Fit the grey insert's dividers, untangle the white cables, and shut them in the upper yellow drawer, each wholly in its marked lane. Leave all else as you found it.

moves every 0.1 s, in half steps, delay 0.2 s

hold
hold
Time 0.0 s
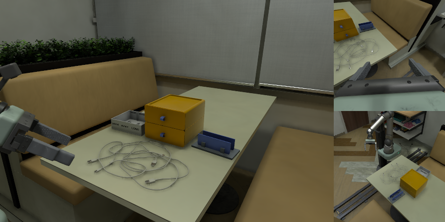C519 R452551356577559526542486410110e332490384

Re507498510
hold
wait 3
B500496500
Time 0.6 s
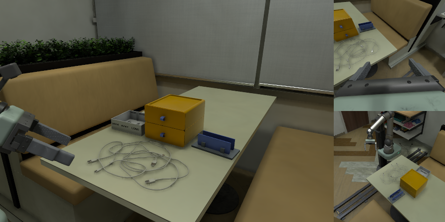C519 R452551356577559526542486410110e333490385

B500487500
B500475499
B500463499
B501453499
B501445499
B500440499
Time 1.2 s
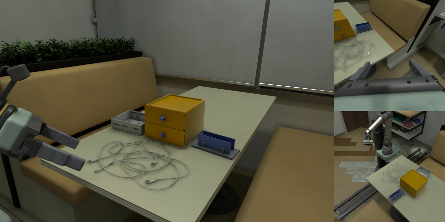C519 R463551349577559526542486410110e346490377

B500437499
B501436499
B501437499
B500441499
B501447499
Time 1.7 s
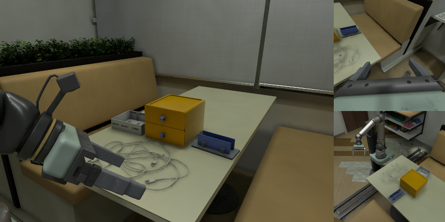C519 R492551331577559526541486410110e376490359

B501456499
B500466499
B500476500
B500488500
hold
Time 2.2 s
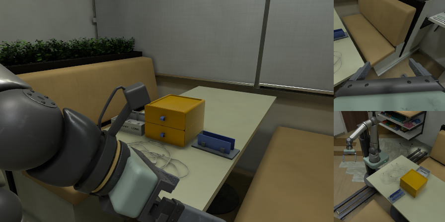C519 R513551317577559526541486410110e395490347

hold
hold
hold
hold
R500496500
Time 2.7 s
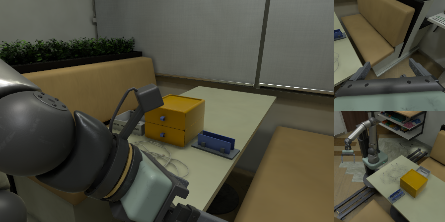C519 R514551317577559526541486410110e395490347

R500488500e500488500
R500478500e500476500
R500470500e501466498
R500460500e500462500
R500450500e499460502
R500452500e497460501
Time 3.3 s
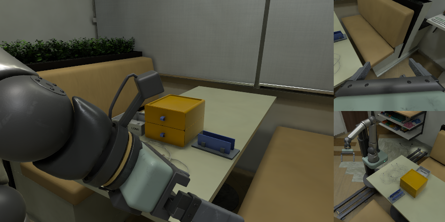C519 R514545317577559526541486410110e395483347

R500458500e500460500
R500460500e500460500
R500460500e500460500
R500458500e500460500
R500460500e500460500
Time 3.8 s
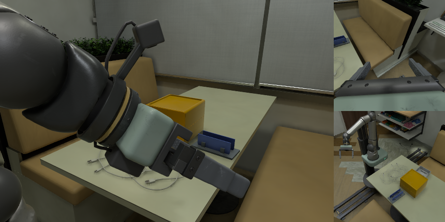C519 R514532317577559526541486410110e395472347

R500460500e500460500
R500462500e501460498
R500462500e500458500
R500460500e502458501
R500460500e500458500
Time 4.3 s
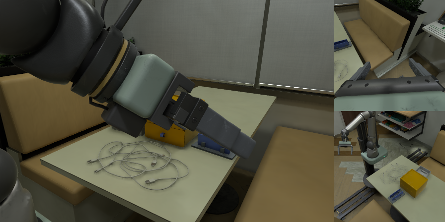C519 R514521317577559526541486410110e395461347

R500458500e500458500
R500458500e500458500
R500458500e500458500
R500458500e500458500
R500460500e500458500
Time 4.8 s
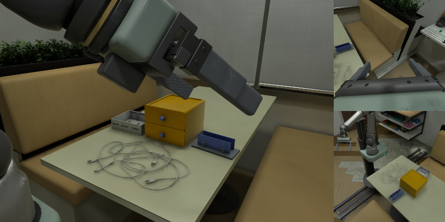C519 R514510317577559526541486410110e395449347

R500466500e503458499
R500476500e503462497
R500488500e503478499
Re500496500
hold
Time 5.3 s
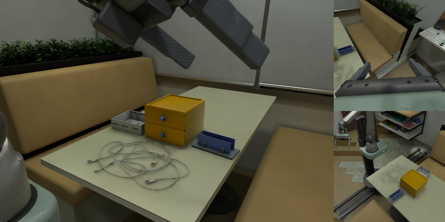C519 R514501316577559526541486410110e395439347

hold
hold
hold
hold
R505502504496496500500
R510506513490488502500
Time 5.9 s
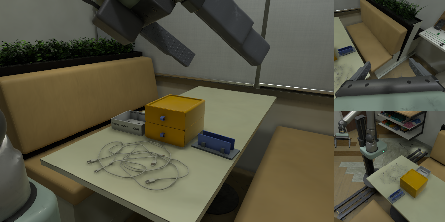C519 R514501316577559526541486410110e395440347

R517510520483478504500
R522516529474470504500
R527520538467462506500
R532526548463452506500
R537530555458442506500
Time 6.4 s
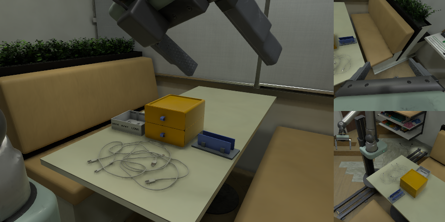C519 R519504323568567530561471426110e402439344

R539536562455432505500
R539540571453424504500
R541544578451414503500
R540548585451406503500
R540552589452400501500
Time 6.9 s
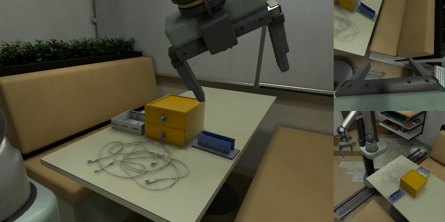C519 R530515341542584535590456498110e421438341

R538554595453394497500e598516505
R538556599456388496500
R538556603458384497500
R537558612460382496500
R536558615465380496500e597546533
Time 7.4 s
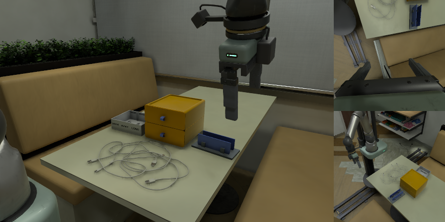C519 R540530368512597521539476589110e449443344

R533556616469380496500e594552536
R531556620472382495500e587558546
R527554625474386495500e579562553
R525554626476390496500e573568557
R522552622478394495500e563570562
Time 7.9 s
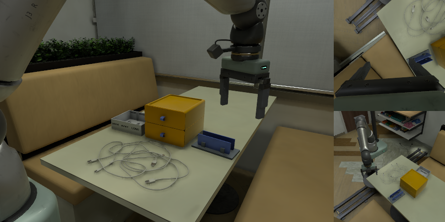C519 R549545400505600498433504574110e474458356

R516550620481402494500e554572562
R511548616481408494500e545574563
R508548608483416495500e537572561
R505546600485424496500e529570560
R503544590485430496500e522570555
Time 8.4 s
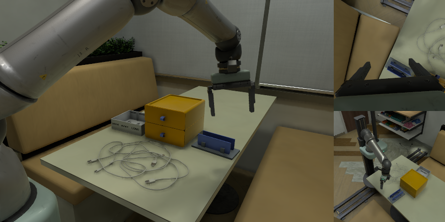C519 R553559433516598487402514490110e488479373

R500544581484438497500e517570553
R498540571486446498500e510562548
R496538559486454496500e504554541
R497534549488460497500e503550534
R496530540490468498500e501542529
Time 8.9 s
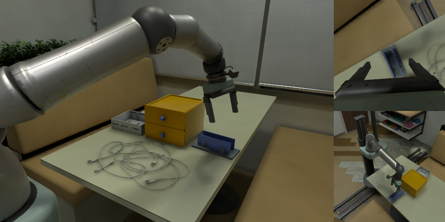C519 R553571454526595485423510437110e492497387

R497526532492474499500e499534523
R497520523494480499500e498526519
R498514514494486498500e499518513
R499508508
R500504504500498500500
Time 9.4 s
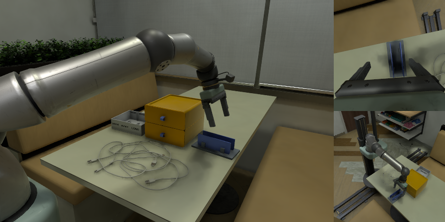C519 R552577462530594484440505420110e492506393

hold
hold
R500500500500500500460
R500500500500500500460
R500500500500500500460
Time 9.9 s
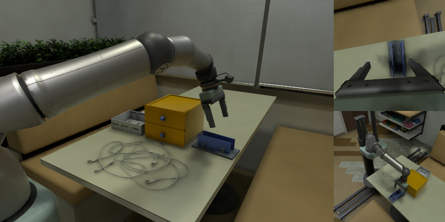C519 R552578462530594484441505419087e492507394

R500500500500500500460
R500500500500500500462
hold
hold
R499508497
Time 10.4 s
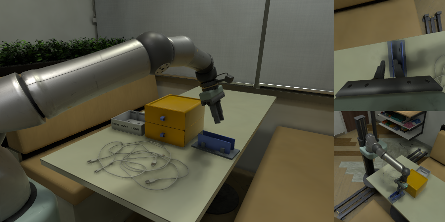C519 R552578462530594484441505419024e492507394

R498520495
R499538493
R497550492500502500495
R498554495
R498552495500500500497
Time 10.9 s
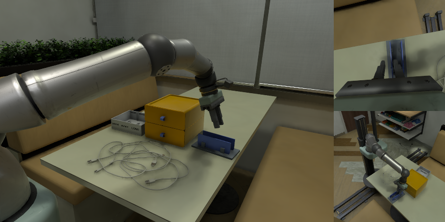C519 R552585461530594484441505420019e493509393

R498540499
R500528500
R500516500
hold
hold
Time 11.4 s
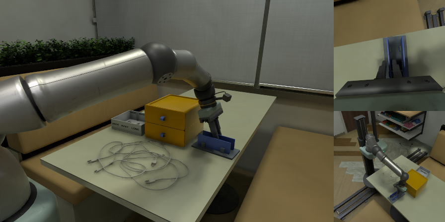C519 R552595461530594484441505420016e494513393

R502498501500500500484
hold
R500500500
hold
hold
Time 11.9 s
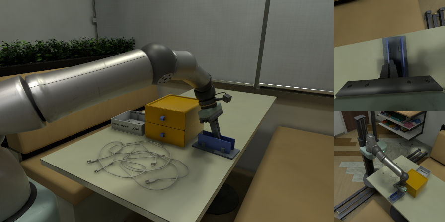C519 R552595461530594484441505420002e494513394

hold
R500486500
R500470500
R498448499e500476489
R495430502501498498500
R494402504504496495500
R485382509506492492500
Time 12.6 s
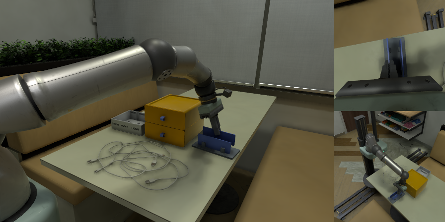C519 R551586460531594484441506420002e493507392

R468372519507480488500e477410466
R445380533509466484500e473408460
R416416549508450482500e468416462
R393456561506438481500e469430471
R381484569503432482500e470448483
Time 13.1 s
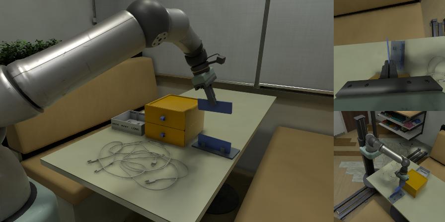C519 R542555466543590498460517410002e487483383

R379496570503430484500e475464493
R378500572498428488500e481480503
R376500571492428492500e487494514
R376500571487428494500e492508525
R377504569484430497500e494520534
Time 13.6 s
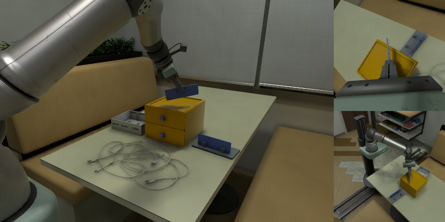C519 R509552485547583530526519405002e480475382

R381516564480432500500e497534549
R389534561478436501500e496548559
R409564550478446501500e497562564
R430590537480458502500e497570562
R456598522483474504500e500566552
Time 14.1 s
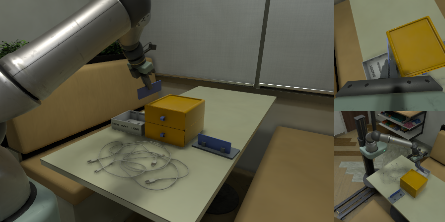C519 R475559504523590537581503441002e479486396

R475592513489486504500e501556539
R489566506495494502500e501538524
R495542502496498500500e502526512
R498518499e499512506
hold
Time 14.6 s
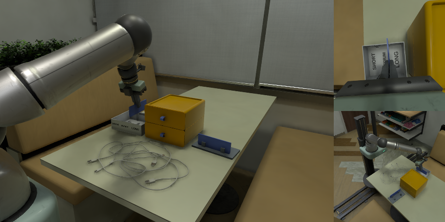C519 R468579508516594531588500453002e479499406

hold
hold
R504508500
R507514499
R505520498
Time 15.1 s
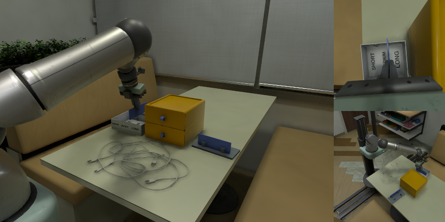C519 R468581508516594530588500453002e479500406

R501522498
R500528500
R500532500
R500538500
R500542500
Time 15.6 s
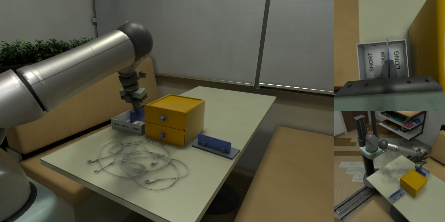C519 R469587507516594530588500453002e479502407

R500538500
R500530500
R500516500
hold
hold
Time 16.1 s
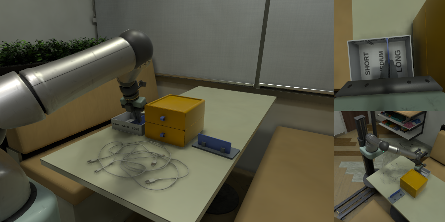C519 R469596507516594530588500453002e479506409

R500512500500500500518
hold
hold
R500496500
R500492500e503500497
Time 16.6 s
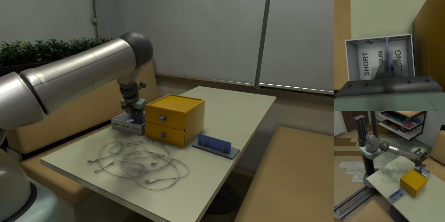C519 R469597507516594530588500453020e479507409

R500482500e505496493
R501460498e502480490
R501436498503502499500e500464485
R506408496505504498500e500448474
R510386491510506498500e499432462
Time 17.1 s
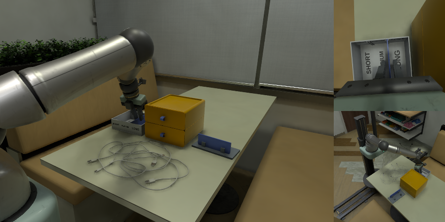C519 R469589507517594531588500452020e480502407

R528378481514516497500e500422448
R552386464519534497500e504420434
R578418449520548498504
R595458436522558501500
R604488429522564501500e503456442
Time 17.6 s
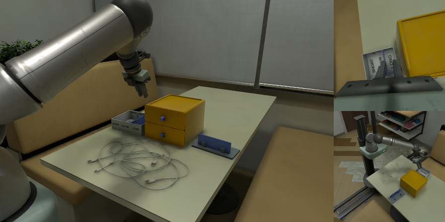C519 R480560499528588539574506433024e480482392

R608498426519566502500e505470452
R608500425515566504500e506480461
R608500425510568507500e509490469
R607502424504568511503e511500479
R607502424501568513500e515508485
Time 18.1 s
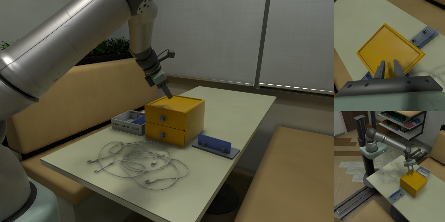C519 R509558479547583528521521404024e482474379

R602506424498566514500e524522491
R599516427495564517500
R589540434492558518500
R576570443490550518500
R557588459491536516500
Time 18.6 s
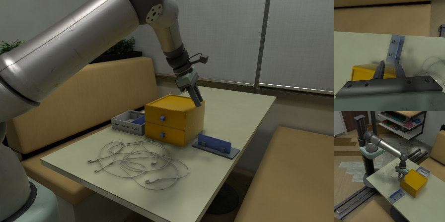C519 R539564457540591495455515412027e488482378

R534588477493522512500e530572522
R516570487494512508500
R507548494496504505500
R503524499
R500508500
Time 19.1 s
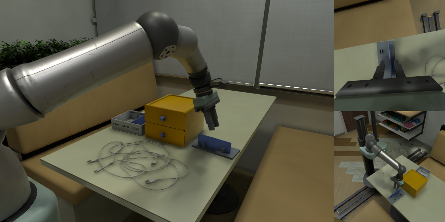C519 R546582452530594484440505420027e495498383

hold
hold
hold
R500500500500502500500
R500502500500502500497
R499512502
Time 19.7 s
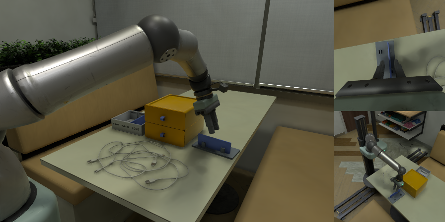C519 R546583452530594484441505420027e495498383

R500522504500500500495
R500536504
R501546503500498500497
R500540500
R500528500500500500500
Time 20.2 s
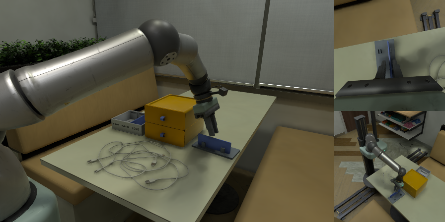C519 R546591453530594484440505420016e495502385

R500514500
hold
hold
R500500500500500500484
hold
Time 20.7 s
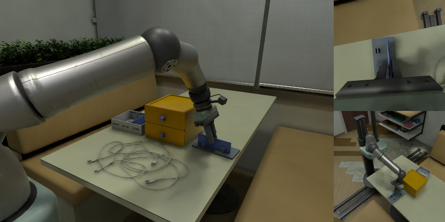C519 R546595453530594483440505420016e496504386

hold
hold
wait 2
R500488500
R498474499
R497454501e496478489
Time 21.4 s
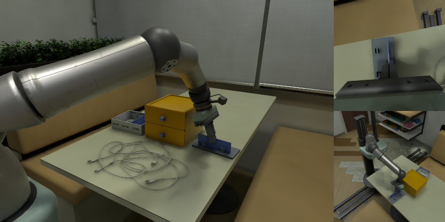C519 R546595453530594483440505420002e496504386

R499438502501498498500e496470485
R497414503504496495500e489450480
R488394508505494493500e479434478
R476380516506488492500e471426477
R463378526507480488500e465424474
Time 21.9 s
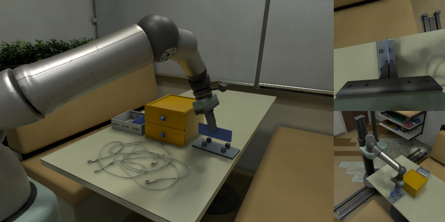C519 R545577454533593486442508419002e493492381

R435402546509464484500e461428479
R406436567507448483500e460438487
R390470579505438483500e464452498
R384492583505436483500e471470507
R380502583502434486500e476482516
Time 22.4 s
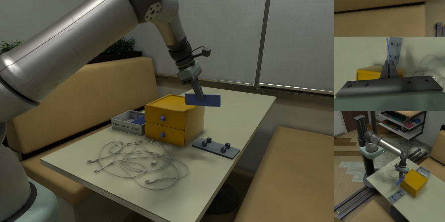C519 R524552468548587509480521404002e483474377

R380500583498434488500e480492522
R380500583495434491500e485504530
R378502583490434493500e489516541
R378502581484436497500e490528550
R381504580481436498500e489538561
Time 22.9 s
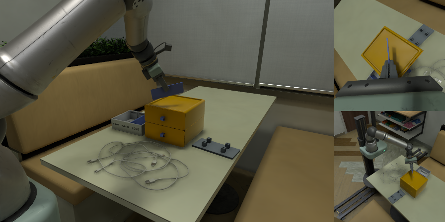C519 R494552489543583534537518409002e477474385

R388524574480440500500e489550567
R399546568480446502500e486560574
R418572554481456503500e487568571
R440590538484468502500e489570561
R466592523487480501500
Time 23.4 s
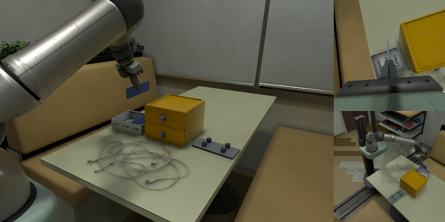C519 R464559509523590537580504440002e474488404

R482582512490488502500
R491558505495494502500
R495536502497498501500
R497516501
hold
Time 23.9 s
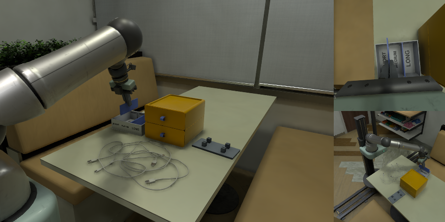C519 R457580514516594530588500453002e472500412

hold
R503506499
R503514499
R500520500
R498520499
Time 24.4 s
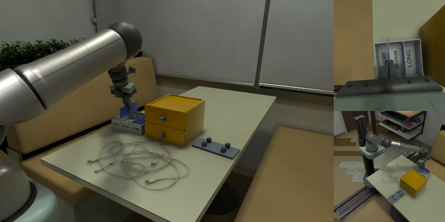C519 R457582513516594530588500452002e472501413

R500520500
R500520500e502514505
R500526500e504520506
R500532500
R500536500
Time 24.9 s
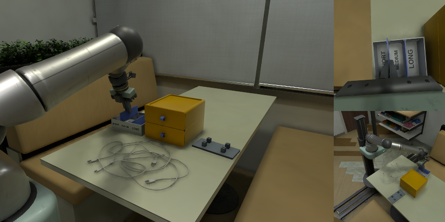C519 R457589514516594530588500452002e472504414

R500536500
R500532500
R502526501
hold
R501518498
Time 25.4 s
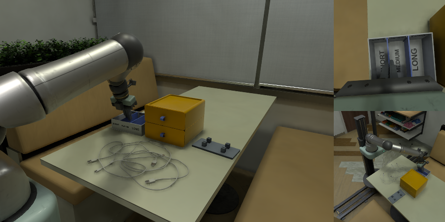C519 R457596514516594530588500452002e472508415

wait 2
R501518498498500499518
hold
R502516501500500500500
hold
R500490500
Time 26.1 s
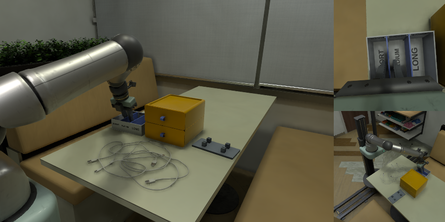C519 R457598513516594530588500452020e472509416

R500480500
R498462495502502501500
R497446488503508503500e508466482
R490438463509520510500e522448459
R479442428517538516500e530422435
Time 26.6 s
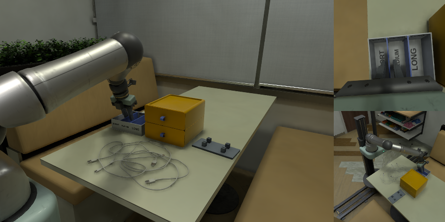C519 R456592513516594531587501451020e473504413

R473446401521548522500e529408417
R471448394522548525500e520406408
R476456394520552530500e513416408
R478466395517558538500e513430410
R484478400512564544500e510446415
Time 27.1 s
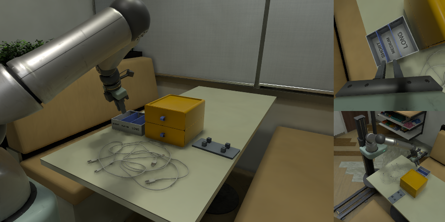C519 R451577490513590541561526425020e479481391

R489490404506568546500e509458423
R494504408501572544500e505468437
R498516412493576541500e500476450
R500524413491578537500e495480461
R500530413490580533500e492480468
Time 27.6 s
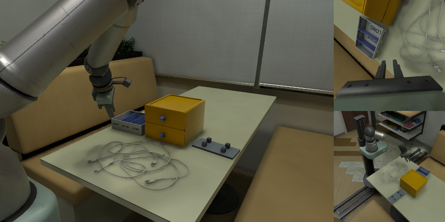C519 R447574464505590543491543410020e480469372

R500538409487576531500e500488474
R497548405482568536500e517504470
R497552412484556537500e528518464
R495548424490544535500e534526460
R494538443494532530500
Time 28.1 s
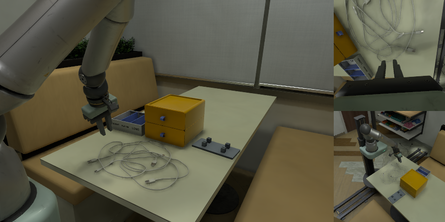C519 R447584439499596529425518437020e482468363

R496524464499520522500
R498514480502510512500
hold
R500502500
hold
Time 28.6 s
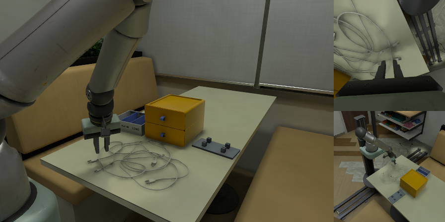C519 R446591427486595528411500455020e487472356

hold
R498508499500498500500
R496518500500494500500
R492530503500492500500
R491536505500490500500
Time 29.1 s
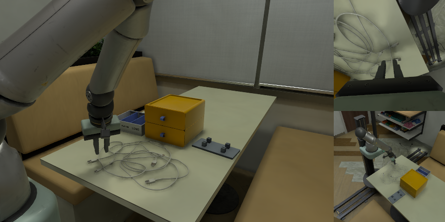C519 R446593427486595527411500454020e488473358

R493538506
R495536507
R495528507e518534519
R496518505
R499508502
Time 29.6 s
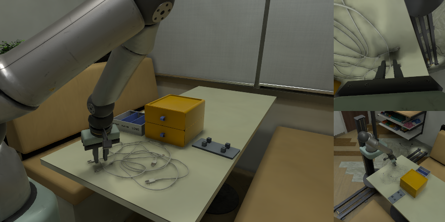C519 R444602429484595527414500449020e493482365

hold
R499502502500498500480
hold
hold
hold
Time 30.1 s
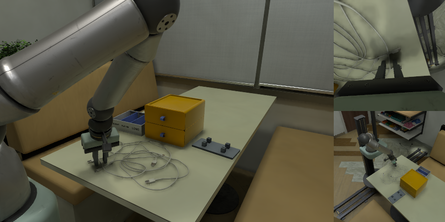C519 R443603429484595526414500448002e493483366

hold
hold
R504500502500500496500
R504494500498500490500
R506484496494496489500
R508474492491492490500
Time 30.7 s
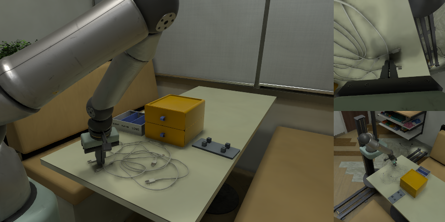C519 R444603429487596526414502448002e492481367

R513462490489490491500
R516448487489488491500
R520432484492488488500e470450452
R522418483497490486500e464446437
R524404480500492485500e451438420
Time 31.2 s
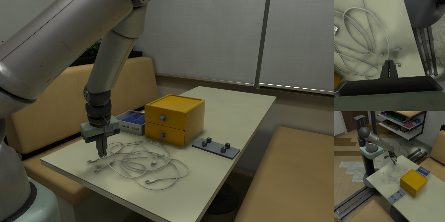C519 R448588426497599516421507439002e483469362

R526392481505490483500e442438406
R526382481509490484500e446450388
R528378479512490488500e460474374
R531376478515490485500e477500366
R534374476518490484500e489522367
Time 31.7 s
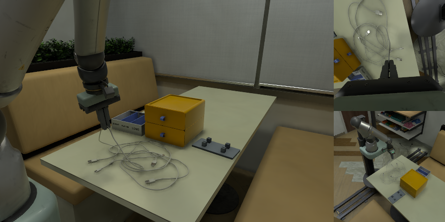C519 R455557420509597524429523434002e470455334

R540376472517488481500e494534376
R547380466514488478500e497542390
R555388458508488475500
R564396451504488476500
R572406444498490475500
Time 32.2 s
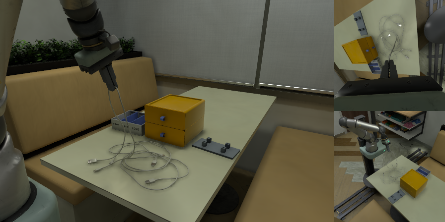C519 R466528412522591536442542430002e468464303

R579414438494490473500
R586420432489490474500
R591428426484492476500e482522460
R591434426480494476500
R587440428479496478500
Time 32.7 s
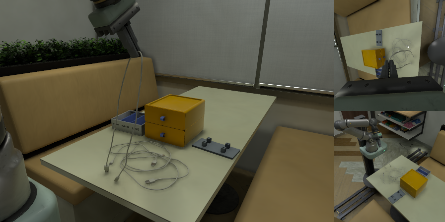C519 R487505395539586532460547421002e466473287

R581446432477498482500
R572452439476498485500
R561460450476502490500
R552468459475508492500
R539476471476510494500
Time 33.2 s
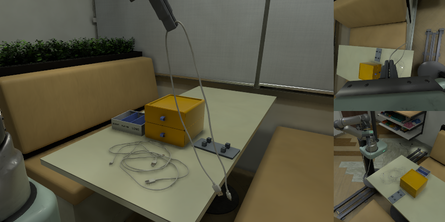C519 R508490376551585513468533411002e462473285

R527484479480508496500
R514490487486506498500e483472519
R508494492492506499500e478474515
Re485486509
hold
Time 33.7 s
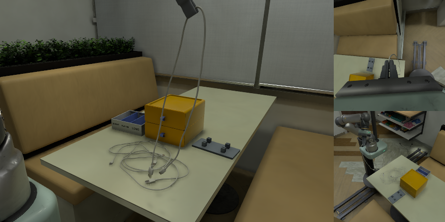C519 R513487372553585497463521409002e458465291

hold
hold
hold
hold
hold
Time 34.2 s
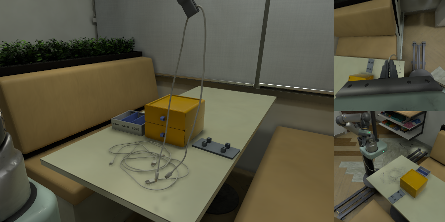C519 R513487372553585498463521409002e457465291

hold
hold
hold
hold
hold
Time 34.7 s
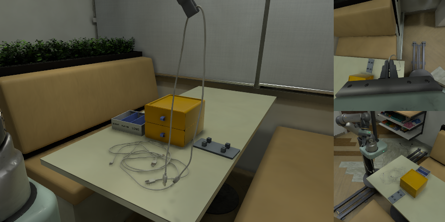C519 R513487372553585498463521409002e457465291

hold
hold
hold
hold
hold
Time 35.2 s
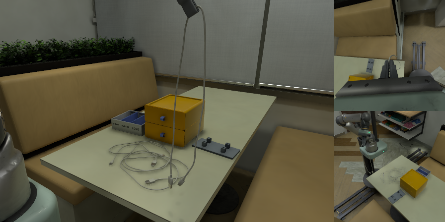C519 R513487372553585498463521409002e457465291

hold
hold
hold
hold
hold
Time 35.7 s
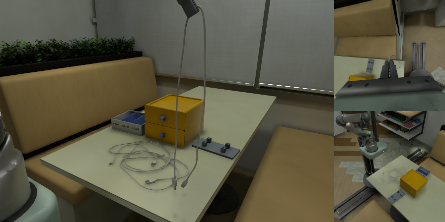C519 R513487372553585498463521409002e457465291

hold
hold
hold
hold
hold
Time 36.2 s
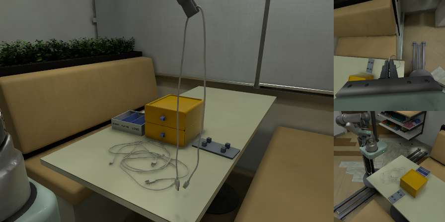C519 R513487372553585498463521409002e457465291

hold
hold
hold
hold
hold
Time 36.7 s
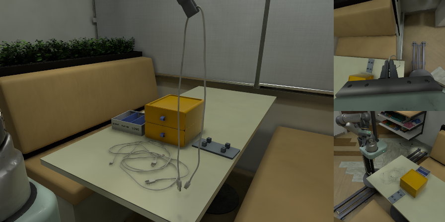C519 R513487372553585498463521409002e457465291

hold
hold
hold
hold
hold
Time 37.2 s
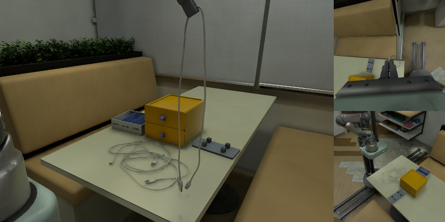C519 R513487372553585498463521409002e457465291

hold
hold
R500504500504498502500
R499510502508496501500
R494518504513496501500
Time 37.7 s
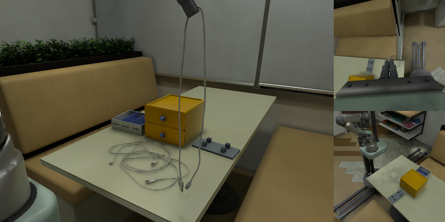C519 R513487372553585500464522409002e458465290

R482526512515496500500
R467536521515494500500
R456544531516492503500
R441552542517492505500
R429558550518492508500
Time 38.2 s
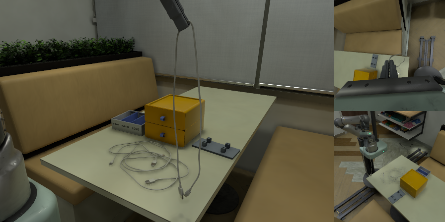C519 R507495377552584513468533411002e459472284

R422562556517492512500
R420566555516492513500
R420572555512492514500
R421576553505492513500
R425582553502494516500e519474543
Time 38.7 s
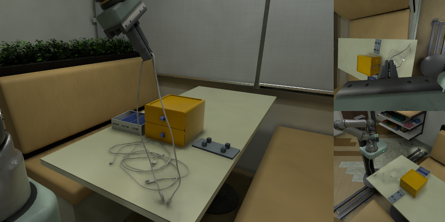C519 R484515393542586529470543415002e464475285

R426582551498494519500e518468554
R426582551495494522500
R426584551492496523500
R429582550491496522500
R426582551488496523500
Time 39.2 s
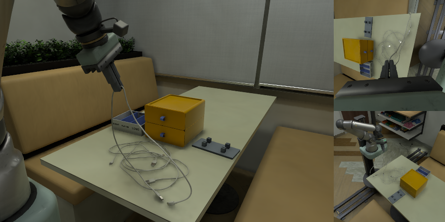C519 R465536405526593528467535412002e470465302

R426582551489496521500
R426582551492496518500
R427582549495496517500
R428582552497496516500
R428582552498496514500e504504634
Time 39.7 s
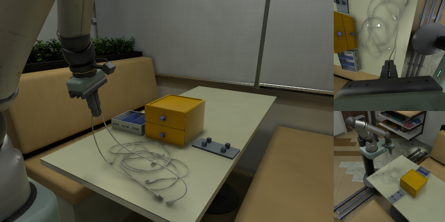C519 R445559419507598520465521409002e472456336

R426582551500496515500e511524633
R425582553498496519500e519544628
R426582551498496521500e526562622
R429580550497496523500e530576613
R433574545496496524500e529584600
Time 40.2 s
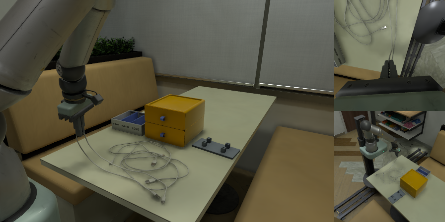C519 R425582433490598517466513407002e476465372

R441566540495500522500e522580581
R451556533497504518500e514570565
R463540526498504514500e509554545
R474528519497504512500e507540529
R484518513499502508500
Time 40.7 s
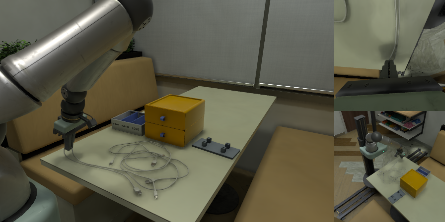C519 R409599444471595513463502407002e481485393

R491510505500502504500
hold
R499500502
hold
hold
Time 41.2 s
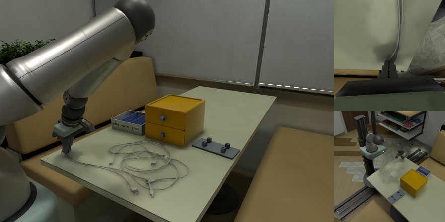C519 R407602445468594513462500407002e481488395

R500500500500500500526
hold
hold
hold
R500498500
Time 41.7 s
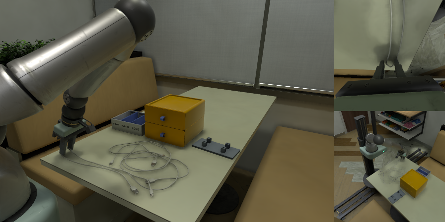C519 R407602445468594513462500407028e481488395

R500486500
R501472498
R509450495498500499500
R521436487498500495500
R556452465495498487500e513460438
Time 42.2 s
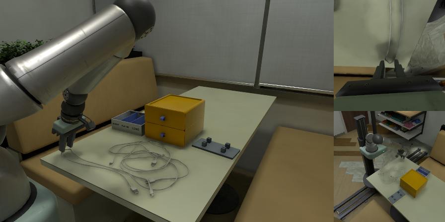C519 R408595445469594513462500407028e482485391

R592480443491496476500e514464432
R611502434488496473500e508464436
R611512434488498471500e499466445
R599514440489498474500
R582512450492498479503
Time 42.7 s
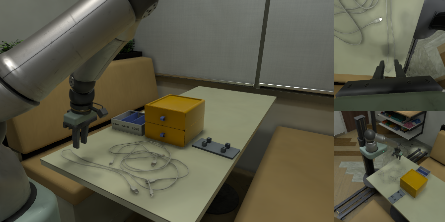C519 R434590429491599504464500407028e484475374

R555508467495498487500
R535506480495500491500
R517502492498500495500
R505500498
hold
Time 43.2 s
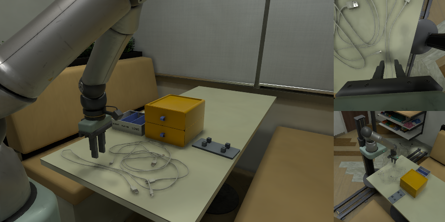C519 R445592423500600500465500406028e483470369

hold
hold
hold
hold
hold
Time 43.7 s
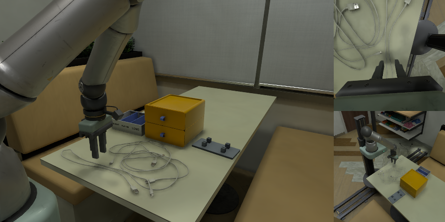C519 R445592423500600500465500406031e483470369

R497502501
hold
hold
hold
R509506499500502500497
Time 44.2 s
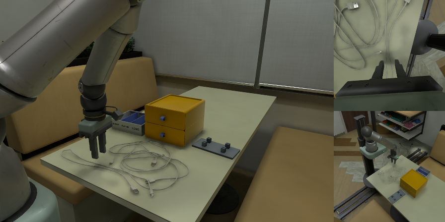C519 R445592423500600500465500406031e483470369

R519514495500504500494
R532524492500506500500
R539530491500508500500e520522493
R529536493500508500500e521526502
R517538496e516526513
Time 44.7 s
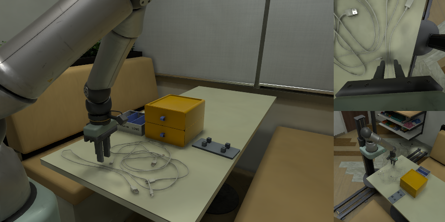C519 R452598421500600500460500408025e486473368

R506534501e510522517
R503526499e506516516
Re502508510
hold
R500502500
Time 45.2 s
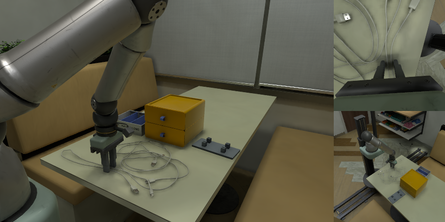C519 R454604421500600500459500409025e488478371

R500502500500500500475
hold
hold
hold
hold
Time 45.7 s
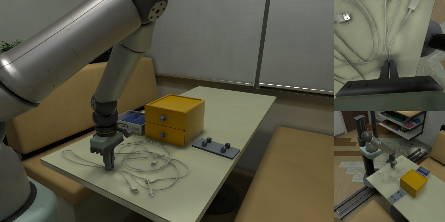C519 R454604421500600500459500409004e488478371

hold
R499498502
R499494502
R499484502
R500472500501498498500
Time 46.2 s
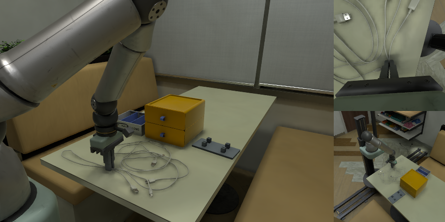C519 R453604421500600500459500409004e488478371

R500456504504492495500
R501442509508486492500e473456467
R501426513511480489500e465448455
R500410520514474487500e454438445
R501396529518466484500e445434440
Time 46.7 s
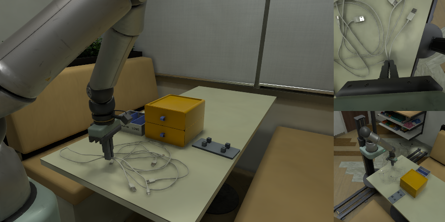C519 R454590423505600506469507405004e482468364

R501390538519458480500e445442435
R500388550520452478500e454456439
R498388565521450476500e469474450
R499396578518450477500e491492475
R499408589514450478500
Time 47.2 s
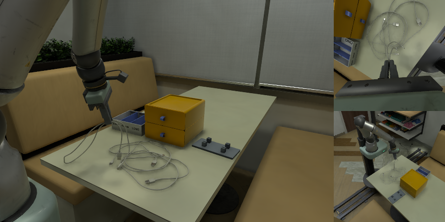C519 R454560435517595528511526404004e469454348

R500422602510452481500
R498436612505456483500
R500450622501462483500
R500460626496466483500e518538599
R500468628494468484500e515546608
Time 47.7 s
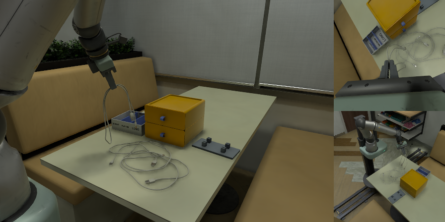C519 R453539466519589541557524422004e473458359

R501474629493470486500e503550614
R500478626493472486500e491552613
R500480622493474486500e480554609
R500482611493476486500
R501484598494478489500
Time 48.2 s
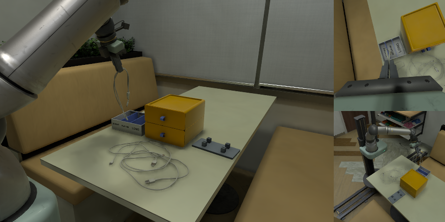C519 R453533497519590539577511437004e473472389

R502486581495482491500
R502490566497486492500
R500492550498490495500
R502494536498492495500
R502496520
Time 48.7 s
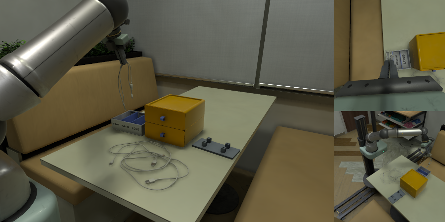C519 R453529518520591537587501450004e463483409

R500498511501498498500
hold
hold
hold
hold
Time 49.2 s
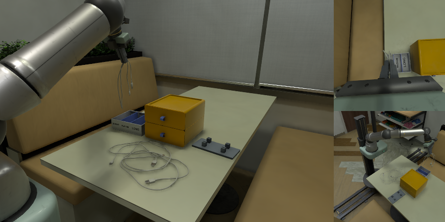C519 R453529521521591537588499452004e460484411

hold
hold
hold
hold
hold
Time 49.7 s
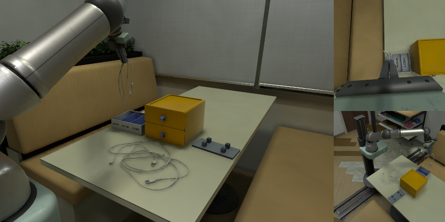C519 R453529521521591537588500452004e460484411

hold
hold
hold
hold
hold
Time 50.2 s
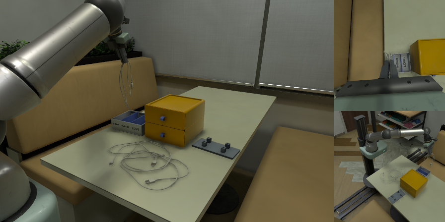C519 R453529521521591537588500452004e460484411

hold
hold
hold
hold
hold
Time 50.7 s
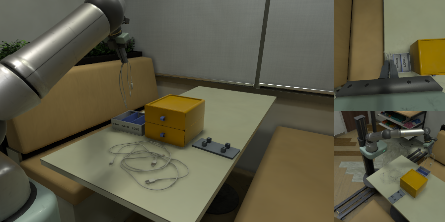C519 R453529521521591537588500452004e460484411

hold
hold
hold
R497512503
R494524504
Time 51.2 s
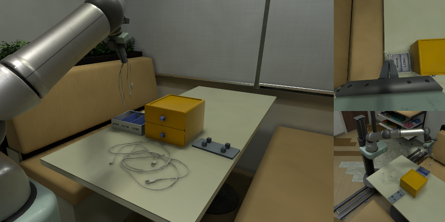C519 R453529521521591537588500452004e460484411

R491538505e508518508
R489546504
R491550505
R493548501
R499548493
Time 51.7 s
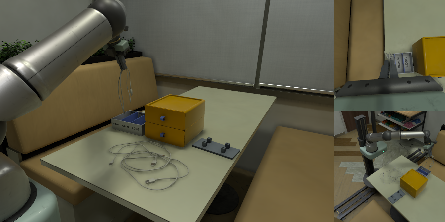C519 R451539522521591537588499452004e462488413

R504546486
R502544481
R495544476e523506488
R490542472
R488540471
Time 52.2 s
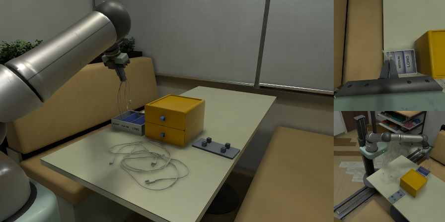C519 R451552518521590537588499452004e466490411

R486538472
R486538472
R489532476
R493524482
R495512491
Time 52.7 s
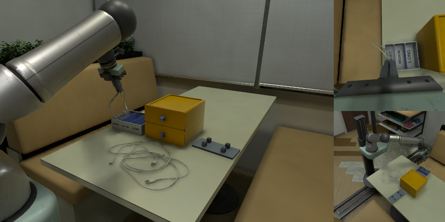C519 R447562511521590537588500452004e469489408

R499504497
hold
R500500500
hold
hold
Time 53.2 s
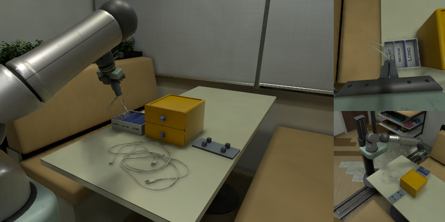C519 R447564510521591537588500452004e470488407

hold
hold
hold
hold
hold
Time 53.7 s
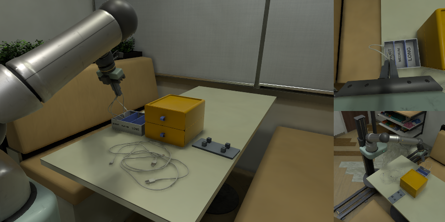C519 R447564510521591537588500452004e470488407

hold
R500498500
R503490503
R508478508
R512464512e503500499
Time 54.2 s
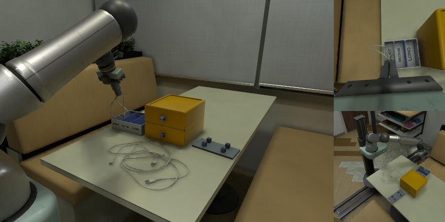C519 R447563510521591537588500452004e470488407

R517452516
R521448518
R516448518
R514460513
R509472508
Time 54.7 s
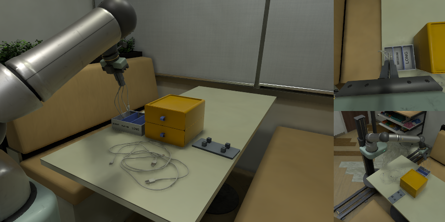C519 R451551514521591537588500452004e469487407

R505486504
R501496503
hold
hold
hold
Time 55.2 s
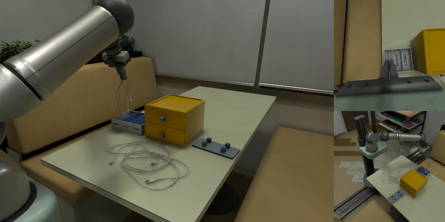C519 R453547515521591537588500452004e468486407

hold
hold
hold
hold
hold
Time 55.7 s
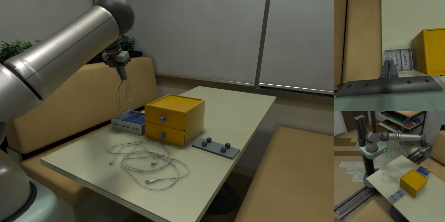C519 R453547515521591537588500452004e468486407

hold
hold
hold
hold
hold
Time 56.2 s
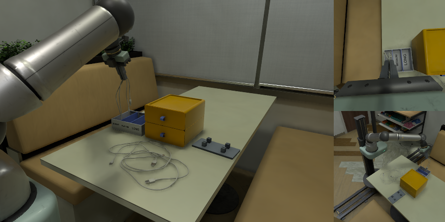C519 R453547515521591537588500452004e468486407

R500508500
R497518501
R497528503
R495534502
R496536500e508518506
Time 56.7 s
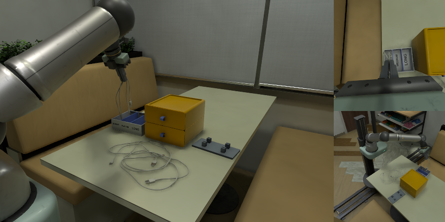C519 R452551515521591537588500452004e468487408

R496534498
R497536497
R497536497500502500500
R498536495499506502500
R501540492500508500500
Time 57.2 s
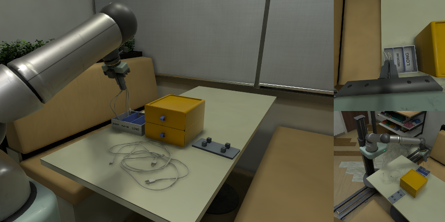C519 R451561515521591537587500452004e469491410

R505540489500512500500
R505540489500514500500
R504534491500512500500e502512505
R503526493500510500500e503512503
hold
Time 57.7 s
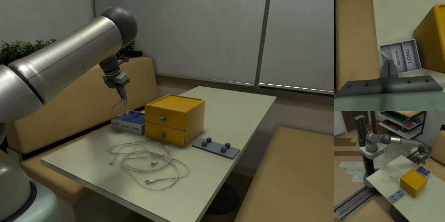C519 R452571512525591534582500443003e469493411

R500502500
R500500500
hold
hold
hold
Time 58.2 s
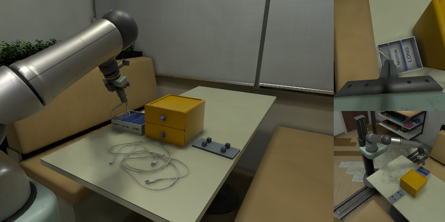C519 R452573512525591534580500441004e469494411

hold
hold
hold
hold
hold
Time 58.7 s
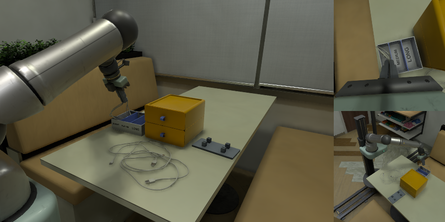C519 R452573512525591534580500441004e469494411

R502508505
R507516509
R509526515
R511530515
R509532515500498500500
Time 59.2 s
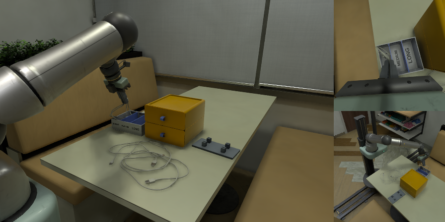C519 R454576514525591534580500441004e469497413

R505534513500494500500
R500534511502492501500
R496532509502492501500
R496528505500490500500e507522505
R494522504500492500500
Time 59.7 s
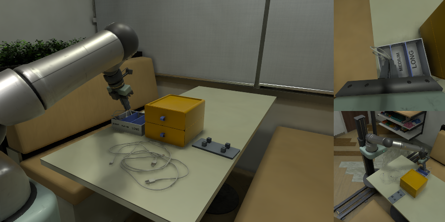C519 R455585517523591535583500445004e469502416

R497512501
hold
R500500500
hold
hold
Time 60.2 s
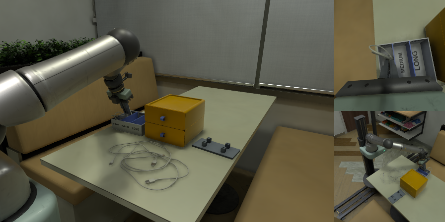C519 R454588518522591536585500448004e470505416

hold
hold
hold
hold
hold
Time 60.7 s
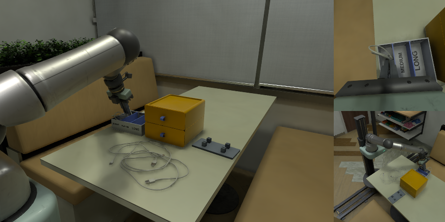C519 R454588518522591536585500448004e470505416

hold
hold
hold
R494504493500496500500
R489510485500494500500
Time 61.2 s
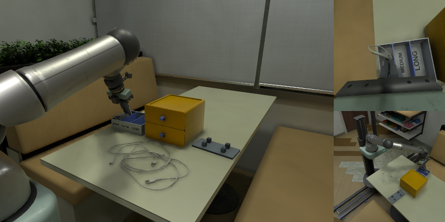C519 R454588518522591536585500448004e470505416

R486514481500494500500
R484520480500494500500
R487524484
R492528488500498500500
R494530493e506518502
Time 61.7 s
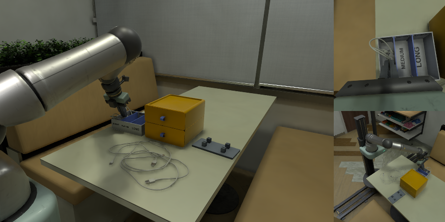C519 R450592513520590537588500452004e471504415

R496530498
R501526507
R504520511500500500510
R503512508
hold
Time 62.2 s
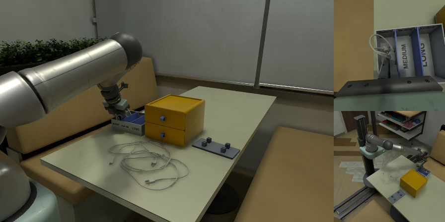C519 R450600513520591537588500452008e471509416

R500500500500500500497
hold
hold
R498496499
R497488497
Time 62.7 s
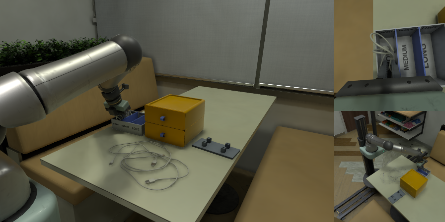C519 R450600514520591537588500452011e471509416

R493474491
R490454483500500500503
R487440475e506454476
R487432470e507452473
R484430471e504450471
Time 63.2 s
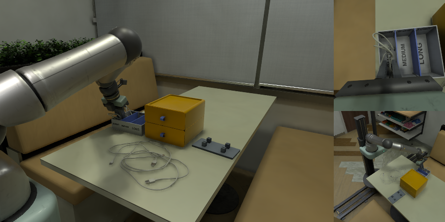C519 R448591510520591537588500452014e472501413

R483428473e501450472
R485430478e498456475
R490446487e497468481
R494466493e498482490
R498482499
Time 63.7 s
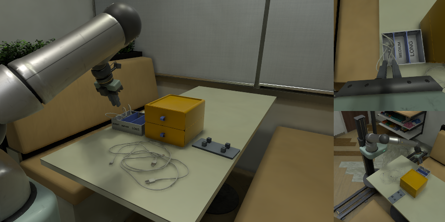C519 R444572504520591537588500452014e472489406

hold
R500500500
hold
hold
hold
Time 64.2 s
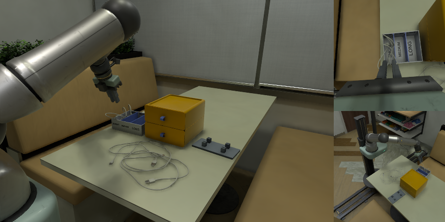C519 R444570503520591537588500452014e472488406

hold
hold
R492510494
R484522487
R478542480
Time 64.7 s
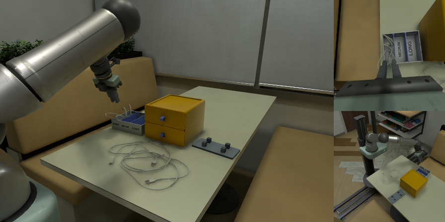C519 R443571503520591537588500452014e472488406

R476558481500500500540
R485562494500500500540e498528519
R499558506500500500540e502538520
R506546511500500500540e501532518
R506530511500500500540e501522513
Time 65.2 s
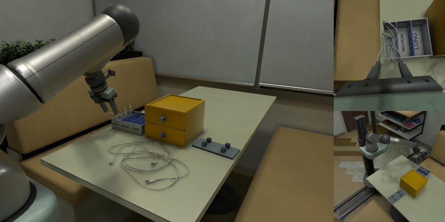C519 R439585500520591537588500452059e471493409

R503514508500500500512
hold
R500500500
R500500500500500500460
R500500500500500500460
R500500500500500500460
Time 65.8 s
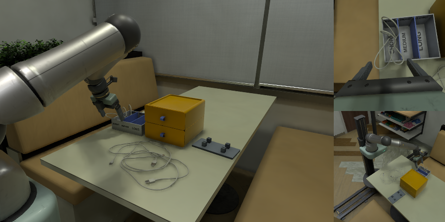C519 R440590502520591537588500452100e471496411

R500500500500500500490
R500500500500500500490
R500500500500500500490
R500500500500500500490
R500500500500500500490
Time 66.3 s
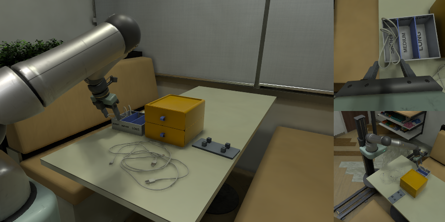C519 R440590502520591537588500452051e471496411

R500500500500500500490
R500500500500500500490
R500500500500500500490
R500500500500500500490
R500500500500500500490
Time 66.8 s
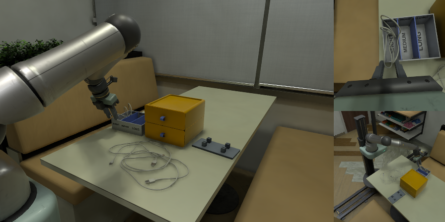C519 R440590502520591537588500452023e471496411

R500500500500500500490
R500500500500500500494
R500500500500500500495
hold
hold
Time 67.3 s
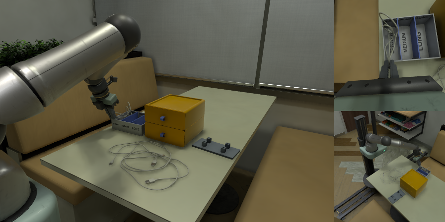C519 R440590502520591537588500452004e471496411

hold
hold
hold
hold
hold
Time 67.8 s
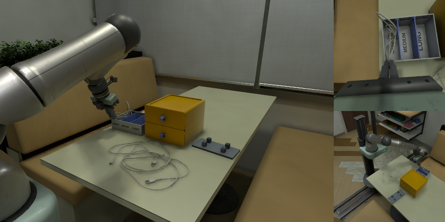C519 R440590502520591537588500452004e471496411

hold
hold
hold
hold
hold
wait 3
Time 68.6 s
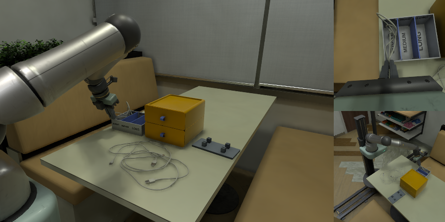C519 R440590502520591537588500452004e471496411

hold
hold
hold
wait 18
R502488501
R507478505
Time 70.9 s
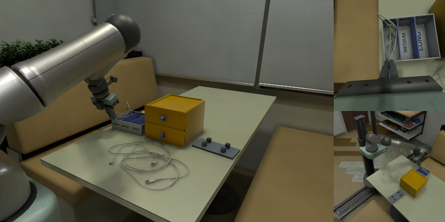C519 R440590502520591537588500452004e471496411

R521482522
R535494541
R538508544e503532512
R530518537
R520530524
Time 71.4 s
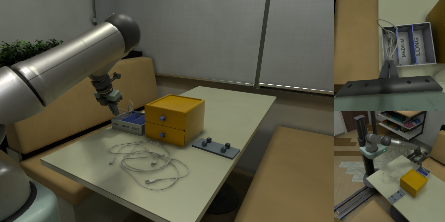C519 R445586508520591537588500452004e471499412

R510536513
R505540509
R503540508
R504534506
R503526503500500500509e502520505
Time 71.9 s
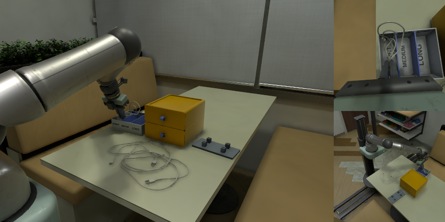C519 R449597513520591537588500452004e470506416

R501514503e504514502
hold
hold
R500500500
hold
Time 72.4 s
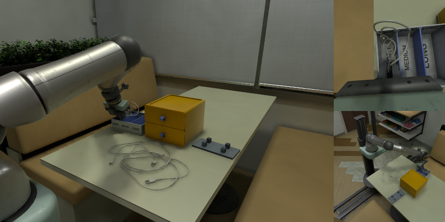C519 R450600514520591537588500452013e471509417

hold
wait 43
R500498500
R498488495
R494474489
R489454480
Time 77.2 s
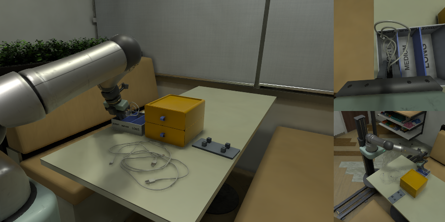C519 R450599514520591537588500452013e471508416

R485438474
R486428472e505450472
R485428470e506452470
R483428469e503450468
R483432469e500452470
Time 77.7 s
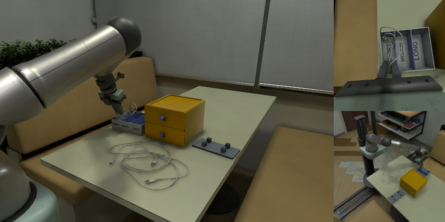C519 R446582507520591537588500452013e472495410

R486448477
R493468486500500500500
R496486494
R499496497
hold
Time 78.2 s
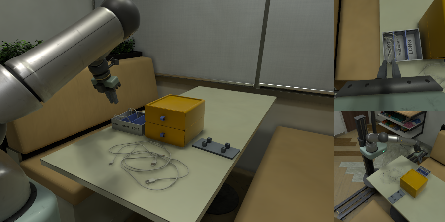C519 R443570501520591537588500452013e471487404

hold
hold
R509506504
R518514508501500503500
R533528514503500508500
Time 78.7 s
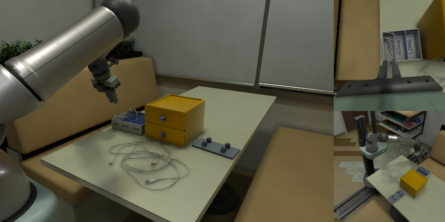C519 R443571501520591537588500452013e472487404

R546538520507500509500
R555544524506500511500e537546494
R557544524506500511503e540552493
R555544524506500511500
R549540523507500509506
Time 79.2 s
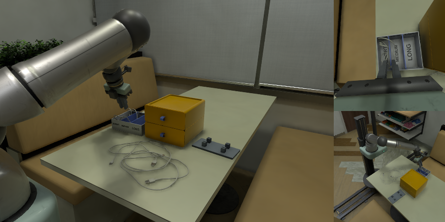C519 R456581507512590541587510452013e480497403

R538530518506500507500
R524518510505500504500
R512508503
hold
hold
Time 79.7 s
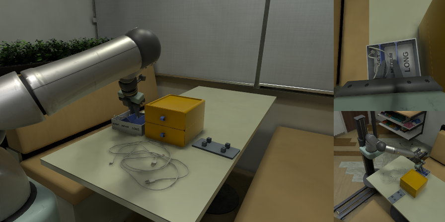C519 R465588511507589545586517453019e485505403

hold
R499508508
R500520515499500502497
R501528518
R504530517500500500500
R501532518
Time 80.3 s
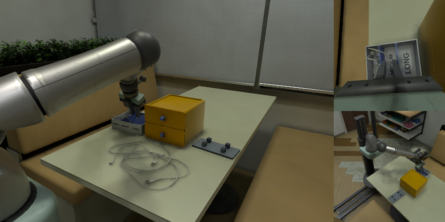C519 R465591513506589544586518453016e484508405

R502532516e496532515
R503526514
R502522512
R501512507
hold
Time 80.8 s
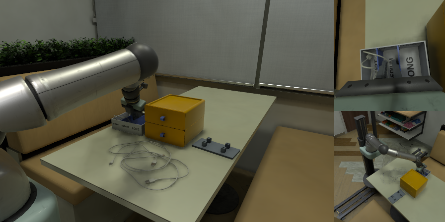C519 R465599517506589545587517453016e482515409

hold
R500500500500500500485
hold
hold
hold
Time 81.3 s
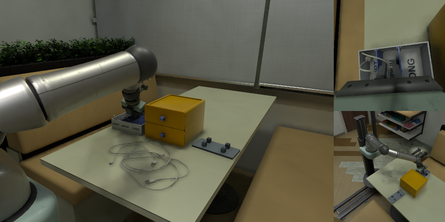C519 R466600518506589545587517453002e482516409

hold
hold
R499490497
R497476492499500497500
R495462487
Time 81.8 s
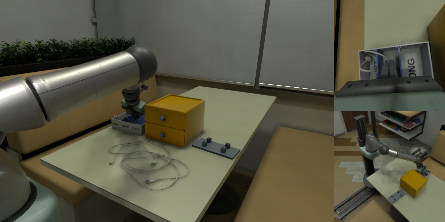C519 R465600518506589545587517453002e482515409

R491452485497500497500
R488448488496500494500
R478452495497498492500e487468501
R467466506494500489500e473480517
R459482515492500488500
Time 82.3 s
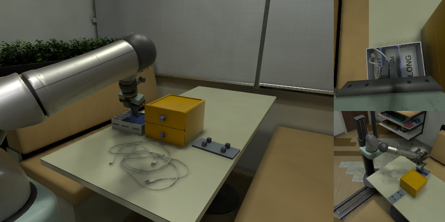C519 R463588515510590543587513453002e480505407

R459496519493500486500
R469510517494500489500
R482524512497500492500
R494534508
R500536504500500500500
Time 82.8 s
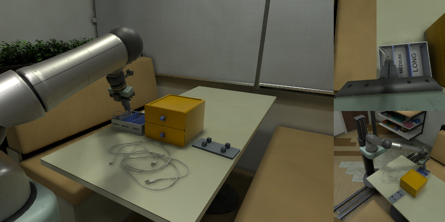C519 R454586518519591537588501453002e470505416

R502536505
R502536505
R502536505e501528509
R500532504
R501524503500500500510
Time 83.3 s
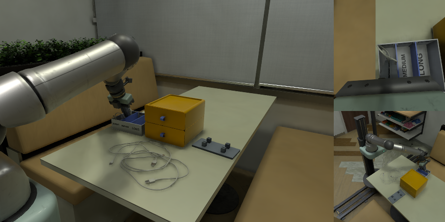C519 R454596520520591537588500453002e469511418

R501512503
R500506500
hold
hold
R498496495
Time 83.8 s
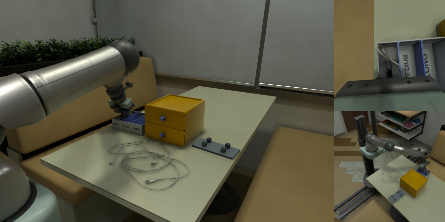C519 R454600520520591537588500453012e469513419

R495484491
R493464486
R489446480
R487438475e510456476
R486438472
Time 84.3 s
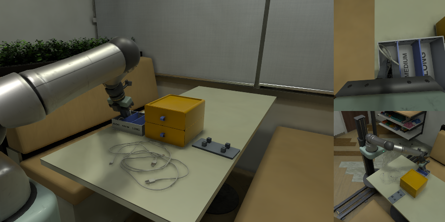C519 R452593517520591537588500453012e470506417

R481444464
R476450455500500500504
R470464448e506454470
R471478446498500499509e507464473
R476488459
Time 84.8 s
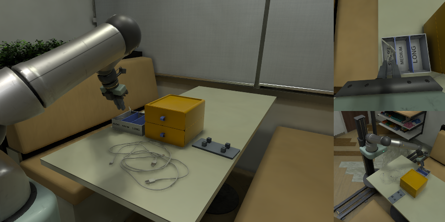C519 R447579508520590538588500453016e472493409

R487492475
R494498489499500502500
R497500497
hold
hold
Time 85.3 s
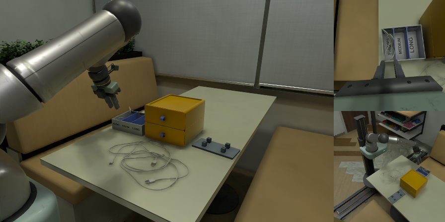C519 R443577500520591537588500453025e472489405

R502500490501502503500
R505500478505506504500
R511498459509510510500
R513498440513516514500
R518506418515524515500e533468434
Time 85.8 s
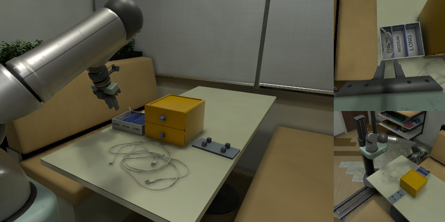C519 R444576495518590539586505449025e475486401

R517516405512528512496e527470437
R517536403503534499500e504478469
R513554408494540489494e486490507
R509558423490538483500e477504534
R507550438488530482500e475512544
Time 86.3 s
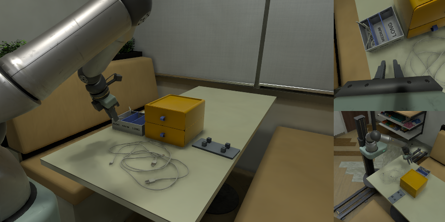C519 R448584471527588540568512427019e479479390

R504536460488520486500e482514538
R501520477492514492500e488512523
R500508489
R500504496499502497500
hold
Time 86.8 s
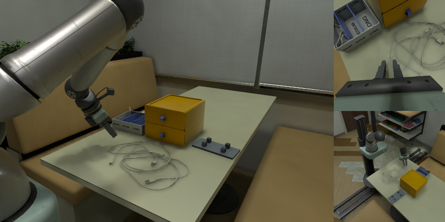C519 R449592461542587527554501416019e475482397

hold
R503506503
R505516504
R508528506
R514536508
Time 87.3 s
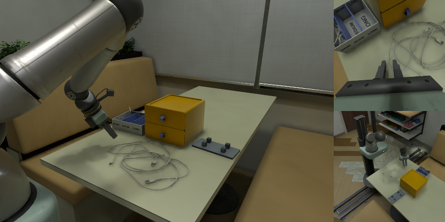C519 R450594461542586527554500416019e475483399

R515536511
R513532510
R512524507e513522506
R508516506
R506508502
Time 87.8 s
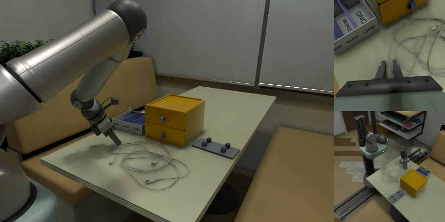C519 R454603463542586527554500416019e477490402

hold
R500504500499500502481
hold
hold
hold
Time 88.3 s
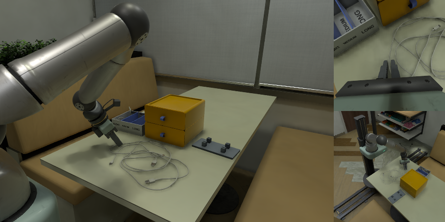C519 R454603463542587527554500416002e477491402

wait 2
R502500501504498506500
R502496501510496513500
R503486497512496514500
R504474495512498514500
R508462492513500514500
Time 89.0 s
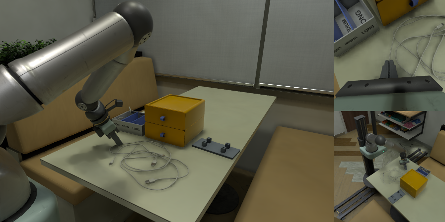C519 R454602463535588532555508417002e481489397

R513452490513500514500e523468436
R514440487511500515500e519460425
R518428484511502515500e509448417
R524416480512502514500e498438408
R527410477510502513500e487434403
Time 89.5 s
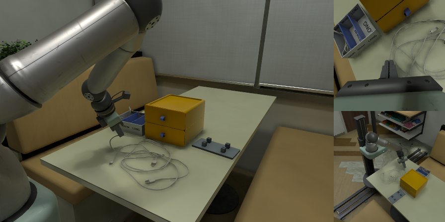C519 R458587460523588542552525419002e486479379

R531406472506504507500e470432407
R535406469502508501500e458432415
R539408465498508499500e455440418
R545412461499508497500e460454415
R550416454499510497500e467468414
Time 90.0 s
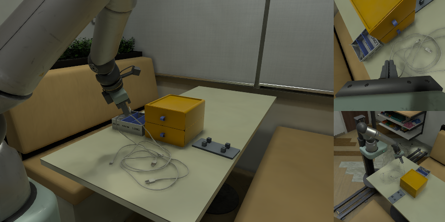C519 R468559451522587545546531417002e477461354

R554422451497510497500e475480415
R559428449496508494500e483492419
R559434449496508494500e487500425
R556442450497508497500e492504433
R552450455497508497500e494506443
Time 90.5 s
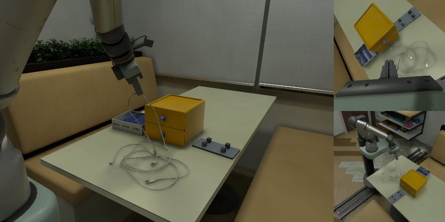C519 R481540439528587541541528413002e470456331

R543460460497508497500
R536468467497506497500
R527476477499506497500
R520482483499504497500
R513490490498502499500
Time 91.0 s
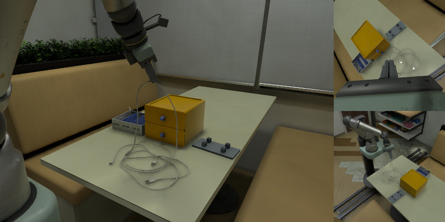C519 R493530428533587537536525410002e469457319

R507496494
R503498499500502500500
hold
hold
hold
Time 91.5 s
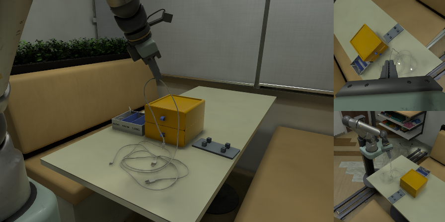C519 R494528427534587536535524409002e468457317

hold
hold
hold
hold
hold
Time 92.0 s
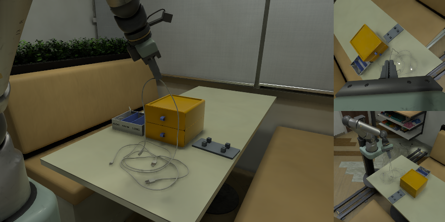C519 R494528427534587536535524409002e468457317

hold
hold
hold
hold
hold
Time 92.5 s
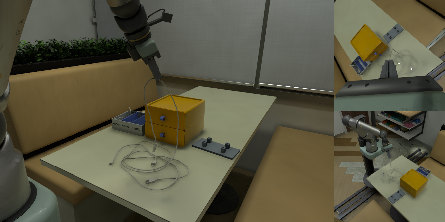C519 R494528427534587536535524409002e468457317

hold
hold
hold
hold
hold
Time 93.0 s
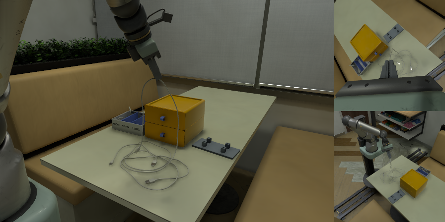C519 R494528427534587536535524409002e468457317

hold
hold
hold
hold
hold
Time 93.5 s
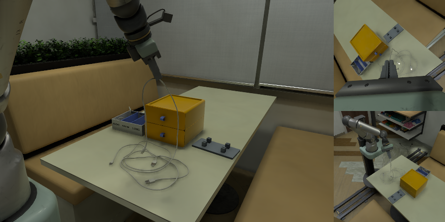C519 R494528427534587536535524409002e468457317

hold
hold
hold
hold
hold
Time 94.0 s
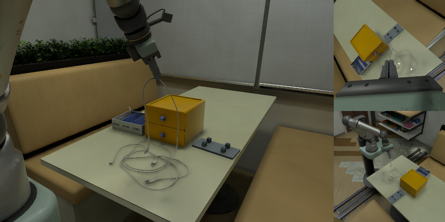C519 R494528427534587536535524409002e468457317

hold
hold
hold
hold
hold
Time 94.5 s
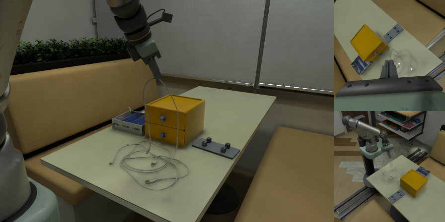C519 R494528427534587536535524409002e468457317

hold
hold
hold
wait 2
R496506500503502499500
R489512504505504498500
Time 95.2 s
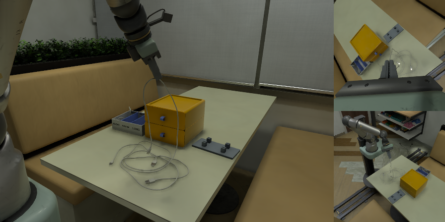C519 R494528427534587536535524409002e468457317

R479524508506504501500
R467538510506500502500
R457550510502496505500
R450560509499492508500
R448568504496490509500
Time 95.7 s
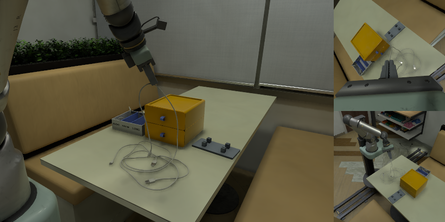C519 R487536429533586540534528410002e466455321

R448570495494490508500
R457570484492494509500
R470572474492500509500
R485574463494504508500
R498572458494508508500e518512510
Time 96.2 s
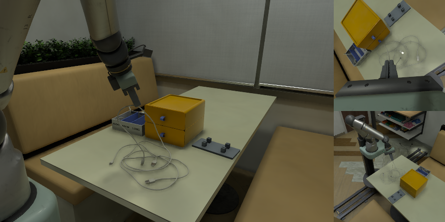C519 R475556426524590536537526411002e469455328

R516570457494510508500e529520504
R528566460495508507500
R531554468495502507500
R530542476495496507500
R522528483495492507500
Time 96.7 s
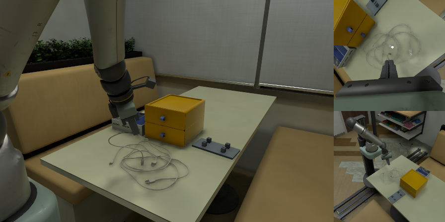C519 R479573416520593531529525408002e476460329

R513516490498492506500
hold
hold
R500500500
hold
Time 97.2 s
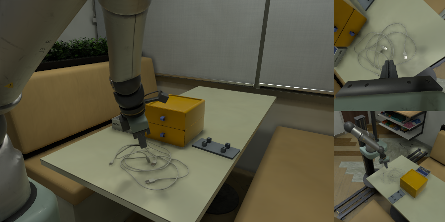C519 R483578413514594530533524409002e481465326

hold
hold
hold
hold
hold
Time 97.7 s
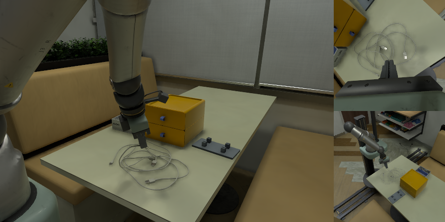C519 R483578413514594530533524409002e481465327

hold
hold
hold
hold
hold
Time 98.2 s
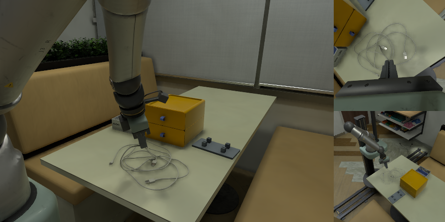C519 R483578413514594530533524409002e480465327

hold
hold
R494498499497502497500
R486496498496504494500
R468496497493506497500
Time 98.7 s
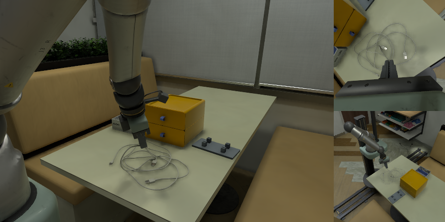C519 R483578413514594529533524408002e480464328

R453494497489506504500
R434492498486506513500
R419490496483506519500e508504523
R414496498481506520500
R412504504479506519500
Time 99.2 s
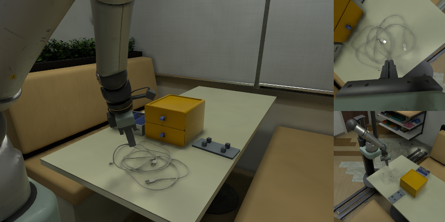C519 R468576412510598518526514405002e477461334

R410512512481506514500
R410522516485508509500
R413530520489508504500
R419538522494506499500e489510602
R427544523498506499500
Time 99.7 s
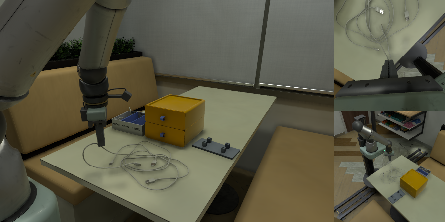C519 R446580415500600503519503402001e478462356

R434546522
R447544517500504504500
R462540512496502509500
R479526508496502509500
R489514506497500507500
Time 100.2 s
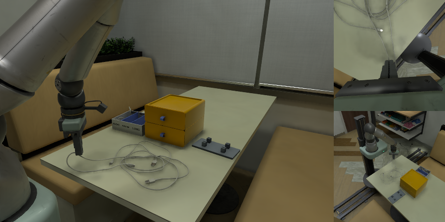C519 R428592420499600500514500401001e476469379

R495506502498500506500
R499502502
hold
hold
hold
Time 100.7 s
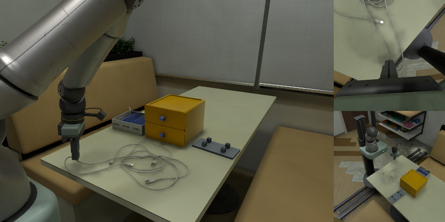C519 R426594421494600498514499401001e478472381

hold
hold
hold
hold
R511498496501492498500
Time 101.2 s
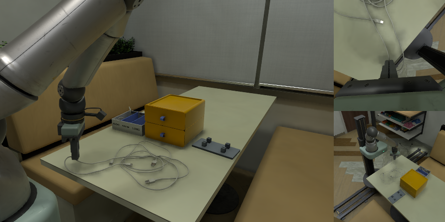C519 R426594421494600498514499401001e478472381

R523494492503484497500
R541490485505472493500
R558486481506462492500e515486445
R567486481508456491500e519488436
R569490482508454491500e515490435
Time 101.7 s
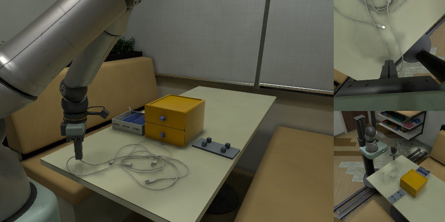C519 R433593419498600500530500405002e480470373

R569494482507452490500e513492438
R570496484507452490500e512496442
R569498486505450489500e511498444
R568502488505450489500
R571504491503450488500
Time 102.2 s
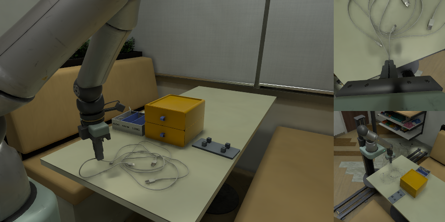C519 R453591414506600508572501431001e484468355

R571504496501452487500
R571506502501452487500
R572510505501452487500e516518472
R570512510498454488500e521524481
R566516518496456489500e522526494
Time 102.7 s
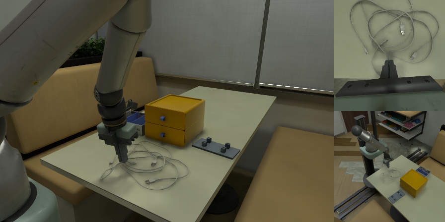C519 R471592413511599513594494466001e488470345

R561520526496456489500e522528505
R555522528495460491500e524530510
R542518524496470494500
R527512518498480495500
R514506508499490497500
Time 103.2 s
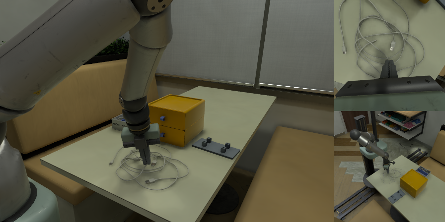C519 R488597419514598515599485505001e494478346

hold
hold
hold
hold
hold
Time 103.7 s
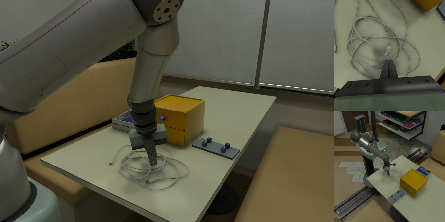C519 R490598420514598515598484512001e494479347

hold
hold
hold
hold
hold
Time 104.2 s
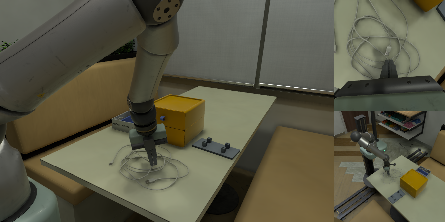C519 R490598420514598515598484512001e494479347

hold
hold
hold
hold
hold
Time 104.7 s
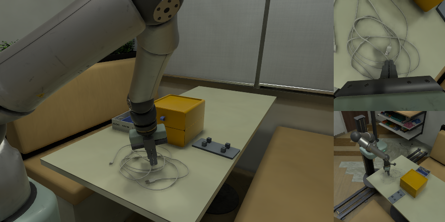C519 R490598420514598515598484512001e494479347

R506498502502506501500
R513498506502514501500
R523498508503528503500
R530498511506540507500
R532500512506546507500e510514498
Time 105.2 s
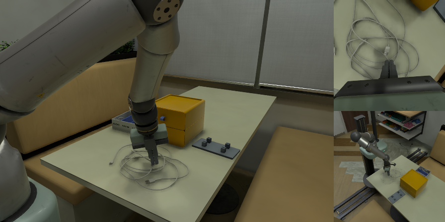C519 R493598421515598515599485500001e494479347

R532506512507548505500
R528512510507548505500
R525514508507542505500
R517512505505532504500
R512508503503520503500
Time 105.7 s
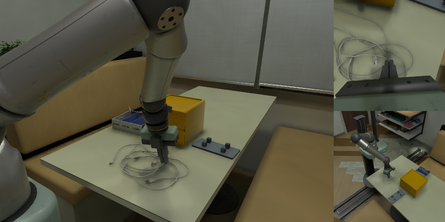C519 R501599424515598514592491461001e497483348

R504504500502510501500
hold
R500498500
hold
R500500500500498500531
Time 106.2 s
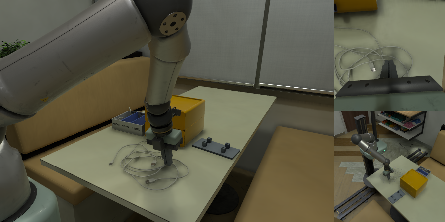C519 R503601424515598514586494449001e497483349

hold
hold
hold
R500498500
R500492500
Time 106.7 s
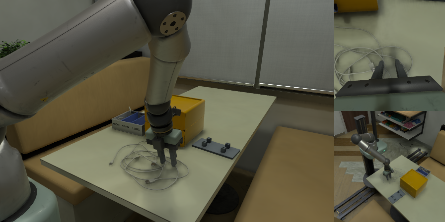C519 R503601424515598514586494450032e497483349

R496482500503500499500
R480472502510498498500e489480480
R464468504517494496500
R452480506522492494500
R445492507524490495500
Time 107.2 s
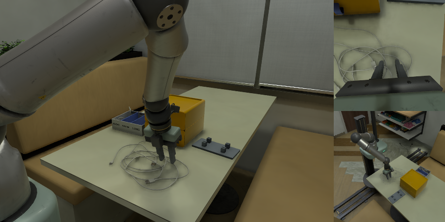C519 R500596425516597519587495450032e494479345

R455498505519492497500
R473500502513496499500
R487502501507498499500
R496500500
hold
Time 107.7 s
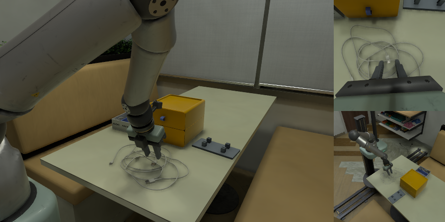C519 R489594426518592536590500455032e494478341

hold
R499508497500492500494
R499518497500486500490
R499530502500486500500
R499536506500488500500e524538504
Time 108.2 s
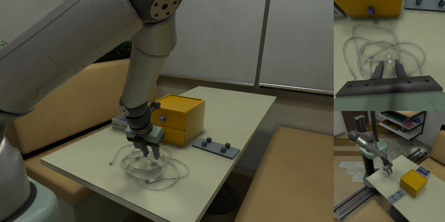C519 R488596426517591537591500459022e495479341

R503534508
R503526508
R501514507
R501504503
R501504503500500500490
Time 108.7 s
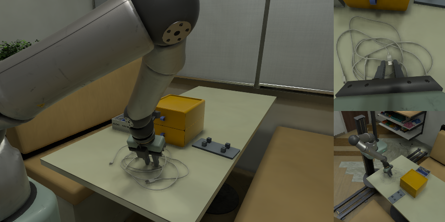C519 R489603427514591538594500465022e499487342

R499504502499500502490
R500504500499500502493
R500504500500500500493
R500504500500500500493
hold
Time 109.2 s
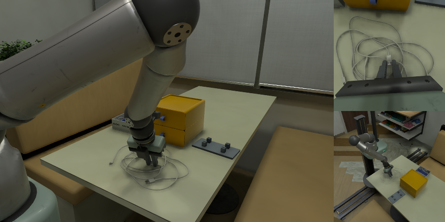C519 R489603427514591538594500466015e499487343

hold
hold
hold
R499494491
R495488481
R487486464500500500494
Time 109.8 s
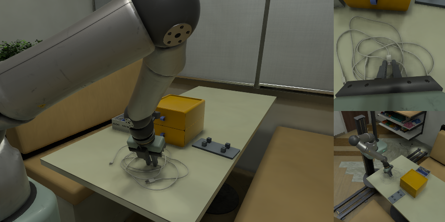C519 R489603427514591538594500466012e499486342

R480488450500500500494e489486454
R479492443500500500494e490492448
R479500447
R483506458
R488508471
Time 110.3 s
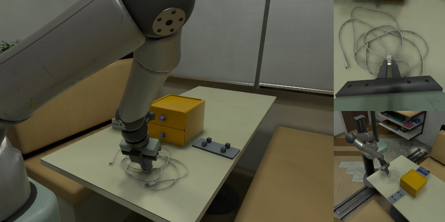C519 R484600414514591538594500466011e496483331

R493506486
hold
hold
hold
hold
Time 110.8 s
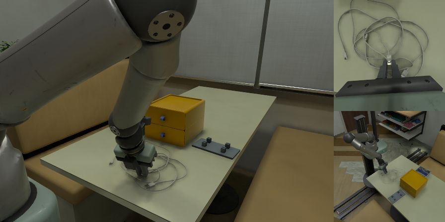C519 R482602410514591538594500466011e496484328

hold
R503500497496498498500
R509500495492492494500
R517500492485486489500
R522500490480480487500
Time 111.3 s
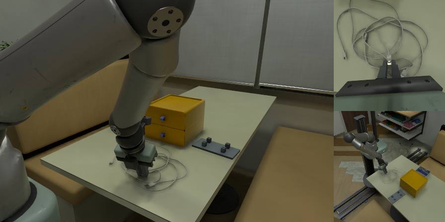C519 R483602410515592536595497468011e495482330

R526498489476478485500
R526498489476480485500e474462556
R519500491481486490500
R512500492485490494500
hold
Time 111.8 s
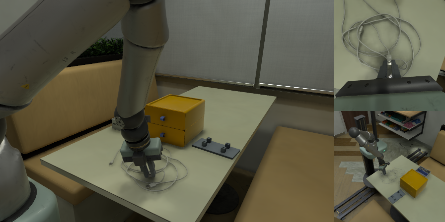C519 R489601407521595521597481488011e489471343

R503502499
hold
hold
hold
R500502500500500500517
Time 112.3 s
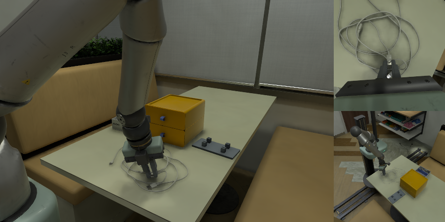C519 R490601407522596519597480491011e488470345

hold
hold
hold
R500498500
R500486500
R500470500500502500500
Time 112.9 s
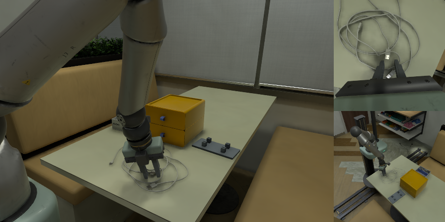C519 R490601407522596519597480491028e488470345

R497450503501514503500
R495438507503530503500e442446497
R493458512507544505500
R491488516510556507503
R490502518515562506500
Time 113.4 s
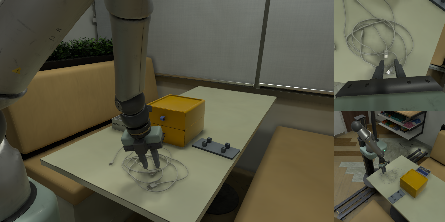C519 R489590408523596517595481475028e477460345

R487504516518566508506e512512512
R487504516518576514500e518516508
R488504519516586520506e517516512
R487504520515594522500e513516514
R488506519517596522507e512514512
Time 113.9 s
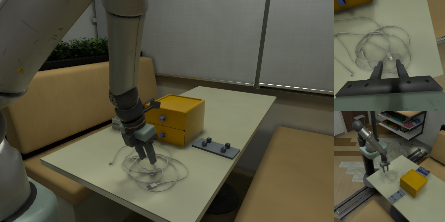C519 R486590413523596514554500416043e480462349

R485504520517592522500e511510509
R485504520516590524506
R487504520516586524500
R487504520511578524513
R488502519504564526500e520522498
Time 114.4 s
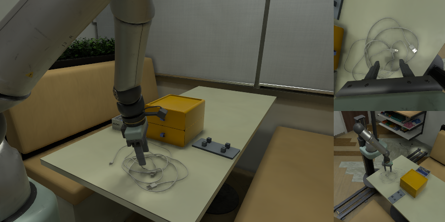C519 R482591418514598512476515404056e482465352

R491502516495550526506
R493502510491532522500
R495502507488518517500
R497500503493508510500
hold
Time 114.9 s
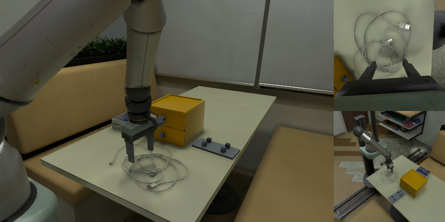C519 R480592422498600507432504427075e489472352

hold
hold
hold
hold
R504508500
R510518502498498499500
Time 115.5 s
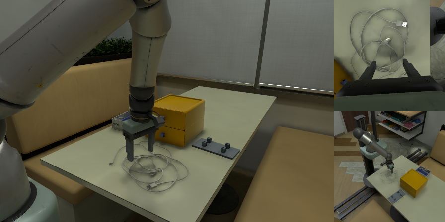C519 R480592422495600505430500428075e489473352

R516528503498496499500
R518536503500494500515
R512538503
R506536502500498500515
R499530502
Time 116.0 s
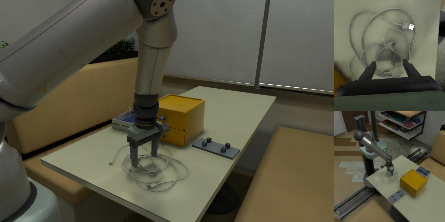C519 R483600423495600505433500426090e493478355

R500522500e510516507
hold
hold
R500504500500500500460
R498504499500500500460
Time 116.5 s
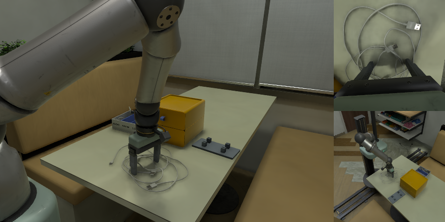C519 R483604423495600505433500426092e495481357

R498504499497500501490
R499504497497500501490
R499504497499500502490
R498502499500500500490
R503504503501500498490
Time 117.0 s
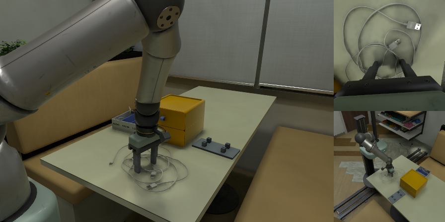C519 R483604423494600504433499426048e495482357

R501502503500500500490
R502502501500500500490
R500502500500500500490
R498502499500500500490
R500502500502500501490
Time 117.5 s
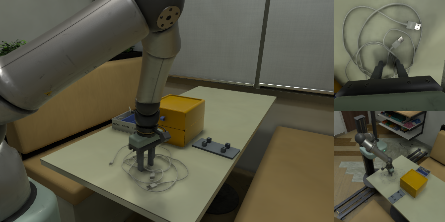C519 R483604423495600504433500426034e495481357

R500502500502500501490
R500502500500500500490
R502502501500500500492
R502502501500500500493
hold
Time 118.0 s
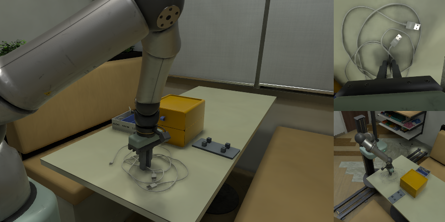C519 R483604423495600505433500426008e495482357

hold
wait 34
R500500500506502492500
R500496500513502484500
R500484500513500484500
R500472500510500487500
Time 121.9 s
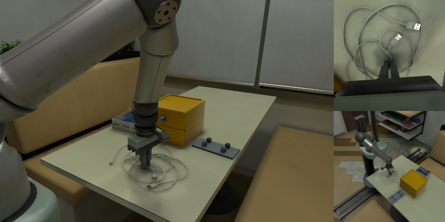C519 R483604423501600509432507427007e492477358

R501462498509500489500
R501452494510498491500e464454472
R502438490512496492500e458448456
R506428487515496491500e445442450
R506420485515496489500e430436444
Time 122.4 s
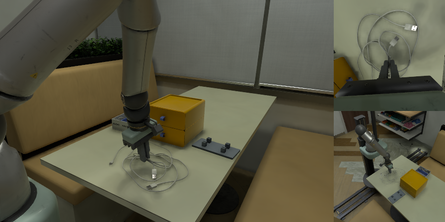C519 R483592422510597520435522427007e481464353

R506412481515496489500e423438437
R506410481511496494500e435456422
R508410482505494498500e455476411
R506408485503494497500e461486414
R504406491505494493500e458488421
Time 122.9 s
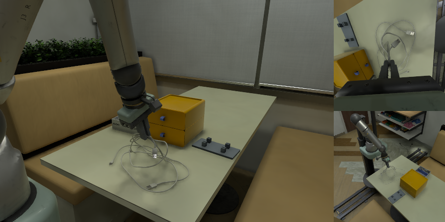C519 R485568417516594531440534428006e464451334

R502406496505494489500e455492433
R502406501506494485500e456494440
R498404504505496483500e461496449
R499404508505496483500e467500455
R497404512505496483500e473502462
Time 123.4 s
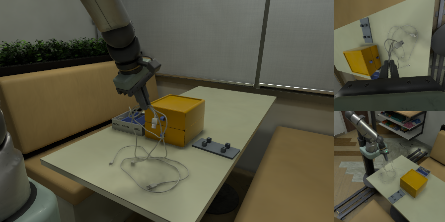C519 R485542416526590536448544427006e451448316

R497408512503498482500e481504468
R498414510503498484500e489506474
R498422510503496488500e495506481
R499434508502496494500
R499446508502496501500
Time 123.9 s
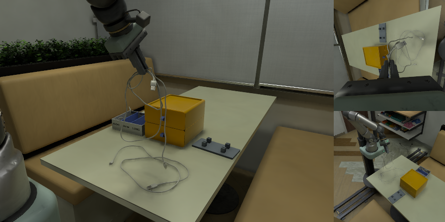C519 R484518419538584540458554427006e447449308

R499458506501496509500
R498470504499496513500
R498482504498496510500
R499490502499496508500
hold
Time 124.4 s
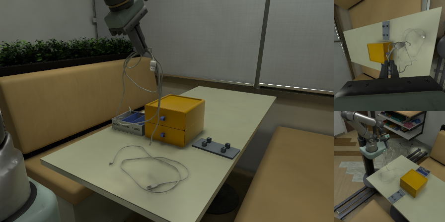C519 R484507420530586541458551425006e452452307

R502498501
hold
hold
hold
hold
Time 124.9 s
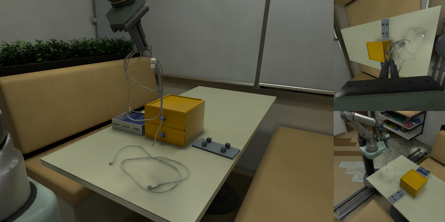C519 R484507420528587541457550424006e453453307

hold
hold
hold
hold
hold
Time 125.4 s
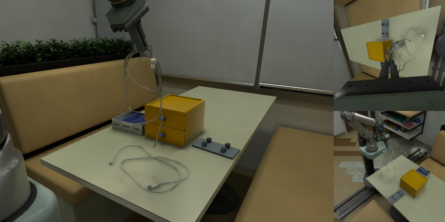C519 R484507420528587541457550424006e453453307

hold
hold
hold
hold
hold
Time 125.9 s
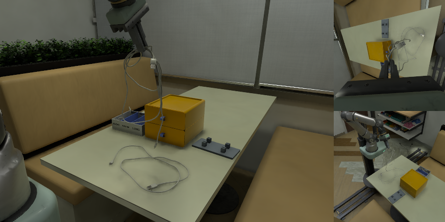C519 R484507420528587541457550424006e453453307

R497500501
R496500505500496500500
R490500513499492497500
R485500520495488496500
R476500531493480495500
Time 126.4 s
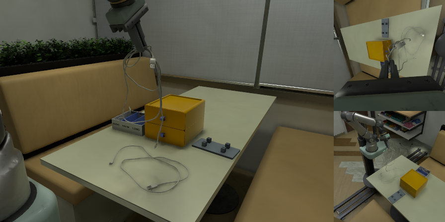C519 R483507421528587541460550423006e453452308

R470500539492474492500e509492534
R464500550491466490500e509490545
R457500560489460489500
R455500570488454488500
R454500576487450486500
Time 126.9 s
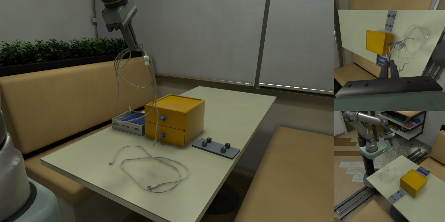C519 R474507433523588541487545412006e457450319

R458500584487448486500
R465502587487446486500
R473502589486446483500
R483502591487448484500
R493502593487450484500
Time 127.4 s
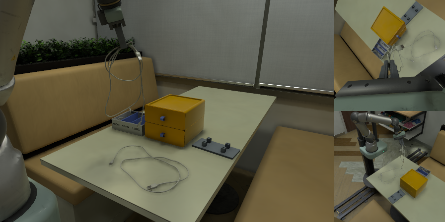C519 R464507456516591538537530412006e463450344

R503504590487452484500
R510506589488456486500
R518506586488460488500
R521506579488466488500
R520504570489470489500
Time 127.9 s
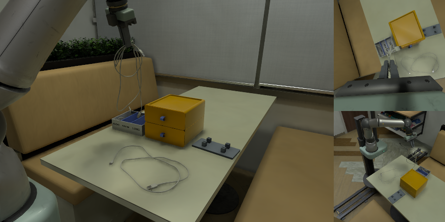C519 R466509481512594532574513434006e471461372

R521504557491476490500
R522504546494482493500
R517502536495488496500
R513502525495492496500
R509502515
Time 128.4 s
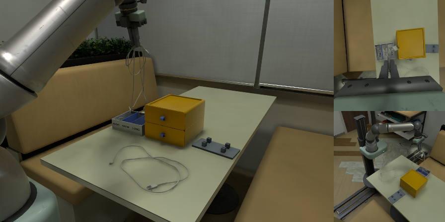C519 R471510495513595527587502450006e469471391

R503500508501498498500
hold
hold
hold
hold
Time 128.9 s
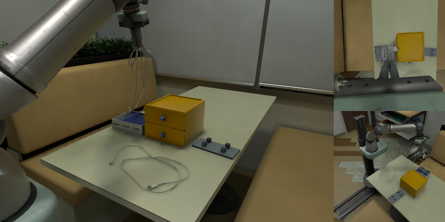C519 R472510498514596526588500452006e469472394

hold
hold
R502500501
hold
R500500500
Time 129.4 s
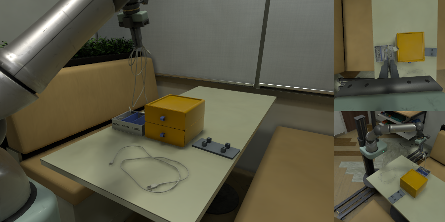C519 R472510498514596526588500452006e469472394

hold
hold
hold
hold
hold
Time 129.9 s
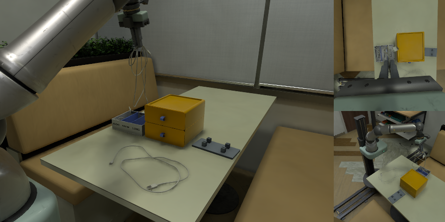C519 R472510498514596526588500452006e469472394

hold
hold
hold
hold
R500512500e509508504
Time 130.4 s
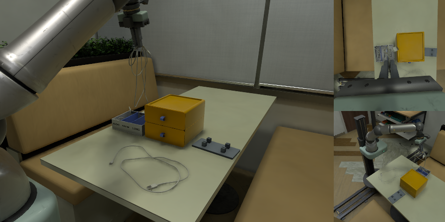C519 R472510498514596526588500452006e469472394

R502528501
R503542503
R503548503
R503546512
R508538521
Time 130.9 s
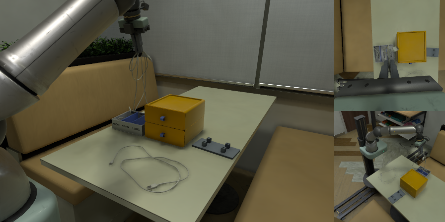C519 R473518498514595526588500452006e472475394

R513526532
R517516536
R517516538
R516518533
R511524524
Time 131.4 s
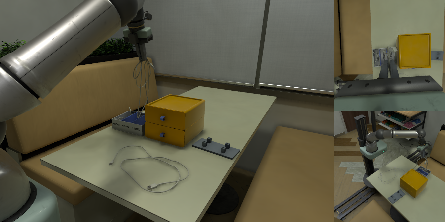C519 R476526506514596526588500452006e470482402

R506530516
R504536511
R504538506
R503542499e517516501
R500544496
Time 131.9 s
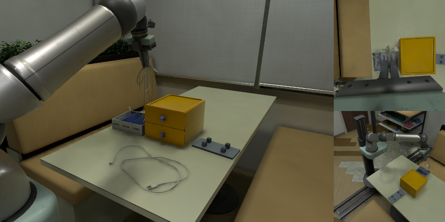C519 R478534511514596526588500452006e470486405

R499546493
R498548490
R498550490
R498548490
R499538491
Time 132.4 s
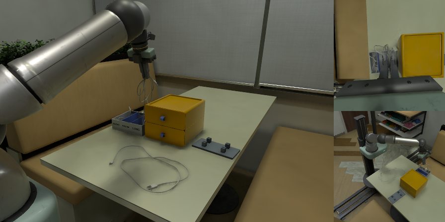C519 R478547509514595526588500452006e475489403

R501530494
R499516497
hold
hold
hold
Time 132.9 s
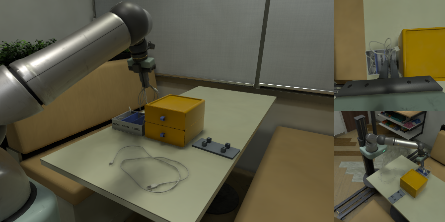C519 R478554508514595526588500452006e477490402

hold
hold
hold
hold
hold
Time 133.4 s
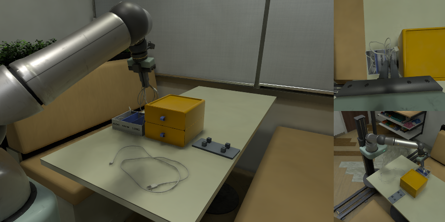C519 R478554508514596526588500452006e477490402

hold
hold
hold
hold
hold
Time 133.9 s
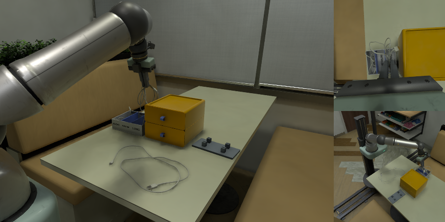C519 R478554508514596526588500452006e477490402

R501512498498502499500e504510500
R502524496498504499500
R502534494500504500500
R501540492502506501500
R502542490500508500500
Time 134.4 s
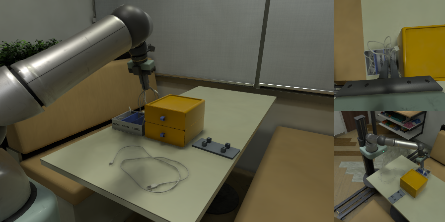C519 R478558507515596525587500450006e478492402

R501542492500508500500
R499540493500506500500
R499538491500506500500
R498534490501504498500
R495532491503504499500
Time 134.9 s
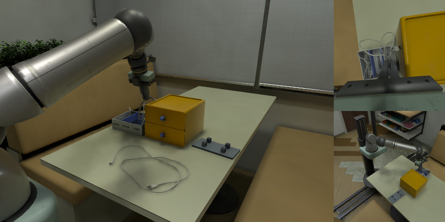C519 R478570504516596524583500444006e479494402

R493532491503504499500e508508497
R492532488502504496500e507508499
R491532490502504496500e500502500
R491530490501502494500e494498504
R489528489499502491500e492498508
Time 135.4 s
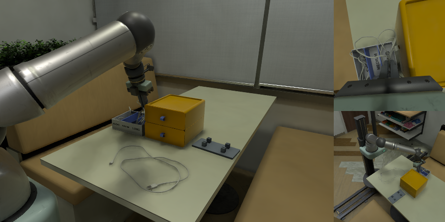C519 R476579502520595526581499441006e480496402

R488528488498502488500
R489524489498500488500
R493518491498500490500
R496510494498500495500
hold
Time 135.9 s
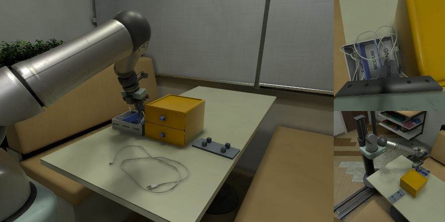C519 R474585499529593524580491441006e478495404

hold
hold
hold
hold
hold
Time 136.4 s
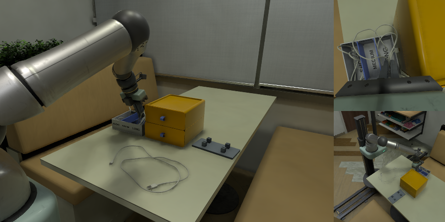C519 R474586499529593524580490441006e477495405

hold
hold
hold
hold
hold
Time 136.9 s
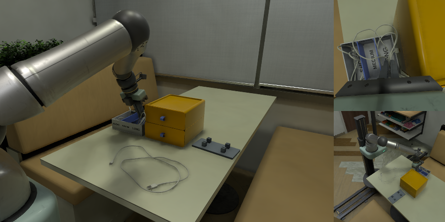C519 R474586499529593524580490441006e477495405

hold
R497498503499494502500
R491494505500484504500
R487490510503472508500
R484488513502464510500
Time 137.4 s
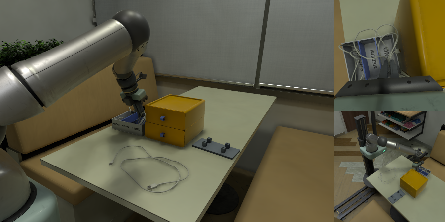C519 R473585499527593525583491445006e478495404

R487500510496468505500
R493516506492478494500
R497526501489488485500
R503530497489496480500
R512532492492502477500e478508525
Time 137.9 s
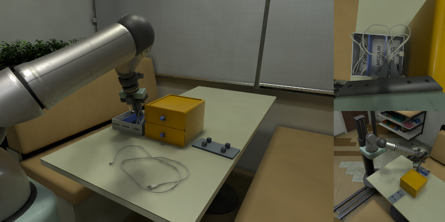C519 R470587501521594527594488467006e479497404

R515532489495506476500
R514532488500510480500
R512532492505514483500
R511528494507514488500
R506522496508512492510
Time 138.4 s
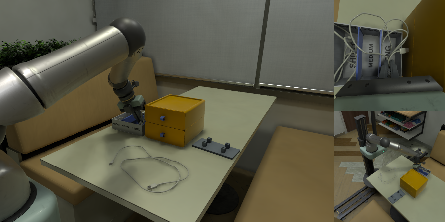C519 R474596499541589522587469461006e473499411

R503514497504508495500
hold
hold
R500498500
R495488496
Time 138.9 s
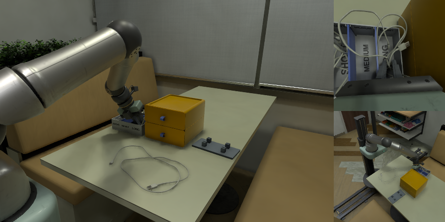C519 R475599498546586522583467455016e472500412

R488476493
R479458489e497472488
R471444487e494462484
R468438484e490456483
R466438483e489456480
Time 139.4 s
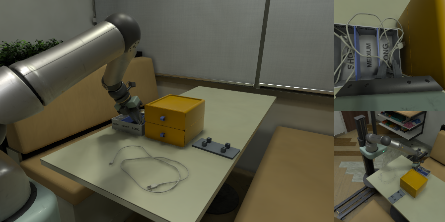C519 R470590496546586522583467455016e471493410

R470436483504500506500e498454469
R477436483508500517500e513454455
R490446483514500528500e536464437
R500458485519500536500
R505472489519500532500
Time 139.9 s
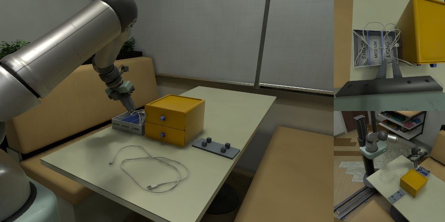C519 R463574491535589528586480454016e473481399

R504480495513500521500
hold
R500498500501500503500
hold
hold
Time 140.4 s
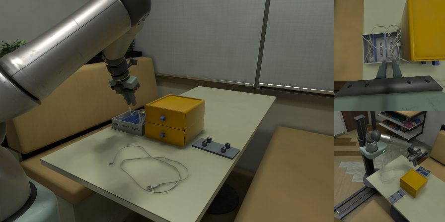C519 R464569490520591537588500453016e479480390

R496510505
R490524513
R482542527
R474556535
R474562537e492548549
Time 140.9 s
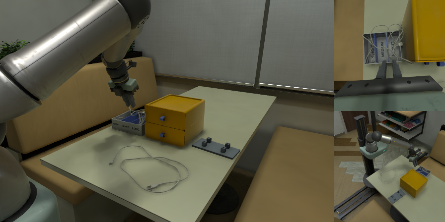C519 R462574493520591537588500453016e478483394

R480560533500500500503
R491554522
R497546512
R501542507
R503538503
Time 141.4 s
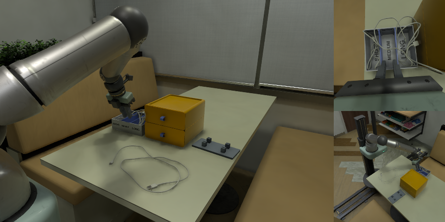C519 R457589500520591537588499453019e476494405

R495524491
R485510474e505494493
R477502462e506484487
R471500455500502500500e499478487
R468500454e497476488
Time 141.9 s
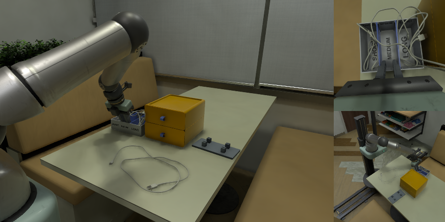C519 R455595496520591537588500452019e477494405

R468500454500502500500e497478488
R468500454
R466500453
R468500454500502500500
R468502452e497486492
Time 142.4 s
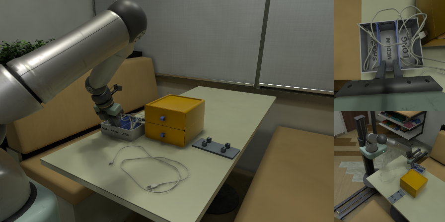C519 R445595481521590537587500451019e475488402

R468502454
R468500454
R468500454499502502500
R469500454e495490496
R475500461e497494497
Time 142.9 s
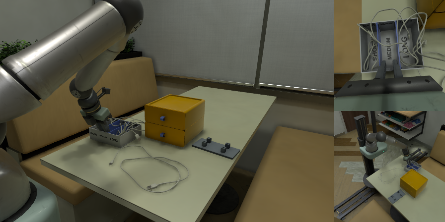C519 R437595470521591537587500450019e474483400

R481500472e496494498
R490490487e495490496
R496478494e494482489
R497456488e492466473
R496436479e486448457
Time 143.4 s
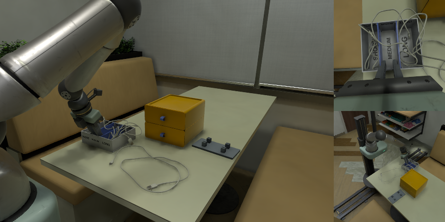C519 R433591463521591537586500450019e473480398

R514426478e491442440
R536428481e498446428
R550432484e500452424
R549438486e502462429
R538454492e501476446
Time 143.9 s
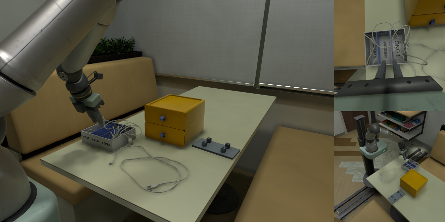C519 R439574458521591537586500450019e471465381

R526470496e501486468
R513486499e500494485
Re500498496
R500500500
hold
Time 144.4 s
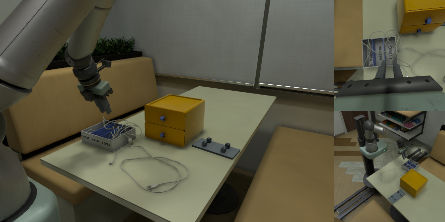C519 R445567457521591536586500450019e472461372

hold
hold
R506504492
R514508478
R526514459
R536522446500500500506e511494459
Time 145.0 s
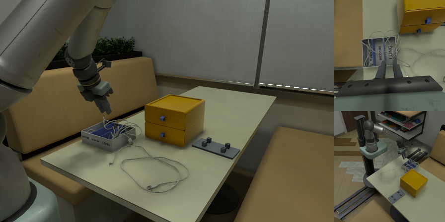C519 R446567456521591537586500450019e472461370

R540536447e520506467
R538546462500500500529e526516485
R529550484e529528508
R518548503e528536525
R511538511e523534527
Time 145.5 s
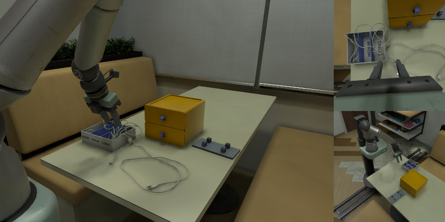C519 R455576444521591537586500450049e477463364

R507526509e516524520
R504514506e508514512
Re502506505
hold
R500498500500500500460
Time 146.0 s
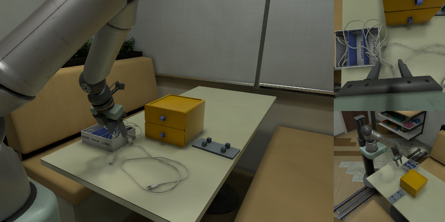C519 R458584446521591537586500450049e481469369

R500498500500500500460
R500500500500500500471
hold
R500500500
hold
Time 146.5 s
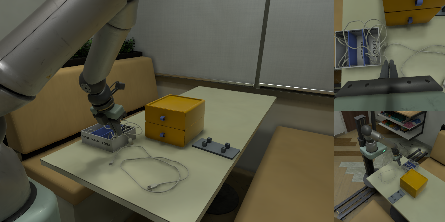C519 R458584446521591537586500450003e481469369

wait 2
R499488506
R497480516
R496484540
R494494565e501522544
R490500579e504532556
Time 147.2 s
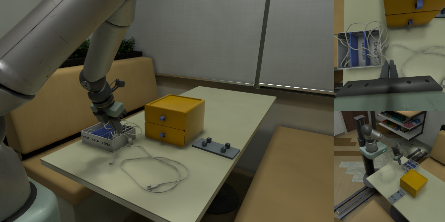C519 R457581449521591537586500450003e479468370

R492500579e500532556
R493506573e499532554
R494514565e500536552
R497524542e502532540
R502536520e505530528
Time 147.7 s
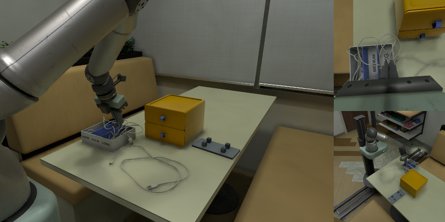C519 R455581469521591536586500450003e480477385

R505542509e508530523
R504546506e508530521
R502544505e507530520
R503542503e507532518
R503536503
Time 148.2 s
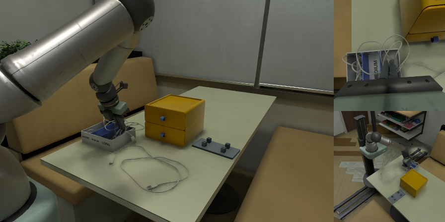C519 R456592474521591536586500450003e482485392

R503528503500500500520
R501516503
hold
hold
R501504498
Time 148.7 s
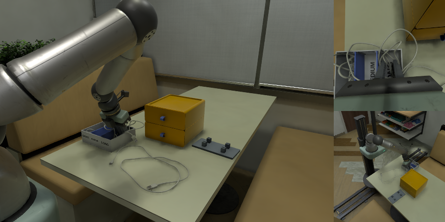C519 R456599475521591537586500450022e483489394

R498494495500500500500
R494480489
R490456483
R486438477e491452466
R484432471e489448460
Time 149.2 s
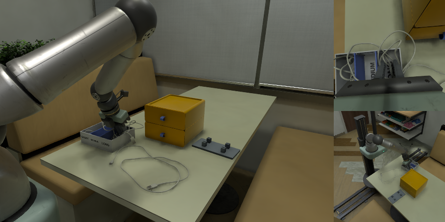C519 R456596473522591536586500449023e481484392

R483432469e483446458
R477434462e478444456
R472440453e475444452
R467452445e474448454
R464466441e472454458
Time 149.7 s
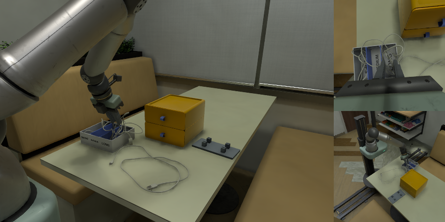C519 R450577464522590537586500450023e476469380

R472480453e478468469
R482488471
R493494486
hold
hold
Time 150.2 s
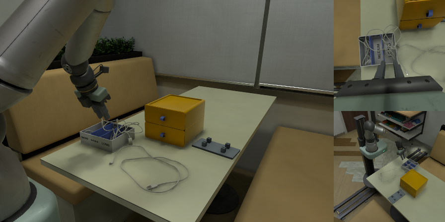C519 R443570452522591537586500450023e471461372

hold
R507504505497500501500
R515510511494500504500
R530518522489500506500
R541526531485498509500
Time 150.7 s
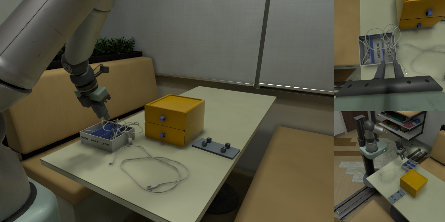C519 R445571453520592535586500450023e473463373

R552534537482496512500e553562525
R555540539480498511500e552572531
R543546531485498509500
R525548522491498505500
R515544515
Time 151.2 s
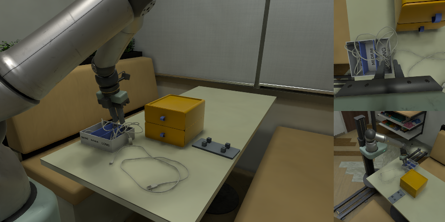C519 R457581462511597520587500451023e485479380

R509540510
R504532506
R502522505
R501512503
hold
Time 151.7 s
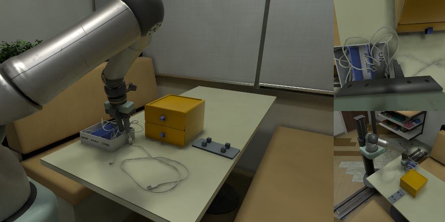C519 R460591465510598518588500452023e486485385

hold
R500500500500500500478
hold
hold
hold
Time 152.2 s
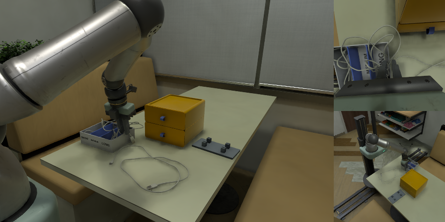C519 R460591465510598518588500452004e486485385

hold
hold
hold
hold
hold
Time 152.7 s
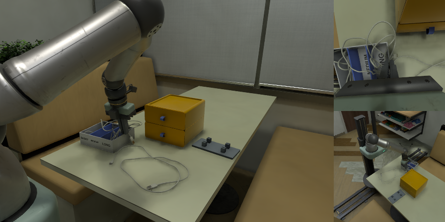C519 R460591465510598518588500452004e486485385

hold
hold
hold
R498490499
R498480499
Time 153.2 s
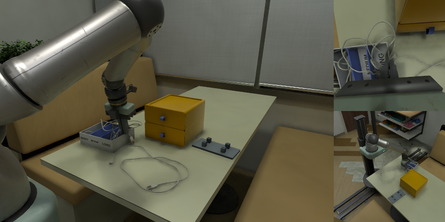C519 R460591465510598519588500452004e486485385

R499468497e499488487
R496460498500498500500e498484484
R484462502501490498500e494484489
R472472503503482499500
R463484506505474498500
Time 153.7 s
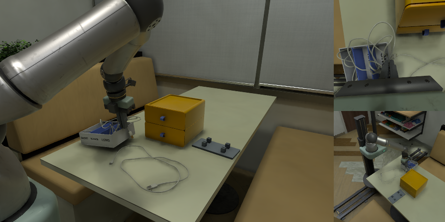C519 R458583465510598519589500454003e486482382

R460492507505470498500
R467498506504476500500
R479500504503484499500
hold
R496500500500496500500
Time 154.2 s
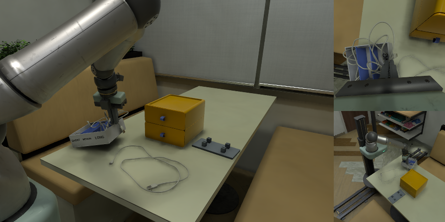C519 R449581466507597525597500474003e484481383

hold
hold
hold
R507502499500506500500
R516506498497512501500
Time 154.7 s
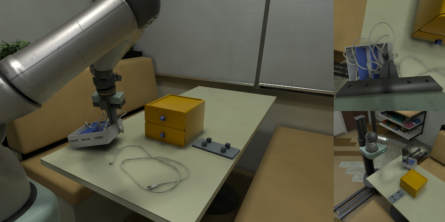C519 R449581467506597525597500475003e484481383

R524508495496516500500
R528512495495520502500
R529512493497522503500
R529512493497522501500
R524516495497518501500e507510503
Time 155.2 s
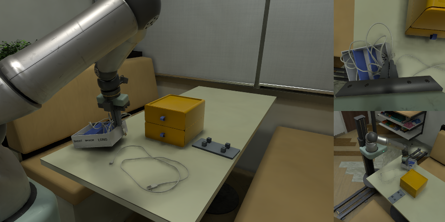C519 R456584465509597521591500459002e485481383

R518520499497512501500e508516506
R513522499498506499500e506514507
R509522499
R504522502500502500500
R502518501
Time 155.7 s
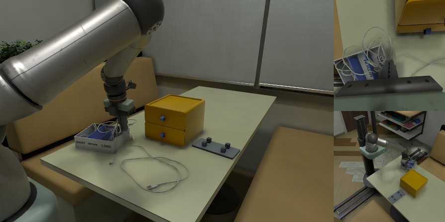C519 R460589465510598518588500452002e487484384

R500510500
hold
hold
R500496500
R500482500
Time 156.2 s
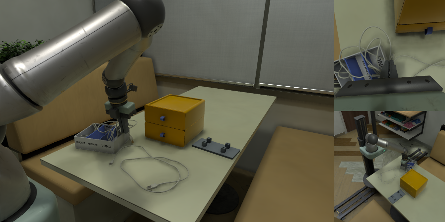C519 R460590465510598518587500451002e487485385

R499468502
R497458501500498500500
R489460504503490499500
R478470506503480499500
R465484511503470497500e502504501
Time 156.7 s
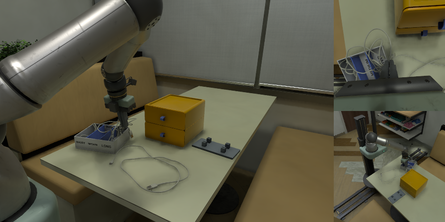C519 R458581465510598520590500456002e485481382

R457494514505462498500e504510506
R462500512504468500500e504508506
R473500508504478500500e502506505
R486500503503488499500
R496500500
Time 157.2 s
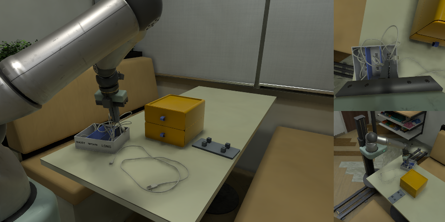C519 R450580468505597525598500480002e486482383

hold
hold
hold
hold
hold
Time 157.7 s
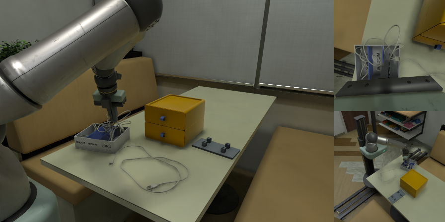C519 R449580468505597525598500482002e486482383

hold
hold
hold
hold
hold
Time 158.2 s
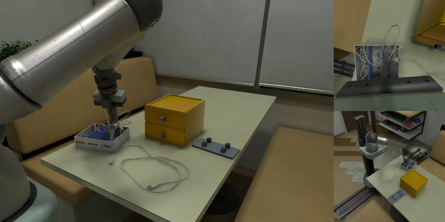C519 R449580468505597525598500482002e486482383

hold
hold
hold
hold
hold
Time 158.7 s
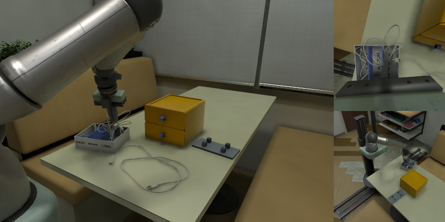C519 R449580468505597525598500482002e486482383

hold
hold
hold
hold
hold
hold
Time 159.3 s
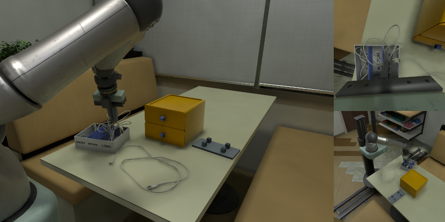C519 R449580468505597525598499482002e486482383

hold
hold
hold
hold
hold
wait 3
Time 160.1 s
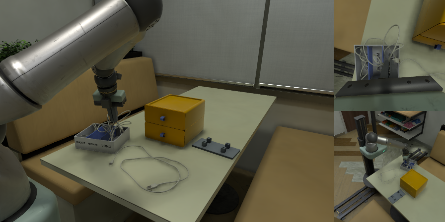C519 R449580468505597525598500482002e486482383

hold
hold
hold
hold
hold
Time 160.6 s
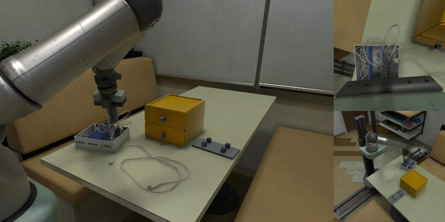C519 R449580468505597525598500482002e486482383

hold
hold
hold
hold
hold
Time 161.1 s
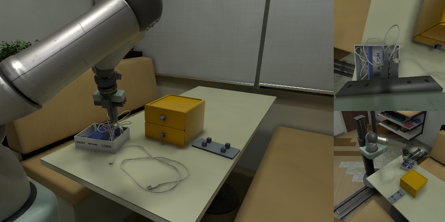C519 R449580468505597525598500482002e486482383

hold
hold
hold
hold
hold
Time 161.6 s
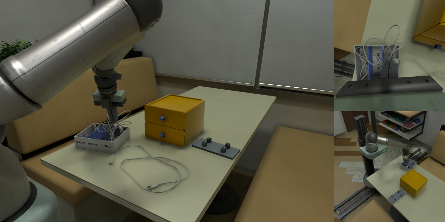C519 R449580468505597525598500482002e486482383

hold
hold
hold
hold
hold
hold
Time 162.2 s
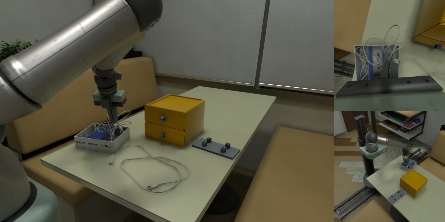C519 R449580468505597525598499482002e486482383

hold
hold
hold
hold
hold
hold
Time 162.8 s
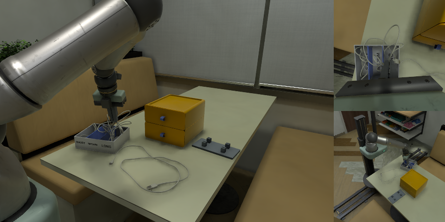C519 R449580468505597525598500482002e486482383

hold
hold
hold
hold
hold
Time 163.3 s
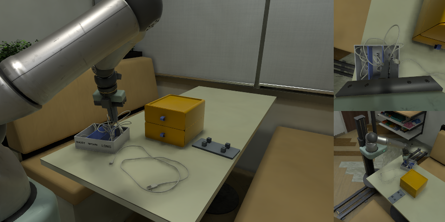C519 R449580468505597525598500482002e486482383

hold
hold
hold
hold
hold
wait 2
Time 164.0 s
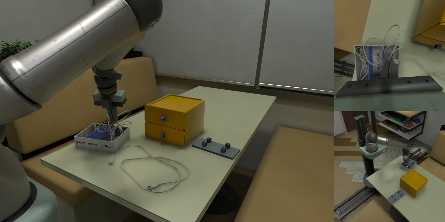C519 R449580468505597525598500482002e486482383

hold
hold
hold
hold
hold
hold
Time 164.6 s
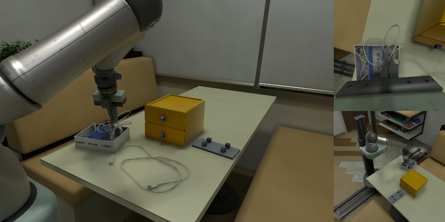C519 R449580468505597525598500482003e486482383

R497500501500494500500
R495500502500486500500
R492500503499472502500
R488502502499462502500
R489506500502464501500
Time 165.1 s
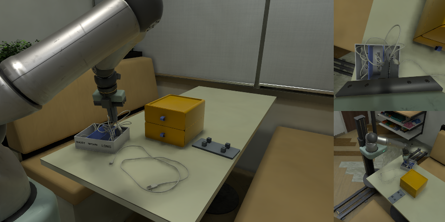C519 R448580468502597525600500493003e487484383

R490512498502470501500
R494526493504484502500
R499536491e512518498
R501536487504502500500e510514498
R502534486506506501500
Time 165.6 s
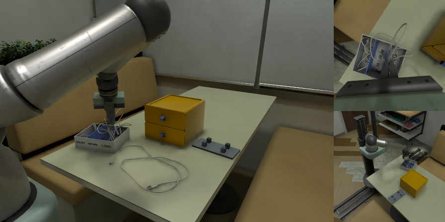C519 R446584468496596527599500515003e491489382

R505528483508516501500
R509522480508524501500
R508520477509528499500
R507522479507528499500e500498500
R502526481504530500500
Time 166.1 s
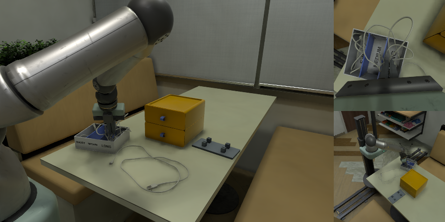C519 R448592463500594534600500501003e491487380

R497530481504530502500
R496524485503524499500
R497518488501518498518
R499510493500510500500
hold
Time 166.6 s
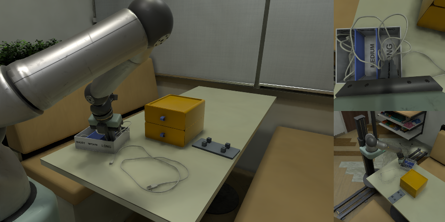C519 R448599458509593537597500476003e491490383

hold
R500498500
R500488496
R498476490
R495456481e490464472
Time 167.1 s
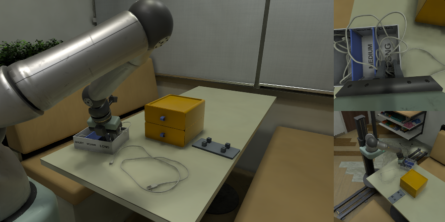C519 R448599458510593536596500473020e491490383

R493438475e487450460
R492430473e481442453
R496428474e479442447
R513430480500500500500e483448438
R535432489503500499500e490458433
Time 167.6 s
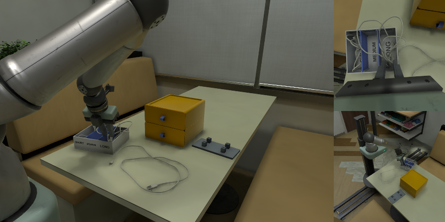C519 R446584452510593536596500473021e487476371

R555442499505500498500e500476433
R565452506505500498500
R553468508504500500500
R532480507
R514492504503500499500
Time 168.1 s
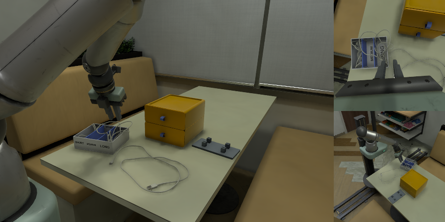C519 R458568450511591540596500473021e486470355

R504498500
hold
hold
R502510510496500505500
R505522519492500509500
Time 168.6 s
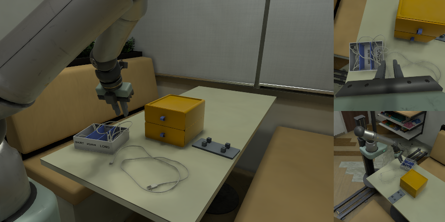C519 R461566451511591541596500473021e486470354

R509538534484500517500
R512552544479502524508
R510564543480502522500e539584560
R505564535486500513534e527572553
R501556524492500508500
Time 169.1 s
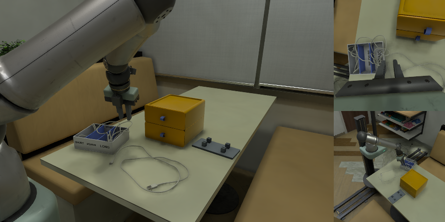C519 R463576459498596529595510472029e495486366

R499550517498500504506
R497538512
R497528507
R498516504
hold
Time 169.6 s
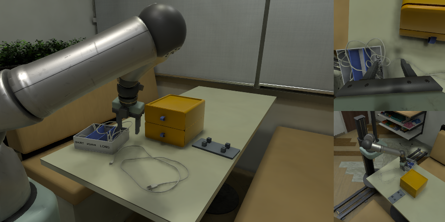C519 R463590464493597524595514472064e497495374

hold
R500498500500500500460
R500498500500500500460
R500500500500500500460
R503502499500500500472
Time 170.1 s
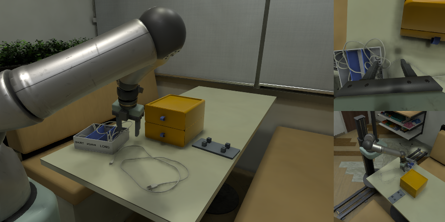C519 R463591465493597524595514472044e497495375

hold
hold
hold
hold
R503494499497502492500
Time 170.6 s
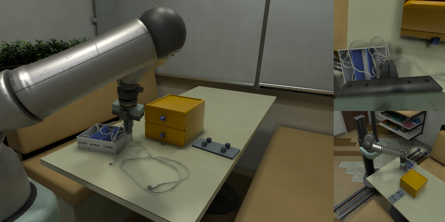C519 R463590465492597524595514472002e497495374

R503486497498502484500
R486480498500502480500
R470480500502502479500
R455492505506500485500e469470528
R450506505508500492500e483490523
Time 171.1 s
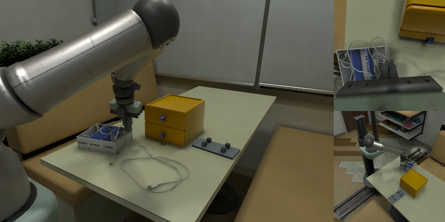C519 R460587464506597524595502470002e491486379

R465522500507500499500e491502520
R480536496507500499500e498510514
R493542491505500498500
R496542489504500500500
R498536490504500500500
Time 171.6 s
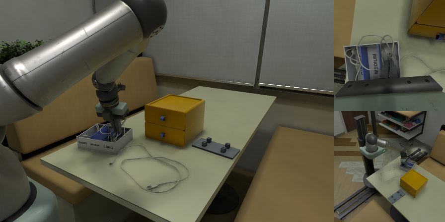C519 R452592464510595530595500470002e488487384

R499528493503500499518
R499514497
hold
hold
hold
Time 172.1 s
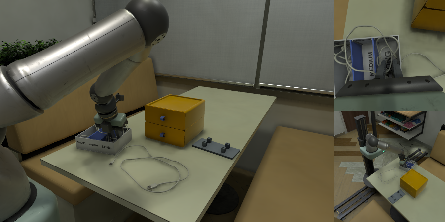C519 R452599462510594532595500470020e489490385

R500490496
R498476490
R496454485e494464473
R493438480e492454462
R493430475e487448453
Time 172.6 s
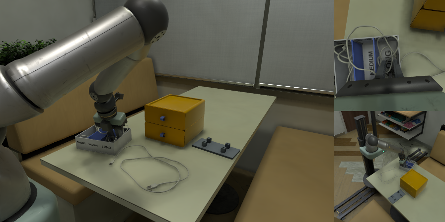C519 R451596461510594532595500470020e488485382

R496428474e484448450
R513428475503500499500e487450438
R532432477507500499500e492456427
R551444478510500498500e498468423
R560454482510500498500
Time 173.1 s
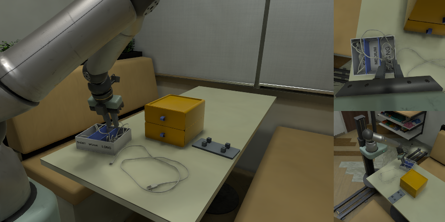C519 R452576454511593534595500470020e485472367

R549468488507500499500
R531480494505500498500
R513490499
hold
hold
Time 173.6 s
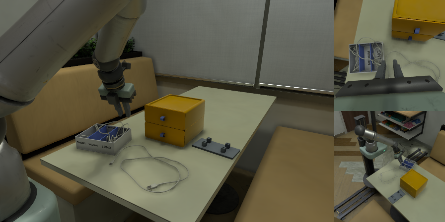C519 R464566451513591541595500470020e485468354

hold
R492504509497502501500
R480508522495504502500
R463516541492506503500
R447520558489508504500e496526592
R436524573487512505500e490536609
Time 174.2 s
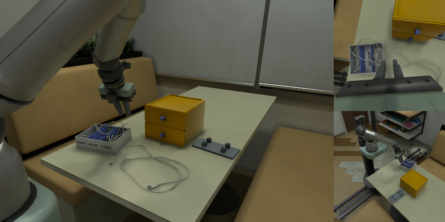C519 R461568454513592538595500468020e484469362

R430528577487512505503e478540617
R427528580487512505500e470544616
R429528579487512505500e466548610
R442536569487510505500e466550594
R458544554491508505507e472550575
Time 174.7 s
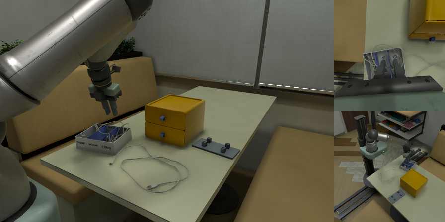C519 R441576477511597523590500457023e478481393

R478548536497506503500e483544549
R496548520e494534530
R502540510500500500500e499524517
R502530505e502518512
R503516503
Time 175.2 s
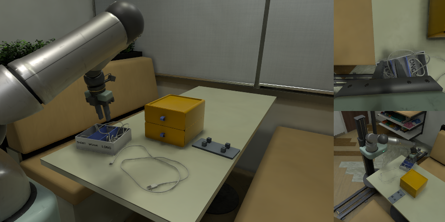C519 R436587485510598518588500453030e474492406

hold
hold
R500500500500500500470
hold
hold
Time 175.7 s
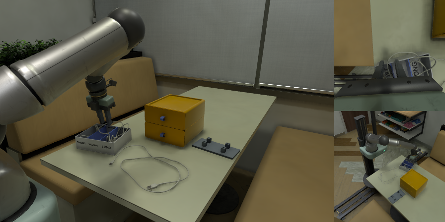C519 R436590486510598518588500453022e474493407

hold
hold
hold
R506490502500506500500
R511482505500514500500
R520482509500526500500
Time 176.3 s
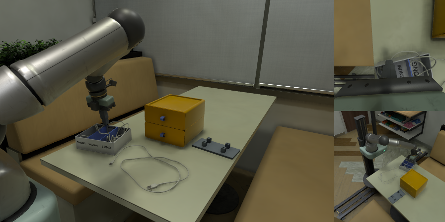C519 R437589486510598518587500450000e474493407

R523490512500532500524
R521504511500528500500
R514516508501520498500
R508522506
R503522503500502500500
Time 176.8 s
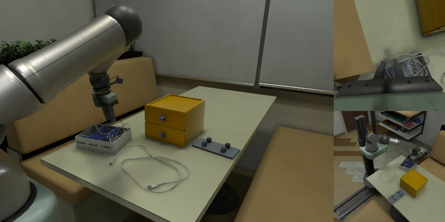C519 R441589489514598515574500432024e472492408

hold
R499504502
R500500500500500500476
hold
hold
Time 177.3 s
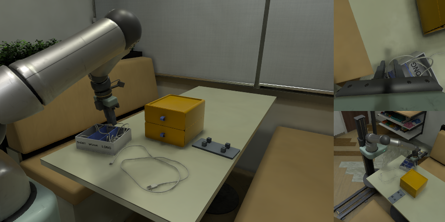C519 R442592489514598515573500432016e472494409

hold
hold
hold
R503488499501498498500e505498493
R508476497501496498500
R517466490503494499500
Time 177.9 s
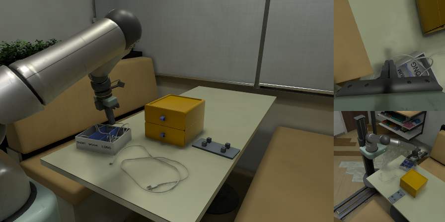C519 R442591489514598515573500432002e472494409

R529462484503492499500
R541468474503492499500
R549482467502494496500
R554490464502496496500e529482453
R550494465503496499500e530488454
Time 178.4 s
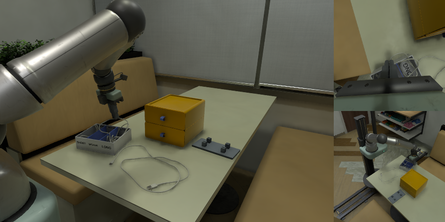C519 R450583485515597518577500436002e477486399

R533506468505488498500
R512518472507478494500
R497528477507474494500
R491532481506476496500
R489536485505478498500
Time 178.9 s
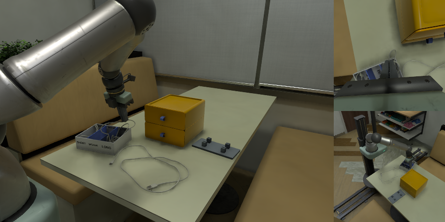C519 R458585475516595526586500449002e483484390

R488538486504482500500
R489540489503484499500e514522502
R491538492501486498500
R494532493500488500500
R493524495502490501518
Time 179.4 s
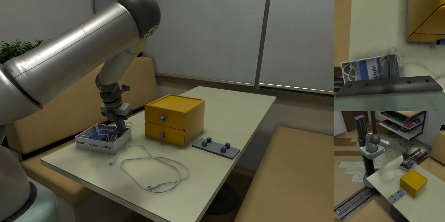C519 R455595472513594531593500463002e485488390

R497514497
R498506499500498500500
hold
R500498500
R500488496
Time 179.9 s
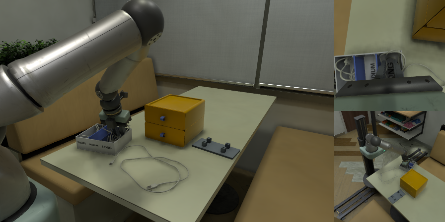C519 R454599471511594532595500469020e486490390

R498474490
R496454485
R493438480e492456464
R491430475e490454457
R494428473e490450452
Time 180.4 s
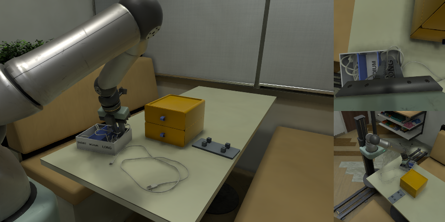C519 R453591469511594532595500469020e485483385

R510430467503500499500e491448440
R527436457505500498500e493450425
R540446452508500497500e495456415
R545454456510500498500e495464415
R536468466508500497500e495476435
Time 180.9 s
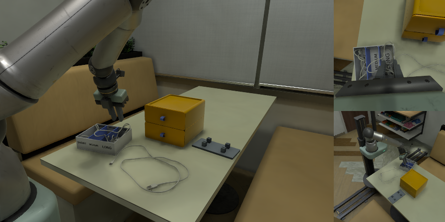C519 R456573459512593535595500469020e482469367

R523482477505500498500
R510492491
hold
hold
hold
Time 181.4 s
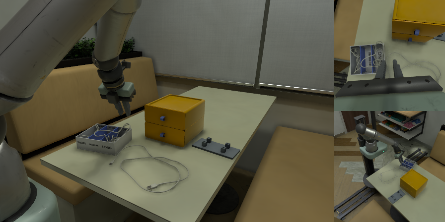C519 R463566452513591540595500469020e482465356

R497502501499508502500
R492506503498516504500
R483510508495528507500
R476512511493542510503
R468518514492558514500
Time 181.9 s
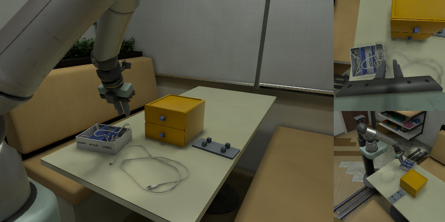C519 R461568453515592537590502457020e480465361

R461520516490568518505e483510571
R457522519490574519500e485518572
R455522518490576519509e483520571
R454522517490574519500e482522566
R454522517490574518509e485524561
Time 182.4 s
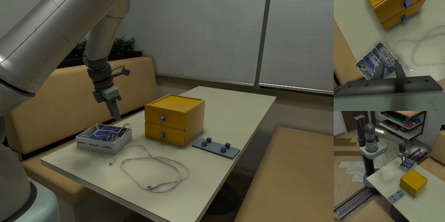C519 R451573458517597517546508412037e475468379

R456522516490572518500
R458522517490566518509
R466530514492552514500
R475540509495538511508
R484544506499524508500
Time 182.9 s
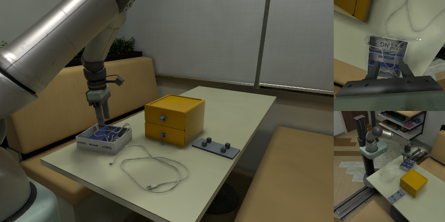C519 R439580462507600500484501401055e471474393

R493544506502512505503
R497542503503508503500
R496540500500506504500e512526514
R495536502500504504500
R497528503501504503460
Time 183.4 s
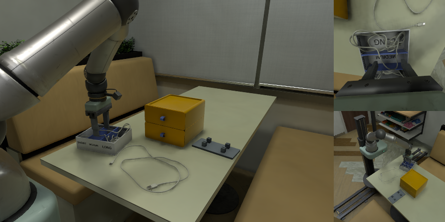C519 R437592463501600499470500405066e472481399

R498514499502502501460
R500504500500500500460
R502500501500500500490
R500500500500500500495
R500500500500500500493
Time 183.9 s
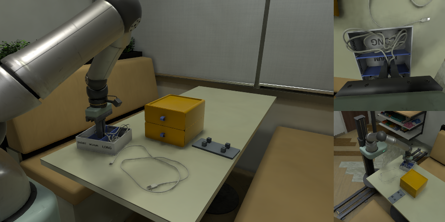C519 R436596463500600500468500405014e473483400

R500500500500500500495
hold
hold
hold
hold
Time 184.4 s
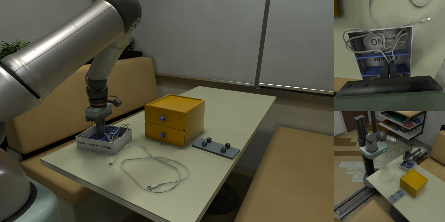C519 R436595463500600500468500405003e473483400

hold
R502488501500496500500
R502474501501492498500
R504460502499488497500
R508454501500480496500
R517466501503464493500
R523486497504448491500e512496483
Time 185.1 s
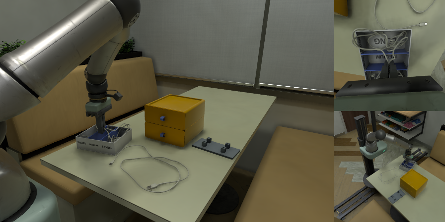C519 R437588464502600500478500402003e472479397

R529498499504436486500e515502485
R531500498504430485500e516500483
R531498498506428485500e517496477
R534500497506426485500e518496473
R531500498506426485500e519496471
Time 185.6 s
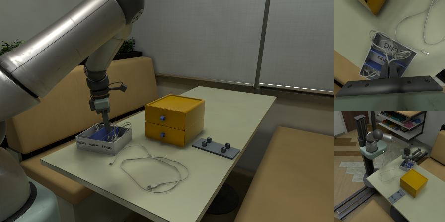C519 R445586463512599509537504407003e476478392

R529500499506430485500e519498471
R524504499506442487500
R517512501506454492500
R508526501507464494500
R503538503506472496500
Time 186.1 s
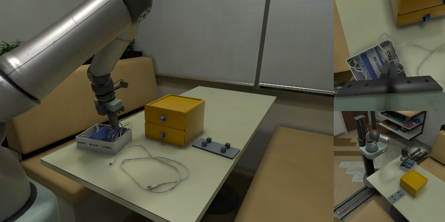C519 R452587463514596522583500445003e481478386

R498542504506476496500
R498540504508478497500e517526507
R499532502505482498500
R502526501503486497518
R499516502503492499500
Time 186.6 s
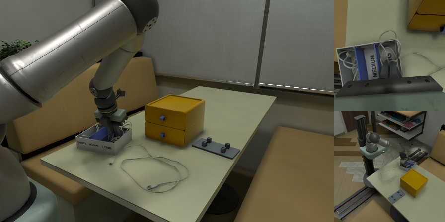C519 R452597464512594531594500465003e484484387

hold
hold
R500500500500500500500
hold
hold
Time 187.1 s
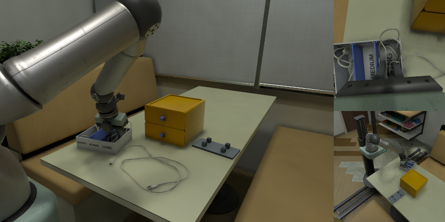C519 R452599464511594532595500468021e485486388

hold
hold
hold
hold
hold
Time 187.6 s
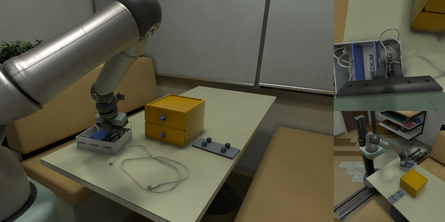C519 R452599464511594532595500468021e485486388

hold
hold
hold
hold
hold
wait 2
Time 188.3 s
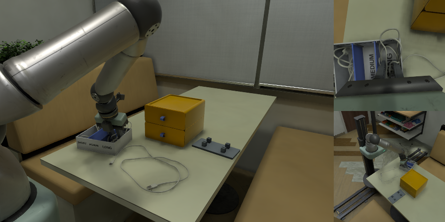C519 R452599464511594532595500468021e485486388

hold
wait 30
R501498498
R500488496
R497476492
R496456485
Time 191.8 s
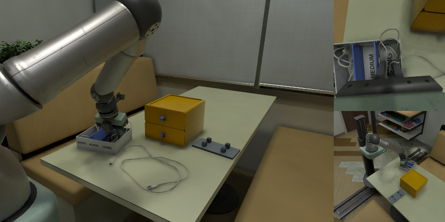C519 R452598464511594532595500468021e485485387

R493440480e488454462
R491432476e487452455
R495430476e483450449
R511430474503500499500e484450441
R530432476505500498500e489456430
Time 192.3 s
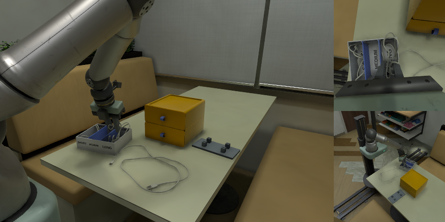C519 R451582458511594532595500468021e481472377

R547442481508500497500e494466428
R556454485510500498500e499476432
R548468490508500497500e502484451
R529480493505500498500
R512492497
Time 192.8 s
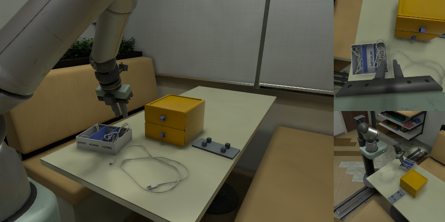C519 R462568453513591539595500468021e479464359

R504498500
hold
R500500500
R500500500
R498504510497500501500
R493512521495500502500
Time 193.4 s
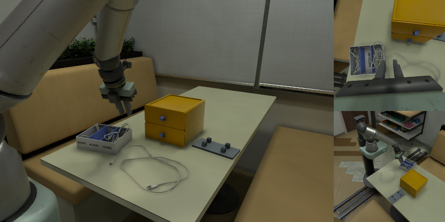C519 R464566453514591540595500468021e479463357

R488522538489500504500
R483530556485500504506
R477540569482500506500
R476546570480500507519
R484550558485500504500
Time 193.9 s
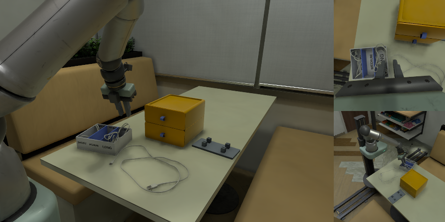C519 R461572463511594531595500468027e483473374

R491550542490500502531e505554559
R498546525
R502544516
R503536508
R500526504
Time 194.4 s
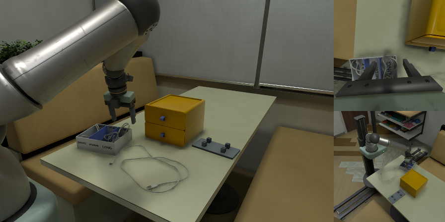C519 R458585475507598521595499468077e484486390

R501514503
hold
hold
R500500500500500500460
R500500500500500500460
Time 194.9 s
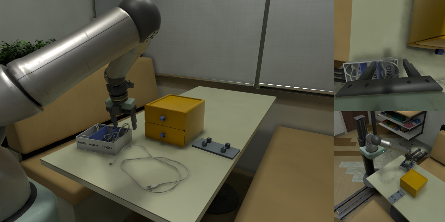C519 R458590476508597521595500468077e484488391

R500500500500500500460
R500498500500500500463
hold
hold
hold
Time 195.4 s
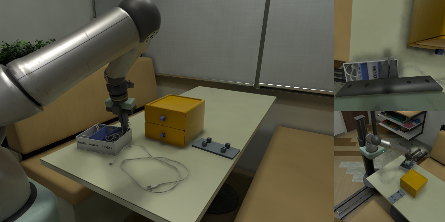C519 R458590476508597521595500469003e484488391

hold
R496494494502500501500
R491490485505500498500
R487494475511500496500
R486506468512500497500
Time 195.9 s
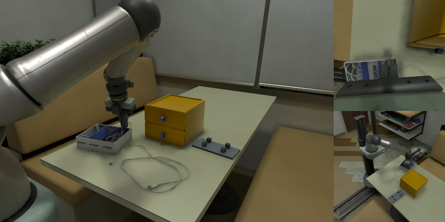C519 R457589475508597523595500468003e484486390

R487518468512500497500e499484487
R488528477510500498500
R491536485507500499500
R496538489505500498500
R496532494505500498500
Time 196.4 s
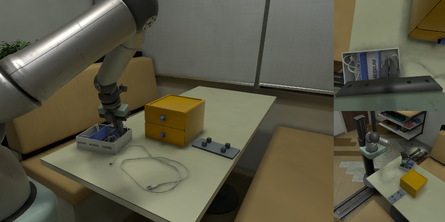C519 R454594468511594533595500468003e483483388

R497526497504500500518
R499514497
hold
hold
hold
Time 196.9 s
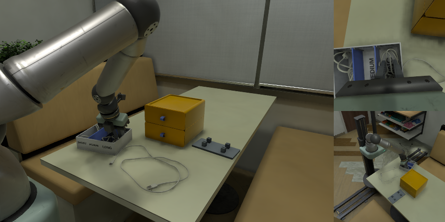C519 R453600467511593536595500468021e484485389

hold
hold
hold
hold
hold
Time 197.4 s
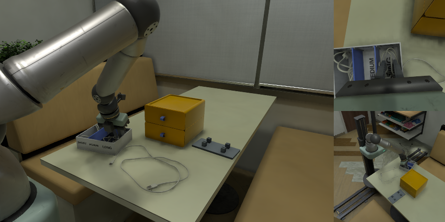C519 R453600467511593536595500468021e484485389

hold
hold
hold
hold
hold
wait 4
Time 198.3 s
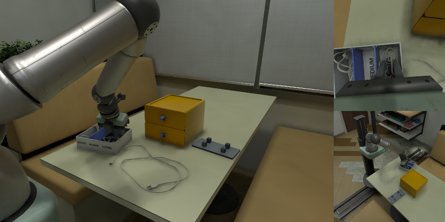C519 R453600467511593536595500468021e484485389

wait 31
R500498500
R500490496
R498476490
R494456482e489464474
R491438476e483450462
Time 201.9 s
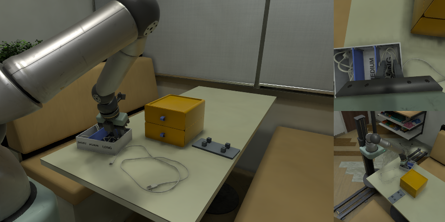C519 R453598466511593536595500468021e483483388

R490430472e480444455
R492428473e478444449
R508430471501500498500e480448439
R526432470503500497500e484452430
R546440469505500498500e491462424
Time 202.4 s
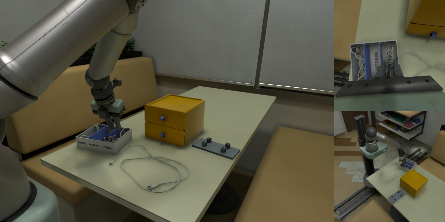C519 R452580459512593536595500468021e478468374

R557452474504500500500
R545468480504500500500
R529480488
R513490495
hold
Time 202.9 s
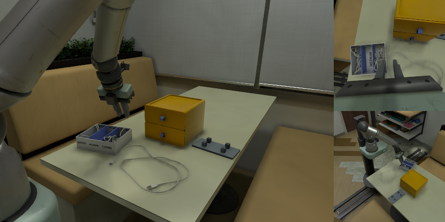C519 R463567452513591540595500468021e477461358

hold
hold
R505504498500506500500
R511508496500516500500
R518516493499528502500
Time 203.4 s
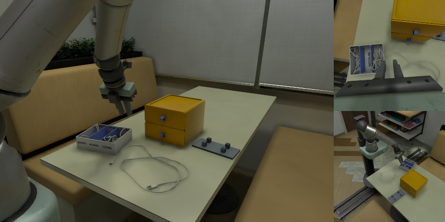C519 R464567452514591540594500467021e477461358

R527524488498542506500
R536530483497556507500e498506525
R542536479497566507500e502510531
R545540476497572507500e507516535
R546542474495574507503e511520535
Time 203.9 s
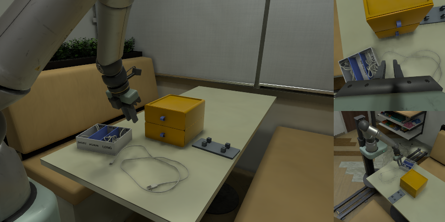C519 R473574448525592529571503430021e475461364

R546542474495574507500e514526534
R543540475497574507500e515528530
R541540474497574507500e519530528
R539538475495570507505e522532525
R533534479495560507500
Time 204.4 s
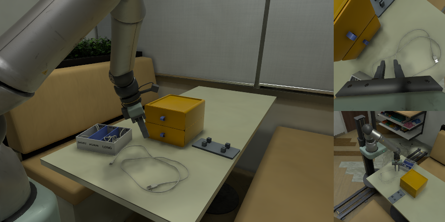C519 R486586440530595503501502400029e479468372

R526526485498548506500
R518518488498534504500
R509510493499520502500
R503504497500508500500
hold
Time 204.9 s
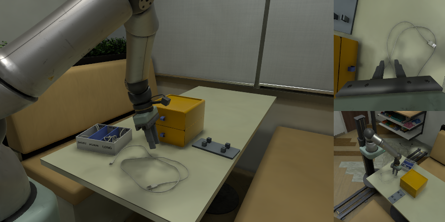C519 R491592437525596491468500405029e483474376

R500500500
hold
R500502500
R500514500
R502528501
R504540500
R507546499e518532514
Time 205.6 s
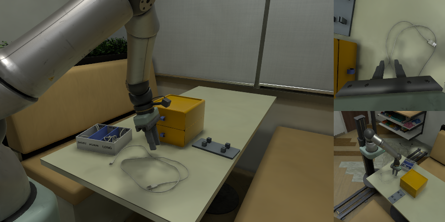C519 R491594437525596491467500406029e484476377

R508540497e518530510
R507530499
R504516500
hold
hold
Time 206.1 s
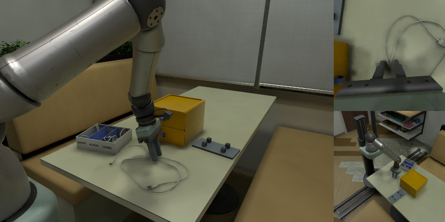C519 R493604437525596491467500405029e487482380

R500502500500500500471
hold
hold
hold
hold
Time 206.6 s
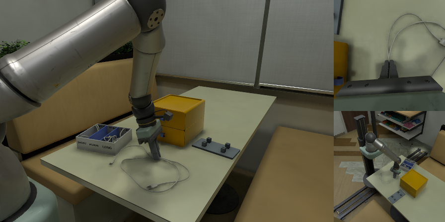C519 R493604437525596491467500405003e487482380

hold
R503500499510500498500
R503494499520500498500
R503484497522498499500
R505472498520496498500
R506460496520494500500
R509448495522492501500
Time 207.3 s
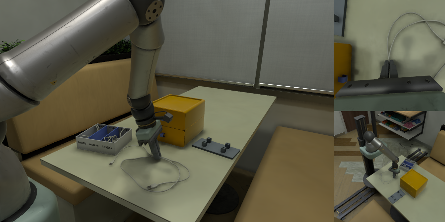C519 R494601436527596504468513406003e486476373

R511430494522488501500e478450430
R512416492521488502500e468446421
R516404487522488501500e456440416
R522394485520488498500e450444413
R529388482513490495500e454456413
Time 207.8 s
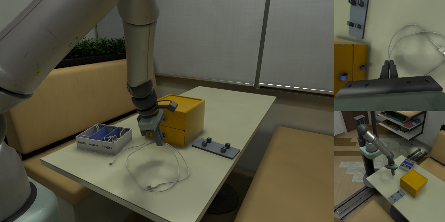C519 R496583435525593526477532408003e477461354

R538388482503494493500e462470421
R545388482499498491500e464480430
R553388479500500489500e464482441
R560394478499500487500e468484454
R565404480498502484500e475488467
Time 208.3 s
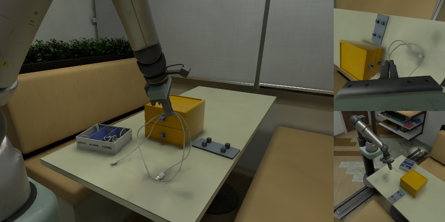C519 R506552430529589534485540409003e466452334

R564416482496502485500
R560426482495502487500
R552440485496500489500
R544452488495496496500
R533466490492492503500
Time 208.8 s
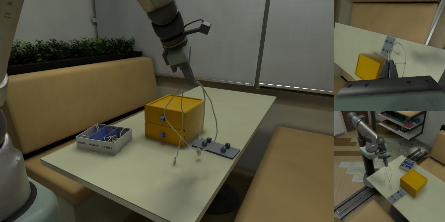C519 R523528424541586531489539408003e462451328

R523476492490488509500
R514486497492488509500
R507494499495490507500
R502498501498494504500
R500498500
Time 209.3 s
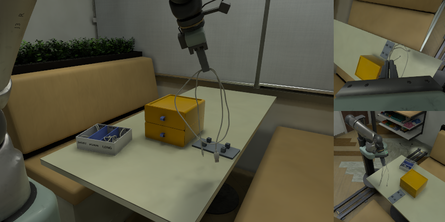C519 R530521422534590529496532405003e470456325

hold
hold
hold
hold
hold
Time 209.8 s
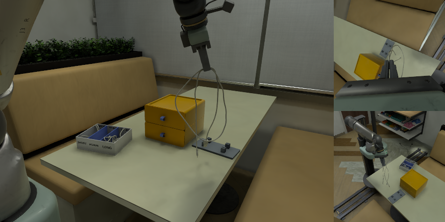C519 R530521422533590529497532405003e470456325

hold
hold
hold
hold
hold
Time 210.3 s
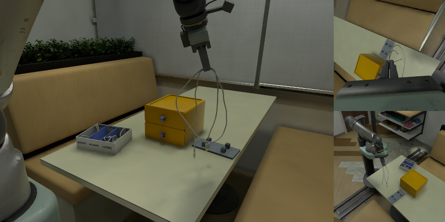C519 R530521422533590529497532405003e470456325

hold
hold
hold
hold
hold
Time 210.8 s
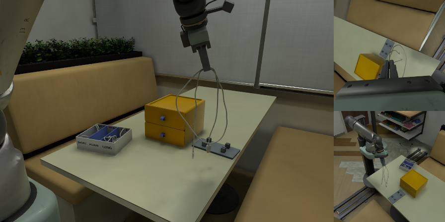C519 R530521422533590529497532405003e470456325

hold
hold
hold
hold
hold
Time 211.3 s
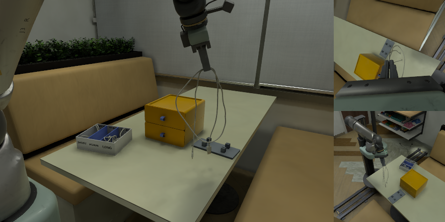C519 R530521422533590529497532405003e470456325

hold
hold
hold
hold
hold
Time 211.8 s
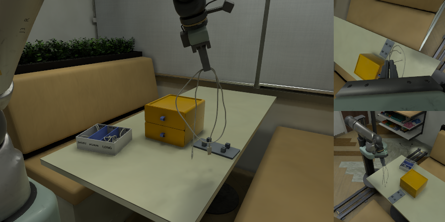C519 R530521422533590529497532405003e470456325

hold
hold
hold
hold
R500504500500500496500
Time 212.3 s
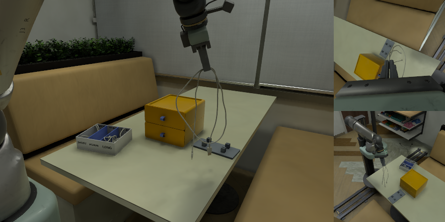C519 R530521422533590529497532405003e470456325

R496508500497502492500
R487514501496502489500
R476522501495502487500
R459530500496504489500
R443536502497504492500
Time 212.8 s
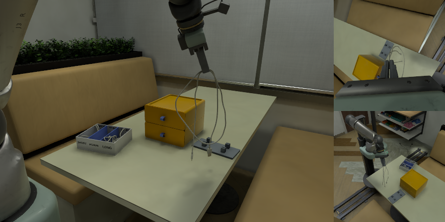C519 R527524422540588526498529404003e465453327

R428544502e457476514
R412552502499500502500e458478512
R406558501500500504500e457478519
R402564501501500507500
R403570502502498510500
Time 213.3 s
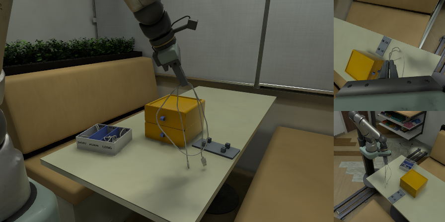C519 R506537423543587524497528404003e452445333

R407574504502496512500
R410576503500496511500
R410578501497496512500
R410578501494494513500
R412578502492494514500e545518547
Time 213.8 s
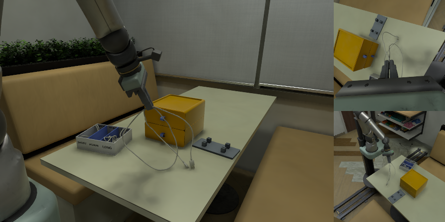C519 R483555423535590526497529404003e447443343

R410580503490494513500e559528556
R410580503488494512500
R410578503486494512500
R412578502485494511500
R415576501485496509500
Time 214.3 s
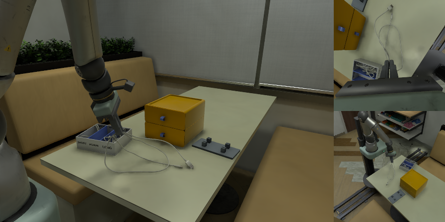C519 R459577424523595519500520402003e460451361

R419570502486498507500e538564599
R429560502487500510500
R441552501488502512500
R454540500491504516500
R469528502491506516500
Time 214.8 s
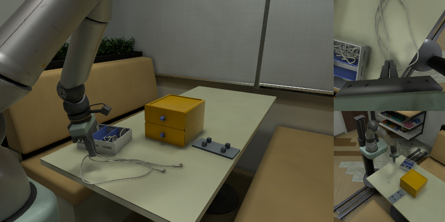C519 R437596424514599506501506400003e470467385

R480516500493506512500
R488508502496504509500
hold
hold
hold
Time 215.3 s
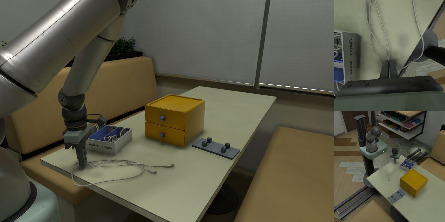C519 R431601424503600500496500400003e474473388

hold
hold
R495500511
R492500525
R487502540
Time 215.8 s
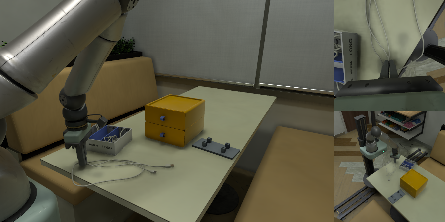C519 R431601424503600500496500400003e474473389

R483500549
R485500546
R488500532e501516518
R496500515
hold
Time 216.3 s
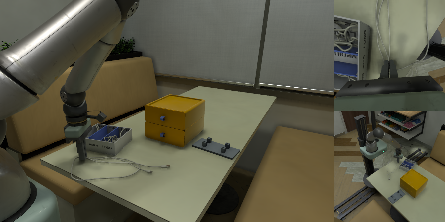C519 R427601435503600500496500400003e473478395

hold
hold
R500500500500500500526
hold
hold
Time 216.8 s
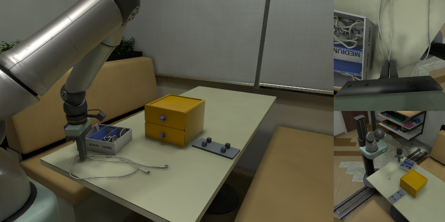C519 R427601436503600500496500400020e473478396

hold
R500494500
R500486500
R503470499
R505448498
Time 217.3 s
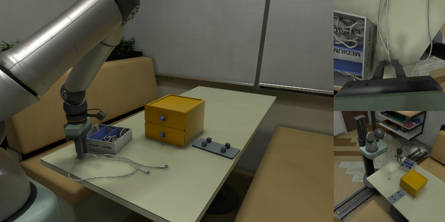C519 R427599436503600500496500400029e473477395

R527444488500500496500
R559458473499502491500e508462436
R585480460498502490503e515470435
R596500454498502488500e514478443
R592512457498504488540e513486455
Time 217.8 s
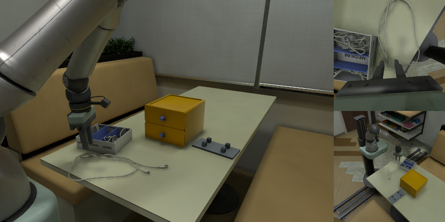C519 R438589431508600499495500400032e474467380

R576514465500504489540e510492465
R555510473499502491540
R536506483500500496539
R521502492499500497500
hold
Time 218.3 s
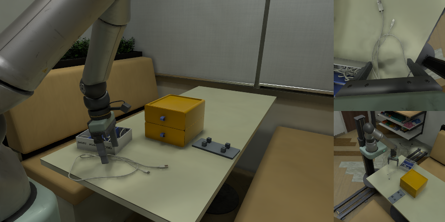C519 R456592422516599499493500400110e476465372

hold
hold
R503506497507506499500
R507512490512512497500
R510520482519516497500
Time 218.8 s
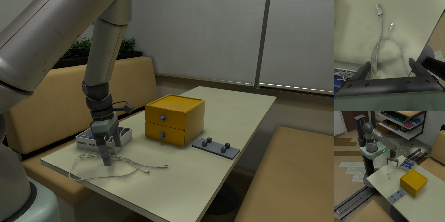C519 R458592422517599500491502400110e476465371

R510528482523520497500
R509536489516514498500
R507538503
R509526525
R511510541
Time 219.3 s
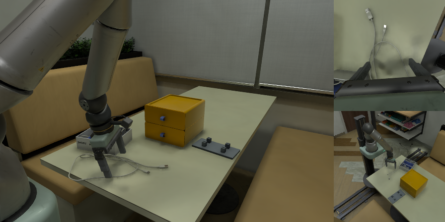C519 R460600419520597511479515403110e478467373

R508506536490500502500
R506512522482500506500
R503514512481500503500
R502512505484500502500
R499508502490500502500
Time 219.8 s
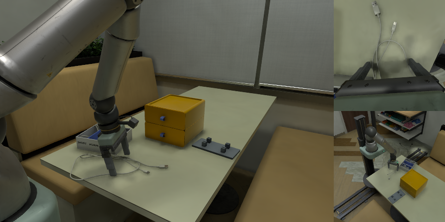C519 R462603426517598500479504402110e480473380

hold
hold
R500502500500500500490
R500502500500500500490
R500502500500500500490
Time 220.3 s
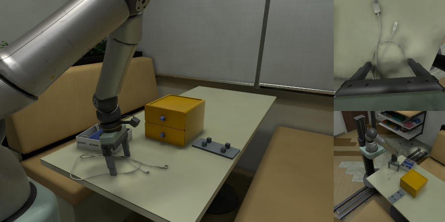C519 R462604426516599496479500402100e480474381

R500502500500500500490
R500502500500500500490
R500502500500500500490
R500502500500500500490
R500502500500500500490
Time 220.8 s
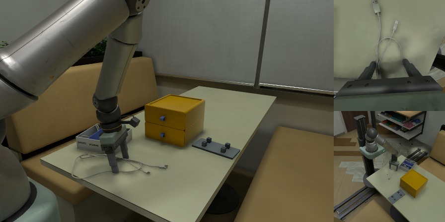C519 R462604426516599496479500402080e480474381

R502502501500500500490
R500502500500500500490
R500502500500500500490
R500502500500500500490
R502502501500500500490
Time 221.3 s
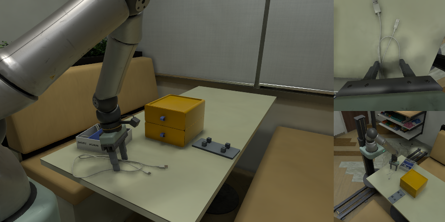C519 R462604426516599496479500402050e480474381

R501502498500500500490
R502502501500500500490
R500502500500500500490
R500502500500500500490
R500502500500500500490
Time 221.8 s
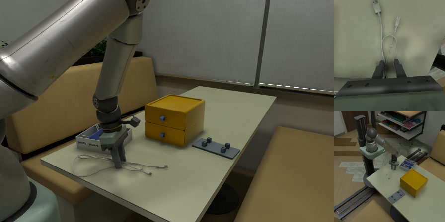C519 R462604426516599496479500402029e480474381

R503502499500500500490
R503502499500500500490
R500502500501500498495
R500502500501500498495
hold
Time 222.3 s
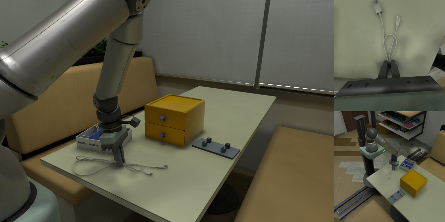C519 R462604426516599497479500402005e480474381

hold
R500500500
R500496500
R500486500e500494489
R499474502500498500490
R499458502503490497500
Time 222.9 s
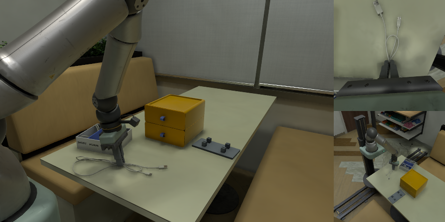C519 R462603426517599497479500402005e480473380

R498444504507484494500
R498428506509478493500
R496416509512470492500e455438437
R492406514515462491500e445434426
R487398520517454490500e433434422
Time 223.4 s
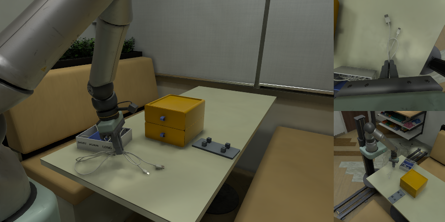C519 R462588428521598505493507400003e471460368

R480396531516446487500e433444422
R476398540514440488500e453464428
R468404554508436491500e493490445
R463412562502436490500e533514468
R459424571498436490500
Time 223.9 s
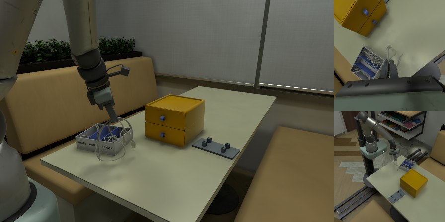C519 R457560436522593529542518411003e458448349

R455436574492440492500
R454448576488446493500
R457458571485452494500
R463470560485462494500
R470478550487470494500
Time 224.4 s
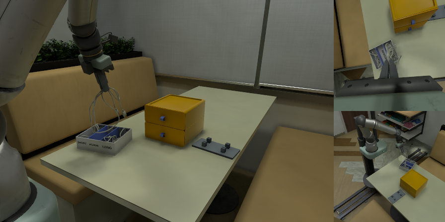C519 R445542455511594532584508447003e471457359

R477484538491478496500
R485490526493484497500
R491494516496490498500
R496498509
R498498504500498500500
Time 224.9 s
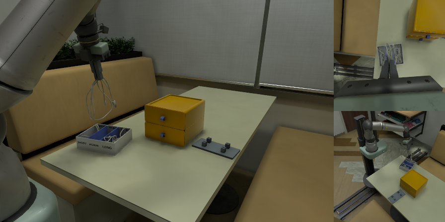C519 R438537466509597525594500467003e471461372

hold
hold
hold
hold
hold
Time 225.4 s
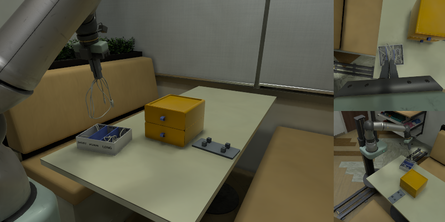C519 R438536467508597524595500468003e471462372

hold
hold
hold
hold
hold
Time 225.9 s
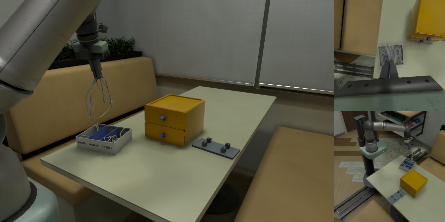C519 R438536467508597525595500468003e471462372

hold
hold
hold
hold
hold
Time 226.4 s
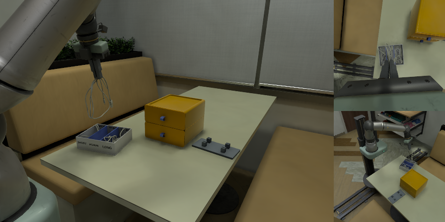C519 R438536467508597525595500468003e471462372

hold
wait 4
R497512501
R497524503
R493532506
R493536506
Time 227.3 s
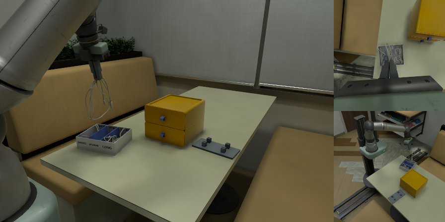C519 R437539467508597524595500468003e472462374

R493538501
R497538497e508512512
R497534497
R497534497
R497536497
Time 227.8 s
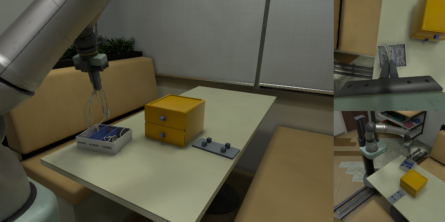C519 R436549467508597524595500468004e473465377

R500538496
R501540498
R503542499
R505544504
R506544507
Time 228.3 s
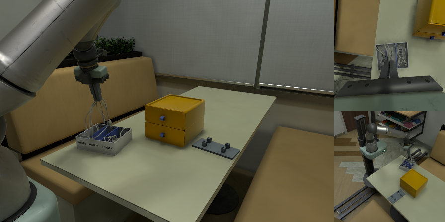C519 R436560467508597524595500468004e474467381

R507542514503500499500e508522523
R509540519e509524524
R510540522503500499500e507524525
R512540523505500498500e505524524
R510538522
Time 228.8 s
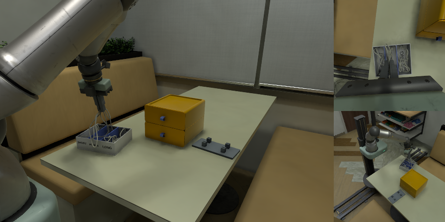C519 R438572471509596526595500468004e475473387

R509540519504500500500
R509542515
R506540511503500497500
R505534509503500497500
R504528506504500500500
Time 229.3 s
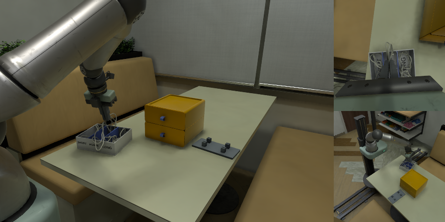C519 R441583475510595529595500468004e476479393

R504516502
R500504500
hold
hold
hold
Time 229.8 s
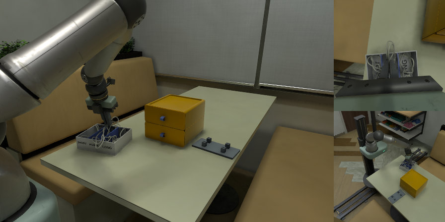C519 R441587476510595531595500468004e476481395

hold
hold
hold
R497502492
R494506482
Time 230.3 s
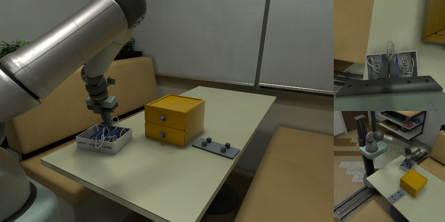C519 R441587476510595531595500468004e476481395

R492510473501500498500
R491514466503500499500e501494492
R489518465e503498493
R489522469e501500498
R489524474501500498500e501504503
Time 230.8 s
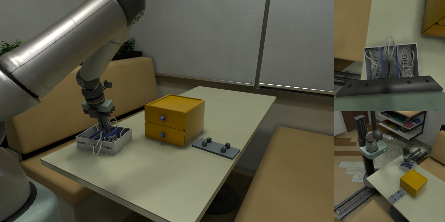C519 R439590469511594532595500468004e476479393

R489526474503500499500
R491530475
R492530477
R494524482
R496518485501500498514
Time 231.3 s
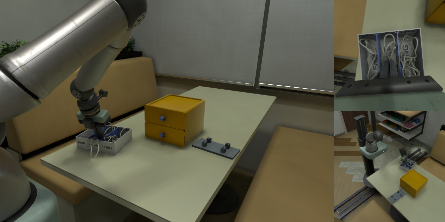C519 R436597462511594533595500468004e477481394

R498510490
hold
hold
hold
hold
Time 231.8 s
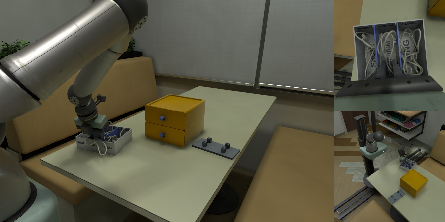C519 R436599460512593534595500468018e477482395

hold
hold
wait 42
R500498500
R500488496
R498474490
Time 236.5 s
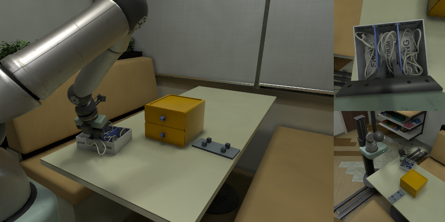C519 R436599460512593534595500468017e477482395

R494454482
R491436476e487446455
R489426474e483442447
R496426474
R512424481503500499500
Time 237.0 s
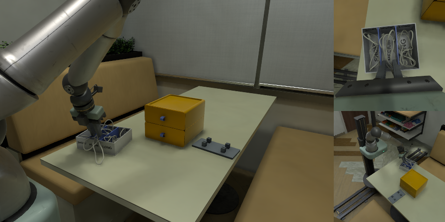C519 R434583454512593534595500468018e474471386

R531422489504500500500
R546428498507500499500e496464422
R554436506508500497500
R545454506505500498500
R527470503
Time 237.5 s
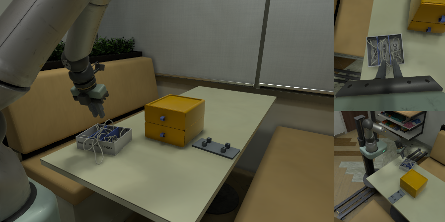C519 R444564452514591539595500468018e470458366

R512486503503500499500
R504496502
R500502500500500500500
hold
R498502499
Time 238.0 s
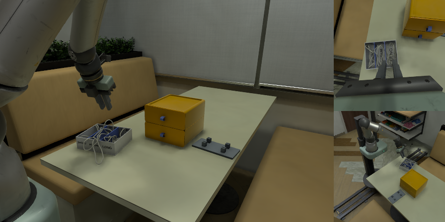C519 R446561453514591540595500468018e470457362

R492510492497500501500
R485522485495500502500
R471542472492500503500
R456562460488500503511e503514538
R452574455485500504500e508524551
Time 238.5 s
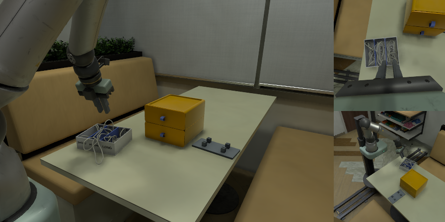C519 R443567449512592537595500468018e470458364

R457578462487500505535e512532559
R472572479492500503500e516538559
R488564497496500500538e518542554
R499554508e520542545
R503548512
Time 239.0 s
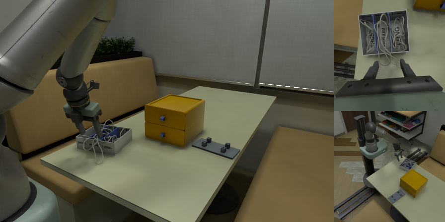C519 R434586442510596528595500468090e473467380

R504540511
R503530508
R502516505
R501504503
hold
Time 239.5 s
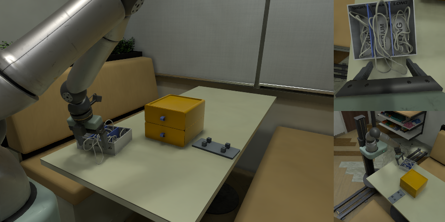C519 R435596445510596528595500468096e477475387

R500498500500500500460
R500500500500500500460
R500500500500500500460
R500500500500500500490
R500500500500500500490
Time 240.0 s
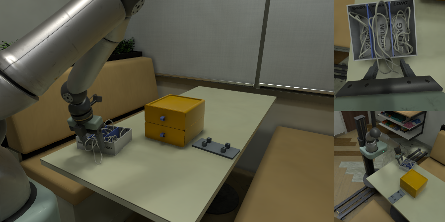C519 R435596445510596528595500468051e477475387

R500500500500500500490
R500500500500500500490
R500500500500500500490
R500500500500500500490
R500500500500500500490
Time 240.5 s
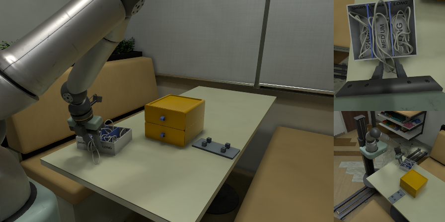C519 R435596445510596528595500468021e477475387

R500500500500500500490
R500500500500500500490
R500500500500500500494
R500500500500500500495
hold
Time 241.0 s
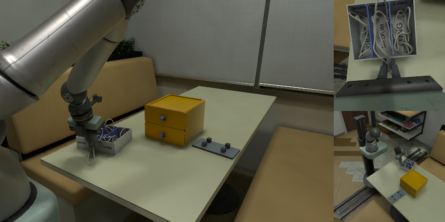C519 R435596445510596528595500468005e477475387

hold
hold
R500500500500500500490
hold
hold
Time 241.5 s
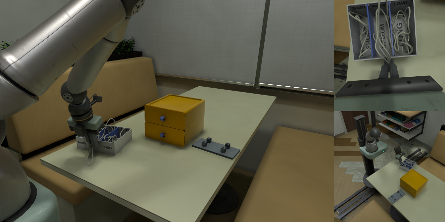C519 R435596445510596528595500468004e477475387

hold
hold
hold
hold
hold
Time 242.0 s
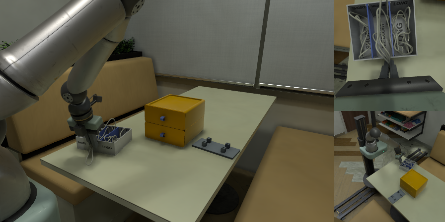C519 R435596445510596528595500468004e477475387

hold
hold
hold
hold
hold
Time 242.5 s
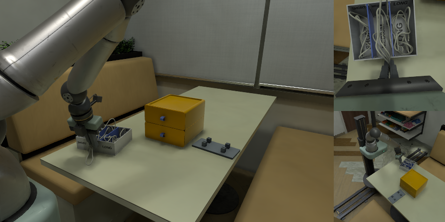C519 R435596445510596528595500468004e477475387

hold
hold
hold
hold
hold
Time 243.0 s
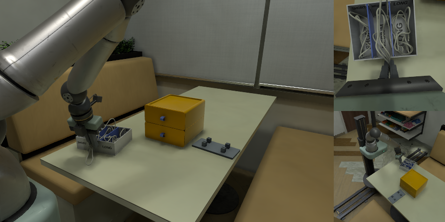C519 R435596445510596528595500468004e477475387

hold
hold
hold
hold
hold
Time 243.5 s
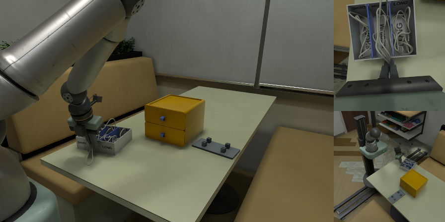C519 R435596445510596528595500468004e477475387

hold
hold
R500490500
R499476502
R497458501
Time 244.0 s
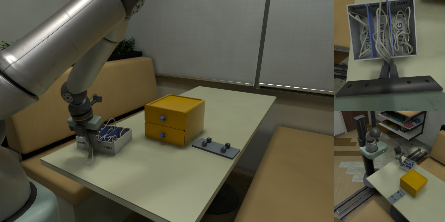C519 R435594445510596528595500468004e476474387

R498444504e484462465
R502442516
R504452532499504502500
R506472546499506502500
R512488557500506500500
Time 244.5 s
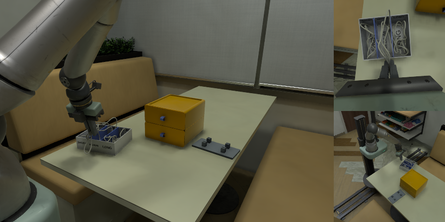C519 R435582448510596527594500467004e472466380

R514498565500506500500
R514500565501508498500
R512500564503508499500e505530535
R512500559500506500500
R511500546500504500500
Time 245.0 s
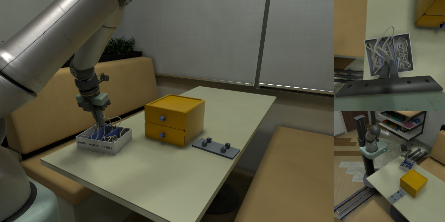C519 R438580465512596527592500461004e473472388

R506500531
R503500514503502499500
hold
hold
hold
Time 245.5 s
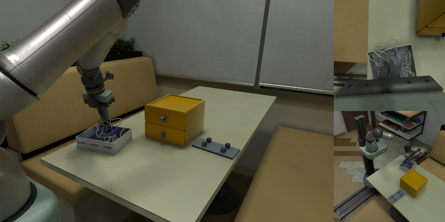C519 R439580472512596527591500459004e473475392

hold
hold
hold
hold
hold
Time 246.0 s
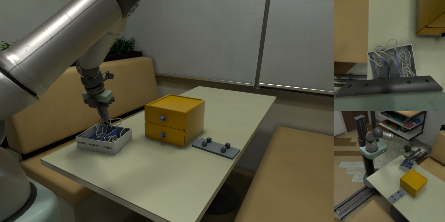C519 R440580472512595527591500459004e473475392

hold
hold
hold
R500510496500502500500
R499522491500504500500
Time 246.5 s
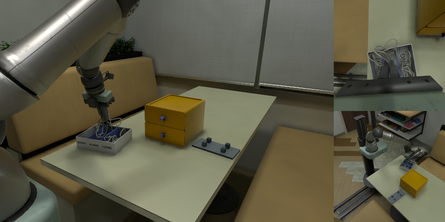C519 R440580472512595527591500459004e473475392

R497532486497504501500
R495536481
R495536476497500501500
R493534475497498501500
R491532475495494502500e511516505
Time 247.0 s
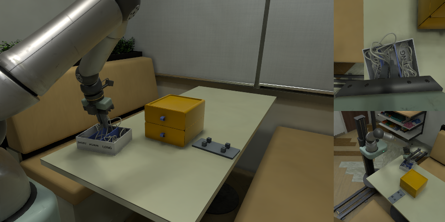C519 R439588468512596525590500457004e473477394

R491530475495492502500e514518504
R493530475495490502500
R492530479497488503500
R491526481497488501500
R492518483497492501500
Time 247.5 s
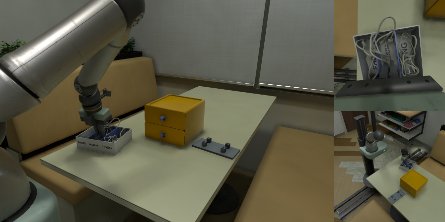C519 R437597461509597522593500464004e476481395

R495510491497496501500
hold
hold
hold
hold
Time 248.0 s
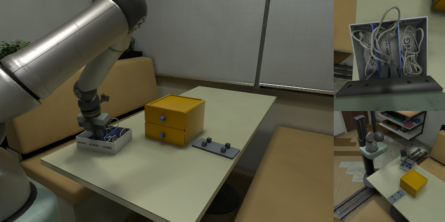C519 R435599459507597521595500468004e477482396

hold
hold
hold
hold
hold
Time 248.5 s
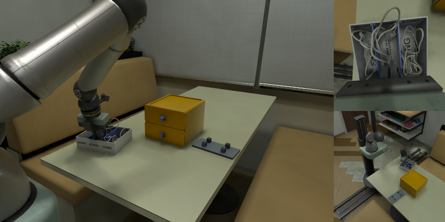C519 R435599459507597521595500468004e477482396

hold
hold
hold
R500502500500506500500
R501502498497514501500
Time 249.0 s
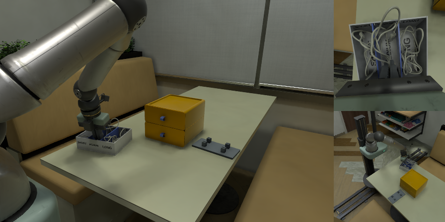C519 R435599459507597521595500468004e477482396

R500504496497524503500
R500504496494534504500
R500504496494538504500e498508510
R500506496494540504500
R499506493494540504500
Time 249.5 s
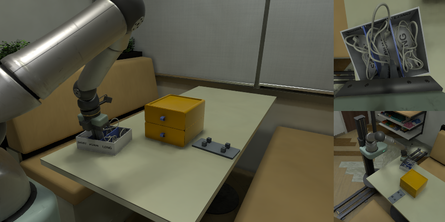C519 R436600458509598515584501445004e475483398

R498504495494536504500
R500502496495528502500
R500502496497518503500
R501502498499508502500
hold
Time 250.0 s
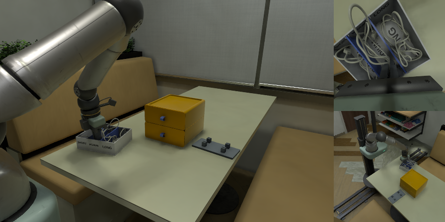C519 R435601457509599508564500423004e474484400

hold
hold
hold
hold
hold
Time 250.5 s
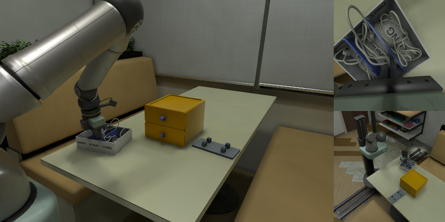C519 R435601457509599508564500423004e474484400

hold
hold
hold
hold
hold
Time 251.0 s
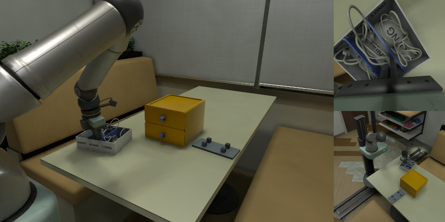C519 R435601457509599508564500423004e474484400

hold
hold
hold
hold
hold
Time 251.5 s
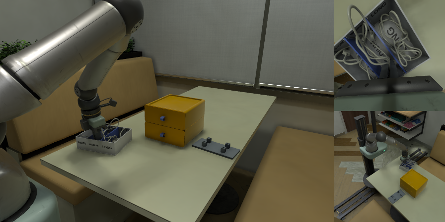C519 R435601457509599508564500423004e474484400

hold
hold
R498500499500502500510
hold
R500500500
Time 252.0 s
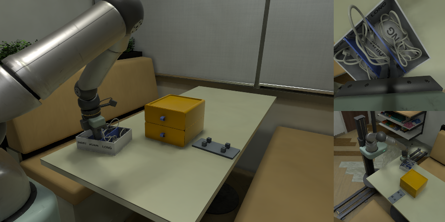C519 R435601457509599508564500423014e474484400

hold
hold
hold
hold
hold
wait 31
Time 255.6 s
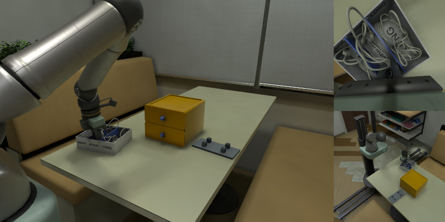C519 R435601457509599508563500423014e474484400

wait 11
R500496500
R498484499
R496468498
R495448496e499474476
R493434495
R494430493
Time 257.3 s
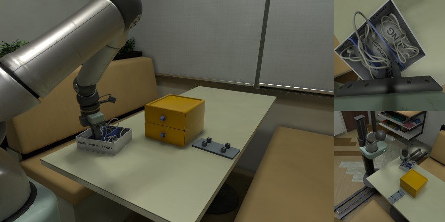C519 R435595457510599508563500423014e474480397

R498430495501494498500
R511434496508480492500
R521440496515466489500e497458440
R529448497521458487500e504462434
R533456499522456485516
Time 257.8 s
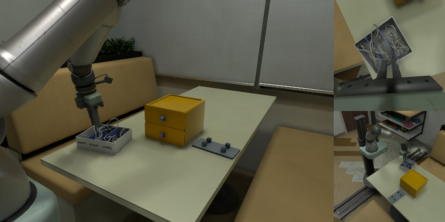C519 R436576455513598516574501432014e472468384

R530462500522456485500
R527466498519458486515
R520476498513470490500
R513486501509482495500
R506494502
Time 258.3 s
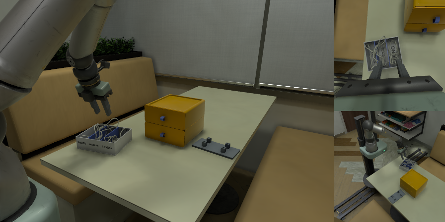C519 R444566455514591538594500465040e472460368

hold
hold
R494506504497500501500
R485512511493500501500
R473524521490500502500
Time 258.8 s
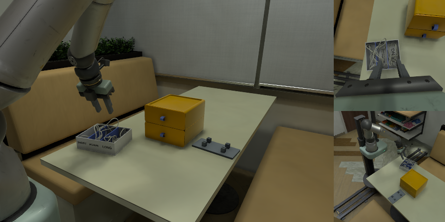C519 R444566455513591539595500468040e472460367

R465532526487498505505e513540562
R459536530484498506500e512546568
R460534528485498504509e504544567
R469526522488498503500
R481516514
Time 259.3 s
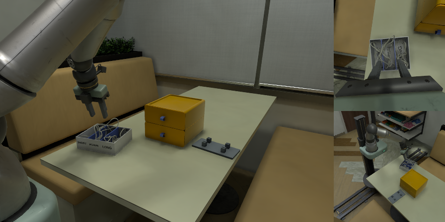C519 R435574462509596528595500469051e474470383

R491506507497500501500
hold
R500500500
hold
R500502500500500500495
R499506502
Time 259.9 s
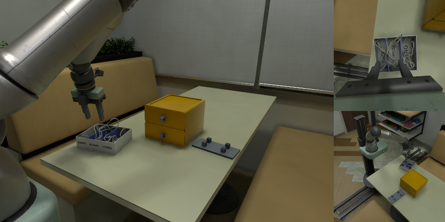C519 R432576464508597525595500470051e474473388

R498516506497502501490
R497530507
R498540510496502500497
R498540510496502500500
R500538511
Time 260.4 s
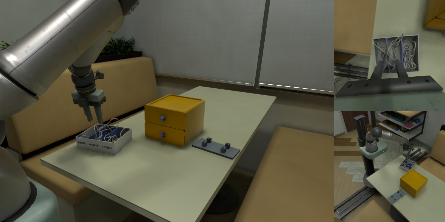C519 R431581465508597523595500469032e474476392

R501530507
R500522504
hold
hold
hold
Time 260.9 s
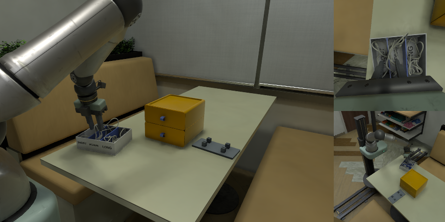C519 R431589467508597521595499468032e474481397

R500500500500500500468
hold
hold
hold
hold
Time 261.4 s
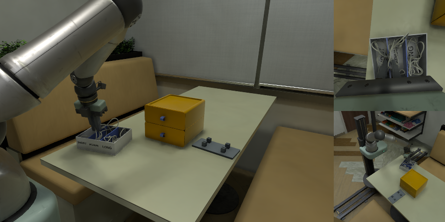C519 R431589467508597521595499468002e474481397

hold
R505500498500494500500e514508493
R512500497500486500500e522510485
R525502493499476502500e527508477
R528504490499466502500e531510472
R522514494500460500500e532522481
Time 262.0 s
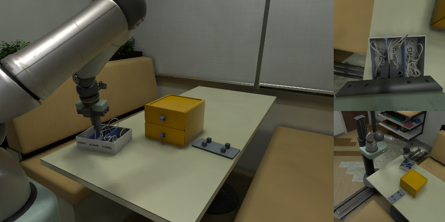C519 R434589466505597522598500478002e478482394

R510526498498458499500
R504534502498458499500
R504536502498458499500
R502536501496460500500
R502532501496462500500
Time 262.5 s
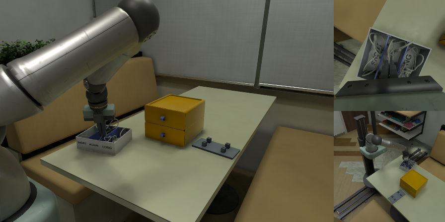C519 R437597466496598520598499521002e485490392

R502524501498470499500
R502516501500482500500
R500508500500492500500e509516499
R500504500e504510500
hold
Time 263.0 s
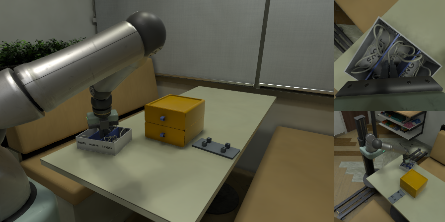C519 R438601466492598518592500540002e488497393

hold
hold
hold
hold
hold
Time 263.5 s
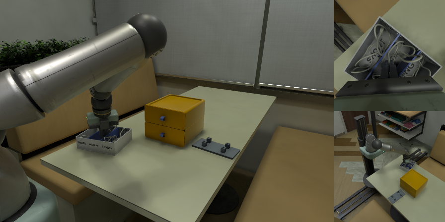C519 R438602466493598517592500540002e488497393

hold
hold
R500504500500500500510
hold
hold
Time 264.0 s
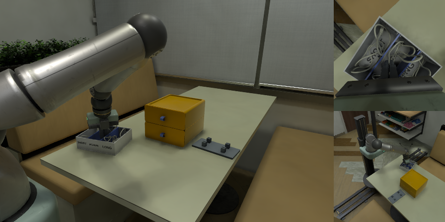C519 R438602466493598518592500540012e488497393

hold
R500500500
R501492498
R502480496
R502460494
R502446490
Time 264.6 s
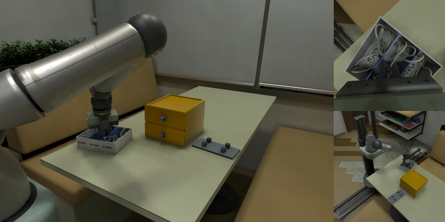C519 R438600466493598517592500540012e488496392

R502440490
R502440490500502500500
R501440492500508500500e500468470
R502442494502520501500
R499456502506536501500
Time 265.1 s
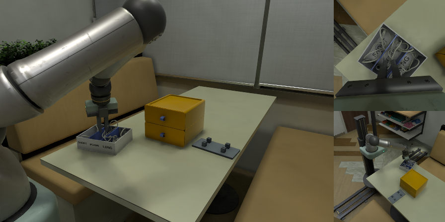C519 R438585463493598518592500539012e487486385

R497470507506548501503
R494476508506554501500
R497478507509556499511
R498480506509552499500
R498482506506544501506e469472502
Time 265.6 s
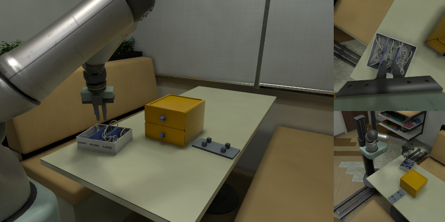C519 R438575464501597525600499499025e478473383

R498486504504532502500
R499492502504520502500
hold
R499500502501502498500
hold
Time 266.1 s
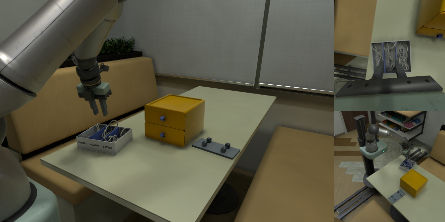C519 R437572465509596528595501468031e473468383

hold
R499502502497494501500
R495504507497486501500
R490508513497476501500
R484512517496466500500
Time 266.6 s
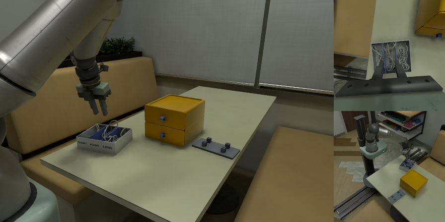C519 R437572466508596527596500471031e473469384

R480514522496458500500
R477514523496456500500
R481514520496458500500
R483514519496460500500
R487510514496472500500
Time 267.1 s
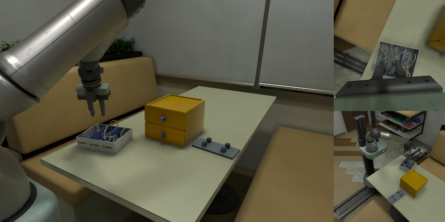C519 R432575471499597525600500506031e478479390

R492506509498484499500e510522513
R497502503500492500500
R500502500
hold
hold
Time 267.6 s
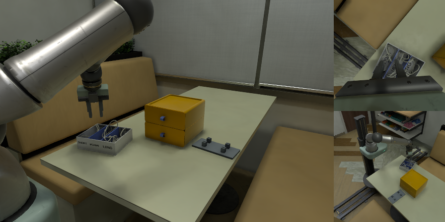C519 R430577473494597522597500525031e481484392

R499508502
R499516502
R498526504
R498534506
R497538507500498500500
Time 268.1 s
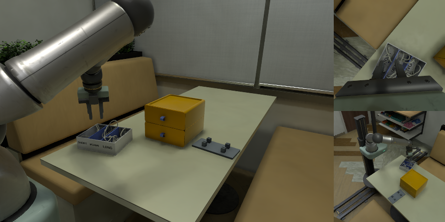C519 R430580474494597522597500525031e481485394

R499536506
R500528504
R498522504
hold
hold
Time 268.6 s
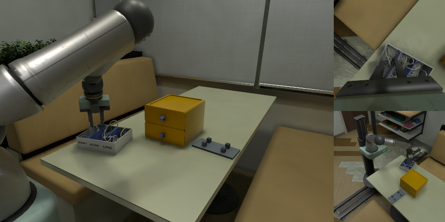C519 R429589475494597522597500526031e480490398

hold
R500500500500500500470
hold
hold
hold
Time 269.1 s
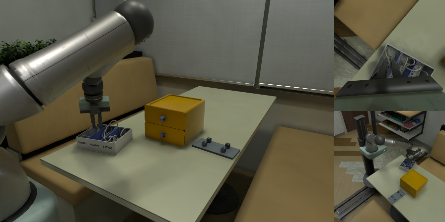C519 R429589476494597522597500526002e480490398

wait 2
R497502497502506501500
R494504493504514500500
R490504487506524501500
R486506483508532501500e483476499
R487514479511532500500
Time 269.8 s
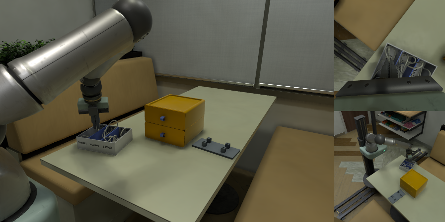C519 R428590474496597525599500515002e478487398

R489520480511528500500
R491524481509524499500
R492526483509520499500
R494528484509518499500
R494528482506516501500
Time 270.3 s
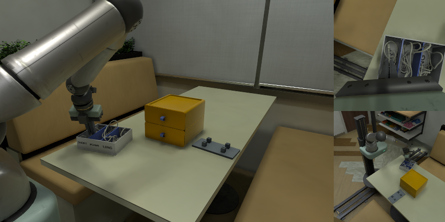C519 R425596469504594534600499490002e473483400

R494524484504514500500
R497520488504512500500
hold
hold
hold
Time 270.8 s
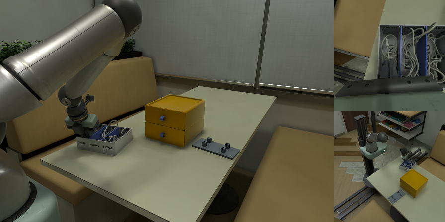C519 R424601465508592538598500479002e473486403

hold
R500502500501500498511
hold
R498500499
hold
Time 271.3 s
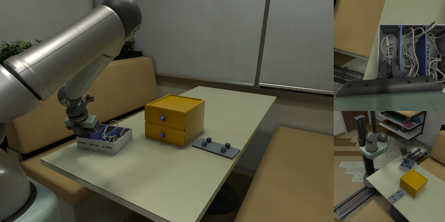C519 R424601465509592538598499479013e473486403

hold
hold
hold
hold
hold
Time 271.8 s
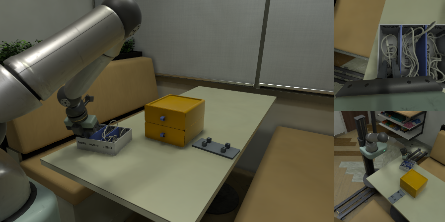C519 R424601465509592538598499479013e473486403

hold
hold
hold
hold
hold
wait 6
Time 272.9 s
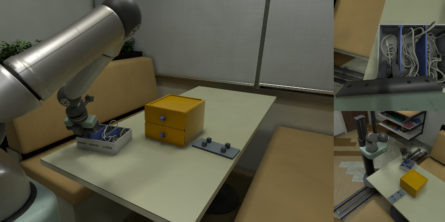C519 R424601465509592538598499479013e473486403

hold
hold
hold
hold
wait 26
R501494498
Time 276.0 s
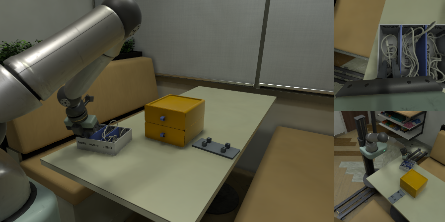C519 R424601465509592538598499479013e473486403

R499486493
R497472488
R494456482e499466471
R496446479e496458464
R497446477
R499446482499506502500
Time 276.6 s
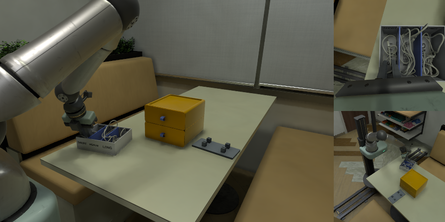C519 R423593462509592538598500479013e472478397

R508446491499518502500
R524454506497532503500
R535470524496546505500e492492499
R542482535494554504500e496506514
R543484536494556504500e494510519
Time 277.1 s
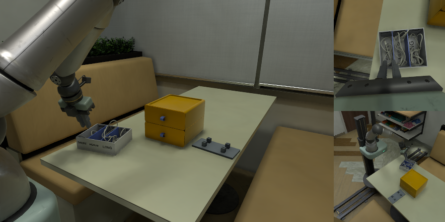C519 R426580460514593535592501462013e468469390

R542484535497558503505e491510520
R543484536497558503500e492512523
R540484534494554504508e493514521
R536484528495548502500e496514520
R527488523497536501504e496510515
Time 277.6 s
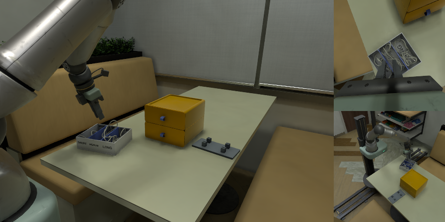C519 R439575471525595518555501417026e467472396

R518492514499524502500
R509496508499514502500
hold
hold
hold
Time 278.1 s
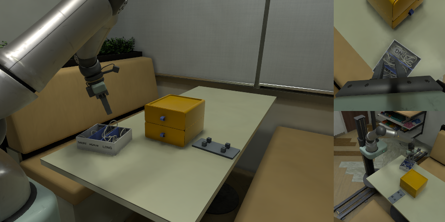C519 R443573475527596510537500407030e466474398

R504508502
R506520502499498502500
R508532506498496504500
R510540507498496506500
R510544507498496506500
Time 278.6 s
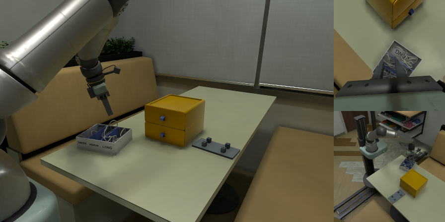C519 R444576475526596510538500407030e467477400

R508542506498494506500
R507532505
R507524505499498502500e513520506
R504512502499498502500
hold
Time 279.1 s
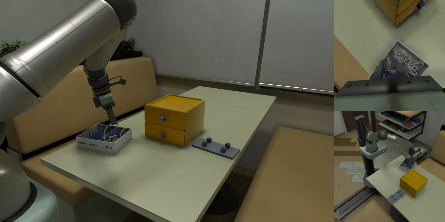C519 R446586477522597509541500409030e471483403

hold
R499500502500500500470
hold
hold
hold
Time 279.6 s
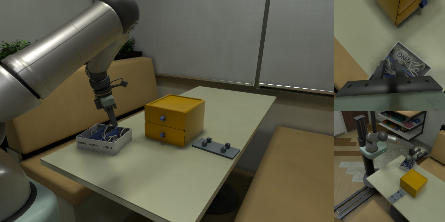C519 R447587477521597509542500409003e471484403

hold
hold
R494500493503504503500
R488500488508510506500
R479500482513516510500
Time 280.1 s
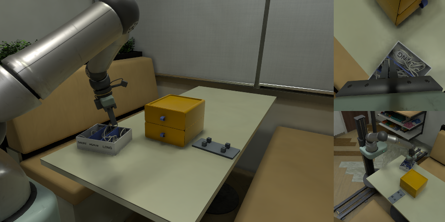C519 R447587477520597509542500409002e472484402

R473502477518520514500
R473506471518524514500
R475510467513526514500
R479516467509528515500e504490485
R483522469505528513500e508498491
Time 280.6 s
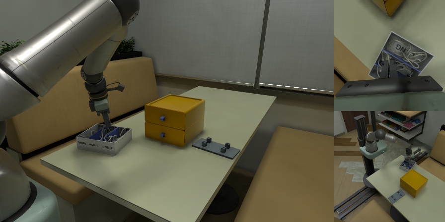C519 R440588471513597520523517404002e472478396

R484526471504524511500
R486528472501520509500
R489530476499516506500
R491532481498512506500
R494528484497508503500
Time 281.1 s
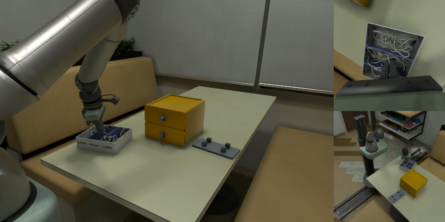C519 R436595462507597522498522403002e473478396

R494522489497504501500
R496512494
hold
hold
hold
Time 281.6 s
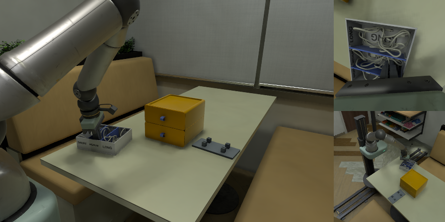C519 R435600459507598520494520402002e472480398

R500500500500500500513
hold
hold
hold
R500498500
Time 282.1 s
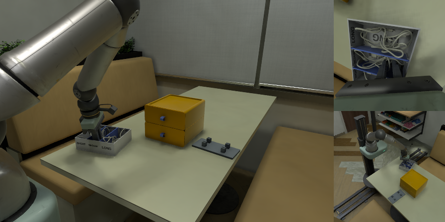C519 R435600459507598520494520402015e472480398

R499490497
R498480495
R499462493
R498448490e501470468
R497442488
R500442489499504502500
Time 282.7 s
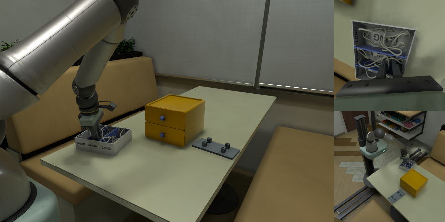C519 R434594458507598520494521402015e472475393

R511438496502514505500
R527434503508524508500
R544434510511536511500
R553438514513544514515e509476439
R554444516513542514500
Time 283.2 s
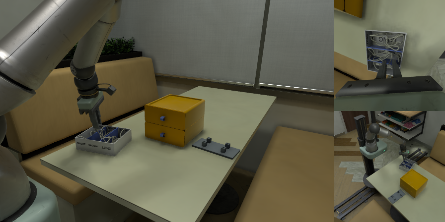C519 R438577457506597523480523405015e471464379

R548450514512538514520
R533464510509528510500
R521478507504516506500
R509490504501508503500
hold
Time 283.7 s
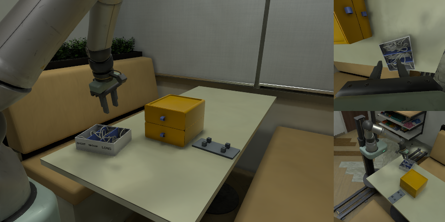C519 R450563460503595531447528420040e472460369

hold
hold
R494508499498500499500
R482518497494500499494
R467532495487500499500
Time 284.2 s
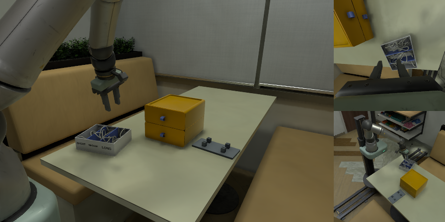C519 R450563461504595531445527421040e472460369

R453544493483498499495
R445554492480498500500
R445558492480500500500
R455558494485500500500e497538562
R468558497489500500500
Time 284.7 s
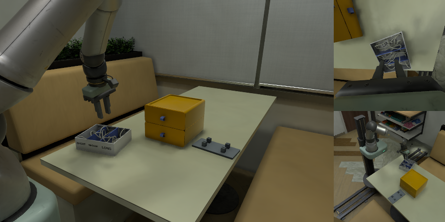C519 R439574459504598517445516418029e469466384

R484552502493500501500
R492546503497500501497
R499536502500500500500
R499526502
hold
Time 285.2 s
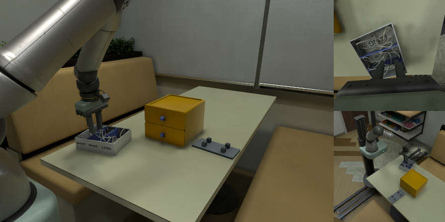C519 R433588459503599510445510417026e470474394

R502504501
hold
R500500500500500500474
hold
hold
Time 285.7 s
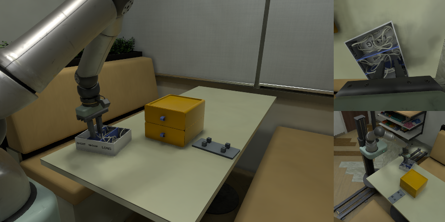C519 R433591459503599510445510417011e469474395

hold
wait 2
R501502492495494502500
R502506486489490504500
R504514480485486504500
R502522479482484506500
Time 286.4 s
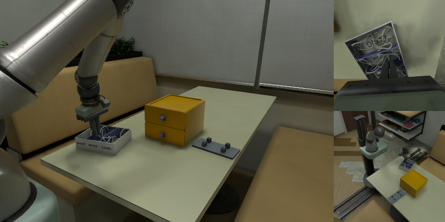C519 R433591457502600506448506415002e471476395

R500530485482486506500
R497534492485488504500
R496530494489490504500
R498524495492492503500
R499514497
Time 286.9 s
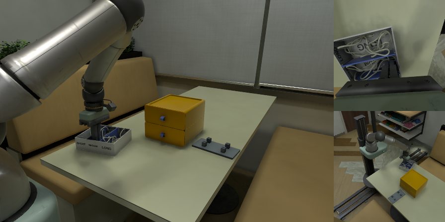C519 R433599454497600492460492409002e476485399

R498506499
hold
hold
hold
hold
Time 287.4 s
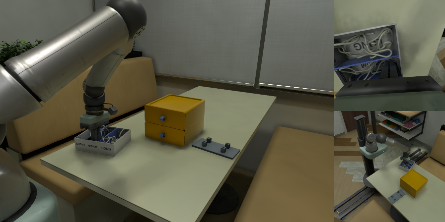C519 R433601454497599490461490408002e476487400

hold
R501498503e504506500
R504496506500498500518
hold
hold
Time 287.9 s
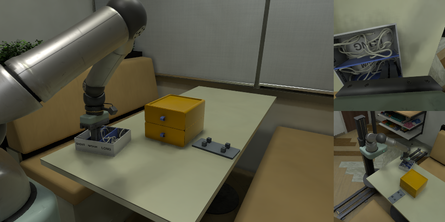C519 R433600454497599490461490408004e477488400

hold
R499498502
R499486502501500498500
R500472504505500498500
R502458505508500497500
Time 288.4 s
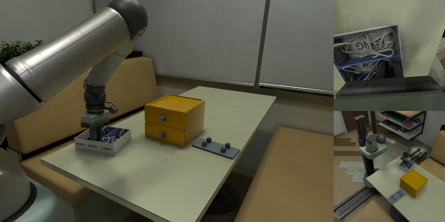C519 R433599455497600490462490408020e476487400

R504446506510500498500
R506432507515500496500e492448457
R511422505520502493500e489438443
R527420509526508496500
R545422513530516500504
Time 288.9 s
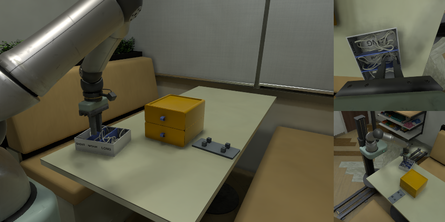C519 R435583456501600503461504408020e474474390

R560428513532520503500
R560434513529518504510
R545452511521514502500
R527470507513510501500e501488468
R514488504506506501500e503496484
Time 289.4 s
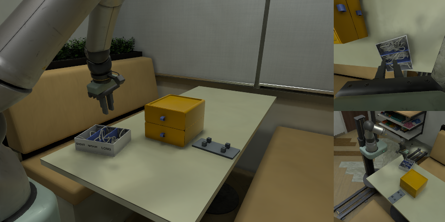C519 R449564459503595530447527420030e472460370

R506498501
hold
hold
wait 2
Re512508498
Re532524496
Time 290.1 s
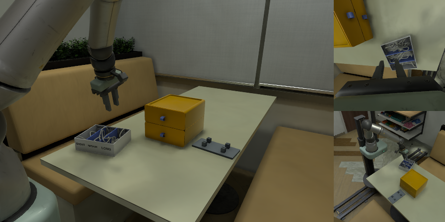C519 R450563460503595531445528421030e472460368

Re548538494
Re553546494
Re552550496
Re551554498
Re542550498
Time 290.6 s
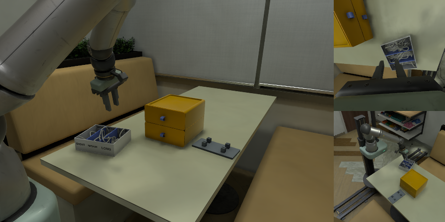C519 R450563460503595531445528421030e484470366

hold
hold
hold
R500500500
hold
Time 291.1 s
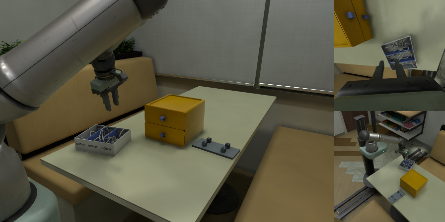C519 R450563460503595531445528421030e489477366

R502500501500502500500
R506500501501508503500
R513498499504518506500
R525496498507532509500e499492482
R533494499508548512500e498488480
R544492499509560515500e492482477
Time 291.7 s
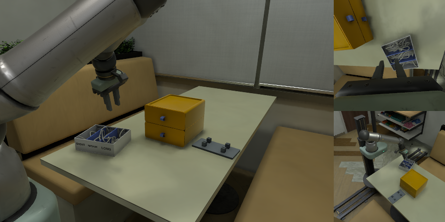C519 R453562460504594533437528428030e489475364

R551492498510568517500e487478475
R555492498512572518500e483476478
R555492499512572518504e484476482
R554492497512572518500e482476486
R556494496512572518506e483478488
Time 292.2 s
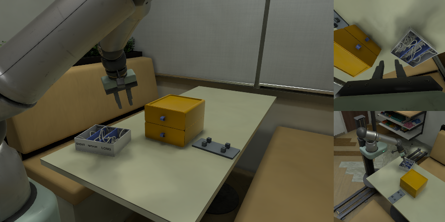C519 R466560459511592537404519480030e485470358

R559496499512572518500e487484494
R566504502511564515503e496496500
R575518508508546512500
R572526514506526507500
R552524511501512503500
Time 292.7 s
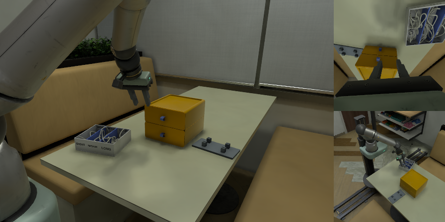C519 R482560459520591537410503543040e484468357

R528514505
R514506504
hold
hold
R498500499
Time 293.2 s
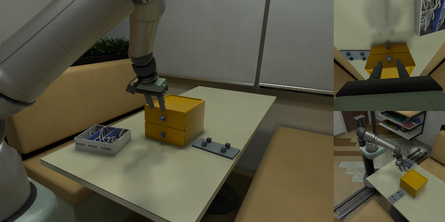C519 R493565461521591536414500550040e487472359

hold
R500504500500500500497
R505512504500500500497
R506524511
R510538517
R512544518e518532523
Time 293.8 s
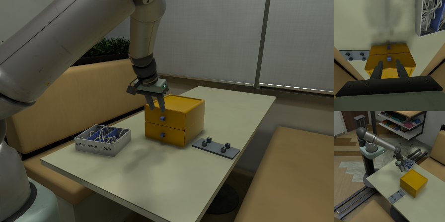C519 R493566462521591536414500550037e488473361

R512540518
R510532517502500501497
R506526516
R507520509
hold
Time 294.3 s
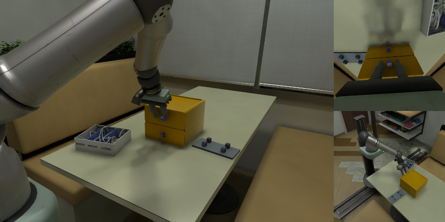C519 R496577467521591537414499550034e491480367

R502502501
R500500500500500500467
R499500502
hold
hold
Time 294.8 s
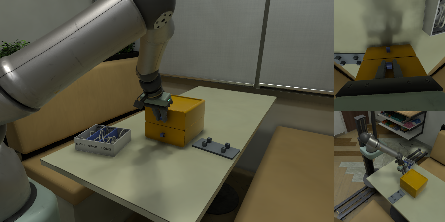C519 R497579468521591537414499550014e492481368

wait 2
R500500500497500501500
R500502500495500502500
R500504500494500504500
R499504497494498504500
R494504489
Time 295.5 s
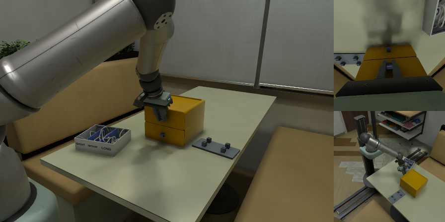C519 R497579468520592535414500551014e492482368

R486504477
R478504460e497484477
R471504451e495478472
R469504445497500501500e491476470
R468504447e488474471
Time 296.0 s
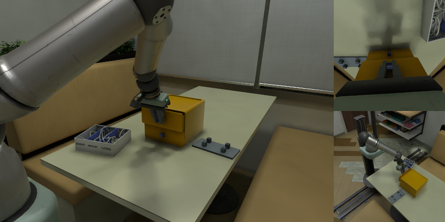C519 R492579461520592534414500550014e491478364

R470504448e486474472
R471504446e484474471
R469504445e484476471
R469504445
R471504446
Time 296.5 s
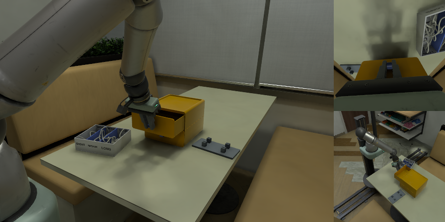C519 R483579445520592534414500550014e486470356

R470504448
R475504457
R481504468
R491504481e499498491
hold
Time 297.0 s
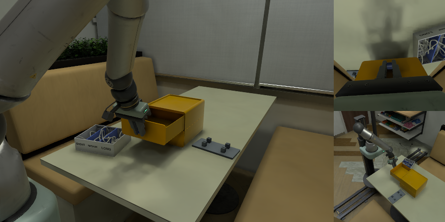C519 R477579435520592534414500550014e481464350

hold
hold
R498502499500500500500
R498500499503500499522
R500498500503500497500
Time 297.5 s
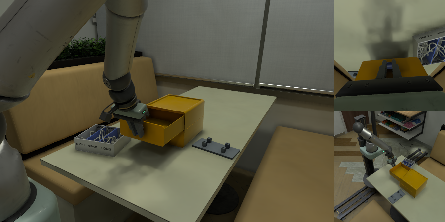C519 R477579434520592534414500550014e481464349

R500496500505500498500
hold
R500496500
R498490495
R494476489498500499500
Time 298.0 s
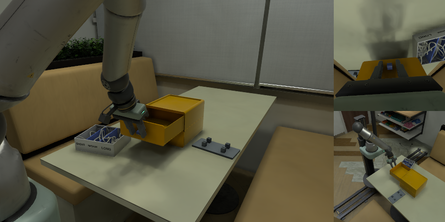C519 R477578434521591537414500550036e480463349

R487452490493500501500
R477434497486498507500e465470474
R460428513482496512500e494494484
R439432531479492513500e509508510
R407456541489486511500e500502535
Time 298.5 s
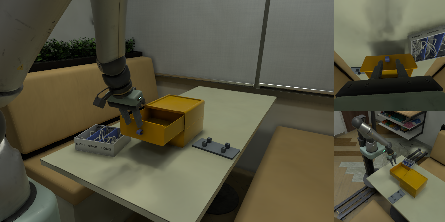C519 R472565433516594529413500549036e474457344

R383482544502482505505e485492550
R376496545507482503500
R383504550507482503511
R407528556503484503500e486510590
R438550563496488500519e506536609
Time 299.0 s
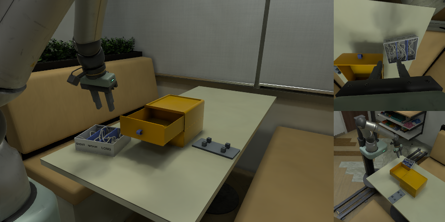C519 R442559446507595529406496535052e469455358

R476562561489494500500e519552604
R506562548487498499500e521556583
R515548530489500500500
R512530518494500499500
R506514507
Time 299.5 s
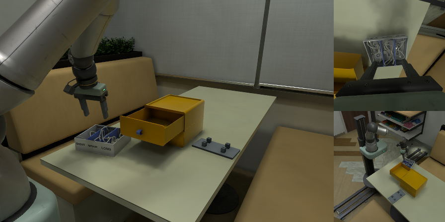C519 R436574460506598521405499530071e472467382

hold
hold
hold
R503508503
R503522508500500500497
R504538515
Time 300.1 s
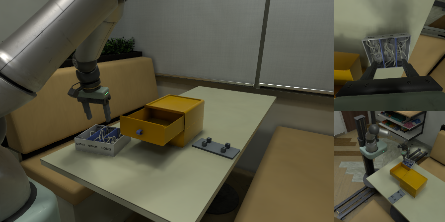C519 R437576461506598520405500530071e473469384

R506548518
R504550517e510534533
R503544512
R505536509
R501526507
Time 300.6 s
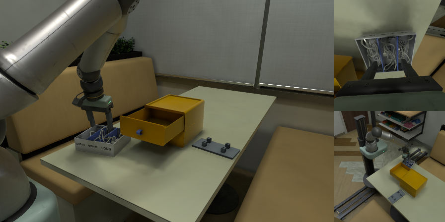C519 R438587464506598520405500530068e475477392

hold
R500502500
hold
R500500500500500500491
hold
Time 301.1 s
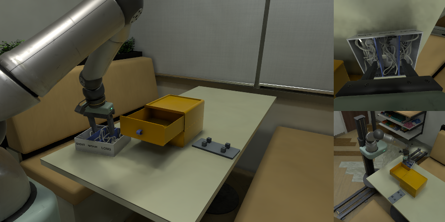C519 R438591465506598520405500530068e475479394

hold
hold
R499506502
R501516503
R502522505
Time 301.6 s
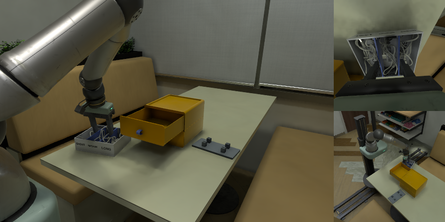C519 R438592466506598520405500530059e475479395

R502524505
R501518503
hold
R500502500
R500500500500500500460
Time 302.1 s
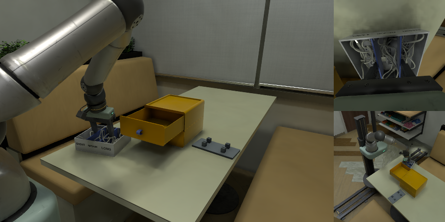C519 R438597466506598520405500530059e475482397

R500500500500500500460
R500500500500500500460
R500500500500500500460
R500500500500500500460
R500500500500500500460
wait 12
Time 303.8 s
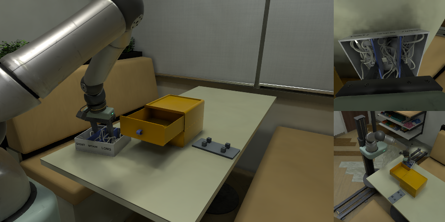C519 R438597466506598520405500530056e475482397

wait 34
R500488500
R500470500e502488486
R499444497e501474472
R496420494e495458461
R491398485e490446448
R491386481e485440439
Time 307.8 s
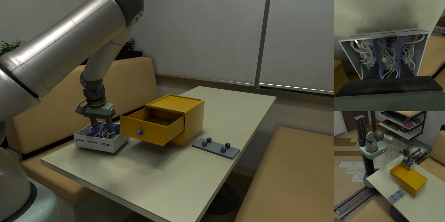C519 R438586466506598520405500530056e474476392

R494380478e483442434
R505384478500502500500e488450432
R545412480500506500500e503468432
R588444483498510499500e518488438
R614476488500514500500e529506447
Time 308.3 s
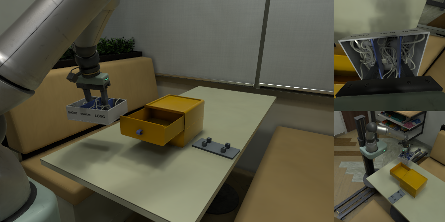C519 R438558461506598520405500531056e472462374

R621494491500516500500e534514460
R625504493500516500500e533520468
R622504494500514500500e531522472
R610504493500514500500e529522478
R592502494501512498500e523518486
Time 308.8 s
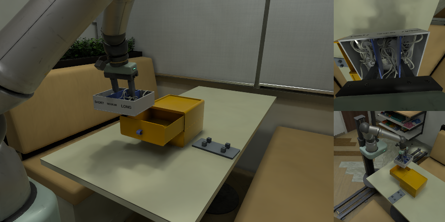C519 R473554458509598519410499544056e481466362

R565502495501508498500
R538500497500504500500
R517498501
hold
hold
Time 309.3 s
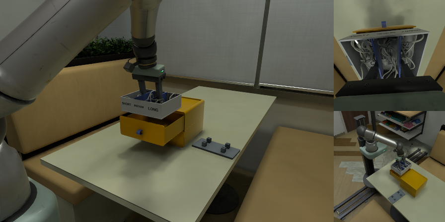C519 R489555457510598518414499550056e485470360

hold
hold
hold
hold
hold
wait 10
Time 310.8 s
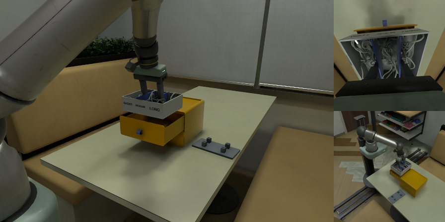C519 R489555457510598518413499550056e485470360

hold
hold
hold
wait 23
R501506498
R501514498501502498500
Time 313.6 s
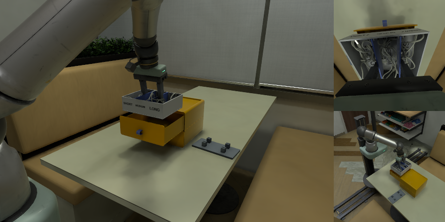C519 R489555457510598518413499550056e485470360

R500522500
R498524499
R500526500
R500526500
R498530499
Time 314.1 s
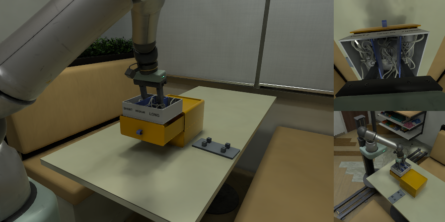C519 R489561457511598519414500551056e486471361

R498534499e512516507
R500534500
R501534498
R501534498
R500534500
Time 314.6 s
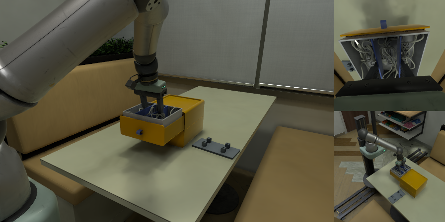C519 R489570457511598519414500551056e488474364

R500528500
R498520499
R500512500
hold
R500502500
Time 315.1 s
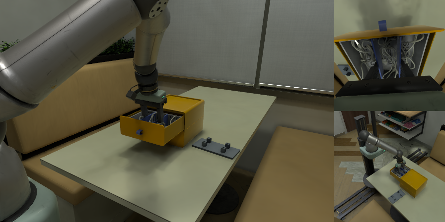C519 R489577457511598518414500551056e489477366

hold
hold
hold
hold
hold
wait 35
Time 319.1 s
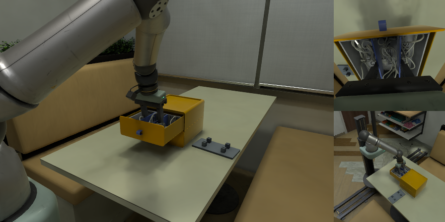C519 R489577457511598519414500551056e489477366

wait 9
R500502500500500500512
hold
hold
hold
R500492500
R500480500e499498491
R500464500
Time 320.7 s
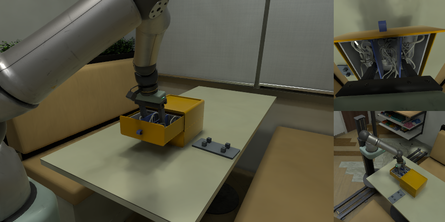C519 R489577457511598519414500551068e489477366

R503450499
R498436499
R497426497503500499500e483470473
R495422491e482468466
R493422486503500497500e474464463
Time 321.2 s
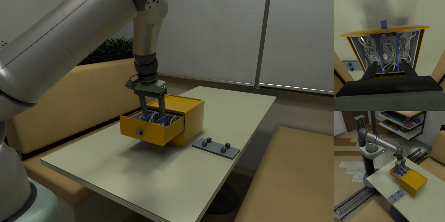C519 R489564457511598519414500551068e486471361

R492434488503500497500
R493454491503500499500
R498474495503500499500
hold
hold
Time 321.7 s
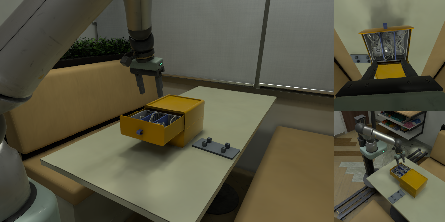C519 R487547454513597522414500551068e480464354

hold
R509506499499500502494
R525516498497500501476
R548528494497500501500
R565538491497500503480e538536499
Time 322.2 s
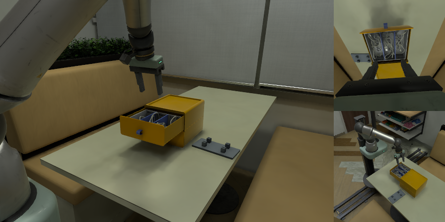C519 R488547453513597522414500551047e481465354

R575546488495500502500e543546501
R574550490495500502496
R551552498
R527552503
R508546508
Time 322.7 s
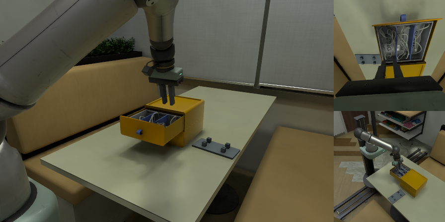C519 R506559451510598518414500551020e491476355

R499536508
R494526508500500500500
R492518508
R494510504
Re504506500
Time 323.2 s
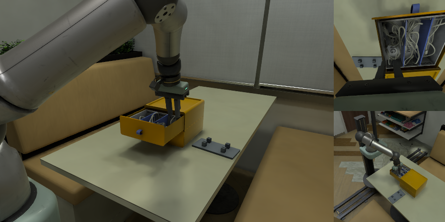C519 R507569453510598518414500551020e493479359

hold
R502500501500500500480
hold
hold
hold
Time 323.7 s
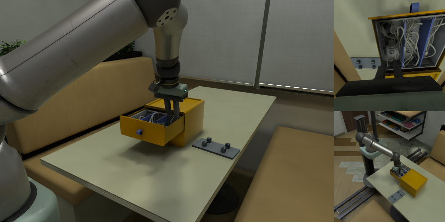C519 R507570453510598518414500551004e493480359

hold
hold
R499502502500506500500
R498508504500512500500
R498516506500522500500
R497522507500530500500
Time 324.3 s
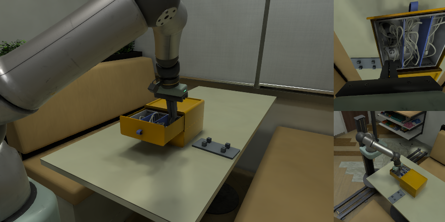C519 R507571454511598518416500555002e493480360

R496524509500536500500
R499528506500540500500e492502529
R500528504500540500500e495504528
R500524504500536500500e493504527
R500518504500526500500
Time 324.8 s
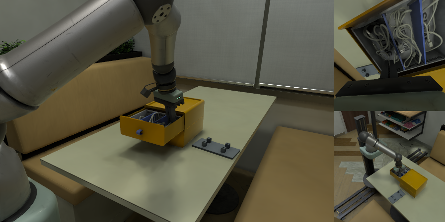C519 R506578455516598513439500579002e491479367

R499512502500516500512
R500506500
hold
hold
R500498500
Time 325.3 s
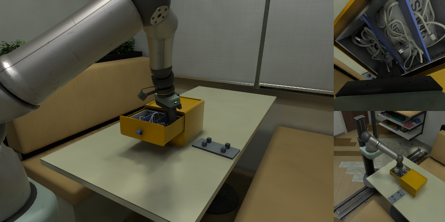C519 R506580456518598510451500587014e490480371

R496488498
R495474496
R493458495
R492446494
R490442493e486472481
R488440493e487474479
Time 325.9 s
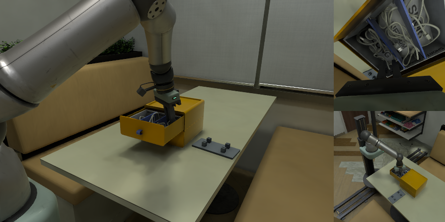C519 R505574455518598511451500587014e487475368

R492438488500492500500e485472470
R496436483501480498500e487474460
R507442473502466496500
R512450466503454497509
R512454466503450497500
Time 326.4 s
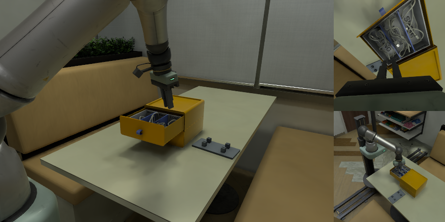C519 R503556452518598513442500581014e483467358

R513460469503454497511e509504439
R509470478501466498500e511508455
R506482485501480498500
R502492494501490498500
hold
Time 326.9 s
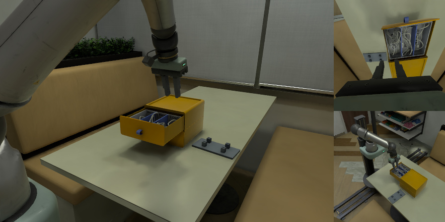C519 R506546444514597522415500553030e485467344

hold
R500500500
R498500499
R492504494
R480508485503500499500
R461514470505500498500
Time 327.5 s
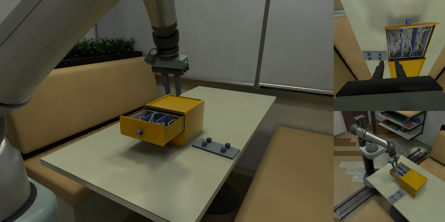C519 R506545443514596522414500551030e484467343

R443522456508500497500e467470455
R427528443509500495500e453462447
R416532436511500494503e438456447
R410534435511498494500e426452455
R414538442511498494507e421450477
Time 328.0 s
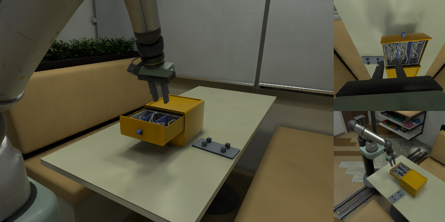C519 R492551432517594529414500551030e473457331

R432548475509500495500e437458525
R453552513505500498500e460470568
R477540529e487488566
R491522522e506500542
R500510511e510504517
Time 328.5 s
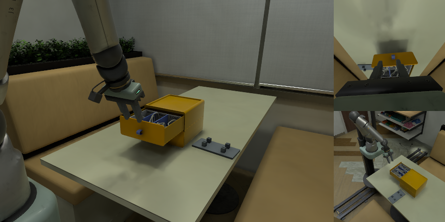C519 R474563426521591536413500550039e458448339

R500502504e505502504
Re501500498
hold
R501502503
R504510506
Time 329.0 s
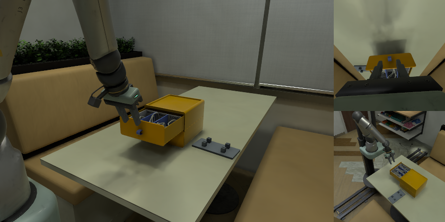C519 R473565428521591536414500550039e460448341

R508522512500500500496
R510534517
R513540521
R513540521e546530530
R510536517e544532525
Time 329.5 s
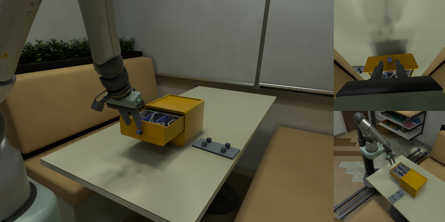C519 R475570431521591536414500550035e466452348

R509528515
R506522511
R504512506
hold
hold
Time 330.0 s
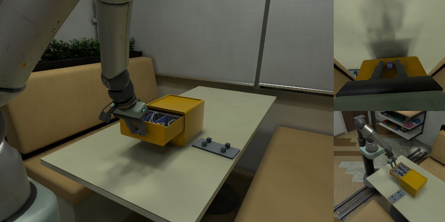C519 R477579435521591536414500550035e474458353

R500500500500500500466
hold
hold
hold
hold
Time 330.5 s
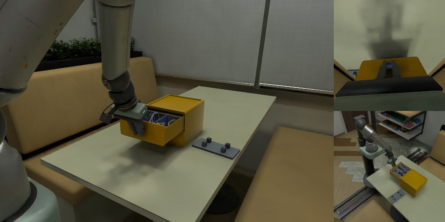C519 R477579435521591536414500550014e474458353

hold
R500502500
R502504501
R505504509
R513502521500500500500
R522502535
R528502547
R530502552
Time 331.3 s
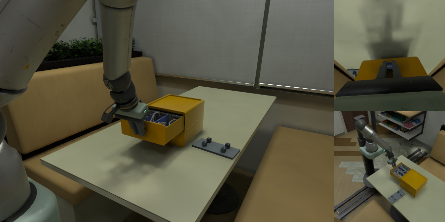C519 R479579438521591536413500550014e476460356

R531502555
R531502555e528532525
R531504555e528534525
R531504555e524534525
R533504555e521534527
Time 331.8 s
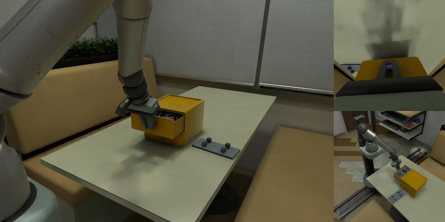C519 R487579451521591536414500550014e483468362

R531504555e521534528
R530504552
R523504543
R516504529
R509504515
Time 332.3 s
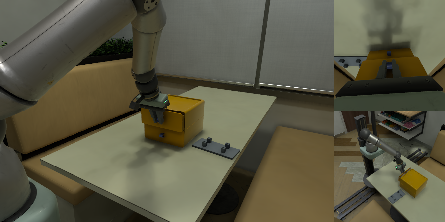C519 R496579466521591536414500550014e487476369

hold
R501504503
hold
R501504503500500500522
R501500503
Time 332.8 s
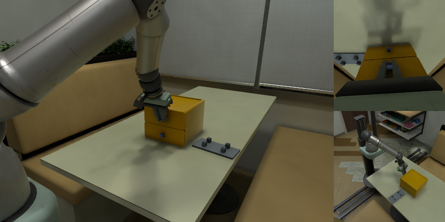C519 R497579468521591536414500550014e488477370

hold
R500496500
R500496500
R497490497
R494482489
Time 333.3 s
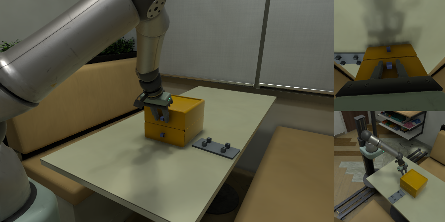C519 R497579468521591536414500550036e488477370

R488464477
R481448468e481462459
R473436456e473452447
R470432448500500500503e463446439
R468430443e456444435
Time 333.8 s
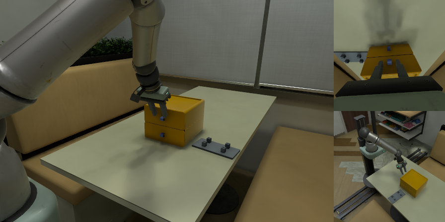C519 R493569462521591537414500550036e483468361

R467432445500500500514e454450435
R469438450
R475448457499500502507
R482464471
R490478483
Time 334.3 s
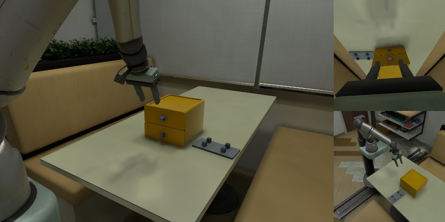C519 R485551448522590537414500550060e470455345

R495492491
hold
hold
hold
hold
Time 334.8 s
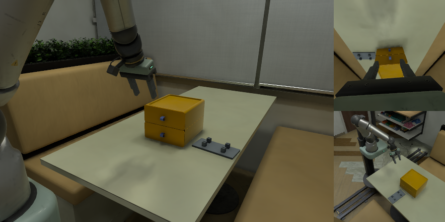C519 R483547444521591537414500550060e468453342

hold
hold
hold
hold
hold
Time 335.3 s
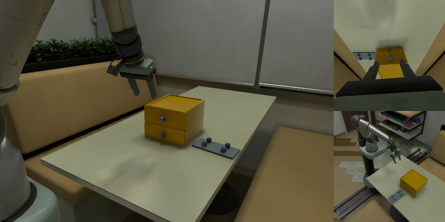C519 R483547444521591537414500550060e468453342

hold
hold
hold
hold
hold
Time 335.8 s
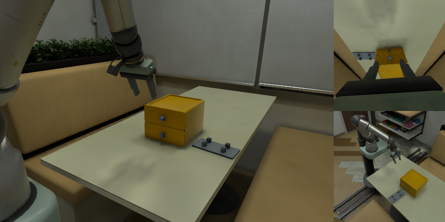C519 R483547444521591537414500550060e468453342

done
